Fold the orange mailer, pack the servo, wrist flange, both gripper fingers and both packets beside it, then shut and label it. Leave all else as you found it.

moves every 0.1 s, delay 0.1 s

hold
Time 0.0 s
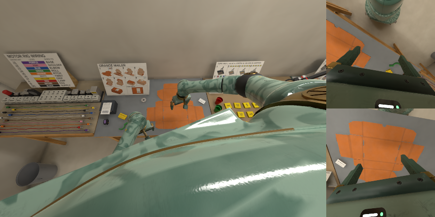C563 R530678347500600501408500461110e582582317 L469676296500600501408500462110e448612227 E478563

Le495500502
Le487499505
Le484499506
hold
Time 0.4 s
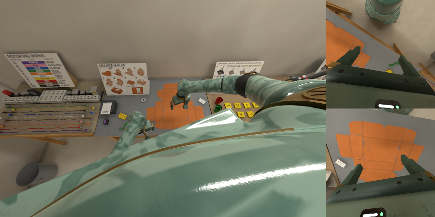C563 R530678347500600501408500461110e581582317 L469676296500600501408500462110e444612228 E478563

hold
hold
B500499499
B499494490
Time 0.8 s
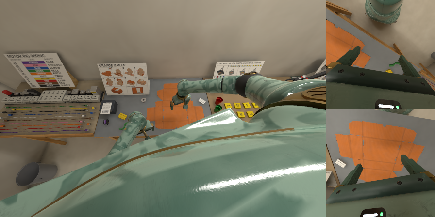C563 R530678347500600501408500461110e582582318 L469676296500600501408500462110e443612229 E478563

B498486476
L502499500 B496478461
R504500500 B495471449
B494466441
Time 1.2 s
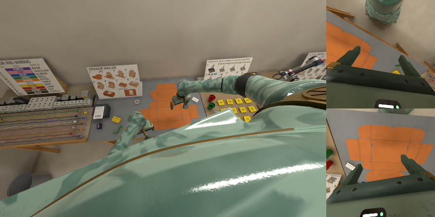C563 R530677347500600501408501462110e578582318 L469676295500600500408500462110e441612226 E478563

B493464437
B493464437
B494467444
B495473453
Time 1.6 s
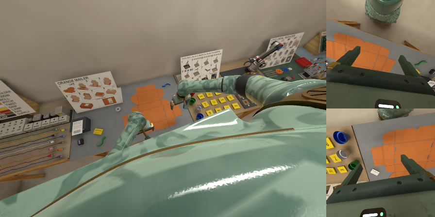C563 R530677347500600501408500461110e581582317 L469676295500600500408500462110e443612228 E478563

B497481466
B499489481
hold
hold
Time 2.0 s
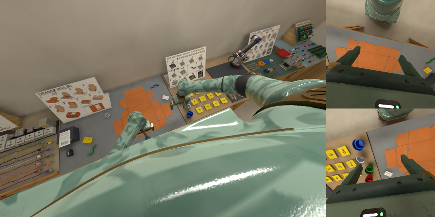C563 R529678347500600501408500461110e581582317 L469676295500600500408500462110e442612228 E478563

hold
hold
hold
hold
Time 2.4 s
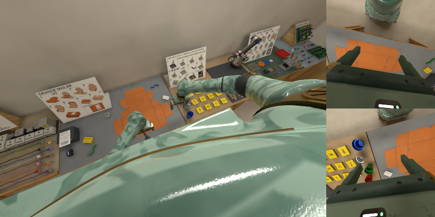C563 R530677347500600501408500461110e581582317 L469676296500600500408500462110e443612228 E478563

hold
hold
E510496
E534488
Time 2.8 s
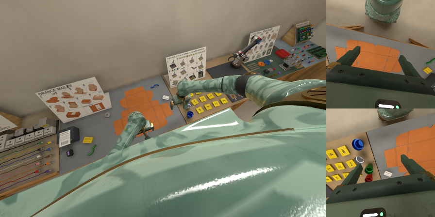C563 R531677347500600501407500462110e583582317 L470676296500600500407500462110e443612229 E478563

E562478
E579472
E575473
E551482
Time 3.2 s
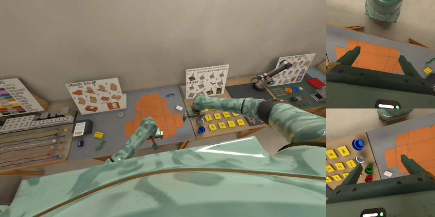C557 R561679332500600500401500490110e602583289 L488678301500600500400500490110e444613244 E495557

hold
hold
hold
hold
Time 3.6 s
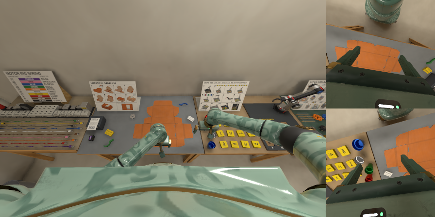C555 R570680326500600500400500499110e607584279 L495679301500600500400500499110e445614249 E500555

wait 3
L500500501501501500500
L501500504502502499500
L501500508504504499500
L501500512507507499500e498500501
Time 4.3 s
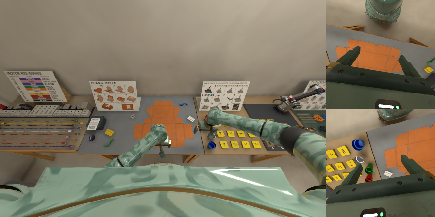C555 R570680326500600500400500499110e607584279 L495679302501600503400501501110e444614250 E500555

L502500516509509498500e498500500
L504499520512512498500e496500502
L505497525515515499500e494500504
L507494530518518499500e493499504
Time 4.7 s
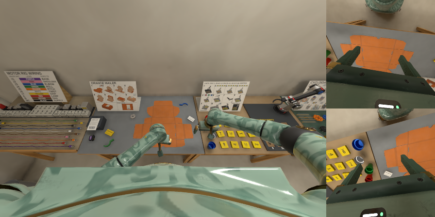C555 R570680326500600500400500499110e607584279 L496679310504598517402501517110e443614251 E500555

L508491533520521499500e492499504
L510488534523524500500e490499504
L513484535526528502500e489499505
L516479534529531504500e489498506
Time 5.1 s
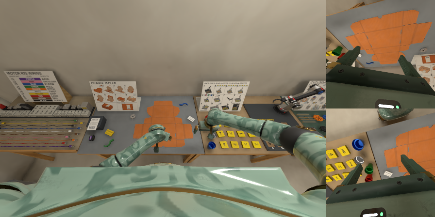C555 R570680326500600500400500499110e607584279 L500674325514589544413490548110e439613253 E500555

L519474532532534506500e488498506
L523469527535537509500e488498506
L527464521538540512500e487497507
L531461512542542515500e487496509
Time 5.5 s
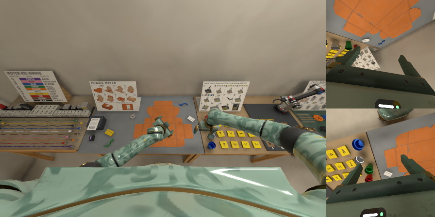C555 R570680326500600500400500499110e607584279 L509663338535564569450451571110e434612256 E500555

L535460501547545519500e487495512
L536463489551548524500e487494514
L536469478555549528500e488492517
L532479469558550530500e489490521
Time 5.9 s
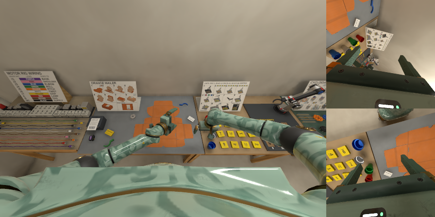C555 R570680326500600500400500499110e607584279 L524646337568531566515405529110e429609262 E500555

L524493462558550531500e489488523
L514507459559550532500
L500520460558550531500
L487531463555550530500e491483523
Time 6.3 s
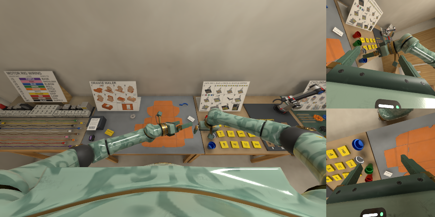C555 R570680326500600500400500499110e607584279 L533645321591528529541442429110e424603272 E500555

L473539470551550530500e491483523
L461543480546548529500e492482522
L450544489540547528500e492482521
L442541498535546528500e493482519
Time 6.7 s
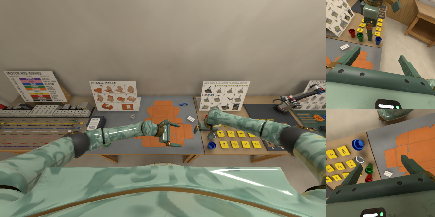C555 R570680326500600500400500499110e607584279 L521663310580560497483518403110e420596281 E500555

L437536506531543527500e493482517
L435529513526540526500e494482515
L438522517521536524500e495485513
L441516520517531523500e496486512
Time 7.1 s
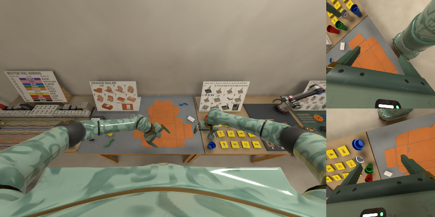C555 R570680326500600500400500499110e607584279 L494677312545589490422534447110e417589287 E500555

L446510521514527521500e496487510
L453505520511523518500e497489508
L461502517508518515500e498491507
L470500514506514512500e498493505
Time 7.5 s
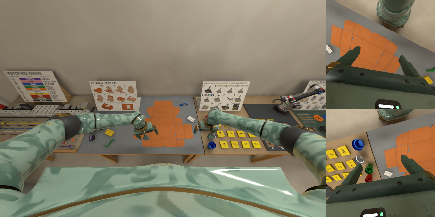C555 R570680326500600500400500499110e607584279 L472682320516599497402515486110e415584290 E500555

L479499509504509509500e499496504
L488499505502504505500e500498502
hold
L499500500500500501500
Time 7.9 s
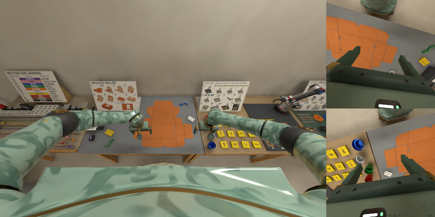C555 R570680326500600500400500499110e607584279 L464682324505600500400505498110e414583291 E500555

hold
hold
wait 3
Re502502500 Le498501501
R500499500 L501499500
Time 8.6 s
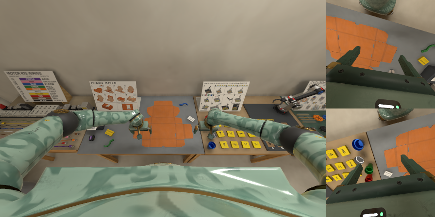C555 R570680326500600500400500499110e607584279 L464682324504600500400504498110e414583291 E500555

Re504503500 L500499500e496503502
Re505504500 Le495503502
Re505505500 Le495504502
Re505504500 Le495504502
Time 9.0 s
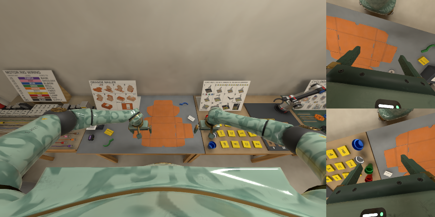C555 R570676326500600500400500499110e609582279 L464678324504600500400504498110e413581292 E500555

Re505505500 Le495505502
Re505506499 Le494505502
Re506506499 L500499500e494505502
R500499500e506507500 Le494506503
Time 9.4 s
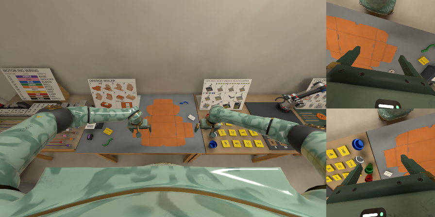C555 R570672326500600501400500499110e611580279 L464673324504600500400504498110e410579293 E500555

Re506508500 Le494506503
Re506508500 Le493507503
Re507508500 Le493507503
Re507509500 Le494508503
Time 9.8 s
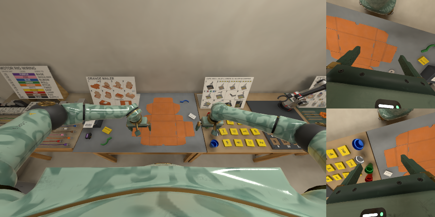C555 R570665326500600501400500499110e614577279 L464667324504600500400504498110e407575294 E500555

Re507509500 Le493508503
Re506510500 Le494508503
R500499500e506510500 Le494509503
Re506511500 L500499500e494509503
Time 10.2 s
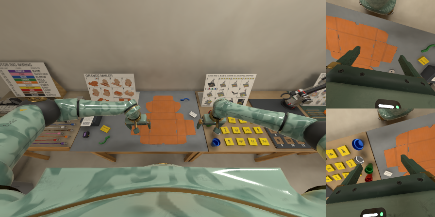C555 R570657325500600501400500499110e617573278 L464658323504600500400504498110e404571295 E500555

Re506511500 Le494509503
Re506510501 Le494509503
Re506511501 Le494509503
Re506512501 Le495509503
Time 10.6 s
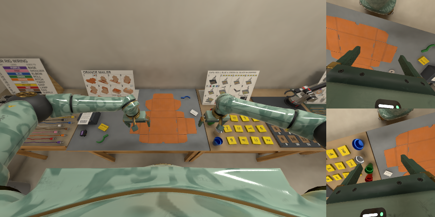C555 R570648325500600501400500499110e620569278 L464649323504600500400504498110e402566296 E500555

R500500500e505512501 L501500500e495510503
Re505511501 Le495509503
Re505511501 Le495509503
Re504511501 L500499500e495510503
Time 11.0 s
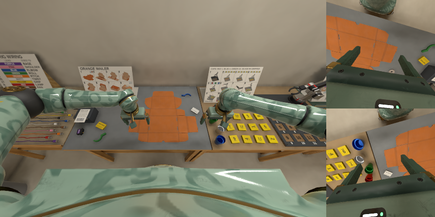C555 R570638324500600501400500499110e622565277 L465640322504600500400504498110e400561296 E500555

Re504511501 Le495509503
Re504511502 Le496509503
Re504512502 Le496510503
Re504512502 Le496510503
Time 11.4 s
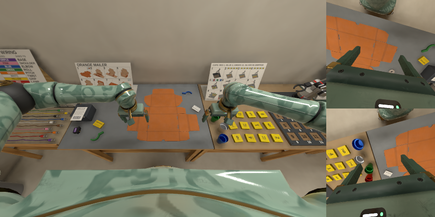C555 R570629323500600501400500499110e624561277 L464631321504600500400504498110e398556296 E500555

Re504512502 Le496510503
Re503512502 Le496510503
R500500500e503511502 Le496510503
Re503511503 Le497510503
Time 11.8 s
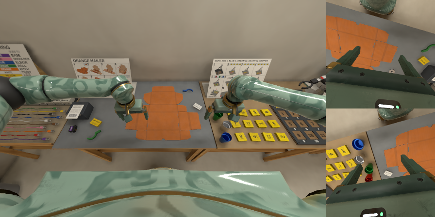C555 R570620321500600501400500499110e626557276 L464622319504600500400504498110e396551296 E500555

Re503512503 L501500500e497510503
R500500500e503512503 Le497510503
Re503511503 Le497510503
Re502511503 Le497510503
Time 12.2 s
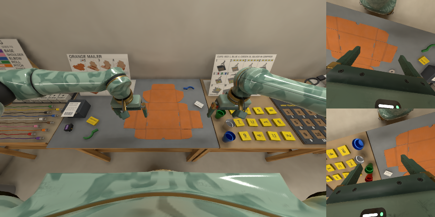C555 R570611319500600501400500499110e627553275 L465613317504600500400504498110e395547295 E500555

Re502511503 Le497509503
Re502511504 L500500500500500499500e497509503
Re502512504 Le497510503
Re502512504 Le498511504
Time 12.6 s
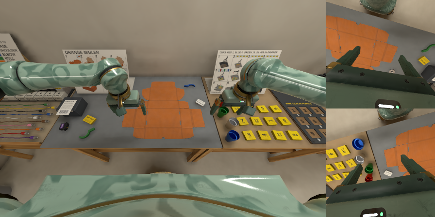C555 R570602317500600501400500499110e628549274 L465604315505600500400505498110e393542294 E500555

Re502512504 Le499511505
Re501511504 Le499510504
R500500500e501509504 Le500509504
R500500500e501508504 Le500508503
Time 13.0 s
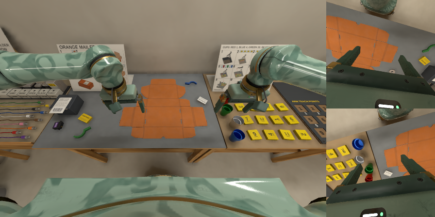C555 R570593314500600501400500499110e629544272 L465594312505600501400505499110e393537293 E500555

Re501508503 Le500507503
Re500507503 Le500506503
Re500506503 Le500506503
Re500506503 Le500506503
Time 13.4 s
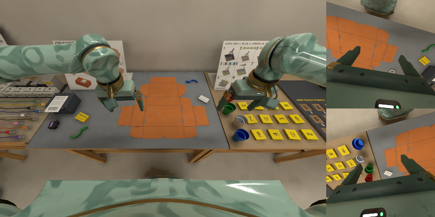C555 R570588312500600501400500499110e630542272 L465589310505600500400505498110e392534292 E500555

hold
Re500504502 Le501504502
L501501499
R500501500e500504502 Le501504502
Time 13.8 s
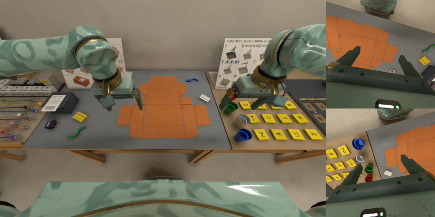C555 R570584311500600500400500499110e630540271 L465586309504600500400504498110e392533292 E500555

Re499503502 L500500500
R500501499
hold
hold
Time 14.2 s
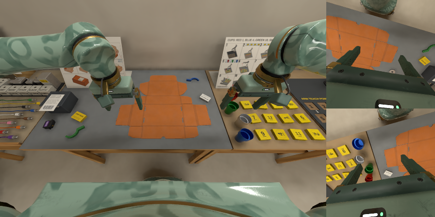C555 R571583310500600500400500499110e630540271 L465585308505600500400505499110e392532291 E500555

hold
hold
R500503500e500501502 L500503500e501503501
R500510500e501506503 L500510500499500500500e501507503
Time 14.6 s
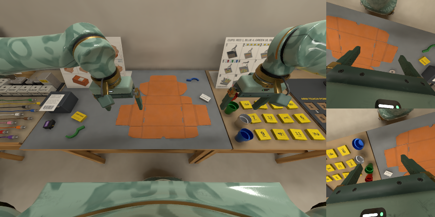C555 R571583310500600501400500499110e630539271 L465585308505600500400505499110e392532291 E500555

R500518500e501513503 L500518501e500513505
R500524501499500500500e502518504 L500523501e499518506
R500527501e502521504 L500527500e499521506
R500525499e502522503 L500526499e499521507
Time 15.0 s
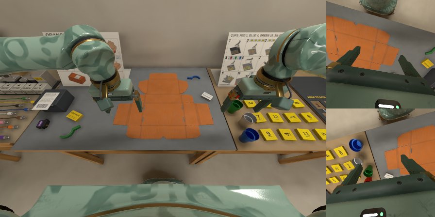C555 R570584307500600500400500499110e631538268 L465586305505600499400504499110e392530290 E500555

R500522499e502522503 L500522499e499521507
R500521499e502521503 L500521499e499520507
R500518499e502519503 L500517500e499518506
R500511499501500500500e502515503 L500510499e499513505
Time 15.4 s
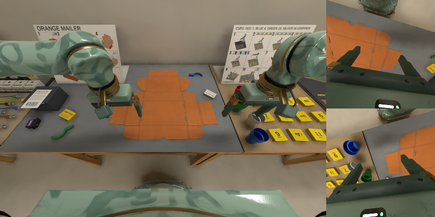C555 R571584302500600500400500499110e632537265 L465586300504600499400504498110e391529288 E500555

R500503499 L500503498501500500500
R500499499
L500499499
hold
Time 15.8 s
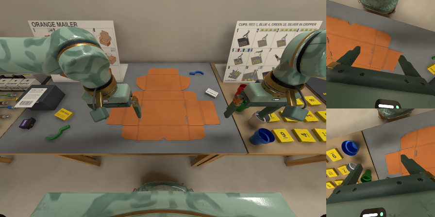C555 R571582301500600501400500499110e632536264 L465584299504600500400504498110e391528288 E500555

hold
R479502510500500502460 L500510499500500500482
R458503520500500504460 L500520498
R447504526499500505460 L498527499
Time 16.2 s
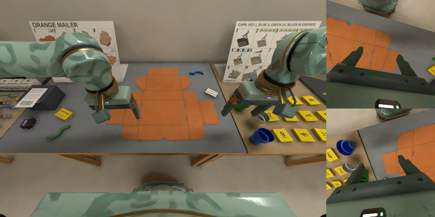C555 R562583305497600500400497499069e627537273 L465588298504600500400504498092e391530288 E500555

R446504526500500505460 L499530498
R446503525501500506460 L500529497
R446503525501500506471 L500526497500500500500
R446504526500500506500 L499523498
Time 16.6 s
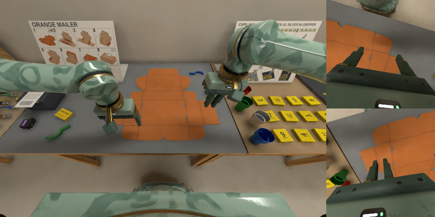C555 R539584316490600500400490499000e611538291 L465601297504600500400504498092e391537289 E500555

R446504527500500506500 L499519499
R446504526501500506500e457513525 L500511499
R447507525501500506500 L501503499500501500500
R453521520501500505500
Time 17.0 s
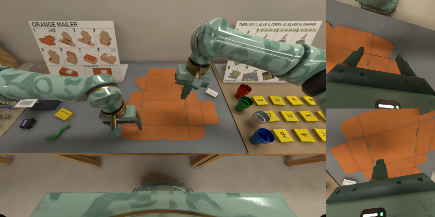C555 R513588329482598499402482499000e592543302 L465606297504600500400504499092e392540289 E500555

R462534515501500504500
R475541507
R487539502
R495525500
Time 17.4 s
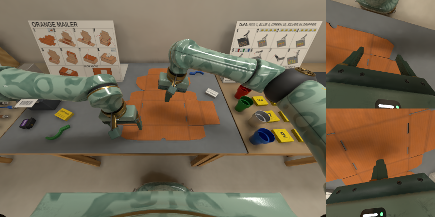C555 R504603331480598499402480499000e581554304 L465606297504600499400504499092e392540289 E500555

R499509499
R500501499
hold
hold
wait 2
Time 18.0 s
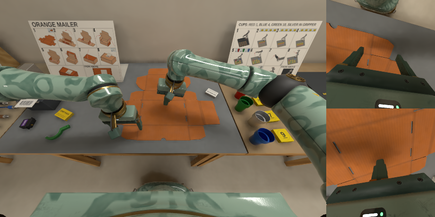C555 R503605331480598499402479499000e581555303 L465606297504600499400504499092e392540289 E500555

R501499499
hold
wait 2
R500512500 L500513499
R500524501 L500524500
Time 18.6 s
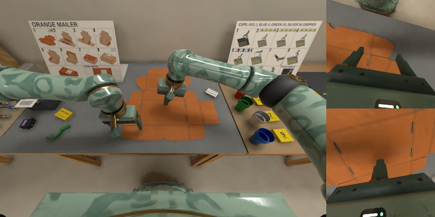C555 R503606331479598500402479499000e581557303 L465606297504600500400504499092e392541289 E500555

R500524500 L500523500
R501517500 L500515500
R500509499 L500507499
hold
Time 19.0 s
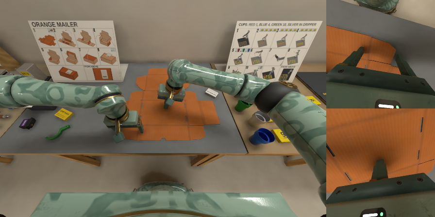C555 R503614332479598500402479499000e581561302 L465614298504600500400504499092e393544290 E500555

hold
L504503499
L507502500
L510502500
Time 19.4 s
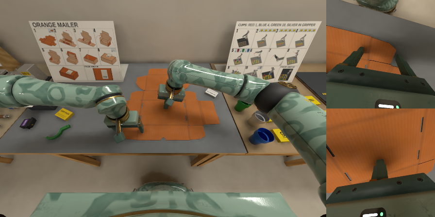C555 R504614332480598500402480499000e581561302 L466614298504600500400504499093e394545290 E500555

L511502500
L508502500
L505501501500500499500
L504498501
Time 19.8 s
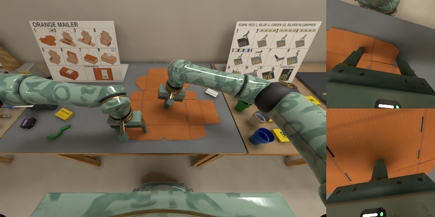C555 R504613332480598500402480499000e581560302 L468614297504600499400504498093e396545292 E500555

L504492501
L505486502
L507482502
L511479502
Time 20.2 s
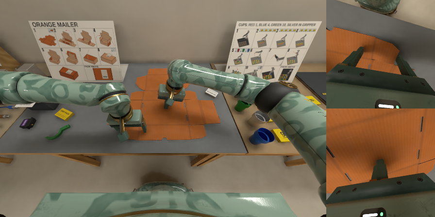C555 R504613332480598500402480499000e581560302 L469610297503600499400503498093e397542293 E500555

L515478502
L519480502
L519483502
L503487502
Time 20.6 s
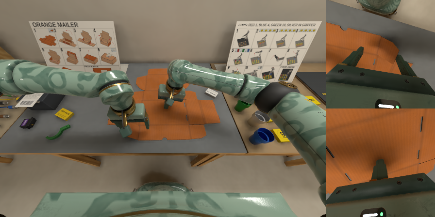C555 R504614332480598500402480499000e581561303 L474601297502600499400502498093e402537296 E500555

L482491502501501495487
L468499501500500483500
L465507500499500471479
L470514499500500466500
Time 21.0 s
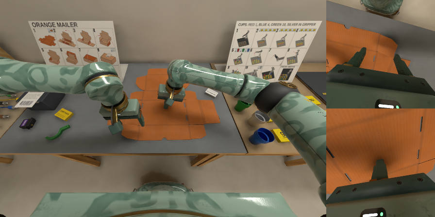C555 R504613332479598500402479499000e581560302 L466599298519598499402519498067e381542278 E500555

L480517499502499465489
L492517500507495468500
L500513500511492473470
L510505496508494484500
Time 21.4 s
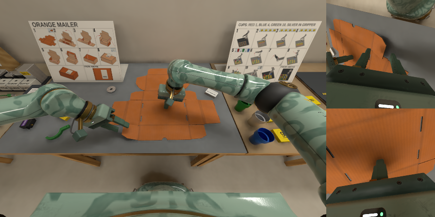C555 R504613332480598500402480499000e581560302 L460606297563577508423563498041e367548250 E500555

L518499493503497494490
L522505494
L519513498
L511510500
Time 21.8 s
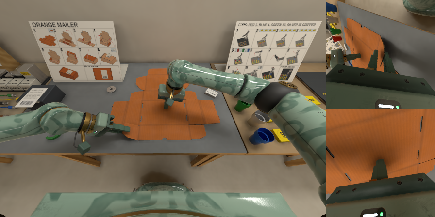C555 R504613332480598500402480499000e581560302 L467608295570570514429571499016e368552253 E500555

L504504500500500500484
hold
hold
hold
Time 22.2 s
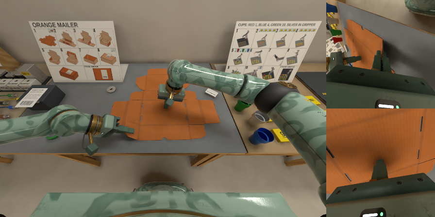C555 R504614332479598500402479499000e580561302 L469609295571569515430572499002e369552254 E500555

hold
hold
L497500503491497503500
L497496507482494503500
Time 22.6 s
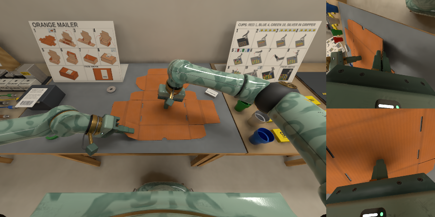C555 R504613332479598500402479499000e581561302 L469609295571569514431572498002e369552255 E500555

L496494510476491502500
L496494513474488501500
L496495516472485499500
L496496517471482497500e506500511
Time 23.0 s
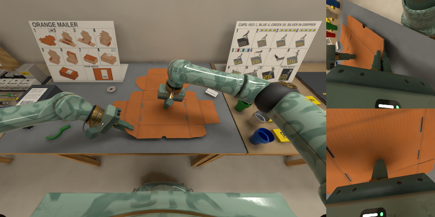C555 R503613332479598500402479499000e581561302 L468606298570571494432565467004e372553262 E500555

L496499517472479497500
L496501515472476499500
L496503513471474500500
L496505511470472501500
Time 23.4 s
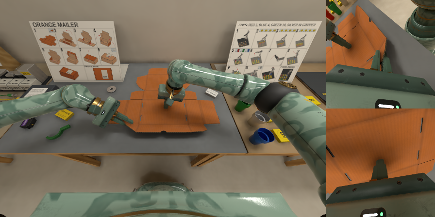C555 R504614332479598501402479499000e581561302 L467605303578560485451546426007e373555263 E500555

L496506508468469503500
L497505505466467505500
L498502502465465507500
L499501502465464509500
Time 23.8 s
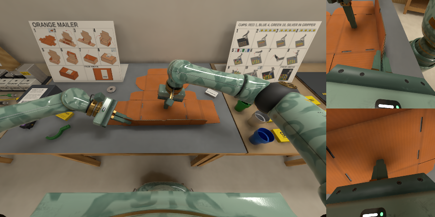C555 R504613332480598500402480499000e581561302 L466607306583555496498496400003e372555260 E500555

L500499502465465511500
L502498502466466514500e501483509
L504497503469468518500
L505497504471471520500
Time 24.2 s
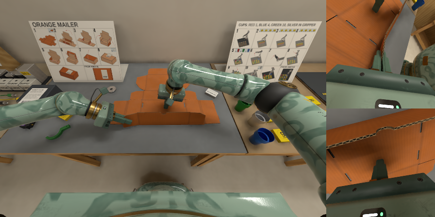C555 R504614332480598500402480499000e581561302 L466606306574567505543457421002e371549262 E500555

L506498506470473523500
L507499508468476525500
L507500510468480526500
L507502510469486524500
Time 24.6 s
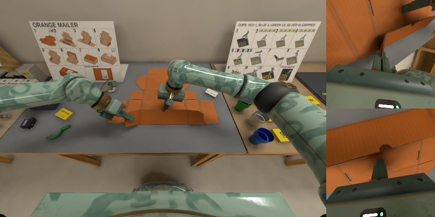C555 R504614332480598501402480499000e581561303 L468605308548588492582453467002e383543280 E500555

L506504510471490519500
L505506510474493514500
L504507508482495508500
R500506498499499500500
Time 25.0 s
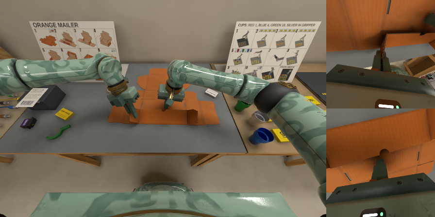C555 R504614333480598501402480499000e580561303 L470605311526588460594468492003e398540294 E500555

hold
hold
hold
hold
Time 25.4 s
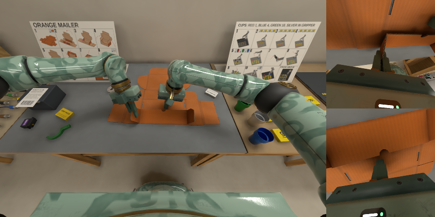C555 R504614333480598501402480498000e581561303 L470605312525588460595469493003e398540294 E500555

hold
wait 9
L501506504501499497500
L497506503515504486500e473505481
L493505501530510473500
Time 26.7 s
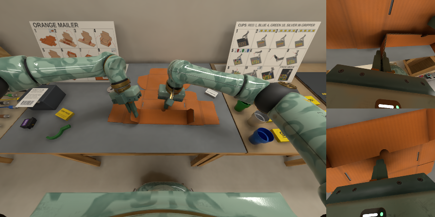C555 R504614333479598501402479498000e581561303 L470605311527588462594466489003e394541291 E500555

L492505499538516467500
L492505497539521467500
L493505497536526471500
L494505498533528476500
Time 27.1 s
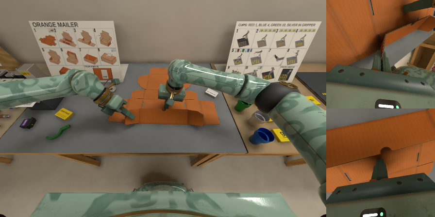C555 R504613332480598500402480498000e581560303 L467605309564576495560445441002e374549268 E500555

L495504499531530481500
L496503500533534483500
L498502501532537487500
L500501501530537492520
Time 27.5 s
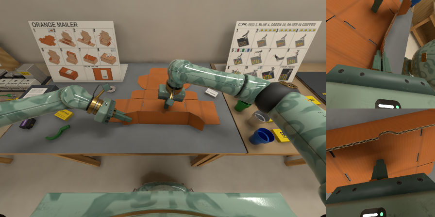C555 R504613332480598500402480498000e581560302 L465606309581558492509475404002e373555263 E500555

L500500501521526496500
L500500501509511499500
hold
L500500500
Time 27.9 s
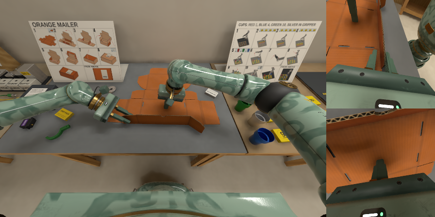C555 R504613332480598500402480498000e581560302 L465606309580558482478500402022e375556267 E500555

L485495498
L464488496500500500487
L459488485502499499500
L468494471506498499500
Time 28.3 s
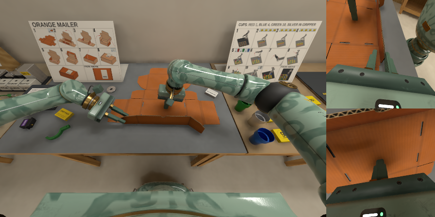C555 R504613332480598500402480498000e581560302 L455603307580558483478501402008e370552258 E500555

L489504464509497499500
L511512466510497499500
L529515480509497499500
L537514499507497499500e507512516
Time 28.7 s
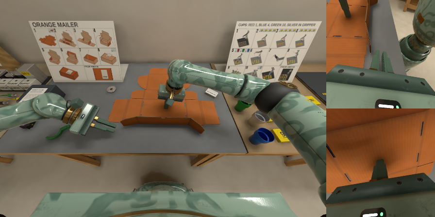C555 R504613332480598500402480498000e581561302 L454606293581558494483514402008e366549246 E500555

L523510517504499499500e509511523
L497505529
L488503535
L495501535500499500537
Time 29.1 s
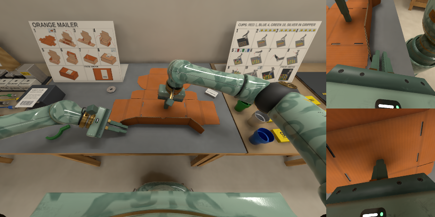C555 R504614332480598500402480498000e581561302 L460610302582558499484519403008e369553254 E500555

L507498526495496500500
L514494514489492500540
L521490504488490501529
L527488498489491501500
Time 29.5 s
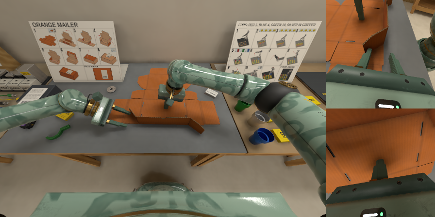C555 R504614332480598500402480498000e581561302 L463608311582557499492509401064e372555261 E500555

L529489497492494500500
L527493498
L523496496
L519498494500500500460
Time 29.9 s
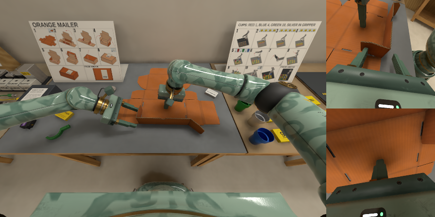C555 R504614332480598500402480498000e581561302 L475604310582557499499499400070e376556267 E500555

L514499495500499500500
L509500498500497500460
L505500499500497500469
hold
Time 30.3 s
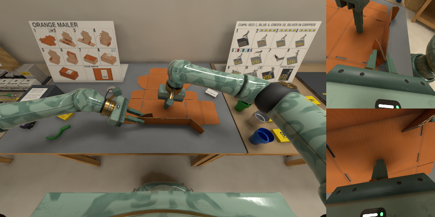C555 R504614332480598500402480498000e581561302 L480604308582558501502499400010e377556269 E500555

hold
hold
hold
R499499499
R501490500499501500500e502498500
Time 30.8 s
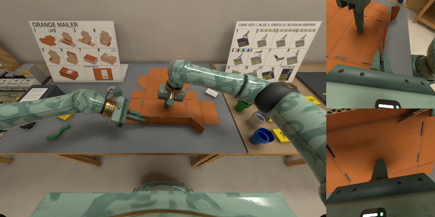C555 R504613332480598500402480498000e581560302 L481604308582558502503500400006e377556268 E500555

R509472500497504502500
R519459500495509504500
R529461497489517508500
R535469492483525511500
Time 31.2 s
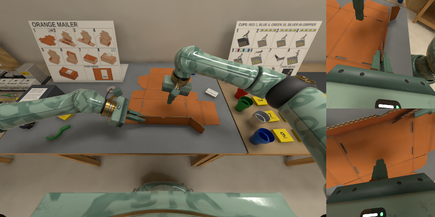C555 R511599331473596495404474514000e590554301 L481604308582558502503500400006e377556268 E500555

R538472489481529512500
R537475486481529513520
R531483475480529513500
R524492464480529513500
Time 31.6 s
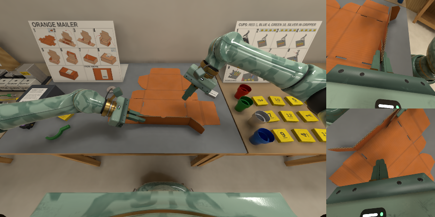C555 R526590324451586485427468560020e611551289 L481604308582558502503499400006e377556268 E500555

R519497458480529513500
R517499456480529513500
R517501455480529513500
R516502455481528513500
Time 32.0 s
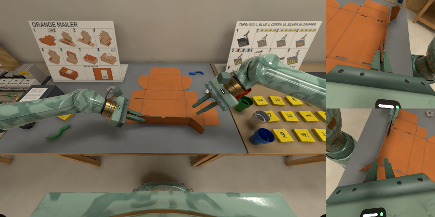C555 R534589306430570489466480592020e629552267 L481604308582558502503499400006e377556268 E500555

R511508459482527512500
R506518465483525511500
R497531480489515507500
R492538497496505503515
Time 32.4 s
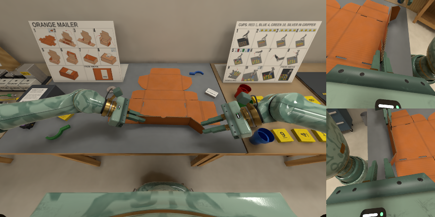C555 R537597293419558501501500600020e637549249 L481604308582558502503500400006e377556269 E500555

R504526514
R519508526500500500522
R513504535
R495503539499500500520 L500501500
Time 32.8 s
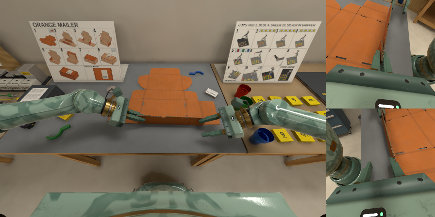C555 R540604303418557501501500600050e635554253 L481604308582557502503500400006e376556269 E500555

R480499527
R473498513
R473498504
R475499500
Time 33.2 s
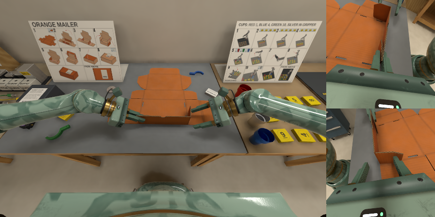C555 R530604310418557501501500600070e629560264 L480604308582558502503499400006e377556268 E500555

R477500496
R481499493500500500460
R487498495500502500500
R493499498500503500460
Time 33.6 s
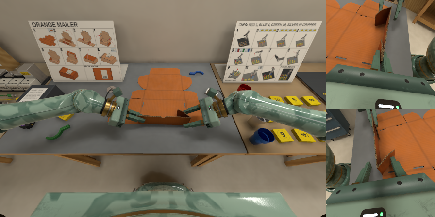C555 R521604309418557502503501600017e626562268 L481604308582558501502499400006e377556268 E500555

R497499499501502500471
hold
R500499500500500500500
hold
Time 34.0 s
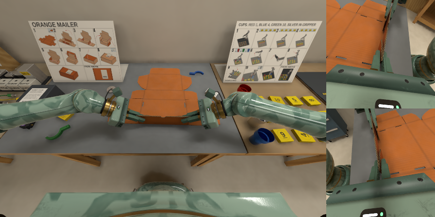C555 R521603309418558504505500600007e626562268 L480604308582558502503499400006e377556268 E500555

hold
hold
L500500499500501500534
hold
hold
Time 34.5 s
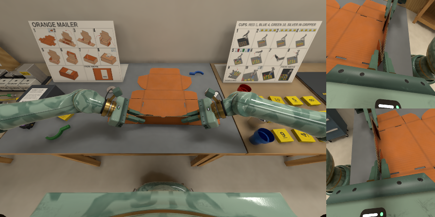C555 R521603309418558503504500600006e626562268 L480604308582557502502499400041e377556268 E500555

hold
R500500499 L489496504
L469489511
L458486519495497499500
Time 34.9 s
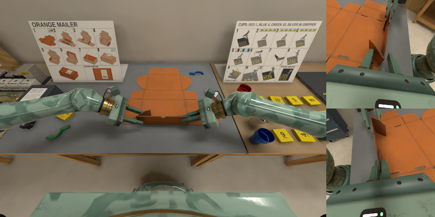C555 R521604308418557503504500600006e626562267 L474602310582558502502499400040e374554265 E500555

L460486525485494498500e494489494
L468487529475490497516
L477487531468487495500
R500500499 L484486533465485495500
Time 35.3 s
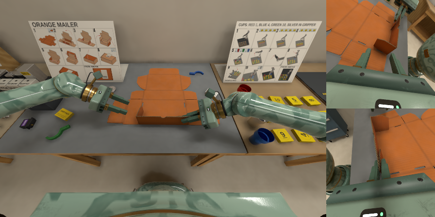C555 R521604308418557503504500600006e626562268 L460596322585552494515466407056e374552266 E500555

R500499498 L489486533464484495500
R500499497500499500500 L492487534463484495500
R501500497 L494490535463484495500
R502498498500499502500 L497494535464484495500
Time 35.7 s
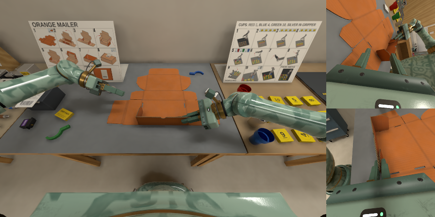C555 R521604308418557503504500600006e626562267 L455591337591540489528421445056e382553277 E500555

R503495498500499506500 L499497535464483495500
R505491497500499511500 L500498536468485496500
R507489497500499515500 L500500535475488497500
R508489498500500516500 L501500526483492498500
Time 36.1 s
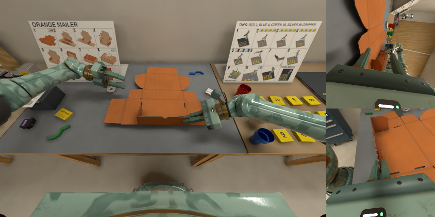C555 R523600307411545501502501600006e628563262 L454590353596528492528404494056e394556288 E500555

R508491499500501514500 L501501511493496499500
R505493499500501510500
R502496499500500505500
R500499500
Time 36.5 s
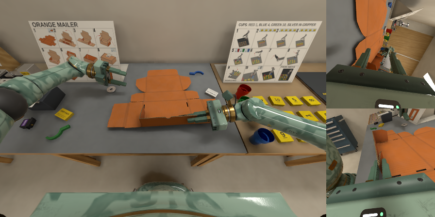C555 R526598307405532502502501600007e630566257 L454590356596527494527404501056e397556290 E500555

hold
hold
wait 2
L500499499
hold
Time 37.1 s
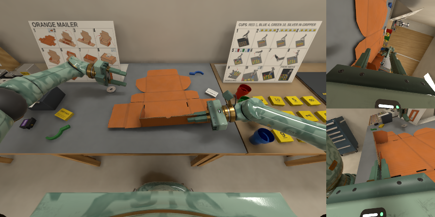C555 R526598307405531502502501600006e629566257 L454590356596527494527404501056e396556289 E500555

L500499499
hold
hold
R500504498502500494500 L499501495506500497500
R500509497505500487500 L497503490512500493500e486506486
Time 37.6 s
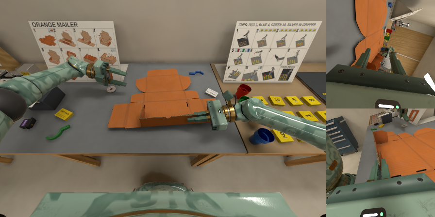C555 R525599306406535502502500600006e629565257 L454590355597526495526403497056e395557288 E500555

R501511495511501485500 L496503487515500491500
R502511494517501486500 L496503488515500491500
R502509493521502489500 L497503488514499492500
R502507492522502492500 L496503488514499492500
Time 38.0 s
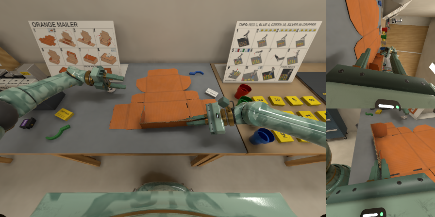C555 R526603304414549514503476597006e632561257 L453592350599514500514404476056e389561282 E500555

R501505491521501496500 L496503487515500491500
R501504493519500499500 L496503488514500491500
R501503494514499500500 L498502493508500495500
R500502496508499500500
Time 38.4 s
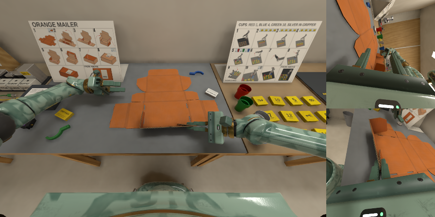C555 R526604301415544529503450587006e634560251 L451593345600503502504409458056e387566277 E500555

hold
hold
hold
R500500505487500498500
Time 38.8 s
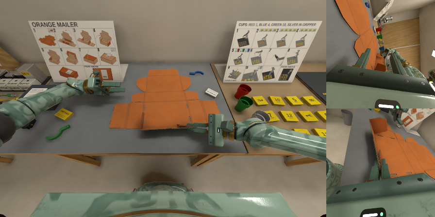C555 R526605301415544530503448585006e634560251 L451593345600503502504409458056e387566277 E500555

R499498509473500497500
R499499512468500497500e492496527 L500500500
R499500512469500498510
R500501510479500499506
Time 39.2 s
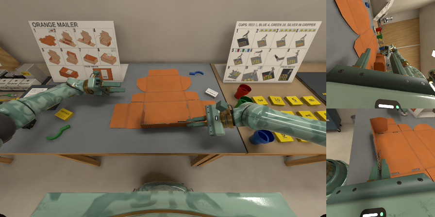C555 R526603305417555508501488599011e630559261 L452593345600503502504409459056e387566277 E500555

R500501509489501499529
R500499511
R499498514499500500540
R499497515500500500534
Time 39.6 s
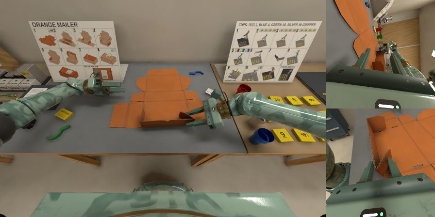C555 R526604310417556502502498600054e628560266 L452593345600503502504409459056e387566277 E500555

R499495514500500500528
R499487510
R498478504500500499500
R491474494500497494500
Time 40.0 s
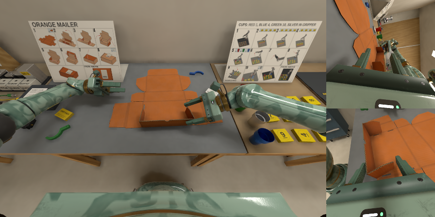C555 R525598315418557502502499600082e626559268 L452593345600503502504409459056e387566277 E500555

R483475485499495489464
R478486479499495487500
R479497478500495489500
R487500485500497493500
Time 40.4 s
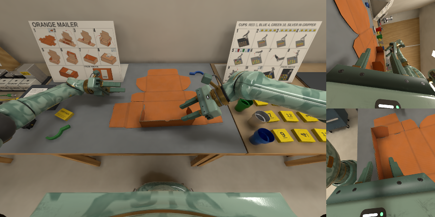C555 R517592307428569496494500600046e622553278 L452593345600503502504409459056e388566277 E500555

hold
hold
hold
hold
hold
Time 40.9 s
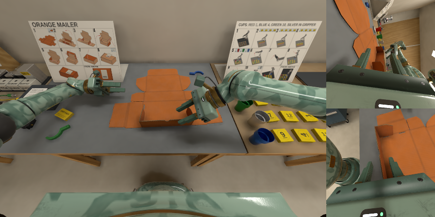C555 R516592305430571496494500600046e621553279 L452593345600503502504409459056e387566277 E500555

R498514500500500500494
R496528500500500500480
R497531500
R500525500500500500488 L500499500
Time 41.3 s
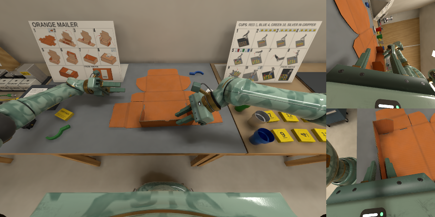C555 R515601306430571495493500600026e619558279 L452593345600503502504409459056e387566277 E500555

R501514501 L501498502496500502500
R500504501500500500486 L502497505491499505500
L503496507488499507500
L503496506488499507500
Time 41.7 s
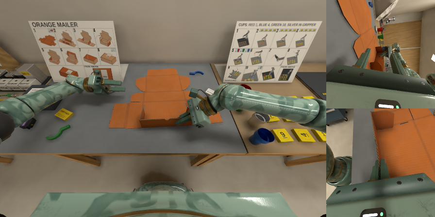C555 R515605306430571495493500600003e619559279 L452592347600510502510405469056e387563279 E500555

R500499500 L503496506488499507500
R500499500500501501500 L502497506488499506500
R500497500500501503500 L502496507489499506500
R500494499500501505500 L502496508489499507500
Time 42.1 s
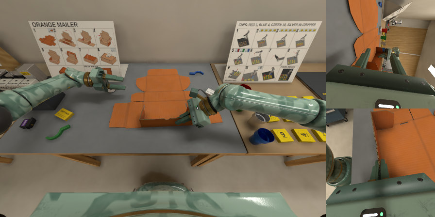C555 R515605306429570496494500600003e619560278 L453591350598519501519403487056e389559282 E500555

R499490499500502508500 L501496509488500507500
R499488499499502511500 L500496509489501506500
R500486498499502513500 L500497507494502504500
R501486498500503514500 L499499504498502502500
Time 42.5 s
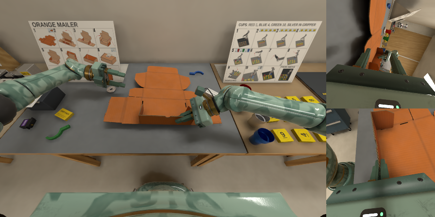C555 R515600306419559497496500600003e622561273 L453590354596527496527404501056e393556287 E500555

R501488498500502512500 L498499502500502500500
R502491499500501509500
R501495500500501505500
hold
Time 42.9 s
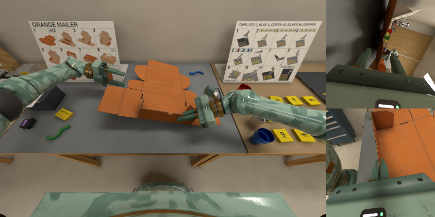C555 R515596306412548499499500600003e625563269 L453590355596527494527404501056e395555288 E500555

hold
L520505502500501501500
L541510504500501501480
L549512503500501501500
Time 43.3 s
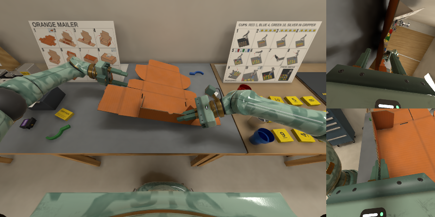C555 R515596306412548499499500600003e625563269 L461592356596528493528404501055e399557291 E500555

L545511500500501500465
L535509499500501500500
L525507499
L513504499e505500503
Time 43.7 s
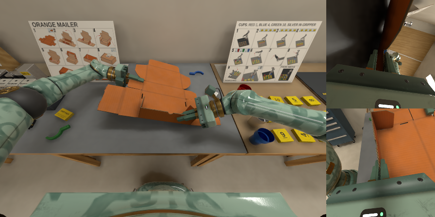C555 R515596306412548499499500600003e625563269 L477596356596528491528404501020e406560294 E500555

hold
hold
hold
L500499500500500500480
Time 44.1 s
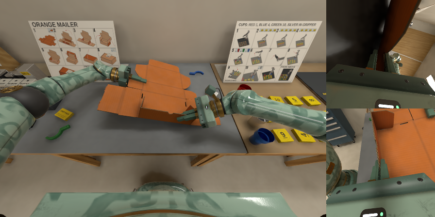C555 R515596306412548499499500600003e625563269 L478596356596528492528404501020e406560294 E500555

hold
hold
hold
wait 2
R499500499 L500497499509503499500
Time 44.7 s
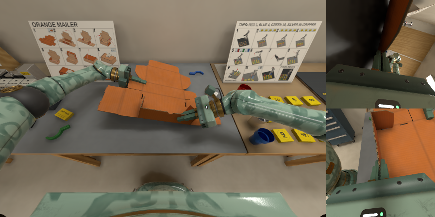C555 R515596306413548499499500600003e625562269 L478596356596528491528404501002e406560294 E500555

R499501499500500500500 L501494498519508498500
R498502499500500498500 L500494495526512497500
R497504499500500496500 L499497492530515497500
R496506499500499494500 L497501489534517497500
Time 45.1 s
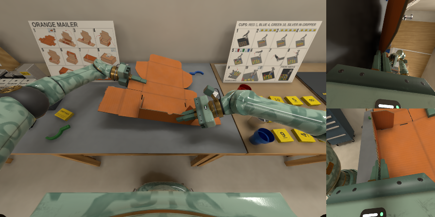C555 R514597306414551499499500600003e624562271 L479594356596528490524407470003e406560294 E500555

R496507500500499492500 L496504487538517497500
R496507500500500492500 L494508485539515497500
R496508500500500492500 L493511483540513498500
R496508500500499492500 L493514483539511500500
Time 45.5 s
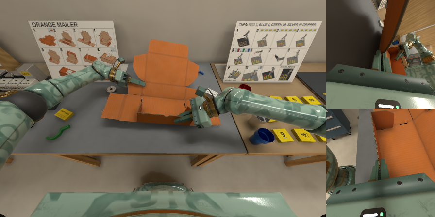C555 R512601306422562499499500600003e620560277 L477596351595528488509437423003e401563290 E500555

R496508500500499493500 L493516483538508501500
R497507499500500495500 L495514484536505503500
R498504499501500497500 L496511486532503504500e478501482
R499501499500500499500e499496503 L497507490524502504500
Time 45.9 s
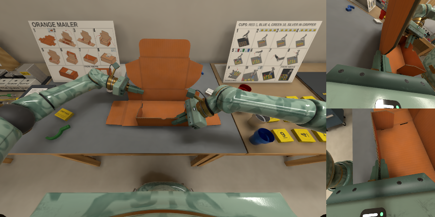C555 R511605306429571499499500600003e617560281 L476600344595531496501485401003e392567281 E500555

L498507493516501504500
hold
R500499499500499500500 L498507499503500504500
hold
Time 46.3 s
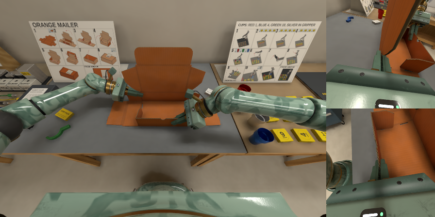C555 R511605306429571500500500600003e617559281 L475601342595532502500504400003e390567279 E500555

hold
R500499500499499500523 L499505500
R502496500 L500504500
R512481501
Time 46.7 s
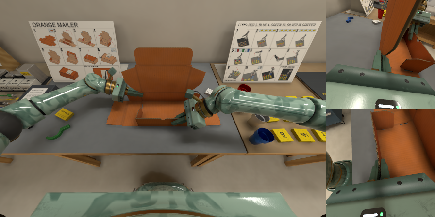C555 R511605306429571499499500600026e617559281 L476600341595532502501505400002e389567279 E500555

R524465502500500501500
R537466506500500502500
R545477512500500503500
R547492519500500504500
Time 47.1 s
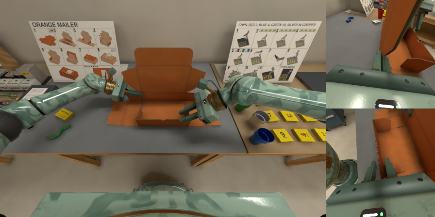C555 R523592308428569499499500600026e627551272 L476600341595532502501505400002e389567279 E500555

R547503524500500504494
R546511529500500504500 L500504500500500503500
R542515532500500504500
R534519537500500504500
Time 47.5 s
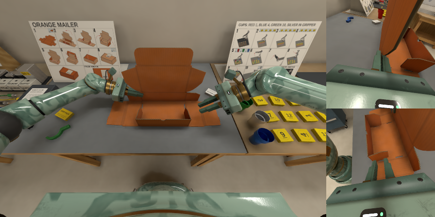C555 R543594319424565499499500600020e631551265 L476600341595532502500504400002e389567279 E500555

R527521542500500503500
R519518547
R510512550
R497507550
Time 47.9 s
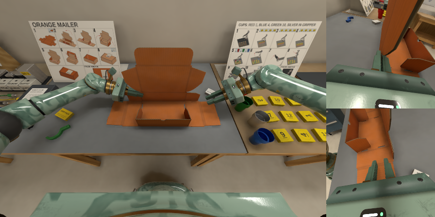C555 R553602338421561499499500600020e623557275 L476600341595532502500504400002e389567279 E500555

R485505545
R471504525
R462504504500501499515
R475502488
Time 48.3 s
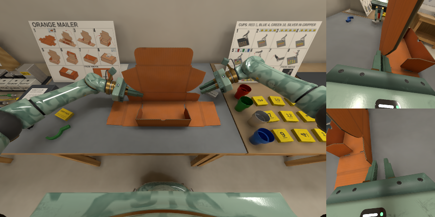C555 R545604352421562499499501600020e612560286 L476600341595532502500504400002e390567279 E500555

R493499479501501500526
R496498476e517495485
R488499477500500501520
R478499484500499504500
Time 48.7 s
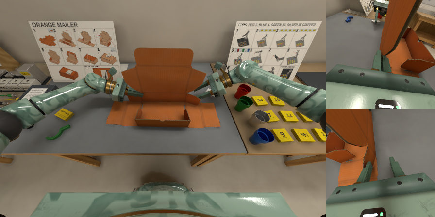C555 R539604344421562500500500600064e617559281 L476600341595532501500505400003e389567279 E500555

R473500491500499508500
R472499497500500514500
R474500500499500518500
R478500504500500517500
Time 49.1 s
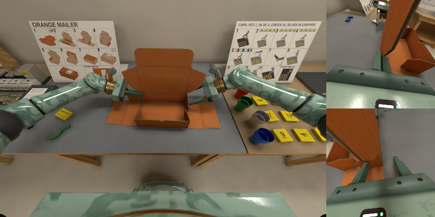C555 R528604341413549499499500600070e614566281 L476601341595532501500504400003e390567279 E500555

R481500507500500515460e483528500
R487499505500499510500e484523500
R493499502500498505460e489513501
R497499500500498502470
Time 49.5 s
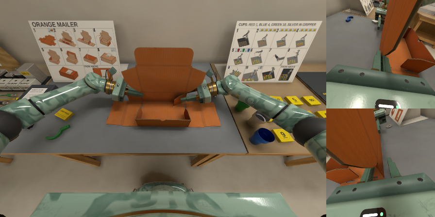C555 R521604342405532497497500600016e607575281 L476600341595533502500504400003e389567279 E500555

hold
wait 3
L500503499500500501500
R499500499 L500502499
R496500499 L497502499499500500500
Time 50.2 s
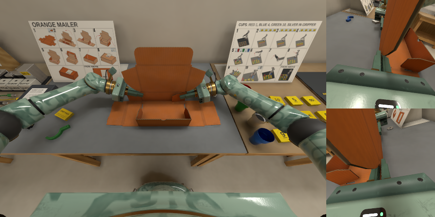C555 R521603342405531496496500600006e607575281 L476600341594533502501504400002e389567279 E500555

R491500499e494505501 L492502499
R485500500e490509501 L486502499
R481500500 L482502499501500500500
R478500500 L479502500
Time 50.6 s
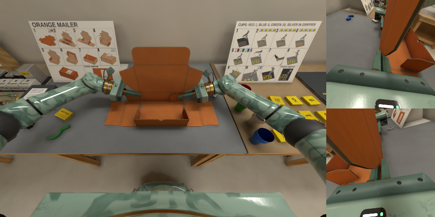C555 R517604342405531496496500600006e604578282 L471600341594533501501503400002e387566277 E500555

R476500500 L477502500
R477500500 L477502499
R479500499 L480502499
R484500499 L485502500
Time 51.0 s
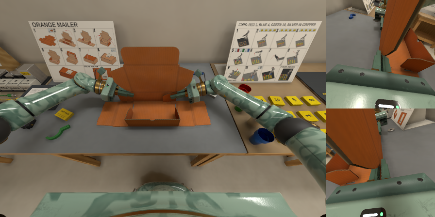C555 R507604342405531496496500600006e599579285 L462600341594533502501503400002e384565275 E500555

R489500500500500500534 L490502500
R494500500 L495502500
hold
hold
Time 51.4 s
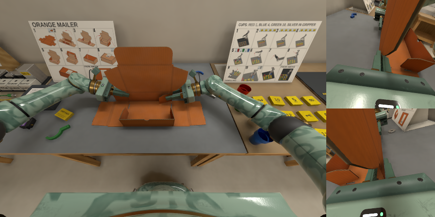C555 R503604342405531496496500600040e597579285 L458600341595532502501503400002e384565274 E500555

R503499499
R521496495503498498500
R541493489507496496460
R547492481515491493500
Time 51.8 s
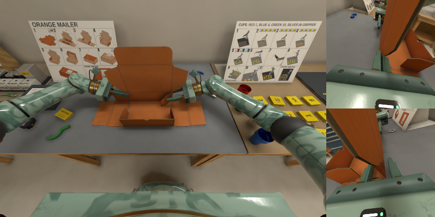C555 R510603340406533495494497600038e604577282 L459600341595532501501503400002e384565274 E500555

R545493474522487489500
R544492472525485487500 L498502500
R545491473526484487500 L498501500
R548492481525484487500 L498499500500500498500
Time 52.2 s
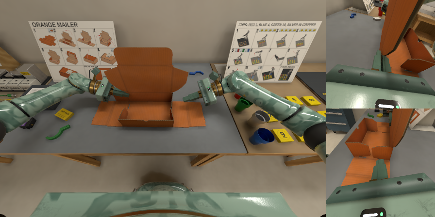C555 R529599330413550493474468591000e619569273 L458600341595532501500503400002e384564274 E500555

R551495489525484486500 L497496500500500496500
R550502498525484486500 L496493500501500494500
R545512503524485488500 L496492500501499493500
R528528503515490492500 L496493499500500493500
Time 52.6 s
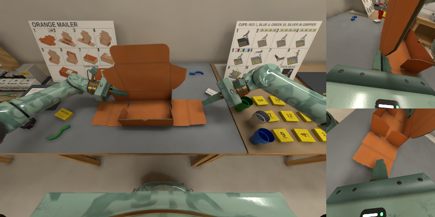C555 R550599327426567497447445565000e627562265 L457599341596526502501504400002e384566273 E500555

R510537499 L497495500500500494500
R501526498 L499498500
hold
hold
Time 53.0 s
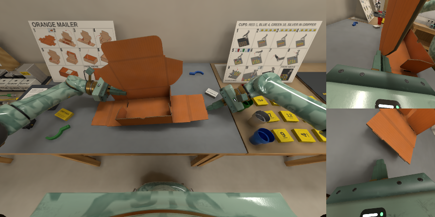C555 R555610327429571498441442557000e626566264 L456597341598521502501503400002e384566273 E500555

L500499499
R498500500
R491502500
R482504499501499500500
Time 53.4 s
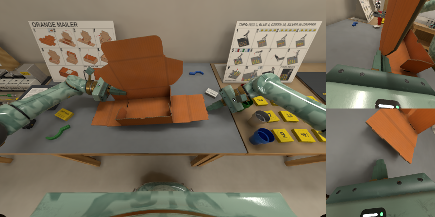C555 R554610328430571499441443557000e626566264 L456597341598521502501503400002e384566273 E500555

R476503499503498500500
R474499499504496500520
R482490498507493500500 L501501500501500500500
R489481497510490501540 L502502500501500502500
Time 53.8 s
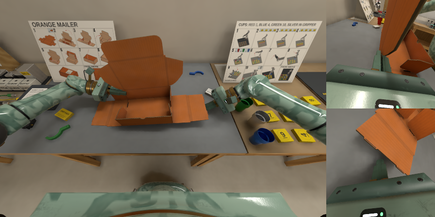C555 R544611327430571498438440551014e623569268 L456597341598521502501503400002e384566273 E500555

R489479496512488501525 L503504499501500505500
R485479497513487500510 L504507499500500507500
R477478500513487500500 L504509500500500509500
R470477503513487500500 L504508501501500510500
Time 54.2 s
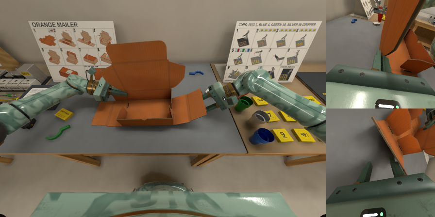C555 R539602326430571499431433528050e621568271 L457599341596528501500502400002e384565274 E500555

R466483503512487500500 L503505500501500507500
R464490503511489501500
R461496502508492501500
R460499501505496499504
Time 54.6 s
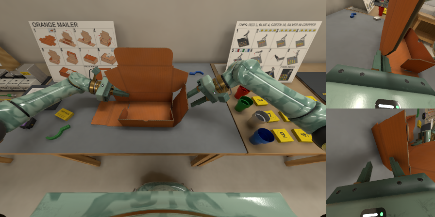C555 R524596327429571498429430503050e612570280 L459601341594533501500503400002e384565274 E500555

R468502501505500492500
R477504500505503485500
R483506499508506482500
R486508498511507480500
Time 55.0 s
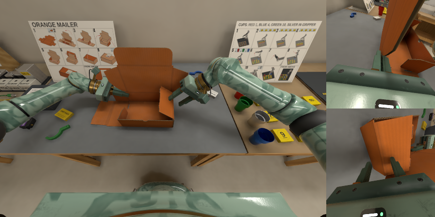C555 R511597328441581505419441498053e603568289 L458601341594533501500503400003e384564274 E500555

R492509499513507480500
R496509499514507481496
R499510499515506481500
R501511500515505481487
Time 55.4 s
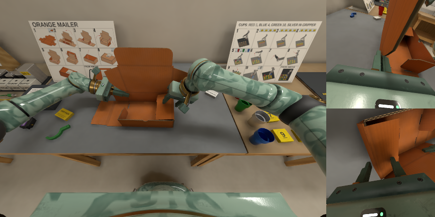C555 R508601327467590527406466498050e594563296 L459601341594534501500503400003e384564274 E500555

R503514500516504481500 L500502500500499501500
R505514500516503481488 L499501500500499499500
R506512500514501481500
R505510500511500483490 L500501500501500499500
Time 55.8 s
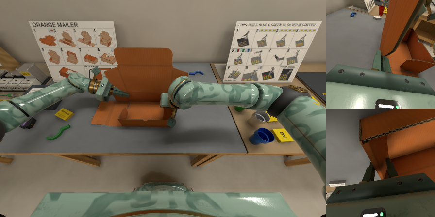C555 R509605327494586550400494498028e583561301 L458601341594534501501503400003e384564274 E500555

R508505500506500494472
R510504500502500504500
R509504500500500509500
R507505500499500508500
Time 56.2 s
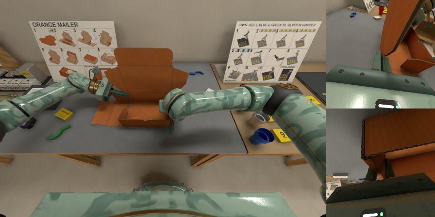C555 R511606328495581558400495498017e587563300 L459601341594534501500503400003e384565274 E500555

R505506500499500498500
R503507500499501489500
R503508500498500490500
hold
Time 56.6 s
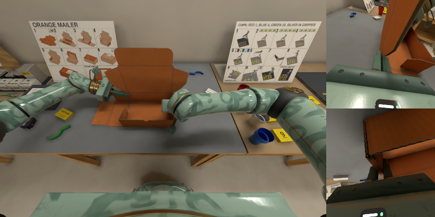C555 R511606328497581558400497499014e585562301 L459601341594533501500503400002e384565275 E500555

R503507500
hold
hold
R501510500499499497497
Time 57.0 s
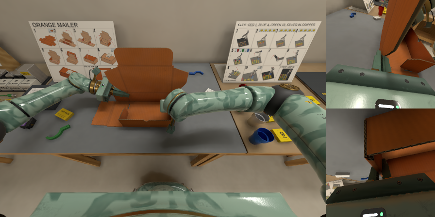C555 R512606328499581558400500500009e584562301 L459601341594533501500503400002e384565274 E500555

R501514500499499495500
R501518500
R500520499498499498507
R500521499
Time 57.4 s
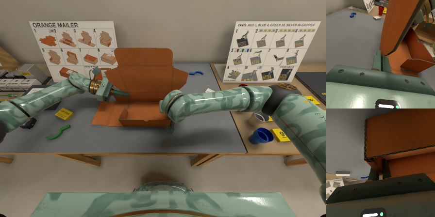C555 R512608328502581559400503499010e583563301 L458601341594533501500503400002e384565275 E500555

R501513500
R501511500
R501510500499500498510
R501511500499500498506
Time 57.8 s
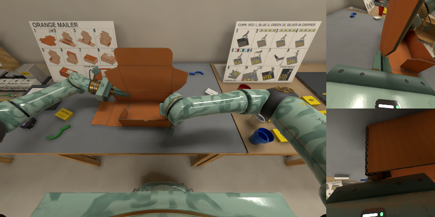C555 R512610328502582558400503499020e583564301 L458601341594533501500503400002e384565274 E500555

hold
R501509501
hold
hold
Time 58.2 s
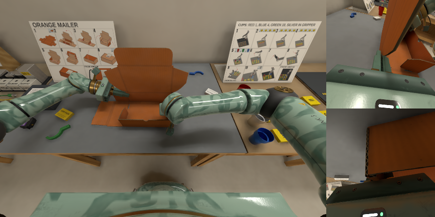C555 R512611327502583556400504498016e582564301 L458601341594533501500503400002e384565274 E500555

R500505499502501502484
R499501496502503504500 L499502501500500500518
R500500496
hold
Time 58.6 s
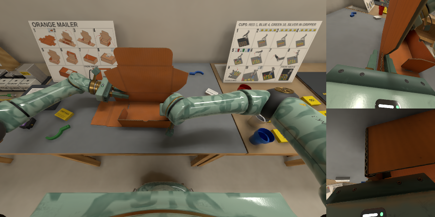C555 R512610326501583556400501501009e583564300 L458601341594533501500503400020e384565274 E500555

L500498499
L496499499
L476499500500500505500
L454499501499500512500
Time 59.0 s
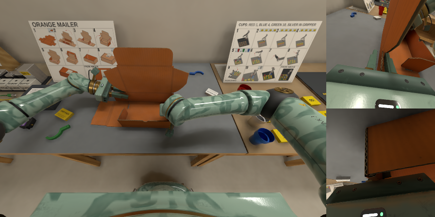C555 R512610326501582557400501501009e583564300 L454601341593536501500503400020e383563273 E500555

L443499502498500517500
L446501505498501520500
L468504520498501517500
L494506532498500511500
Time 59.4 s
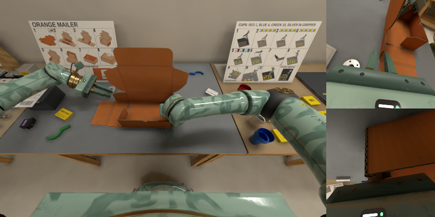C555 R512610326501582557400501501009e583564300 L433602345581558500500500400020e381555275 E500555

L523508523
L538508504500500502514e510502510
L526503487
L508499478501500501522
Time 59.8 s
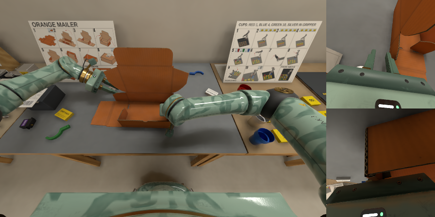C555 R512611326501582557400500501009e583564300 L443604348579562499499499400034e385555280 E500555

L505499476500500500500
L513499477500500499520
L522500484500501496500
L527500491500501492500
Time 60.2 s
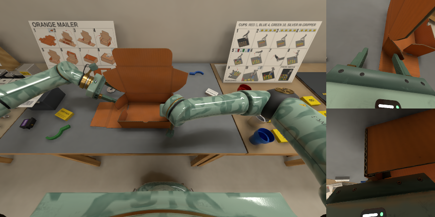C555 R512611326500582557400500500009e583565300 L448604340580560500500500400070e380556274 E500555

L529500496499500486500
L526500499499500482500
R500501500 L523500502500500482500
L520500505500500484460
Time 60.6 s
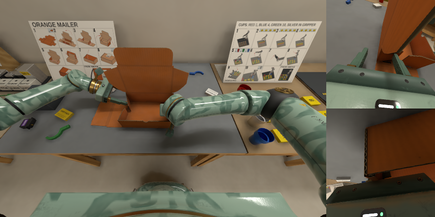C555 R512611326501583556400501501009e583564300 L459604339591540499499500400070e384564275 E500555

L514499504500501490500
L507499501500503495460
L503499500500502498460
hold
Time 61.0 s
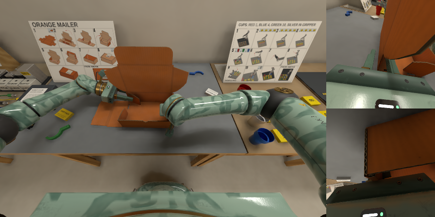C555 R512611326501582557400501501009e583564300 L463604340595531496496500400026e388568277 E500555

hold
hold
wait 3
R502501500 L502500500
R504501500 L504500500
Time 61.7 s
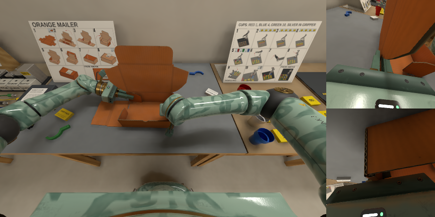C555 R512611326501583556400500501009e583564300 L464604340595531496496499400006e388568277 E500555

R508501501501498500500 L508500500
R511501501 L511500500500499501500
R513501501501498500500 L512500500
R514501502501498500500 L513500500500498500500
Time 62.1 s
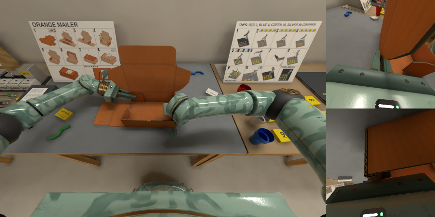C555 R516611327500583556400500500009e588564299 L468604341595531497497499400006e389568278 E500555

R513501502501497500500 L512500500
R512501501 L511500500
R509501501 L509500500501499500500
R506501500 L506500500501499500534
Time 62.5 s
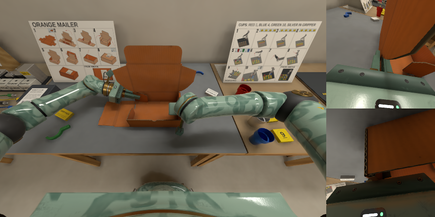C555 R521611328499583556400500499009e593564297 L472604341595531498498499400006e390569278 E500555

R503501498
R501501497501500500500 L498499499501500501500
L479496493503502502500
R500501498501500500500 L460493487507504504460
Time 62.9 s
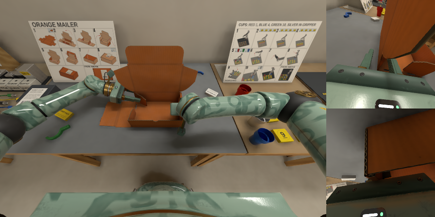C555 R521611327500583556400500499009e594564296 L469603339595532498497501400040e388568277 E500555

L453491479515509507500
L455491473522513511500
L456491472525515513500
L455490474525516513500
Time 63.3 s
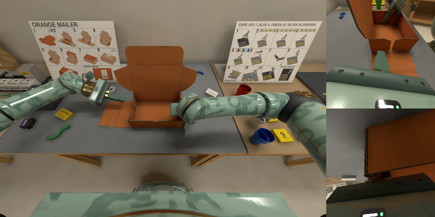C555 R521611327499582557400500499009e594564296 L450600329588547495480528406000e376559266 E500555

L452491481525517513500
L450494489525516513500
R501498500501500502500 L451502498525516513500
R502496500501500505500 L455512503523515512500
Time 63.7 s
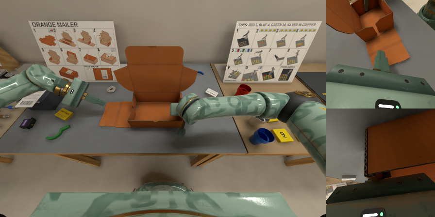C555 R521610327499582557400499499009e594564296 L429598324576565498452553430000e369551256 E500555

R502493500501500507500 L472527502515510508500e498498497
R502492500500500507500 L491536499
R502493500500500506500 L508528499
R501494500500500505500 L518514499500500501500
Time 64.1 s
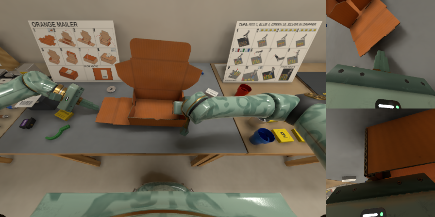C555 R522607327491582557401490499009e599563293 L424610324571570500443558442000e370552256 E500555

L524504499502502501500
L525499499504504500520
R500501499 L518490498508507500500
R500502499500500499500 L512484494510511500531
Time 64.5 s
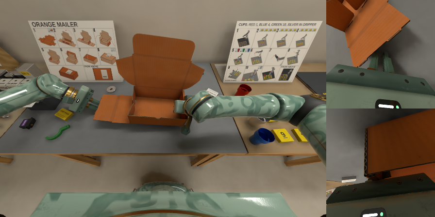C555 R522607327489581557401488499009e600563293 L433610324570571500439561449020e371553258 E500555

R499504499500500496500 L512479496512512499500
R498506499500500493500 L515479498512513500505
R498507500500501490500 L523478501512513500500
R499506500500500490500 L530477503513513500500
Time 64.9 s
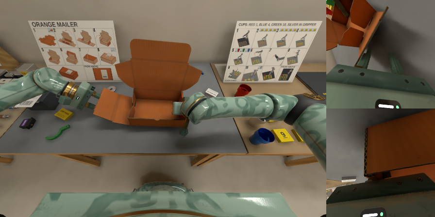C555 R522609326497582557400497499009e596564295 L440601323570571500431568474050e371552259 E500555

R500504500500500493500 L534483503512512499500
L537489504511511499500
L540495503508508500500
L540499501505505501504
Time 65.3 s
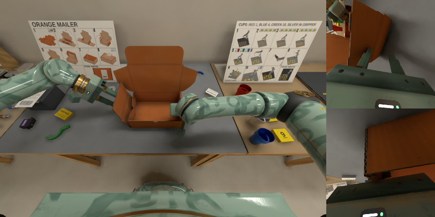C555 R521610327501583556400502499009e593564296 L456596325570571500429570496050e375554267 E500555

L532503500504500508500
L524504499505497515500
L518505499508495519500
L513508499511493520500
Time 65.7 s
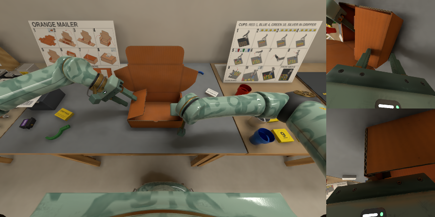C555 R522610327501583556400502499009e593564296 L467597325555583508417556499054e380552275 E500555

L508509500513493520500
L504509500514493519496
R499500500502500499500 L501509500516494519500
L499510500516495519488
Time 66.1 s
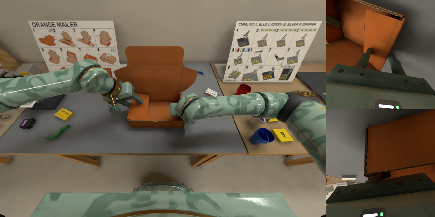C555 R521610326501583556400502499009e593564297 L469601325529591531405530500050e386549283 E500555

R500500500502500500500 L496513500516496519500
R500500501503500502500 L497515499515498518490e525488522
L497513499514499519487e536462529
L497510500511500516468e545442529
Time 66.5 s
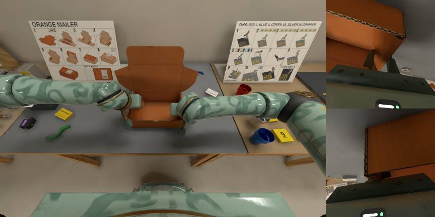C555 R522611327500583556400501499009e594564296 L468606325502585553400502500029e398540293 E500555

L493505501506500506500e523456512
L491504500502499496500e497481497
L490504501500498491500e486491491
L492504501499498492500e491488493
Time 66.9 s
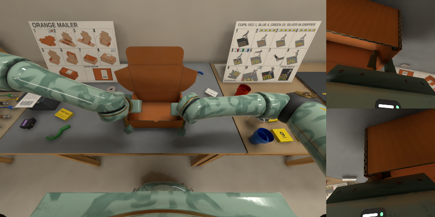C555 R522611327500583556400500499009e594564296 L466606325506582557400507500016e399528294 E500555

L495505501499498501500e511484504
L497506501500499511500e527486513
L497506501500499511500
hold
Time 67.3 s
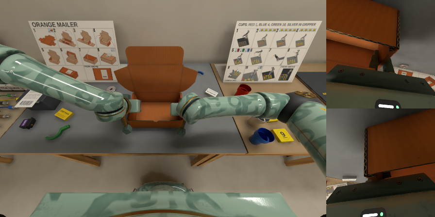C555 R521611327500583556400500499009e593564296 L465606325501582558400502500013e404522296 E500555

hold
hold
L499509501499499503497
L499512501499499505500
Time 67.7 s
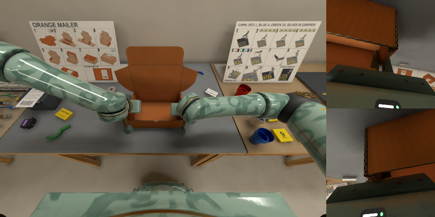C555 R522611327500583556400500499009e594564296 L465606325499582558400499500009e406521297 E500555

L499516501
L499519501499499503507
L498520501
L499514501499499502507
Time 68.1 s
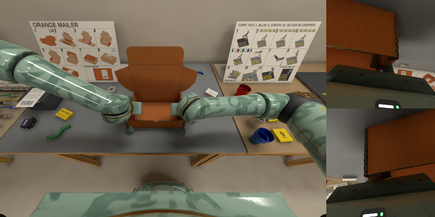C555 R522611327500583556400501499009e594564296 L465610325498582558400497500010e408523298 E500555

hold
L500508501500499502510
L500508501500499502505
L500508501
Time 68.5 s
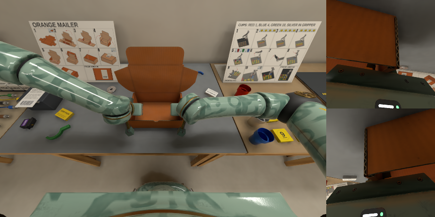C555 R522611327500583556400500499009e594564296 L465611325497583556400497501016e408524298 E500555

hold
L499507502
hold
hold
R500498499502500500515 L500501500503498499508
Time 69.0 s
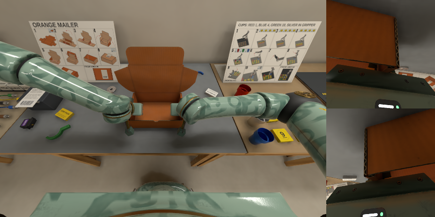C555 R522611327500583556400500499009e594564296 L465611325498584555400497501015e408524298 E500555

R501494497501500500500 L501493499502498497500
R500484497496499500500 L500482499498498498500
R500472499491500500500 L499470500491499500500
R501461500483500500500 L498461500482499501500
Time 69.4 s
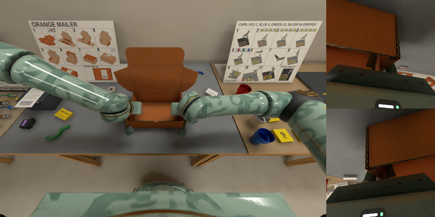C555 R522606325500585552400501499024e594559298 L466606324499585552400499499023e404519295 E500555

R504456500477500500500 L495457500477499500500
R526467496483500500500 L478470498484500499500
R550485493493497500540 L456489497493498499500
R565494491497489500540 L442499496497488499500
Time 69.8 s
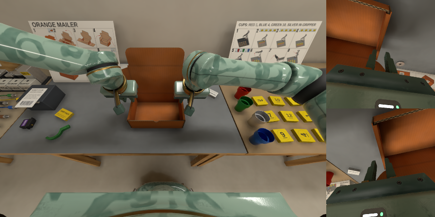C555 R530591325500595531400501498024e604547295 L459592324500595530400500499023e394511285 E500555

R570495492496480499540 L438501496498478499540e459514466
R569495498496475498500 L437501496497472499540e462521466
R565496509496474497500 L435502495497469499535e465523464
R545497533496475497500 L435502495497468499500e471520465
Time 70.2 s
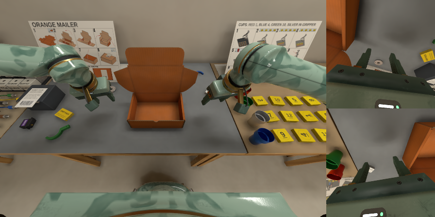C555 R559589324493597525405501468068e626547273 L432592322493596525406502467073e377519269 E500555

R524499556496475498500 L435502496497468498500e476520466
R509503569496474498500 L434502497497468498500e480518468
R502509566497476498500 L435502496496468499500
R500525544498482498500 L436502495496468499500
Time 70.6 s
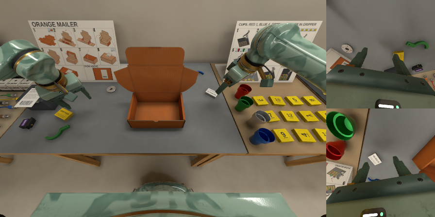C555 R568589347488598514425500434068e615550285 L405592320486598516431502428073e368526254 E500555

R500538519500489499500 L439505495497470499500
R500528506501495499500 L453515495498478500500
R500511501 L469524497499488501500
L483519498500495501500
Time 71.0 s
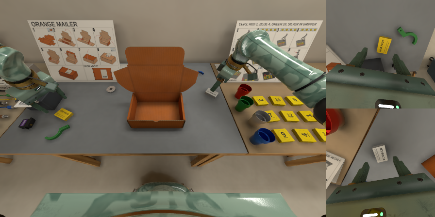C555 R568600356487599511435500424068e611556288 L383597319484599506462500408073e366531249 E500555

hold
hold
hold
hold
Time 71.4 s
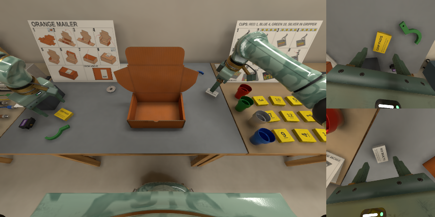C555 R568600356487599511435500424068e611556288 L380600318483598506464500407073e366531248 E500555

hold
R498517500500498500500 L501518499500501500500
R496534499500497500500 L502534499500503500500
R497532500500498501500 L501532500
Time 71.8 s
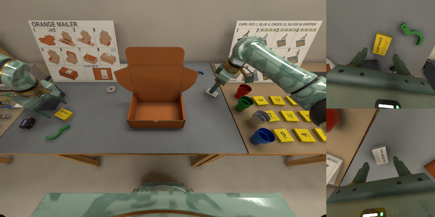C555 R567608356487599510437500423068e610560287 L380608318484598506462499407073e366533250 E500555

R499520500 L500520499
R500509499 L500510498
R500504499 L500504499500501500500
hold
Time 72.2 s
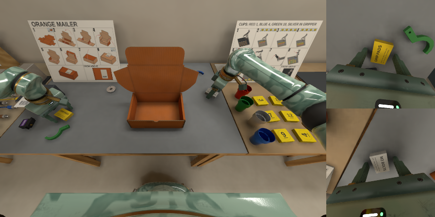C555 R567613356487598511437500422068e609563287 L381614318484598506461499408073e366534251 E500555

hold
hold
R500502499499500500488 L500500500500500500488
hold
hold
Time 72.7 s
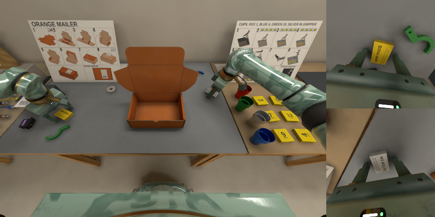C555 R567613356487599511437501422057e609563287 L381614318484598506461499408061e366534251 E500555

hold
R500502499500500500460 L500500500500500500460
R500502499500500500460 L500500500500500500460
R500502500499500501490 L500499500500500500490
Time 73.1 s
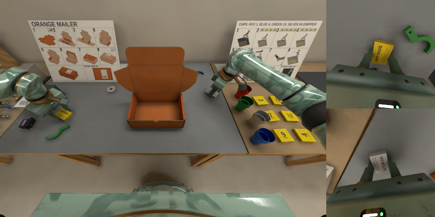C555 R567613356487599511437501422039e609563287 L381614318484598506461499408043e366534251 E500555

R500502500499500501490 L500499500500500500490
R500500500500500500490 L501498500500500500490
R500492500 L501490500
R500481500 L500479500
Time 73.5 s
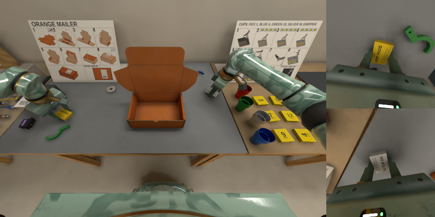C555 R567612356487599511437500422039e609562287 L381612318484598506461499408043e366534251 E500555

R500466499 L500467499
R500460499 L501461499
R500474499 L501474499
R500491500 L500491500
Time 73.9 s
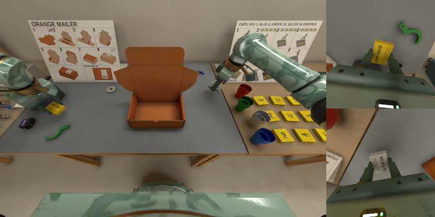C555 R567599356487599511437500422039e611556288 L381599318484598507461500408043e365532248 E500555

hold
hold
L512478497500502500500
L526459496500506500500
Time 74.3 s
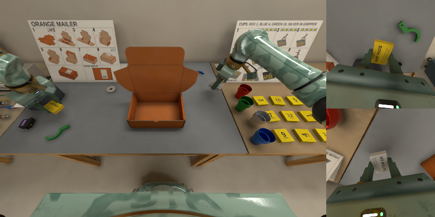C555 R567599356487599511437500422039e611555288 L383595318484598506460499409043e366531248 E500555

L546467494500515500500
L561487491499523500500
L568497490499526499500
L570499490500527499500
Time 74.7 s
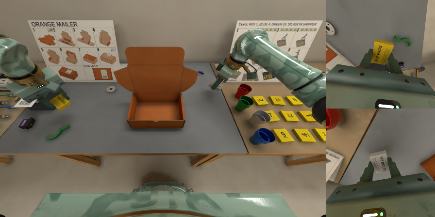C555 R567599356487599511437500422039e610555288 L406587315486598511435499424043e368526254 E500555

L570499490500527499500
L570498489500527499500e522484538
L571498489499527498500e528484540
L571499490499528498500
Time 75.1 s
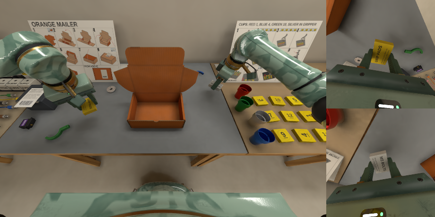C555 R567599356487599511437500422039e610556289 L436587311491598515410499456043e378520271 E500555

L570500493500527499500
L569500499500526499500
L563500517500522498500
L555503534500516498500
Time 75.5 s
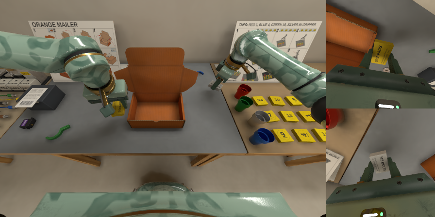C555 R567599356487599511437500422039e610556289 L464587313497599517400499491043e397517289 E500555

L544515542500508499500
L534528540
L520543525501501499500
L507552509
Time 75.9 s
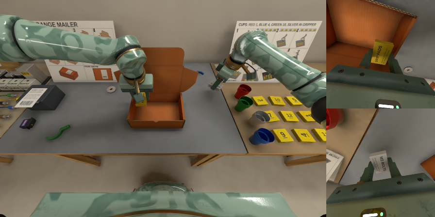C555 R567599356487599511437500422039e610556288 L478598329499599516400499498043e412524300 E500555

L501546501
L500533499501500499511
L501517499
L500505499
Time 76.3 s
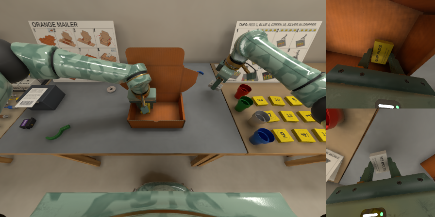C555 R567599356487599511437500422039e610556288 L479613329500599517400500498054e414534301 E500555

hold
hold
hold
L500495500
L500475500
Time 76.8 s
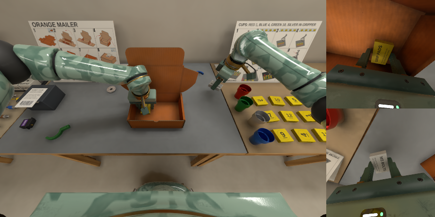C555 R567599356487599511437500422039e610556288 L479613329500599517400500498054e414533301 E500555

L499453498
L492446488500496500500
L484449477500490500500
L473465464499483500500
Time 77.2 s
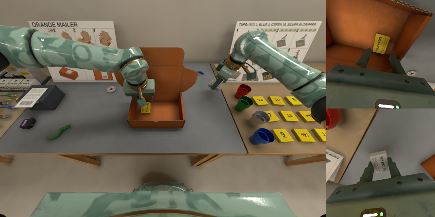C555 R567599356487599511437500422039e610556288 L476594326499598517400500494054e408520297 E500555

L463482456499478501524
L452493462500476501500
L444498474500475501500
L439502493499474500500
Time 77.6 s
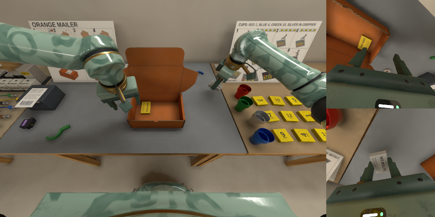C555 R567599356487599511437500422039e610556288 L459587310494598517407500463078e391518285 E500555

L438503510499475500500
L439503521499475501500
L442503528499475501500
L455502541500475501500
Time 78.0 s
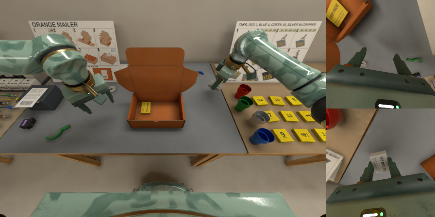C555 R567599356487599511437500422039e610556288 L434588315489599512427500431078e378522271 E500555

L471501553500475501500
L486501561500474502500
L496502563501475502500
L504506563501475501500
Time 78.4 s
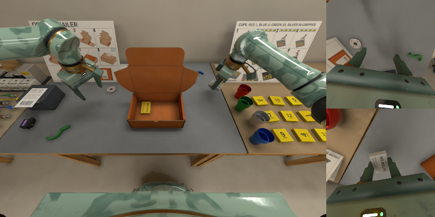C555 R567599356487599511437500422039e610556288 L422589339484599506458499409078e388523283 E500555

L508513559501477500500
L509526543502486500500
L507535523502495501500
L503525509
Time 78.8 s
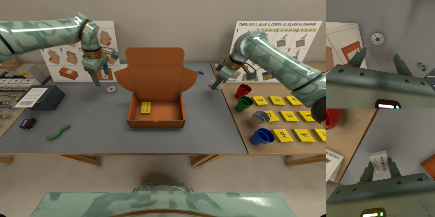C555 R567600356487599511437500422039e610556288 L425597360483599501483498401078e403530296 E500555

hold
hold
hold
R500475493500502500500 L499518499
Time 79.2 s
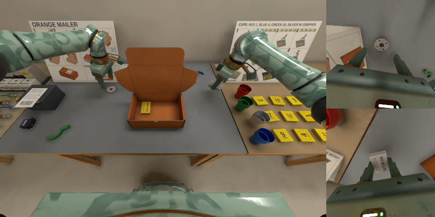C555 R567599356487599511437500422039e610556288 L426601362482598502484499401078e404532297 E500555

R500455483500506500500 L498534498
R500464461500514500500 L498532498
R499487440499521500500 L500519499
R496497431499525500500 L501510499
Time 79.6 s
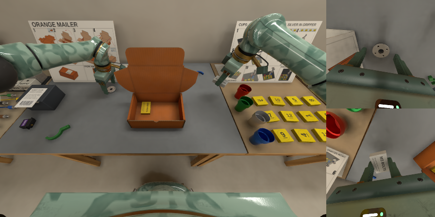C555 R567587344489598514426501433039e621548280 L425613361483598502484499401078e405538297 E500555

R488499434499525500500 L500503500500500500488
R466499454498525500500 L499501500
R444500477498526501500e473496535 L499501499500500500460
R432500492499526500500 L499501500501500500460
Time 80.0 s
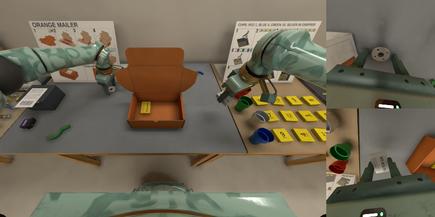C555 R557587322495598517406501465039e620544282 L425614362482598502484499401052e405539298 E500555

R429499498500525500500 L499499500500500500490
R429498500500525501500 L499491500500500500490
R429498502500525501500e432483539 L500480500500500500490
R430499506501520501500e431488530 L501466499
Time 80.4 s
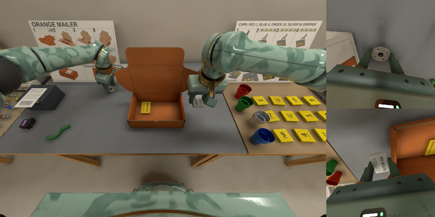C555 R527587321502599517400501503039e593537301 L425612361482598502484499401048e405537297 E500555

R433502512501514501500e432494521 L501460499
R440513518501508501500e439509513 L500472500
R451527521
R471544515
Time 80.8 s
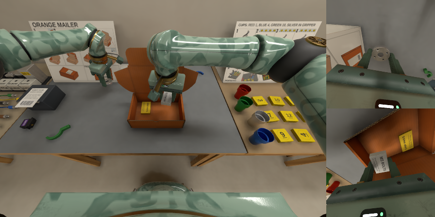C555 R499591327505599516402502522039e566540308 L425600362482598502484499401048e404531297 E500555

R489552505
R499545500
R501532499500499501511
R501517500 L500499499
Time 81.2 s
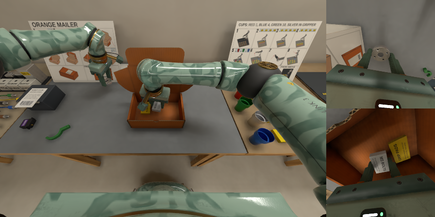C555 R494610329505598517402501521039e562553306 L425600361482598502484499401048e404531297 E500555

hold
hold
hold
R500500499
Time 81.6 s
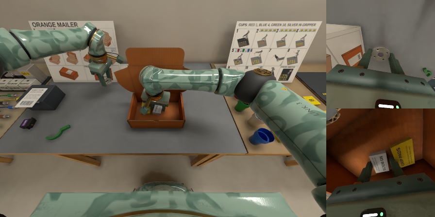C555 R494613330504599516402501521050e563554306 L425600361482598502484499401048e404531297 E500555

R500496499
R500473500
R502450499e504469505
R511443494499503502500e516464504
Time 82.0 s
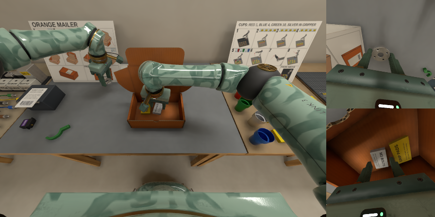C555 R495602329504599517402500521050e564547307 L425600361482598502484499401048e404531297 E500555

R523449488498506504494e531467500
R540465483494512509500
R552481480491517514500
R559491485490519516500
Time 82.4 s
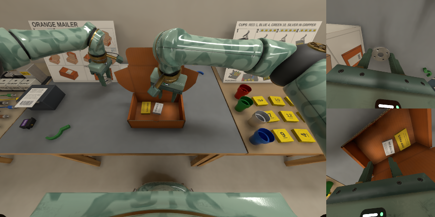C555 R510587323492599510408489537044e585538305 L425600361483598502484499401048e404531297 E500555

R562494492490520517500
R563495496489521517500e572516453
R562495498490520516500
R557495499491518515500
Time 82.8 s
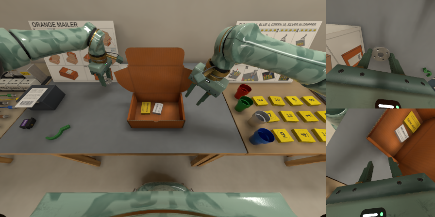C555 R537585321469595501428476565044e616544286 L425600361482598502484499401048e404531297 E500555

R548496499492515512500
R528498500495509507500
R509499500
hold
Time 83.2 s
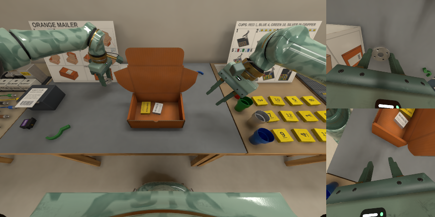C555 R550584321458591499441473576044e626544274 L425600361482598502484499401048e404531297 E500555

hold
L498476492500502500500
L495456482500506500500
L492465463500512499500
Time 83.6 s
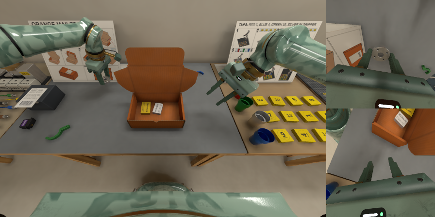C555 R550584321458591499441473576044e626544274 L424590358482598504479500402048e400525293 E500555

L491486445499518500500
L493497436499521500500
L500499434499521500500
L512499437498521500500
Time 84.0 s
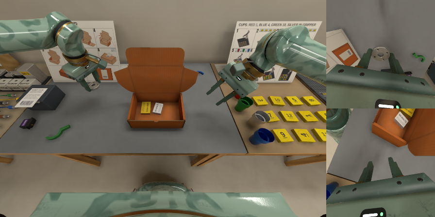C555 R550584321458591499441473576044e626544274 L423587333484598510452501412048e382521276 E500555

L526499447498521500500
L544500465498521500500
L559501482499522500500
L566501491499522499500
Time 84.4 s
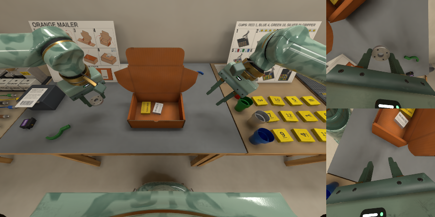C555 R550584321458591499441473576044e626544274 L440587317487598513427499432048e384520279 E500555

L567500492499521499500
L567500492500517499500
L565503492500512499500
L557517494500507499500
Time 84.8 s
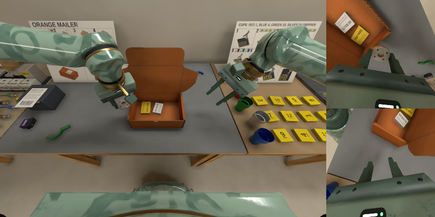C555 R550584321458591499441473576044e626544274 L468588314490598515412499452048e404518294 E500555

L546532495
L526544496
L509549498
L501542499
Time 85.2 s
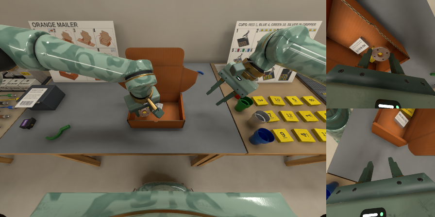C555 R550584321458591499441473576044e626544274 L480605313491599514411499454048e417528302 E500555

L500530499501500499511
L500515499
L500505499500500500500
hold
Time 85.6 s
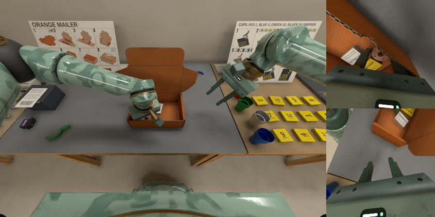C555 R550584321458591499441473576044e626544274 L481613313492599515411500454059e418534303 E500555

hold
hold
L500495499
L500473500
L497451500500499500500
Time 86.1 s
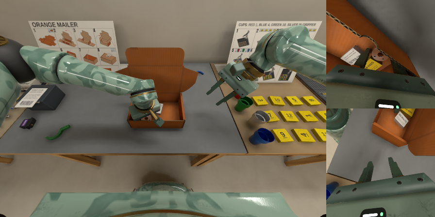C555 R550584321458591499441473576044e626544274 L481611313492599515411499454059e417531302 E500555

L483444499500494499500
L466450500500487499500
L448469500500474498500
L436485500501461497505
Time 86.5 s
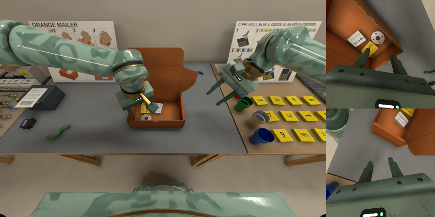C555 R550584321458591499441473576044e626544274 L471590313491599515419501442059e402519294 E500555

L430496498501455497500
L429499497501454497500
L429501496501453497500
L430503495501454498500
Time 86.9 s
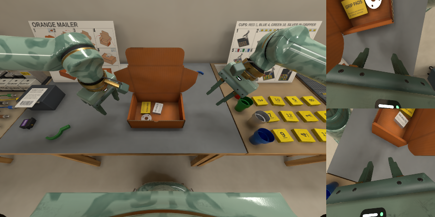C555 R550584321458591499441473576044e626544274 L441588312489599509471506404064e380524275 E500555

L430504495501454498500
L430504495501454497500
L429504495501454497500
L430505495501454498500
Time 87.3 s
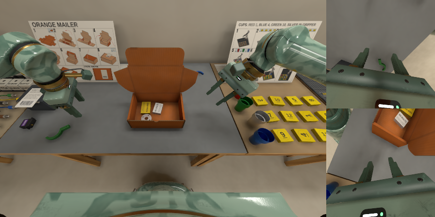C555 R550584321458591499441473576044e626544274 L412589310491600503538507408064e367531253 E500555

L429505495501453498500
L429504495501454498500
L430504494501454498500
L430504494501455498500
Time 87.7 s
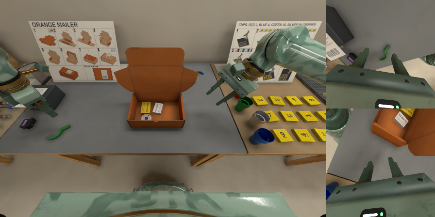C555 R550584321458591499441473576044e626544274 L382591309495600499588504453064e364536239 E500555

L430504495502455498500
L433507495502459498500
L446518495501475499500
L463526497
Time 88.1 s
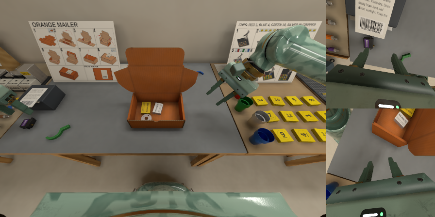C555 R550584321458591499441473576044e626544274 L353594307500600500599500513064e363537236 E500555

L480519498500498501500
L493507499
hold
hold
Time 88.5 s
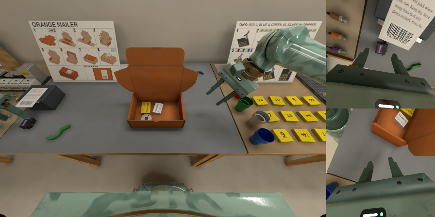C555 R550584321458591499441473576044e626544274 L346601306500600499599500516064e363537237 E500555

L501518496500498501500
L503534494500497501500
L502531496
L501520498500499500500
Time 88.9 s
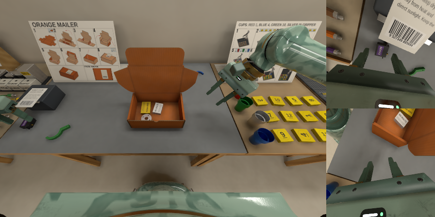C555 R550584321458591499441473576044e626544274 L347610305499600499598501519064e363539237 E500555

L500510499
L500504499
hold
hold
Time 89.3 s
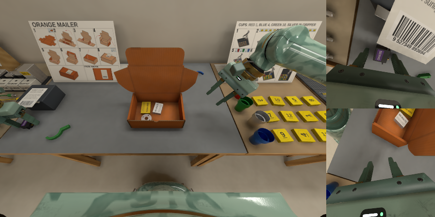C555 R550584321458591499441473576044e626544274 L347614304500600499598501520064e363539238 E500555

L500499500
L500499500500500500488
hold
hold
hold
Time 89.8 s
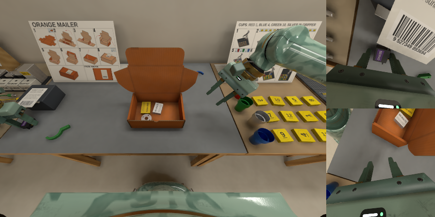C555 R550584321458591499441473576044e626544274 L347614304500600499598501520052e363539238 E500555

L500499500501500500460
L500500500501500500460
L500500499500500500490
L500500499500500500490
L500494499500500500490
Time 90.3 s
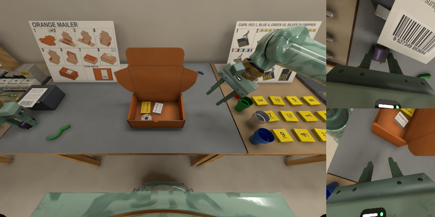C555 R550584321458591499441473576044e626544274 L347614305499600500598501520042e363539237 E500555

L500485500
L500473500
L501462500
L501466500
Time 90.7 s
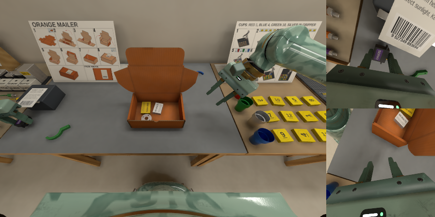C555 R550584321458591499441473576044e626544274 L347606304499600500598501519042e363538235 E500555

L501482500
L500496500
hold
hold
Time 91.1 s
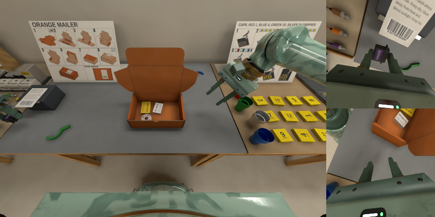C555 R550584321458591499441473576044e626544274 L347599304499600500598501519042e363538235 E500555

hold
L513477501
L528459503500502499500
L547468504500514499500
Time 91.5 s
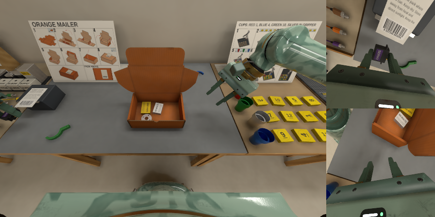C555 R550583321458591499441473576044e626544274 L353590305499600500598500518042e363537234 E500555

L562488505499527500500
L569498506499534500500
L571500507499535499500
L572500506499535498500
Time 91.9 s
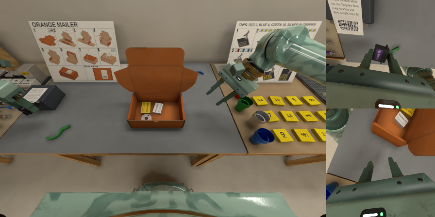C555 R550584321458591499441473576044e626544274 L381588308498600499596501473042e364536239 E500555

L571499506500535498500
L572499506500535499500e510492538
L572500506500535499500e514491543
L572499506500536499500e519491547
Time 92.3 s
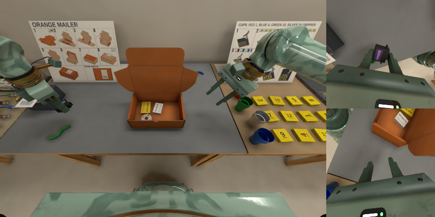C555 R550583321458591499441473576044e626544274 L411588311499600500570501428042e368533255 E500555

L571500505499535499500e525492550
L572499506500535499500
L573500506500535498500
L572500506500535498500
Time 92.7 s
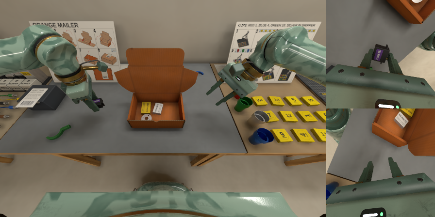C555 R550584321458591499441473576044e626545274 L441588314499600499525500403042e381531277 E500555

L573499505500535499500
L572499505500529499500
L572499505500522499500
L572500505500513499500
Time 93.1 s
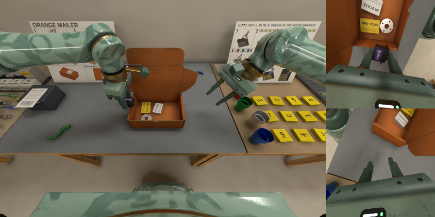C555 R550584321458591499441473576044e626545274 L472588317499600499482499402042e404529297 E500555

L571502505501505499500
L567511505
L558524504
L536541502
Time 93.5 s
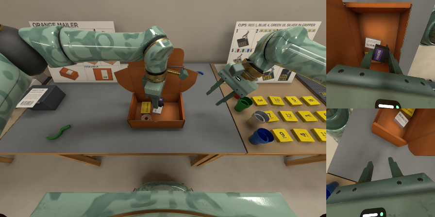C555 R550584321458591499441473576044e626545274 L500593320498600499478499403042e430532306 E500555

L514552500
L502547499
L500534499501500499511
L500517499
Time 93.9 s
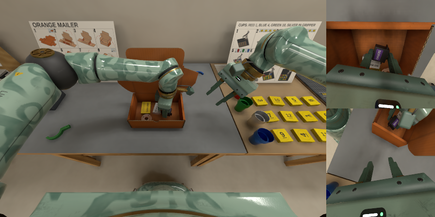C555 R550584321458591499441473576044e626545274 L504612320499600499478499402042e435544306 E500555

L500505500
hold
hold
hold
L500495499
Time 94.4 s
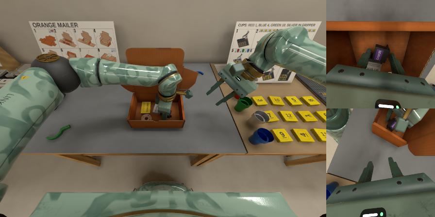C555 R550584321458591499441473576044e626545274 L504614320500600500478500402053e435545306 E500555

L500473499
L497451499
L483445496500497501500
L464454491499494501500e466475495
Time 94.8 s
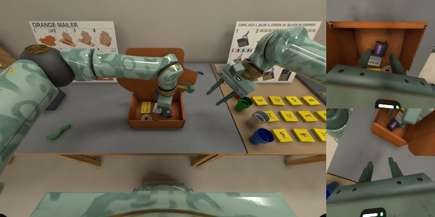C555 R550584321458591499441473576044e626545274 L502600320500600500478500402053e430534306 E500555

L447474487499490502500
L436491485499487503486
L432500484499485504500
L430502483499485504500
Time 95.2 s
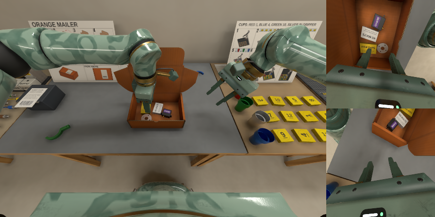C555 R550583321458591499441473576044e626544274 L479590314497600499494499400039e407530298 E500555

L431502483498485504500
L430502482498485504500
L430502482499485504500
L431502482499485504500
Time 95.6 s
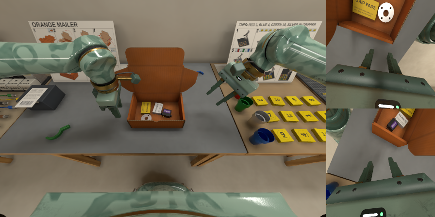C555 R550584321458591499441473576044e626544274 L449591306493600497517498401039e383530280 E500555

L431502483499485504500
L431502482499485505500
L431502482499485505500
L431502482499485504500
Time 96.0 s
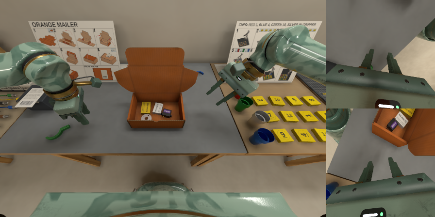C555 R550583321458591499441473576044e626544274 L420592299489599494538499408039e368532255 E500555

L431503483499485504500
L434506483498486504500
L447517486499491503500
L464526490
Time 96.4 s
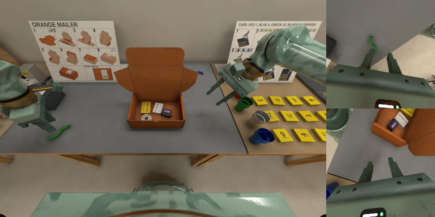C555 R550583321458591499441473576044e626544274 L392594292487599490557499418039e363538233 E500555

L480519494499499502500
hold
hold
hold
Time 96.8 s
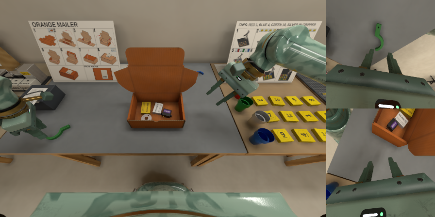C555 R550583321458591499441473576044e626544274 L385601290486598489558499418039e363539231 E500555

L500518499501498500500
L500534498501497500500
L500531497500498500500
L500520498
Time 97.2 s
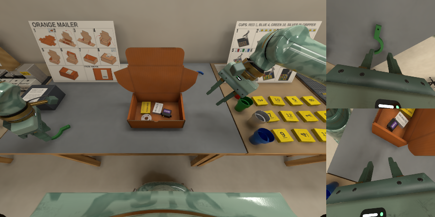C555 R550583321458591499441473576044e626544274 L385610289486598489560500420039e363539232 E500555

L500511500
hold
L500501499
hold
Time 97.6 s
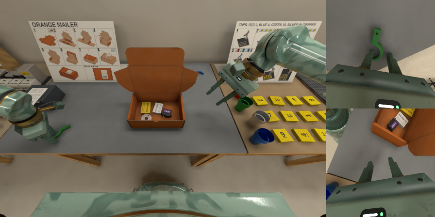C555 R550583321458591499441473576044e626544274 L385614289486598489560500420039e363539233 E500555

L500500500500500500488
L500499500
hold
hold
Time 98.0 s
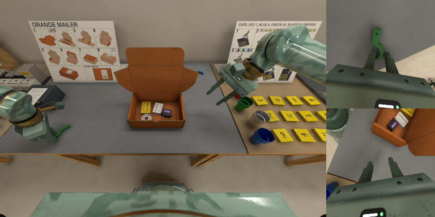C555 R550583321458591499441473576044e626544274 L385614289486598489560500420027e363539233 E500555

L500500500500500500473
hold
hold
hold
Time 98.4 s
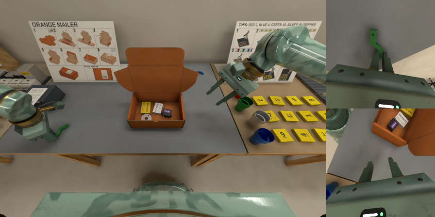C555 R550583321458591499441473576044e626544274 L385614289486598489561500420010e363539233 E500555

L500498499
L500490499
L500479500
L500467500
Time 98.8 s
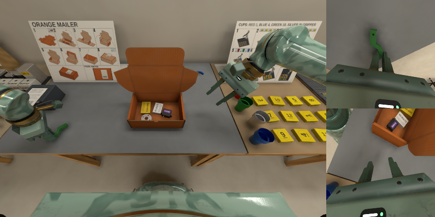C555 R550583321458591499441473576044e626544274 L385610289486598489560500420010e363539232 E500555

L501462500
L501474499
hold
L500499500
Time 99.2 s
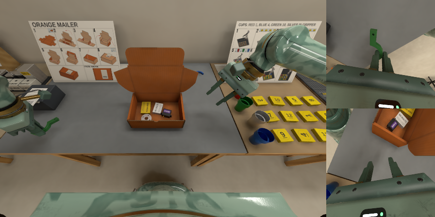C555 R550583321458591499441473576044e626544274 L385599289486598489560500420010e363538230 E500555

hold
hold
hold
L512478502500502500500
L527459505500506500500
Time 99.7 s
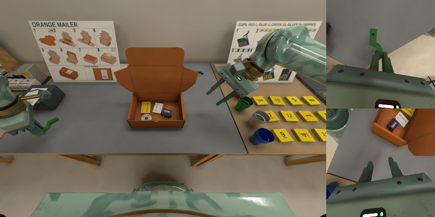C555 R550583321458591499441473576044e626544274 L386598289486598489560499420010e363538231 E500555

L547468509500515500500
L562488512500523500500e508485550
L569499513499527499500e515482559
L570499513500527499500e524483564
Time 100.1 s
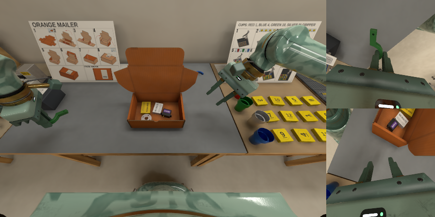C555 R550584321458591499441473576044e626544274 L407588294482598493538500407010e366532251 E500555

L570500512500527499500e530486564
L572500512500528498500
L571500513500528498500
L571500512500527498500
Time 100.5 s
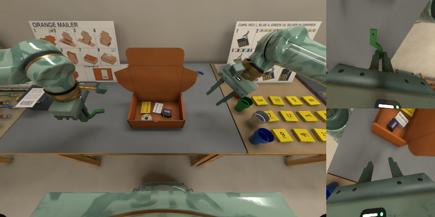C555 R550584321458591499441473576044e626544274 L437588300481598500498499400010e383527279 E500555

L571499511500527499500
L572499512500527499500
L571500512500522499500
L569502512500516498500
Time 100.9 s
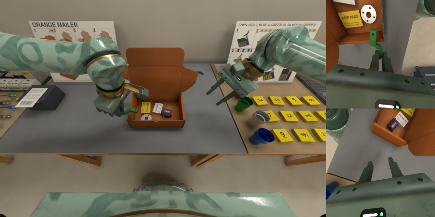C555 R550584321458591499441473576044e626544274 L467588306482598506460499408010e409524298 E500555

L566512511500509498500
L557525509
L535542505e535531509
L513553501e515538504
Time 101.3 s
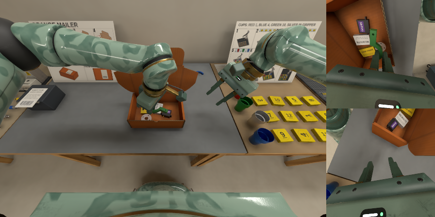C555 R550584321458591499441473576044e626544274 L493595311484598507450498413010e431532305 E500555

L502547499501500499500e504533501
L500533499501500500511
L500517499
hold
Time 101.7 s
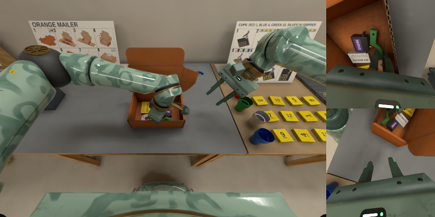C555 R550584321458591499441473576044e626544274 L494613311484598508451499413021e433542306 E500555

hold
hold
L500500500
L500496500500501499500
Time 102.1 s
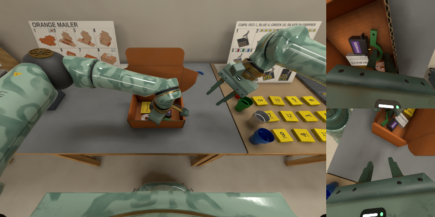C555 R550584321458591499441473576044e626544274 L494613311484598508451499413021e433542306 E500555

L500473500499506494500
L498450500498510488500
L486443500497512486500
L472449500497512486523
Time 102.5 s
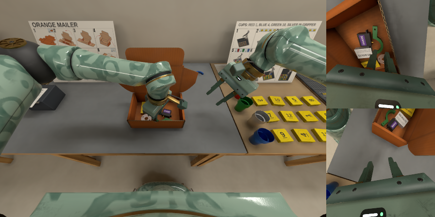C555 R550584321458591499441473576044e626545274 L492596311499600507440505420021e420534304 E500555

L456465501497512486500
L445479501497513486500
L444487501497512488500
L453491500498509490500
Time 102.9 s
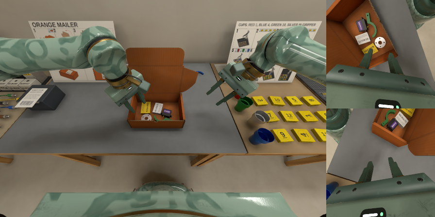C555 R550584321458591499441473576044e626544274 L471585311520598502429516432044e391533288 E500555

L472495500498505494500
L490498500499502498500
hold
hold
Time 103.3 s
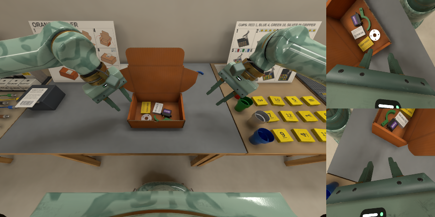C555 R550584321458591499441473576044e626544274 L464584311526597500427520435044e384534281 E500555

R527499499497511497495
R555499499494522494500
R567499497492526493500
R568500497492527492500
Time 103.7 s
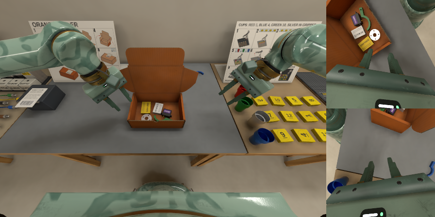C555 R568584321464593503461483590039e632541264 L464584311526597500427520435044e384534282 E500555

R568500498492528492500
R569499498491528492500
R570499498491527492500
R570500498492527492500
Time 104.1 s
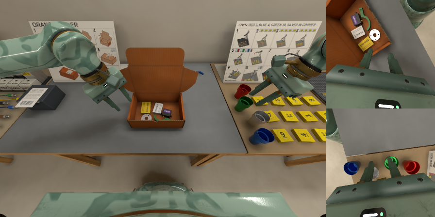C555 R598583321476597503500497600039e637538252 L464584311526597500427520435044e384534282 E500555

R567500498492527492500
R561499498493525492500
R537499499496515495500
R514500499
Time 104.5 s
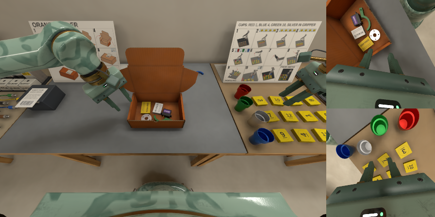C555 R622583320485599500533505594039e638538249 L464584311526597500427520435044e384534282 E500555

hold
R500499500
hold
B500499507
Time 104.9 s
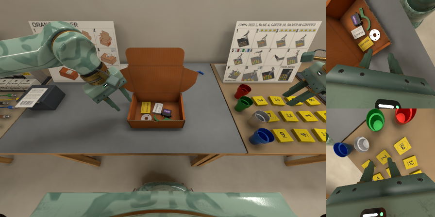C555 R623583320486599500533505594039e638538249 L464584311526597500427520435044e384534282 E500555

B501498519
B503498532
B504498544
B504497555
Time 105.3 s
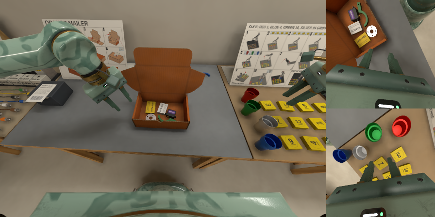C555 R623583320486599500533505594039e638538249 L464584311526597500427519435044e384534282 E500555

B504496563
B505495569
L500500499 B506495573
B506495575
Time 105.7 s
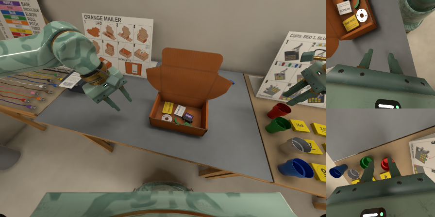C555 R622583320486599500533505594039e638538249 L464584311526597500427520435044e384534282 E500555

B505495574
B505496570
B505496562
B504497555
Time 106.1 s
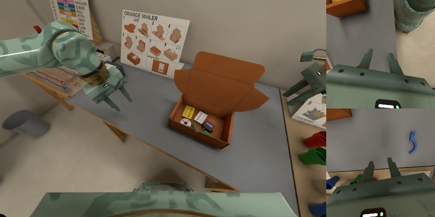C555 R623583320486599500533505594039e638538249 L464584311526597500427520435044e384534282 E500555

B503497544
B502498532
R501500499500500500500 B501499519
R500500499
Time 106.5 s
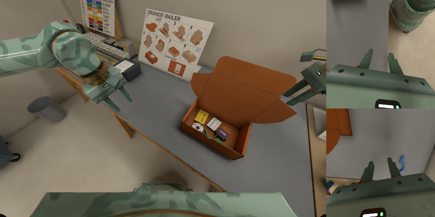C555 R623583320486599500533505594039e638538249 L464584311526597500427520435044e384534281 E500555

hold
hold
hold
hold
R518505505499502498500
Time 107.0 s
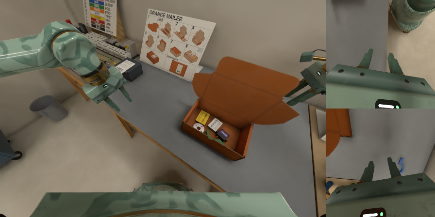C555 R622584320486599500533505594039e638538249 L464584311526597500427520435044e384534282 E500555

R537510511498505496500
R546513514497510492500
R549514515496514487500
R549516515495516485500
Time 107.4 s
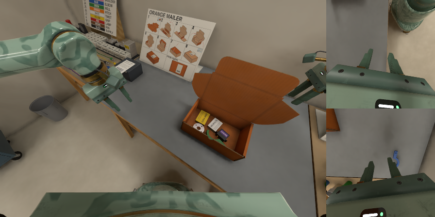C555 R638588325494600497544505590039e635539256 L464584311526597500427520435044e384534282 E500555

R547519514495516485500
R534525510496512488500
R519528506498508492500
R509518502500504495500
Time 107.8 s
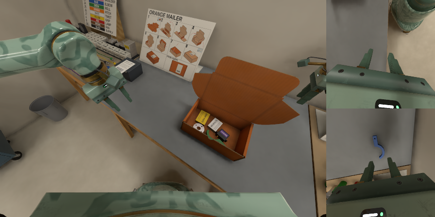C555 R655598331510599489562502579039e630543267 L464584311526597500427520435044e384534281 E500555

R503505500
hold
R500500500500500499500
hold
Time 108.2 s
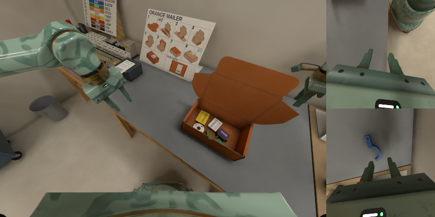C555 R656601331513599489564500577039e630544267 L464584311526597500427520435044e384534282 E500555

R499503500500501500500
R498517498500502500500
R498531497500503500500
R498530498
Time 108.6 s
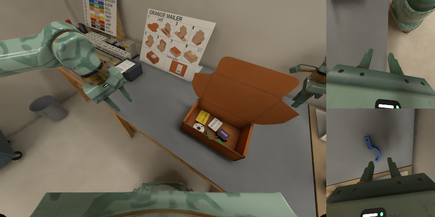C555 R656606331513598488565500576039e630546268 L464584311526597500427520435044e384534282 E500555

R499520499500501500500
R500510499
R500503499
R500501500
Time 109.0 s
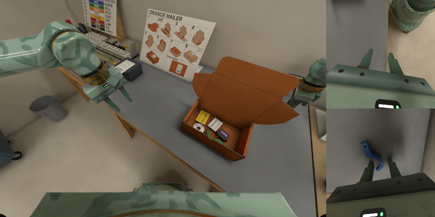C555 R656614331513598488566500575039e629548268 L464584311526597500427520435044e384534282 E500555

hold
hold
R500500500500500500488
hold
hold
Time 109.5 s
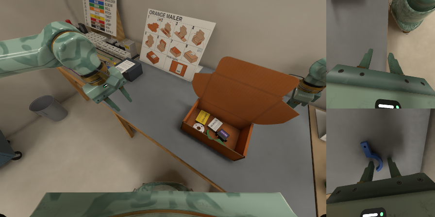C555 R656614331513598488566500575026e629548268 L464584311526597500427520435044e384534282 E500555

hold
R500500499500500500473
hold
hold
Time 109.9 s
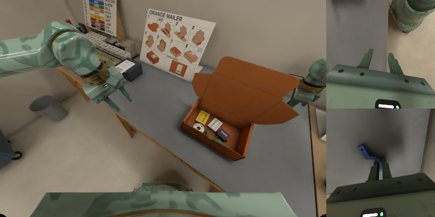C555 R656614331513598488566500575010e629548268 L464584311526597500427520435044e384534282 E500555

hold
R500499500
R500491500
R500479500
R500466499
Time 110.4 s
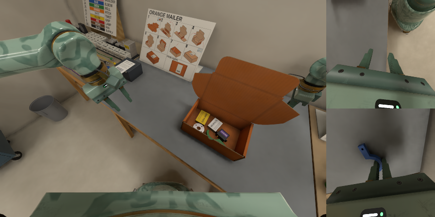C555 R656611331513598488566500575010e630547267 L464584311526597500427519435044e384534281 E500555

R500461499
R500474500
R500491500
hold
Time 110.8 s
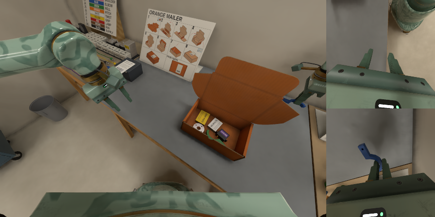C555 R656599331513598489566500575010e631543267 L464584311526597500427520435044e384534282 E500555

R500500499
hold
hold
Re499509500
Re498515500
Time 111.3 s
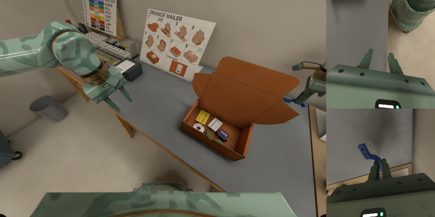C555 R656599331513598488566500575010e630545267 L464584311526597500427520435044e384534282 E500555

Re497516501
Re496516502
Re496515502
Re495515503
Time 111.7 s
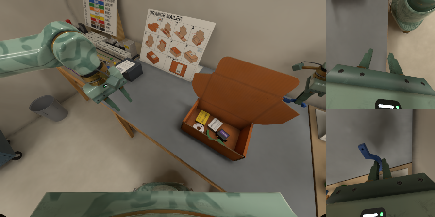C555 R656599331513598488566500575010e629551267 L464584311526597500427520435044e384534282 E500555

R500500500500500500500e494516504
Re493516504
Re492516505
Re490517507
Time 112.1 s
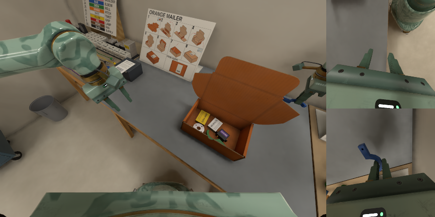C555 R656599331513599489566500575010e626558269 L464584311526597500427520435044e384534281 E500555

Re488518508
Re486518510
R500499499e485516511
Re484515512
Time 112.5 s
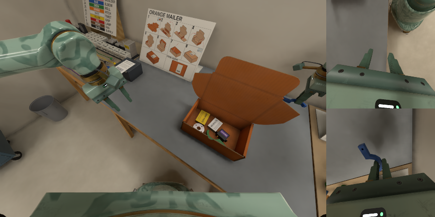C555 R656599330513599489566500575010e621566273 L464584311526597500427520435044e384534281 E500555

Re482513514
Re481511515
Re480509515
Re481507515
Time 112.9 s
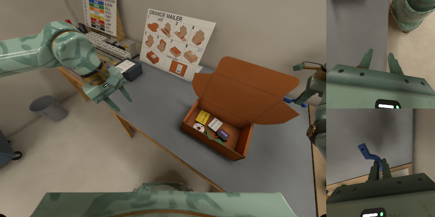C555 R656599330512599489566500575010e613571279 L464584311526597500427520435044e384534282 E500555

Re483504514
Re484502513
Re485500512
R489493499e466503522
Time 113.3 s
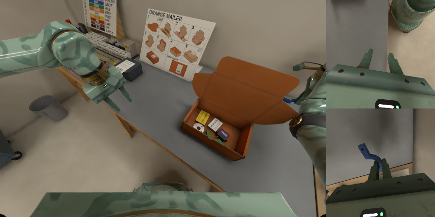C555 R656599330513599489566500575010e606572284 L464584311526597500427520435044e384534282 E500555

R474487494e445505532
R462483489e435502533
R457481486e437496527
R455480486e440491521
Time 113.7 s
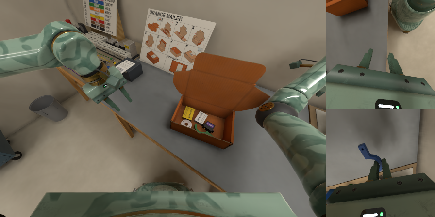C555 R642593326513599490566499575010e580573297 L464584311526597500427519435044e384534281 E500555

R454479486e444488516
R454479487e449486511
R457480488e453485507
R470485491e466487505
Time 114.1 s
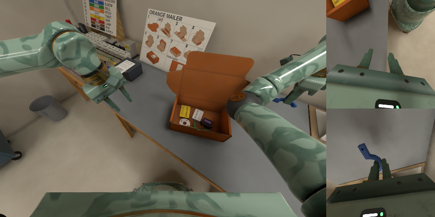C555 R622585320513599489566500575010e558569301 L464584311526597500427519435044e384534282 E500555

R487492496e485493503
Re497497501
hold
hold
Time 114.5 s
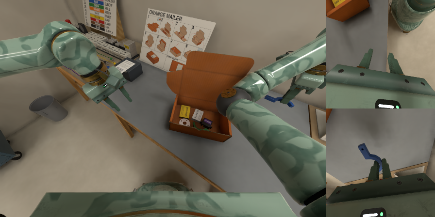C555 R619584319513598488566500575010e554566302 L464584311526597500427520435044e384534281 E500555

hold
R500499500
R499499501
hold
hold
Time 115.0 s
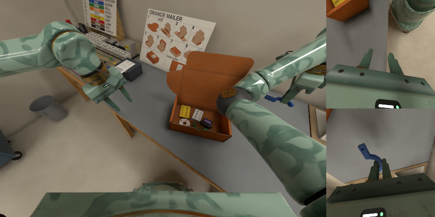C555 R619583320513598488566500575010e554566302 L464584311526597500427520435044e384534282 E500555

hold
hold
R500499499 B500501493
B499503480
B498505466
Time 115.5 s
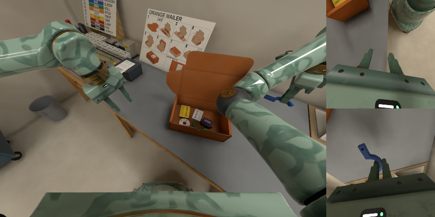C555 R619583320513598488566500575010e555566301 L464584311526597500427520435044e385534283 E500555

B497507455
B496509445
B496510436
B496511429
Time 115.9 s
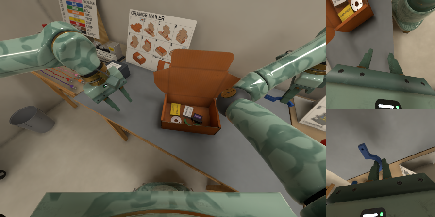C555 R619583320513598489566500575010e554566302 L464584311526597500427520435044e384534282 E500555

B496511426
B496511424
B496511427
B496511431
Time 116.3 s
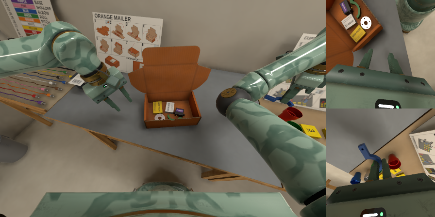C555 R619583320513599489566500575010e555566300 L464584311526597500427519435044e385534284 E500555

B496510437
B496508446
B497506457
B498505470
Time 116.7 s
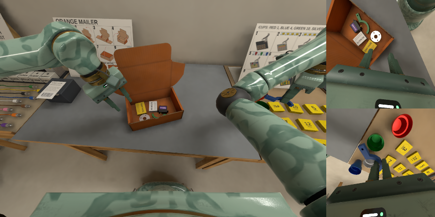C555 R619583320513599489566500575010e554566301 L464584311526597500427519435044e385534283 E500555

B499503483
hold
hold
hold
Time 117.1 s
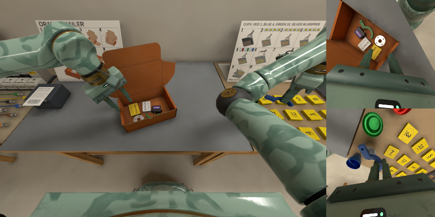C555 R619583320513598489566500575010e554566302 L464584311526597500427519435044e384534282 E500555

hold
R506493511506499497500 L491505502508507510496
R513486524513498494500e505493503 L483511505516514520500
R518479534518497493500e507490504 L482513506519516524500
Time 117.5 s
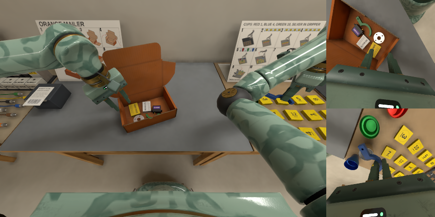C555 R621580325517598498565491575010e555565302 L460587312512599509418515445040e386531283 E500555

R520473541522496491500 L484515506519516523500
R518468543523495490500 L489520504515513518500
R514466543523493491500 L494526502511509513490
R510465540521493492500 L497532500506504507500
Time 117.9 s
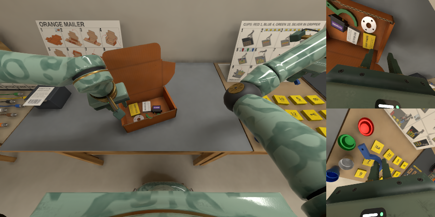C555 R629566345529590533555456571010e560562304 L455598314488594532407501464030e391528288 E500555

R507466535519493493500 L499533500502501502490
R503470528516494494500 L499523499
R500477521512495495500 L499510499500500500480
R500487511507497497500e505502499 L500502499
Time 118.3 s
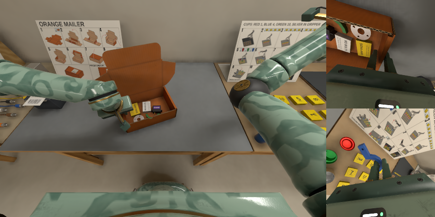C555 R630555355532579552546439565010e563560305 L455605314488594532407500464009e393533290 E500555

hold
hold
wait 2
L502501500500501500500
L505501502500504500500
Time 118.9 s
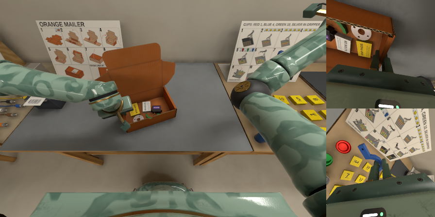C555 R630555356532578554545437564010e563561304 L455606315488594532407500464009e393533290 E500555

R500499500 L510501505500507500500
L514501507500509500500
L516501508500511500500
L518501509500513500500
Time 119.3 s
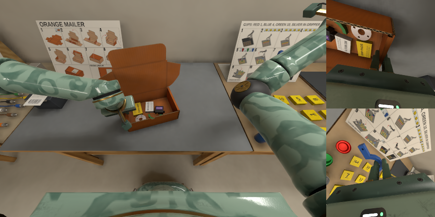C555 R630554356532578554545437564010e563561304 L460606317492594533403500476009e396533292 E500555

L519501509500513500500
L518501508500512500500
L517501507500510500500
L513501506500508500500
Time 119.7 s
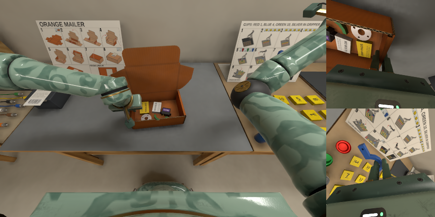C555 R630554356532578554545437564010e563561304 L467606321497594534400500492009e401532295 E500555

L509501504500506499500
hold
L502501500
hold
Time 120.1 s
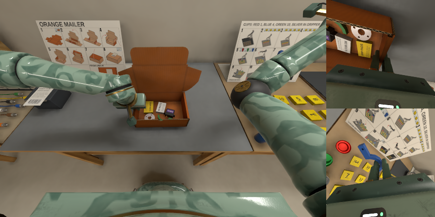C555 R630554356532578554545437564010e563561304 L470606322499594534400500498009e402533296 E500555

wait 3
R501500499
R501501498
hold
hold
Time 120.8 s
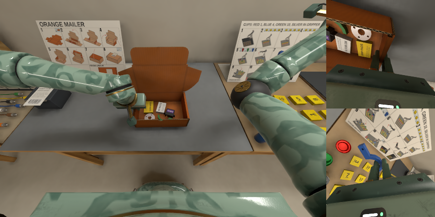C555 R630555356532578554545437564010e563561304 L470606322499594534400500498009e402533296 E500555

R500499500
L501501500500501500517
hold
hold
hold
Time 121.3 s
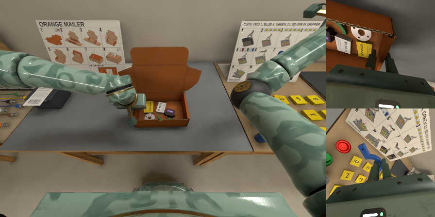C555 R630555356532578554545438564010e563561304 L470606322500594534400500499026e402533296 E500555

L500498499
L499493498499499500500
L499484498497498500500
L498469499492498500500
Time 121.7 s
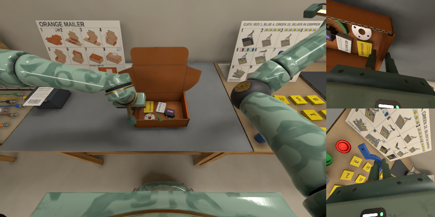C555 R630555356532578554545437564010e563561304 L470603322499595533400500497026e401531295 E500555

L495457501487498500500
L481461506489498498500
L467472511492496495500
L466482511489489489500
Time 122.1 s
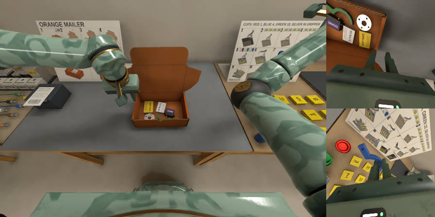C555 R630555356532578554545438564010e563561304 L462587325502598518400503493026e394523289 E500555

L474487509484482484484
L478490508482479482500
L479490507482479481500
L479489507482479481500
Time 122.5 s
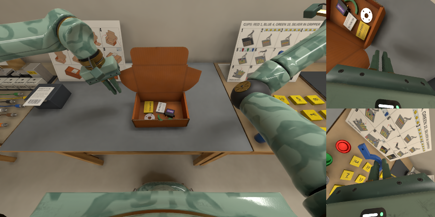C555 R630555356532578554545438564010e563561304 L451582328526596497410523462010e384529281 E500555

L479489507481479480500
L481490508482479481500
L482490510482479481500
L485489514482479481500
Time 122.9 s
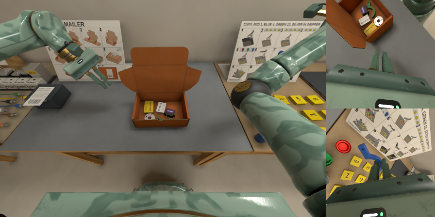C555 R630555356532578554545437564010e563561304 L442577333560579485440531426010e379534276 E500555

L489489517482479481500
L496492520482479481500
L503494521482479481500
L510495520482479480500
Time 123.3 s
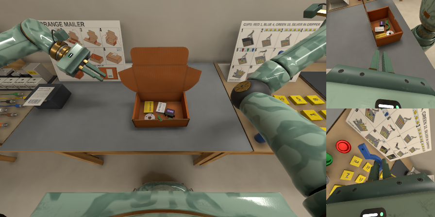C555 R630555356532578554545438564010e563561304 L440573341581557488471522407010e380540277 E500555

L516496518482479481500
L524498515484482484500
L531499511488485487500
L538500506493491492500
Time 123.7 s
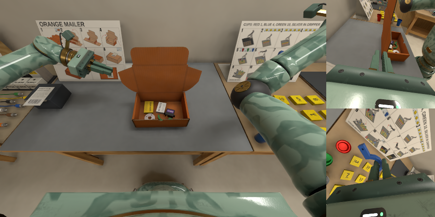C555 R630555356532578554545438564010e563561304 L451572349595532502502501400010e381548277 E500555

L539500502
L527500500
hold
hold
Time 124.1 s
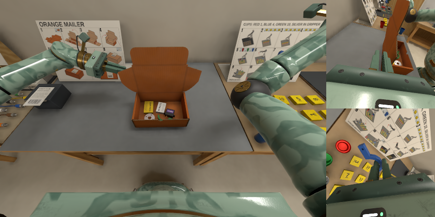C555 R630555356532578554545438564010e563561304 L460572349595531503503500400010e384550280 E500555

hold
R501499500
R503492501501500499500
R507475503503499496500e513494502
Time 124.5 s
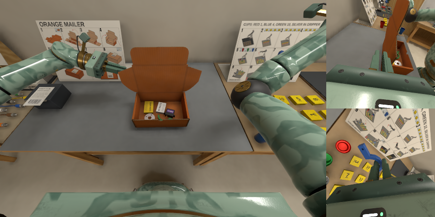C555 R631553356532577554545437563010e564560304 L460573349595531503503500400010e384550279 E500555

R511454505506498492500e526489501
R512435506509495488500e536484500
R507425506511492486500e541482497
R498429506512489485500e542487493
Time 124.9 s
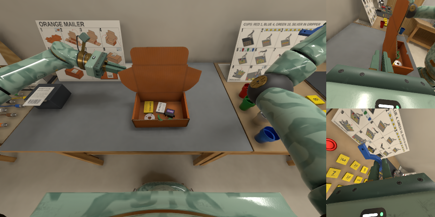C555 R635528359540565565529424558010e578554305 L460572349595531503503500400010e383550280 E500555

R489439506513487485500e541494489
R484453505513487487500e540501485
R483469504511489489500e536506483
R486482503508491493500e528507485
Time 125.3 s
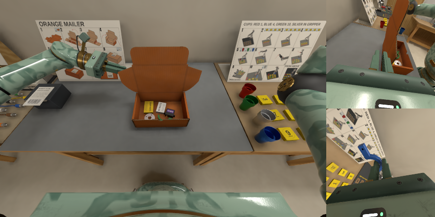C555 R629507361539544580504412547010e595552299 L460572349595531503503500400010e384550280 E500555

R491492502505494496500e517505490
R496497501e507502495
L500499499
hold
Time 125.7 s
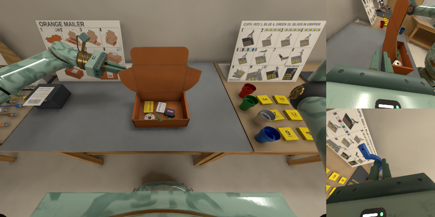C555 R627506362537540584499410543010e599554297 L460572349595531503503500400010e384550280 E500555

hold
hold
R498498499500499500500
R494495500499498500500
R489490500497497500500e497488505
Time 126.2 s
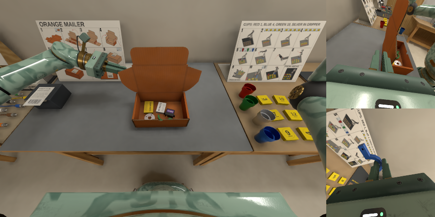C555 R625505362535540585498410543010e598553297 L460572349595531503503500400010e383550280 E500555

R482487500496495500500e497481506
R477484500495492500500e496478506
R472484500494490500500e496476505
R470486500493489500500e497476504
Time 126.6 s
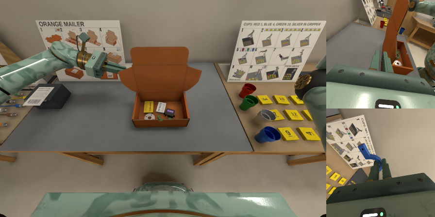C555 R616499362526547584493414550010e597544300 L460572349595531503503500400010e383550279 E500555

R469489501493489499500e499478502
R469492500492488499500e503479499
R467494499492487499500e509480495
R464498498491484498500e515479491
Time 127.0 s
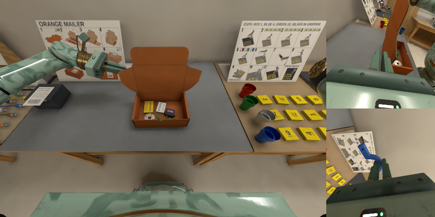C555 R602495362513556582481420558010e598535299 L460572349595531503503500400010e383550279 E500555

R458505498489480496500e520477487
R453514496486476494500e520480485
R452525494485472493500e517484487 Le500498500
R455535491485470491500e517488486
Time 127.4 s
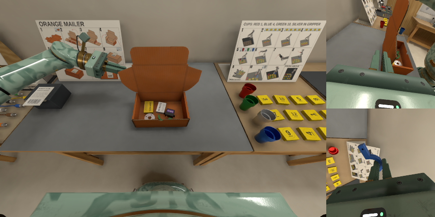C555 R580503360491573568449438560010e606526294 L460572349595531503503500400010e384550279 E500555

R462546488485469488500e518494485
R470557485486469486500e518500486
R478566481487470484500e521503482
R487574475489472483500e524508479
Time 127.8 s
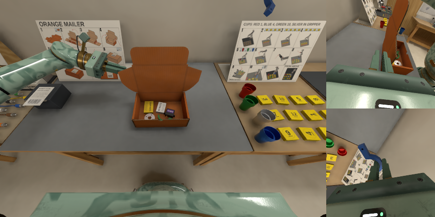C555 R569525355485586549418461543010e614525287 L460572349595531503503500400010e383550279 E500555

R497574469491477483500e524510477
R503570466493482484500e523511476
R506558467495487487500e520509477
R508550468496491489500e517505478
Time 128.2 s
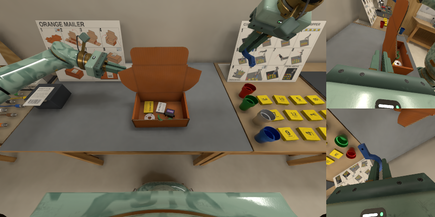C555 R570554342495592538403486521010e624530277 L460572349595531503503500400010e383550280 E500555

R508540471497494491500e514505481
R506531474498496493500e510503485
R505525478498497494500e508502488
R504517484498498496500e506501491
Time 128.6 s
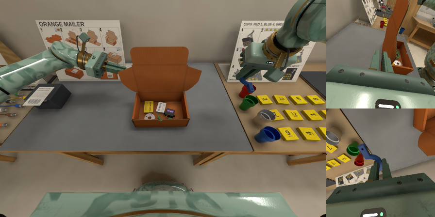C555 R573569331503594535401498515010e629531270 L460572349595531503503500400010e383550279 E500555

R503510489499499498500e503500494
R501504494
hold
hold
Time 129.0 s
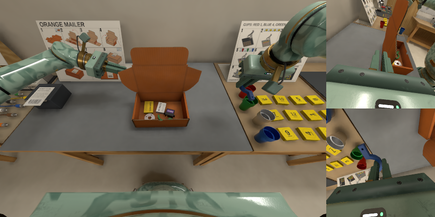C555 R573573328504594534401500514010e630532269 L460573349595531503503500400010e384550280 E500555

hold
hold
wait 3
R499499500
hold
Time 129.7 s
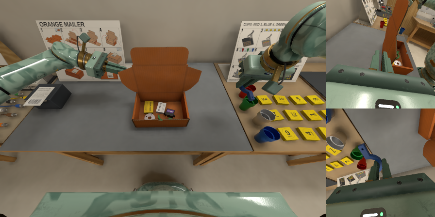C555 R573572328504594534401500514010e630532269 L460573349595531503503500400010e383550280 E500555

hold
hold
R476507496499499500500
R450516493497499500500
R439519493496498500500
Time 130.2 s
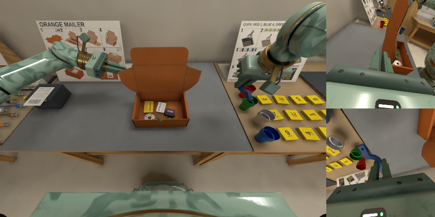C555 R566575327504594533401500513010e624531277 L460572349595531503503500400010e383550280 E500555

R438519492495497501500
R439519492494496501500
R439518495494496501500
R440514505494496501500
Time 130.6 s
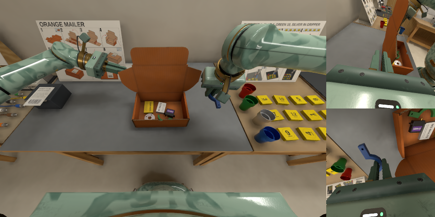C555 R539583324504597525400501509010e605531295 L460573349595531503503500400010e383550280 E500555

R442513514494497502500
R451523519496498502500
R463535518498498501500e463531515
R479545511
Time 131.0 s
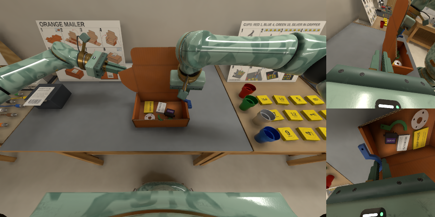C555 R517592330502598517400501505010e584538305 L460573349595531503503500400010e384550280 E500555

R493549504
R500540501
R501528500501500501511
R501515499
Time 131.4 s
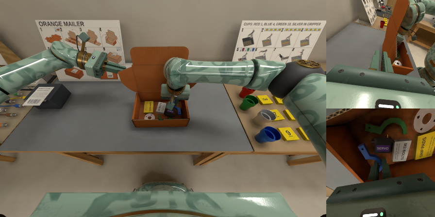C555 R513610332502598517400501504012e582550304 L460572349595531503503500400010e383549279 E500555

hold
hold
hold
hold
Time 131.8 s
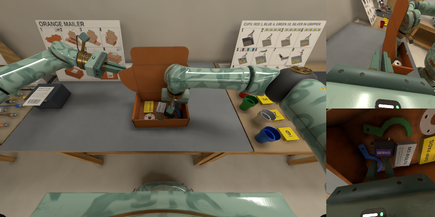C555 R513613332501598518400501504021e582551304 L460572349595531503503500400010e383550279 E500555

R500495500
R500474500
R501452499499501501500
R507447495496504504500
R515453491492509508523
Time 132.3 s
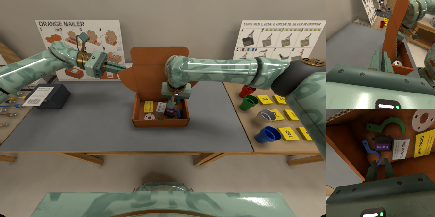C555 R514599332500599517400499506021e585540304 L460572349595531503503500400010e384550279 E500555

R526468486486515513500
R533481481482519517500
R539491482480522519500
R541494486480522520500
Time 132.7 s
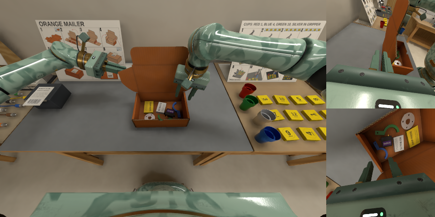C555 R526587325481598498406482531044e605538295 L460572349595531503503500400010e383550279 E500555

R538490495480522520500
R535483503479523520500
R526473510480522520500
R516465514481521519500
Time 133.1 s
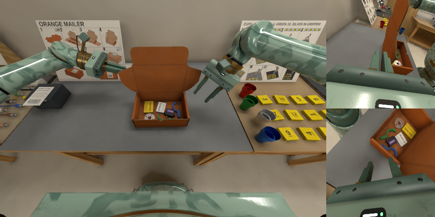C555 R541581325449584482430472566044e620541282 L460572349595531503503500400010e383550279 E500555

R511461515480521519500
R508460515480522520500e506508492
R501461517481522520500e501525495
R493464518481522520500e496532499
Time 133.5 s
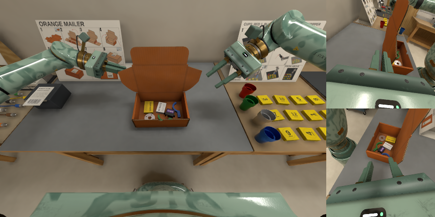C555 R546565332422559482463480591044e622545279 L460572349595531503503500400010e383550279 E500555

R480470519480522520500e495526500
R470476518482520518500
R464480517489513511500
R464484515496505504500
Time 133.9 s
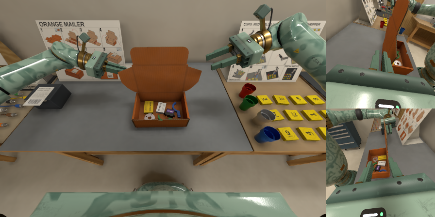C555 R536553340406533495495500600044e619552281 L460572349595531503503500400010e383550279 E500555

R476491510
R491497503
hold
hold
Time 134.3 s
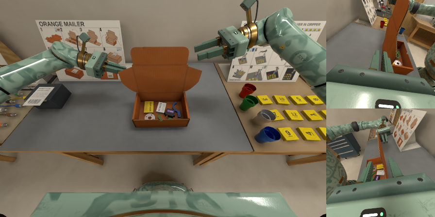C555 R528549343405532496497502600044e616552285 L460572349595531503503500400010e383550279 E500555

hold
hold
hold
R499500499
hold
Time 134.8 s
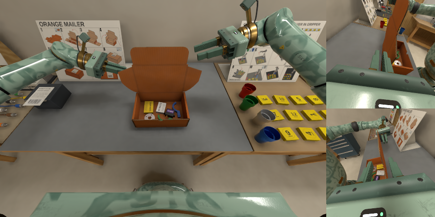C555 R528549343405532496497502600044e615552285 L460572349595531503503500400010e383550280 E500555

hold
hold
R484504499
R468509499501501500500
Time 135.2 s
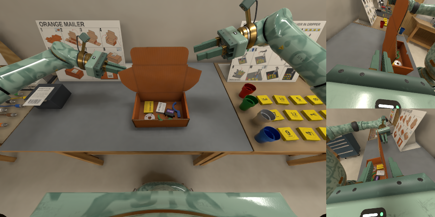C555 R525550343405531496497502600044e614552286 L460572349595531503503500400010e383550280 E500555

R463511499
R469509499
R482506499
R494501499
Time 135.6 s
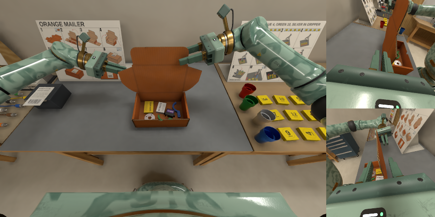C555 R513554343405532497497501600044e609555290 L460572349595531503503500400010e384550279 E500555

R500499499
R501499499500500501460
R500499500500500501460
R500499500500500500460
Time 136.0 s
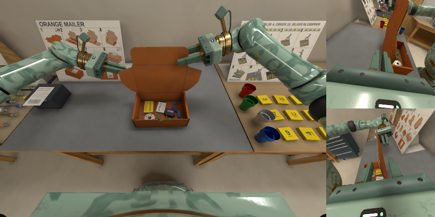C555 R512554343405531497497501600011e609555290 L460572349595531503503500400010e383550279 E500555

R500499499500500500489
L500499498500500500530
L498499490
L497500481500500500540
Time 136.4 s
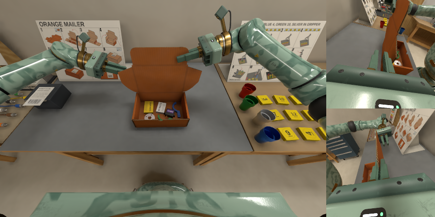C555 R512554343405531497497501600002e609555290 L460572347595531503503500400040e382550278 E500555

L504500477500501500515
L515500477500501500516
L527500484
L532500492
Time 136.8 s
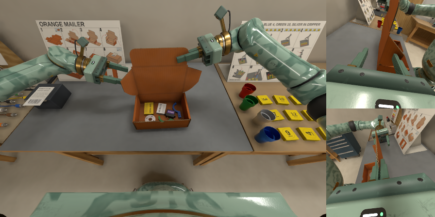C555 R513554342405531495495502600002e608555290 L466572339595531503503500400069e379550274 E500555

L532500501e512500515
L529500505500501500461e514500516
L521500504501502500500e512501513
L512501501500503500500
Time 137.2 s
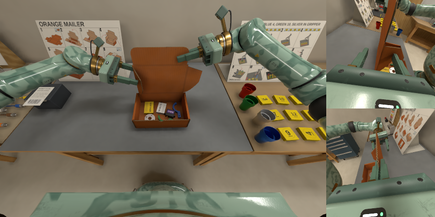C555 R513554343405531498498501600002e609555289 L478573340595531501501500400037e384550280 E500555

L505501500
L502500500
hold
L500499500501500500469
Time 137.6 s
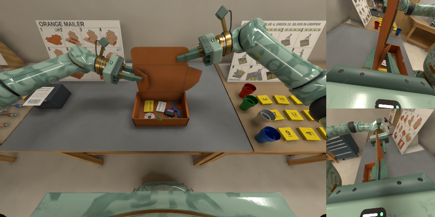C555 R513554343405531498498501600002e609555289 L479573340595531499499500400031e386551282 E500555

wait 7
R501499499
hold
hold
R501499499500499499516
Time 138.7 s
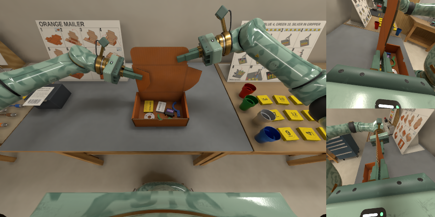C555 R513554343405531498498501600002e609555289 L479573340595531499499500400006e386551282 E500555

hold
R500499499500500500500
hold
R514497500
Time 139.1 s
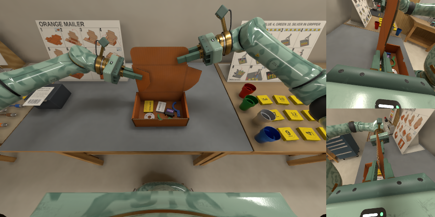C555 R513554343405531497498501600018e609555290 L479573340595531499499500400006e386551282 E500555

R538493500501500500500
R548500506
R542517518
R527535520500500500500e491524500
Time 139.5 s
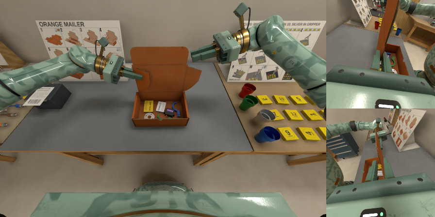C555 R530556347405531498498500600018e614555285 L479573341595531499499501400006e386551282 E500555

R512547511e489534497
R504541492500500500482e500526488
R505520472e516513476
R501504461 L500499497502500500500
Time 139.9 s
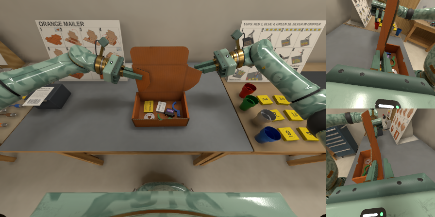C555 R534570344405531498498500600017e615565280 L479573340595531498498500400006e386551282 E500555

R491502459500500499500 L499500495505498500500
R481505461 L499501493511497499500
R474509465 L499503487518498499500
R476515469 L500505482524498500500
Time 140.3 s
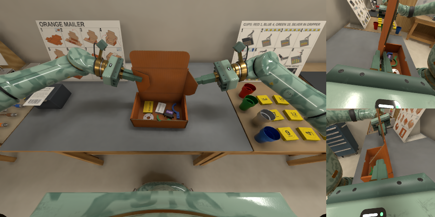C555 R526574327405531499499500600000e621567271 L479574335595531504497522402006e383552278 E500555

R484519474 L500509479529498500500
R492523477 L500514477532498500500
R497526480 L501518476533499500500
R500528484 L500521478533500501500
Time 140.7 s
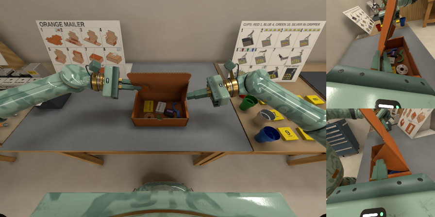C555 R523583319405531499499500600000e623571265 L479578327595525519500560420006e376558266 E500555

R503529488 L500523480532501501500
R504523493 L500520486524501501500
R502511497 L500511493510500501500
L500505498501500501500
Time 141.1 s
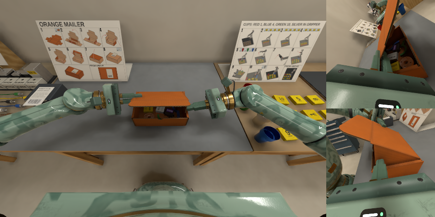C555 R525592315405531498498500600000e624574261 L479584321595518527499585447006e374566258 E500555

hold
hold
R513480501
R525460502500500500540
R518446497497500498540
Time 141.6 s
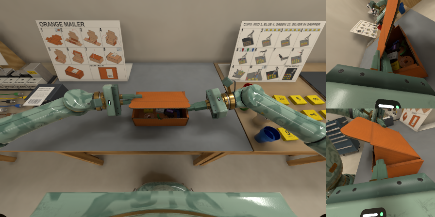C555 R529586315405531498498500600000e627568260 L479584321595518527499585447006e375565258 E500555

R501444494494499496540
R477459497492499495540
R458478503492499495540
R449495506493499496518
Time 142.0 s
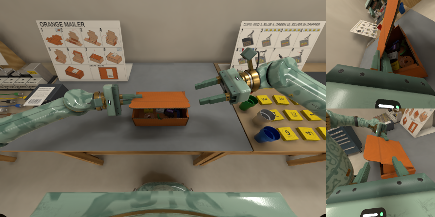C555 R525567314407537495498509600089e625561270 L479584322595518527499585447006e375566258 E500555

R451505507497500497515
R469510501506501498500 L500502499
R489512495514501500497
R500514492518500501500
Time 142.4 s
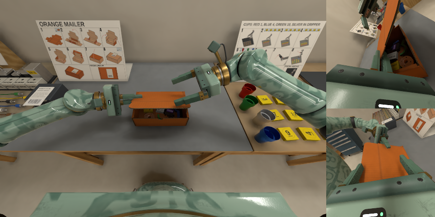C555 R508569315409541495498507600104e617564278 L479584321595518527499585447006e375565258 E500555

R502517493517500500485
R501520496515500500500
R501522499513500499480
R501521500512500499500
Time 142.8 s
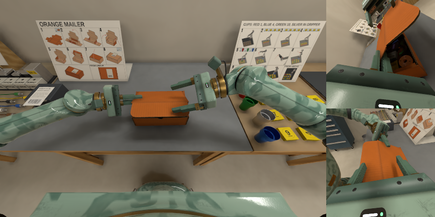C555 R508576313408540505498485599071e619569273 L479585321594519527498585447006e374565258 E500555

R501519502513500499485
R501515503514500499500
R500511505514500499490
R500508505514500499500
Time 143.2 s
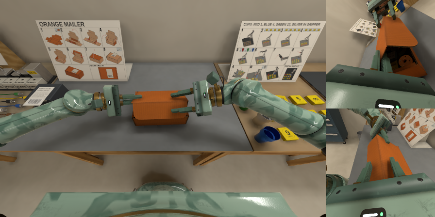C555 R509582313408538512498467594044e620573269 L479585321594519528498585447006e374565258 E500555

R501507505513500499490
R501506505508501499500
R501506504
hold
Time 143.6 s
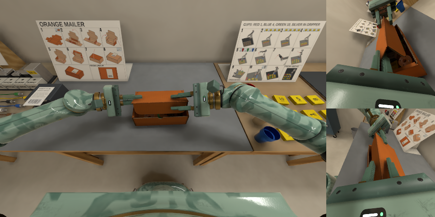C555 R508582315408535517499453588033e620574268 L479585321594520527498585447006e374565258 E500555

R500506503500500499500
hold
hold
R501510500504501498500 L501502497502501499500
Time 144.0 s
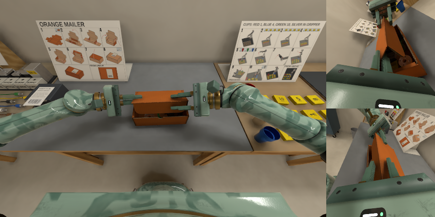C555 R508582315408534517498452588033e620574268 L479585322594520528498585447006e374565258 E500555

R501514499508501498500 L501505496506501499500
R501515499509501499500 L501507495507501499500e501509494
R501515499508500499500 L501507495507501499500e501508495
R501511500505500499500 Le501506497
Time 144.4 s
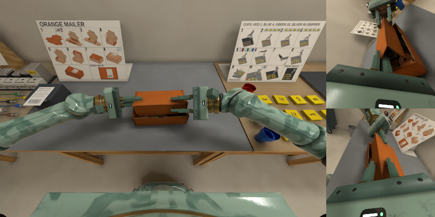C555 R508586314408532521499443582033e620577264 L479587320594517530497590457006e375568256 E500555

R501506501500501499528 L501501498
R500505500490500498500
R500504499481498498500
R500500497477497498500
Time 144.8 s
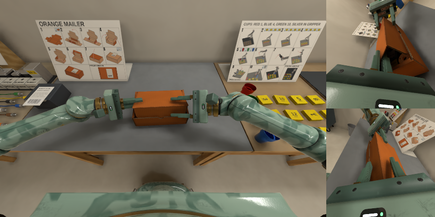C555 R508587313408535518497449586062e620576266 L479587320594516530498591459006e375569255 E500555

R500499496478498498500
R500499496486499499500
L500502499499501500516
hold
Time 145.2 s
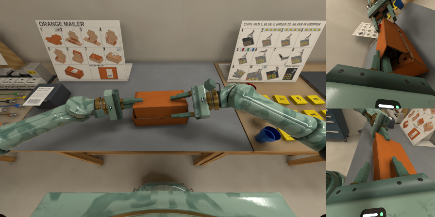C555 R509586312408539507495472596062e619573269 L479587319594515529498592460009e375569255 E500555

hold
L500499500499500500500
L497498499
L480496494
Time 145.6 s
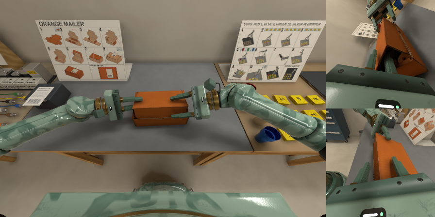C555 R509587312408539506495472596062e619573269 L479588319594516529497591459023e375569255 E500555

R500503499498499500503 L459490489e483487466
R500507497492500499500 L446476485500500499500e479477456
R500510495487500499500 L443466484e478461458
R500510496488500499500 L452475489500500500500e484463469
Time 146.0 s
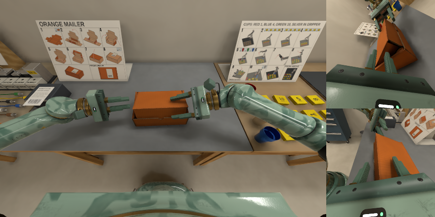C555 R509588312408540503495479598065e619574270 L461581314594516529498591458022e366558238 E500555

R500510497491500499500 L463489496500499501500e493484476
R500510497492500499500 L467497500500498500500e499501480
R500508497493500499503 L465499500499498501522e500506479
R500507498495500500500 L462499499499495503500e502510474
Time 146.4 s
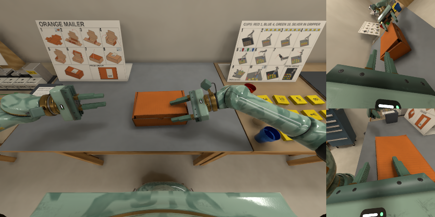C555 R509592310409541498494493600066e618574270 L445576312594517531498591458022e365554229 E500555

R500506500496500500500 L459500499498492504500e505517469
R500505500496500499500 L455500499497489505500e507517469
R500503500497500499500 L448499500497487507500e506510470
R500501500 L439499500496485508500e506505472
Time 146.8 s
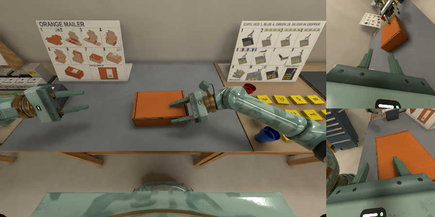C555 R509595310409541495494499600068e617575270 L426576312587524542497589455044e367560216 E500555

L435499499496485508500e505501476
L434499499496485508500e503497482
L434499500496484509500e502495486
L435499500496484509500
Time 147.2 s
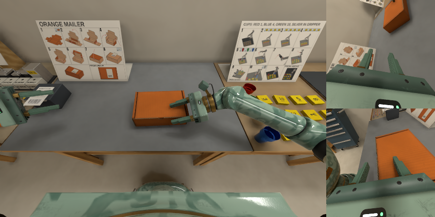C555 R509595310409541495495500600068e617575270 L395575312570538560497586448044e369559207 E500555

L435499499496484508500
L434500499496484508500
L435504500496484509500
L439511500496486508500
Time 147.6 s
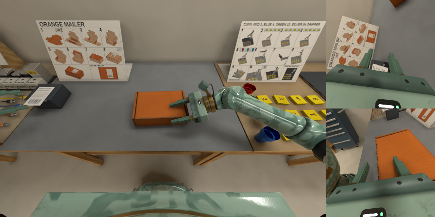C555 R509595310409541495494500600068e617575270 L371575312553548570500583444044e369557206 E500555

L450524501497491505500
L466532502499496503500
L482523501
L493509500
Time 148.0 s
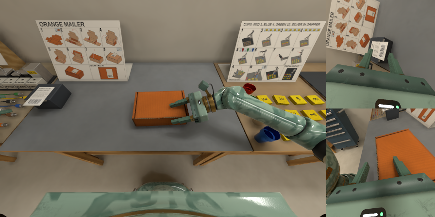C555 R509595310409541495495500600068e617575270 L352585312542553574501581441044e368556210 E500555

hold
hold
hold
hold
L500500500
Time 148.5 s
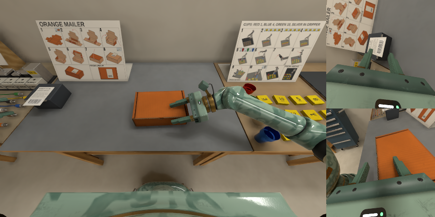C555 R509595310409541495495500600068e617575270 L351586312541553574501581441044e367556210 E500555

hold
L500500501
hold
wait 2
R500493500 L505510516500502500500e495493515
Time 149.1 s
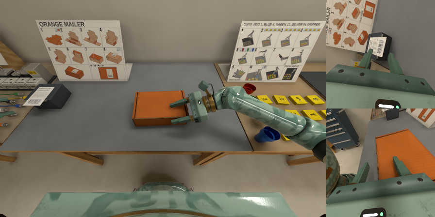C555 R509595310409541495495500600068e617575270 L351586313541553574501581441044e367556210 E500555

R502485500 L510520532500504500500e492487530
R512476502500500498500 L511520531
R525469502500499497500 L509513520500500500460
R541476503500500496500 L506502508500500500460
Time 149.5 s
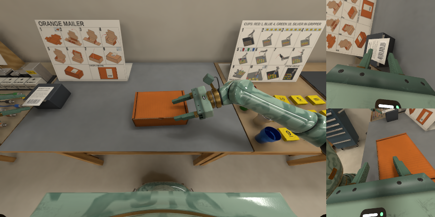C555 R514585311410544495494500600068e621568270 L355593324544553572499581441033e365552221 E500555

R552487505500500495500 L502495502500500500467
R558493507500500495500
R557495507500499496500 L500498498
R555495507500499496500 L500488495
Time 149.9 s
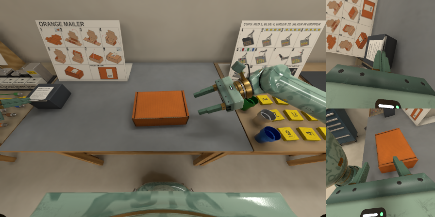C555 R538581314413550496495500600068e631558260 L356592325544553572499581441000e364551221 E500555

R550496506500500496500 L501476491
R532497503500500497500 L502466483
L501460477
L500461476500500500500
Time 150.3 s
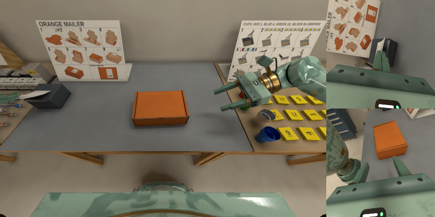C555 R552579316415553496495500600068e634553255 L356578318544553572499581441000e366553214 E500555

L501466479
L501479487
L501492496
R500500500
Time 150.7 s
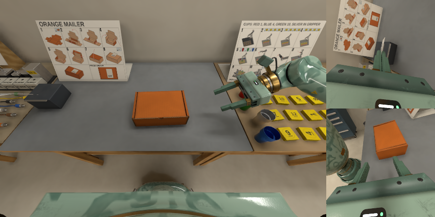C555 R551579316415553496495500600068e634553256 L356569312543553573499581441000e367553210 E500555

hold
hold
B495500507
B487499521
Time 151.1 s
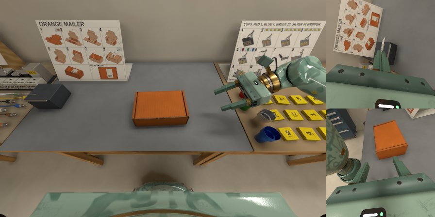C555 R552580315415553495495500600068e634553255 L357569312544554572499581441000e367553209 E500555

L499499497 B479498536
B472497549
B466496560
B461496567
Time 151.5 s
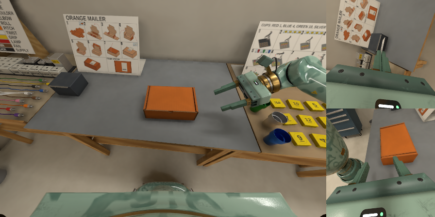C555 R552579316415553495495500600068e635553254 L356569312544554572499581441000e367553215 E500555

B459495570
B460495570
B462496566
B466496559
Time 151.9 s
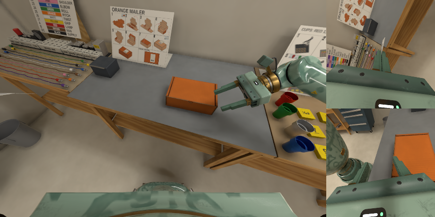C555 R552579316415553495495500600068e634553256 L356569312544553572499581441000e367553210 E500555

B472497549
B479498535
B488499519
hold
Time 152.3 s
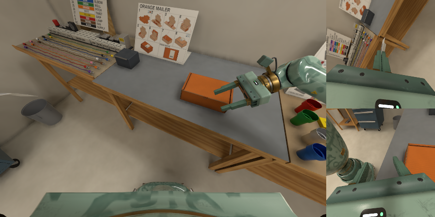C555 R552579316416553496495500600068e634553256 L357569312544553573499581441000e367553210 E500555

hold
hold
hold
hold
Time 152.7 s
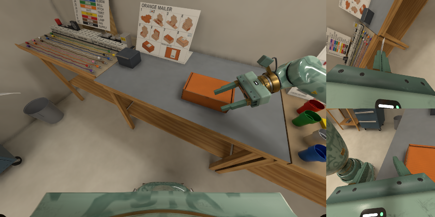C555 R552579316415553496495500600068e634553256 L357569312544553572499581441000e367553210 E500555

Le501508503
Le502514505
L500500500e503516506
Le504518507
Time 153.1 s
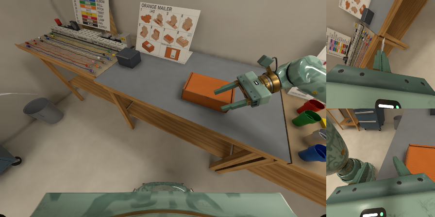C555 R552579316415553496495500600068e634553255 L356569312544553572499581441000e368558211 E500555

L501500500e504519510
Le505519510
Le505518511
hold
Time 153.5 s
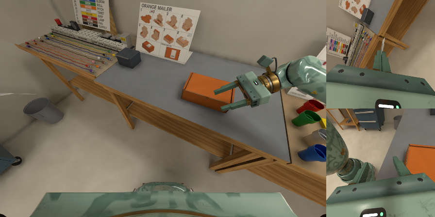C555 R552580316416553496495500600068e634553256 L356569312543553573498581441000e370566216 E500555

L501499500e501506505
hold
hold
hold
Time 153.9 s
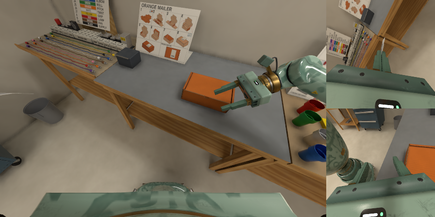C555 R552579316415553496495500600068e634553255 L357569312543554572498581441000e370568217 E500555

L503500500
L521500506500501499500
L541499512500503499500
L553498515500503500500
L557498516500503500500
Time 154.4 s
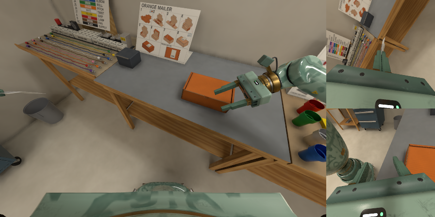C555 R552579316416553495495500600068e634553255 L372569317546554571497581441000e371571217 E500555

L559497516501503500500
L558497516501503500500
L558498516500504500500e500502516
L559498516500504500500e499500520
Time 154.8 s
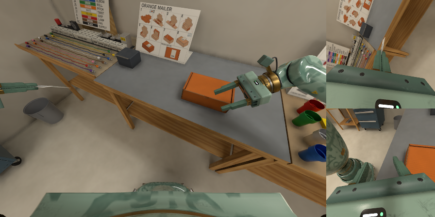C555 R552579316416553495495500600068e634553255 L394568323548554569494581441000e372573222 E500555

L559498516501503499500e498496523
L560497517501503499500e497492527
L559497517501503500500e497490532
L558498516501503500500e502494538
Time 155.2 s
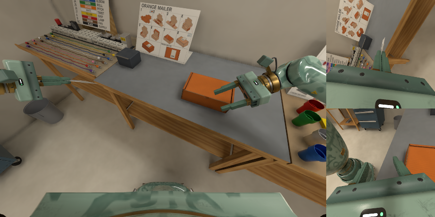C555 R552580316416553496495500600068e634553256 L419568331552554567492581441000e370569234 E500555

L560498516500504499500e510504545
L560497516500504499500e519511550
L560497516501503500500e526515551
L560498516501503500500e531515550
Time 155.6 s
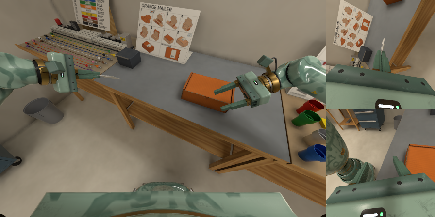C555 R552580316416553495495500600068e634553256 L445568338555554564489580442000e377573255 E500555

L559498515500504500500e535512548
R502499500500500500460 L560498515500504500500
R512500503500502498460 L560498516501503500500
R524500506499504495460 L560498516501503500500
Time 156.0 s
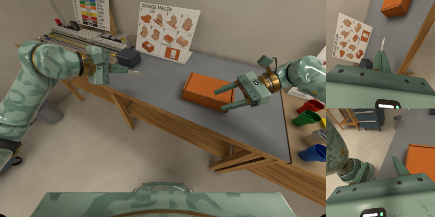C555 R552579316416554496495500600035e635552255 L470567346558554561486581443000e393577276 E500555

R530500507499505494472 L559498515500503500500
R531500508499506494500 L559498516500503499500e549501531
R532500509499506493500 L560498516500503499500
R532500508499506493500 L560498515501503500500e544488526
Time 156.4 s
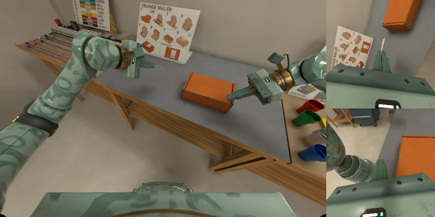C555 R565580320421561501503502600000e636548252 L496567353561553558484581443000e413576290 E500555

R532500509499506493500 L559498515501503500500e538478525
R532500510498506493500 L559499514501503500500e540478522
R530501513498506493500 L558501508500503500500e541480517
R528501516499506493500 L558503500500503500500e540481513
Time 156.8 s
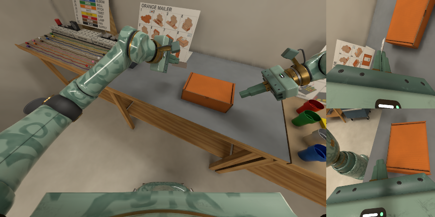C555 R579580324428569507513503599000e637546251 L521566360564554555481581444000e431567300 E500555

R526501519499505493500 L557506488501503500500e538486508
R523501522499505493500 L555510479501503500500e535488504
R515502527499506493500 L552514477500503499500e532489502
R506503530499506493500 L549517477500503499500e533494499
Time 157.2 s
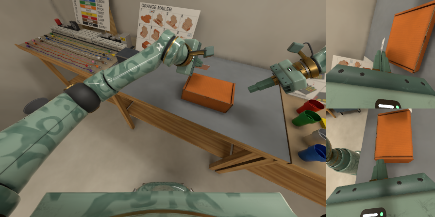C555 R590581334436576511521503598000e634548257 L546570355566553552478581445000e446561302 E500555

R494504529499506493500 L539516482e528498497
R484504528500506493500 L528515485501502500500e520497498
R477504524500506493500 L512519486e506504498
R473505522499506493500 L499525486
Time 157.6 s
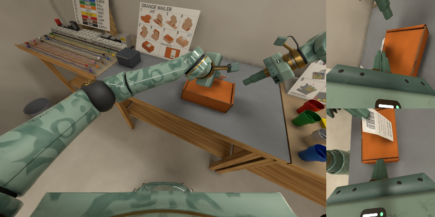C555 R587582346444582515530502595000e629550268 L561577347568553551476581447000e454561301 E500555

R473505520499506493500 L494526487
R475504519500505494500 L495523489
R479503516500505495500 L497518493e495506498
R484502512500504496500 L498514496e496498501
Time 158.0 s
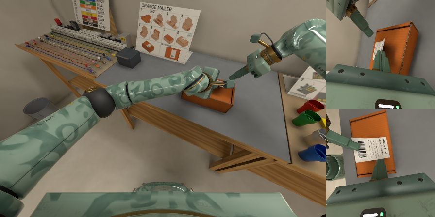C555 R576585354454587518537501593000e622551278 L560588342568553550476581447000e452566300 E500555

R490501507500502497500 L499507498e498497502
Le499499501
hold
hold
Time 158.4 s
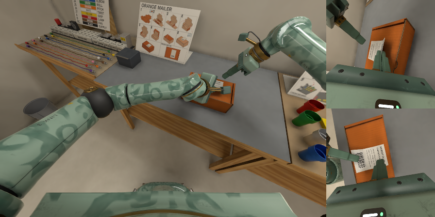C555 R572585357457589519540500592000e620551280 L559591341568553550476581447000e451566300 E500555

hold
hold
R499500499 L499499498
hold
L499499499
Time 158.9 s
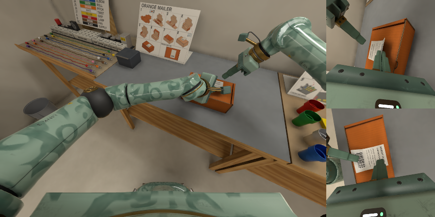C555 R572585357457588519540500592000e620551280 L559591341568553550476581447000e451566300 E500555

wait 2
R486514506
R475527511
R480527508
R494519502
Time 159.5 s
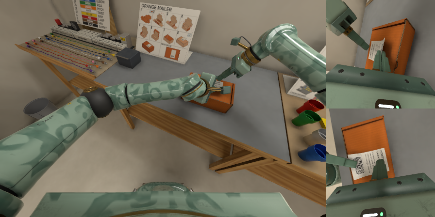C555 R566593360457589518540500592000e616555283 L559591341568553550476581446000e451566300 E500555

R500509499
hold
hold
L500500499500500500516
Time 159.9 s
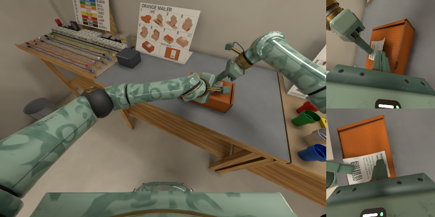C555 R565595360457588519540499592000e616556283 L559591342568553550477581447000e451566300 E500555

L500497500
L500494501
L494490496
L485487491e484489506
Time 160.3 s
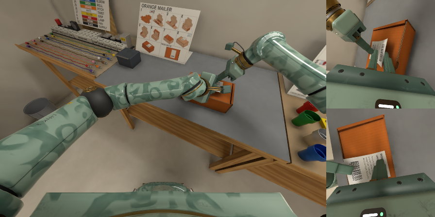C555 R565595360457588519540499592000e616556283 L559589342568553550477581447016e450565301 E500555

L477482485e475481509
L471478484e469476509
R500500500 L464479500e464479506
R499493497 L461482518499500500540
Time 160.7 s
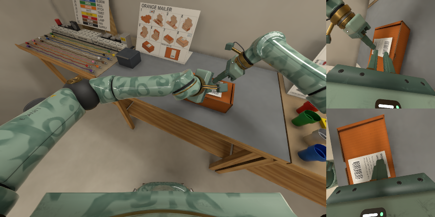C555 R565595360457588519540500592000e616556283 L546580336568553551477581447016e436556304 E500555

R493489484 L464484523499500500540
R486488470e519474485 L469486520500500500533
R483491464500500500528e522455484 L470487518
R490501475e514467489 L467487521
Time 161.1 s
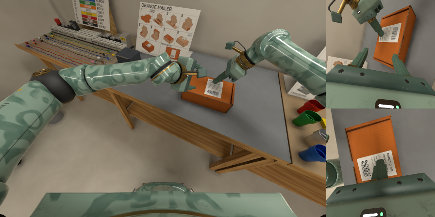C555 R561591352458588519540499592000e623545279 L533575344568553551477581447070e423552303 E500555

R497512489e506491494 L464486524
R499515497 L476489517
R500514498 L491495505
R501508499
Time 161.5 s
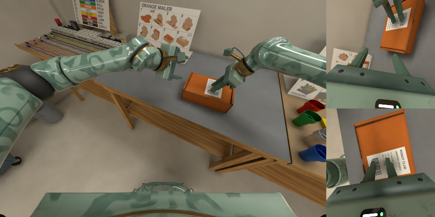C555 R559595347457588519540499592028e624543277 L521570352568553550477581446070e415548301 E500555

R501506499
R501500499
R502491498499500500500
R510475494501499502500
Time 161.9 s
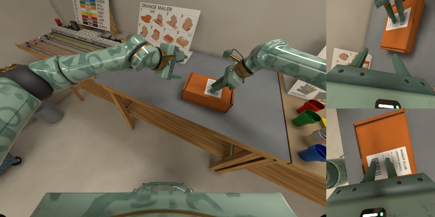C555 R560595347457588519540499592028e624543276 L521570352568553550477581446070e415548301 E500555

R520462489503498504540 L500499499
R535466481503498504540
R547476475503497504534
R553482472503497505500
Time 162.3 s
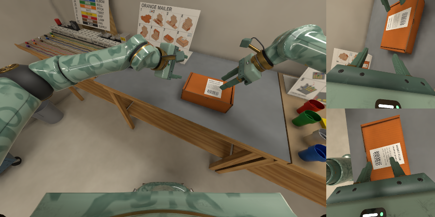C555 R571581341452585522538497592068e633539263 L521570352568553551477581446070e415548301 E500555

R554484470504497505500
R553485471504497505500
R549486474503498505500
R532491483
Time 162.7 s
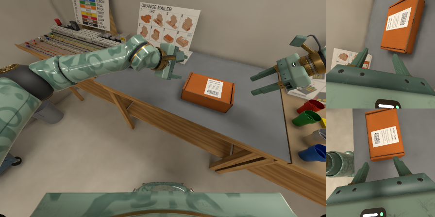C555 R594575329445580525535495594070e639537243 L521570352568553551477581446070e415548301 E500555

R511496493500499501500
hold
hold
hold
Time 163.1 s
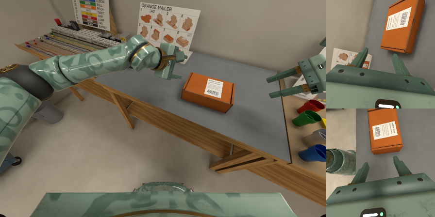C555 R600573326443579525534495594070e639537241 L521570352568553551477581446070e415548301 E500555

hold
hold
hold
hold
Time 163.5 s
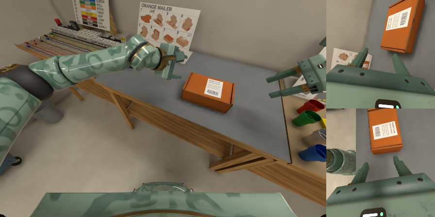C555 R600573326443579525534495594070e639537241 L521570352568553551477581446070e415548301 E500555

hold
hold
hold
hold
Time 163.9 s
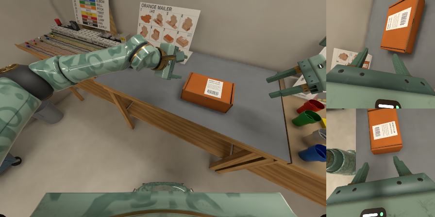C555 R600573326443579525534495594070e639537241 L521570352568553551477581446070e415548301 E500555

done
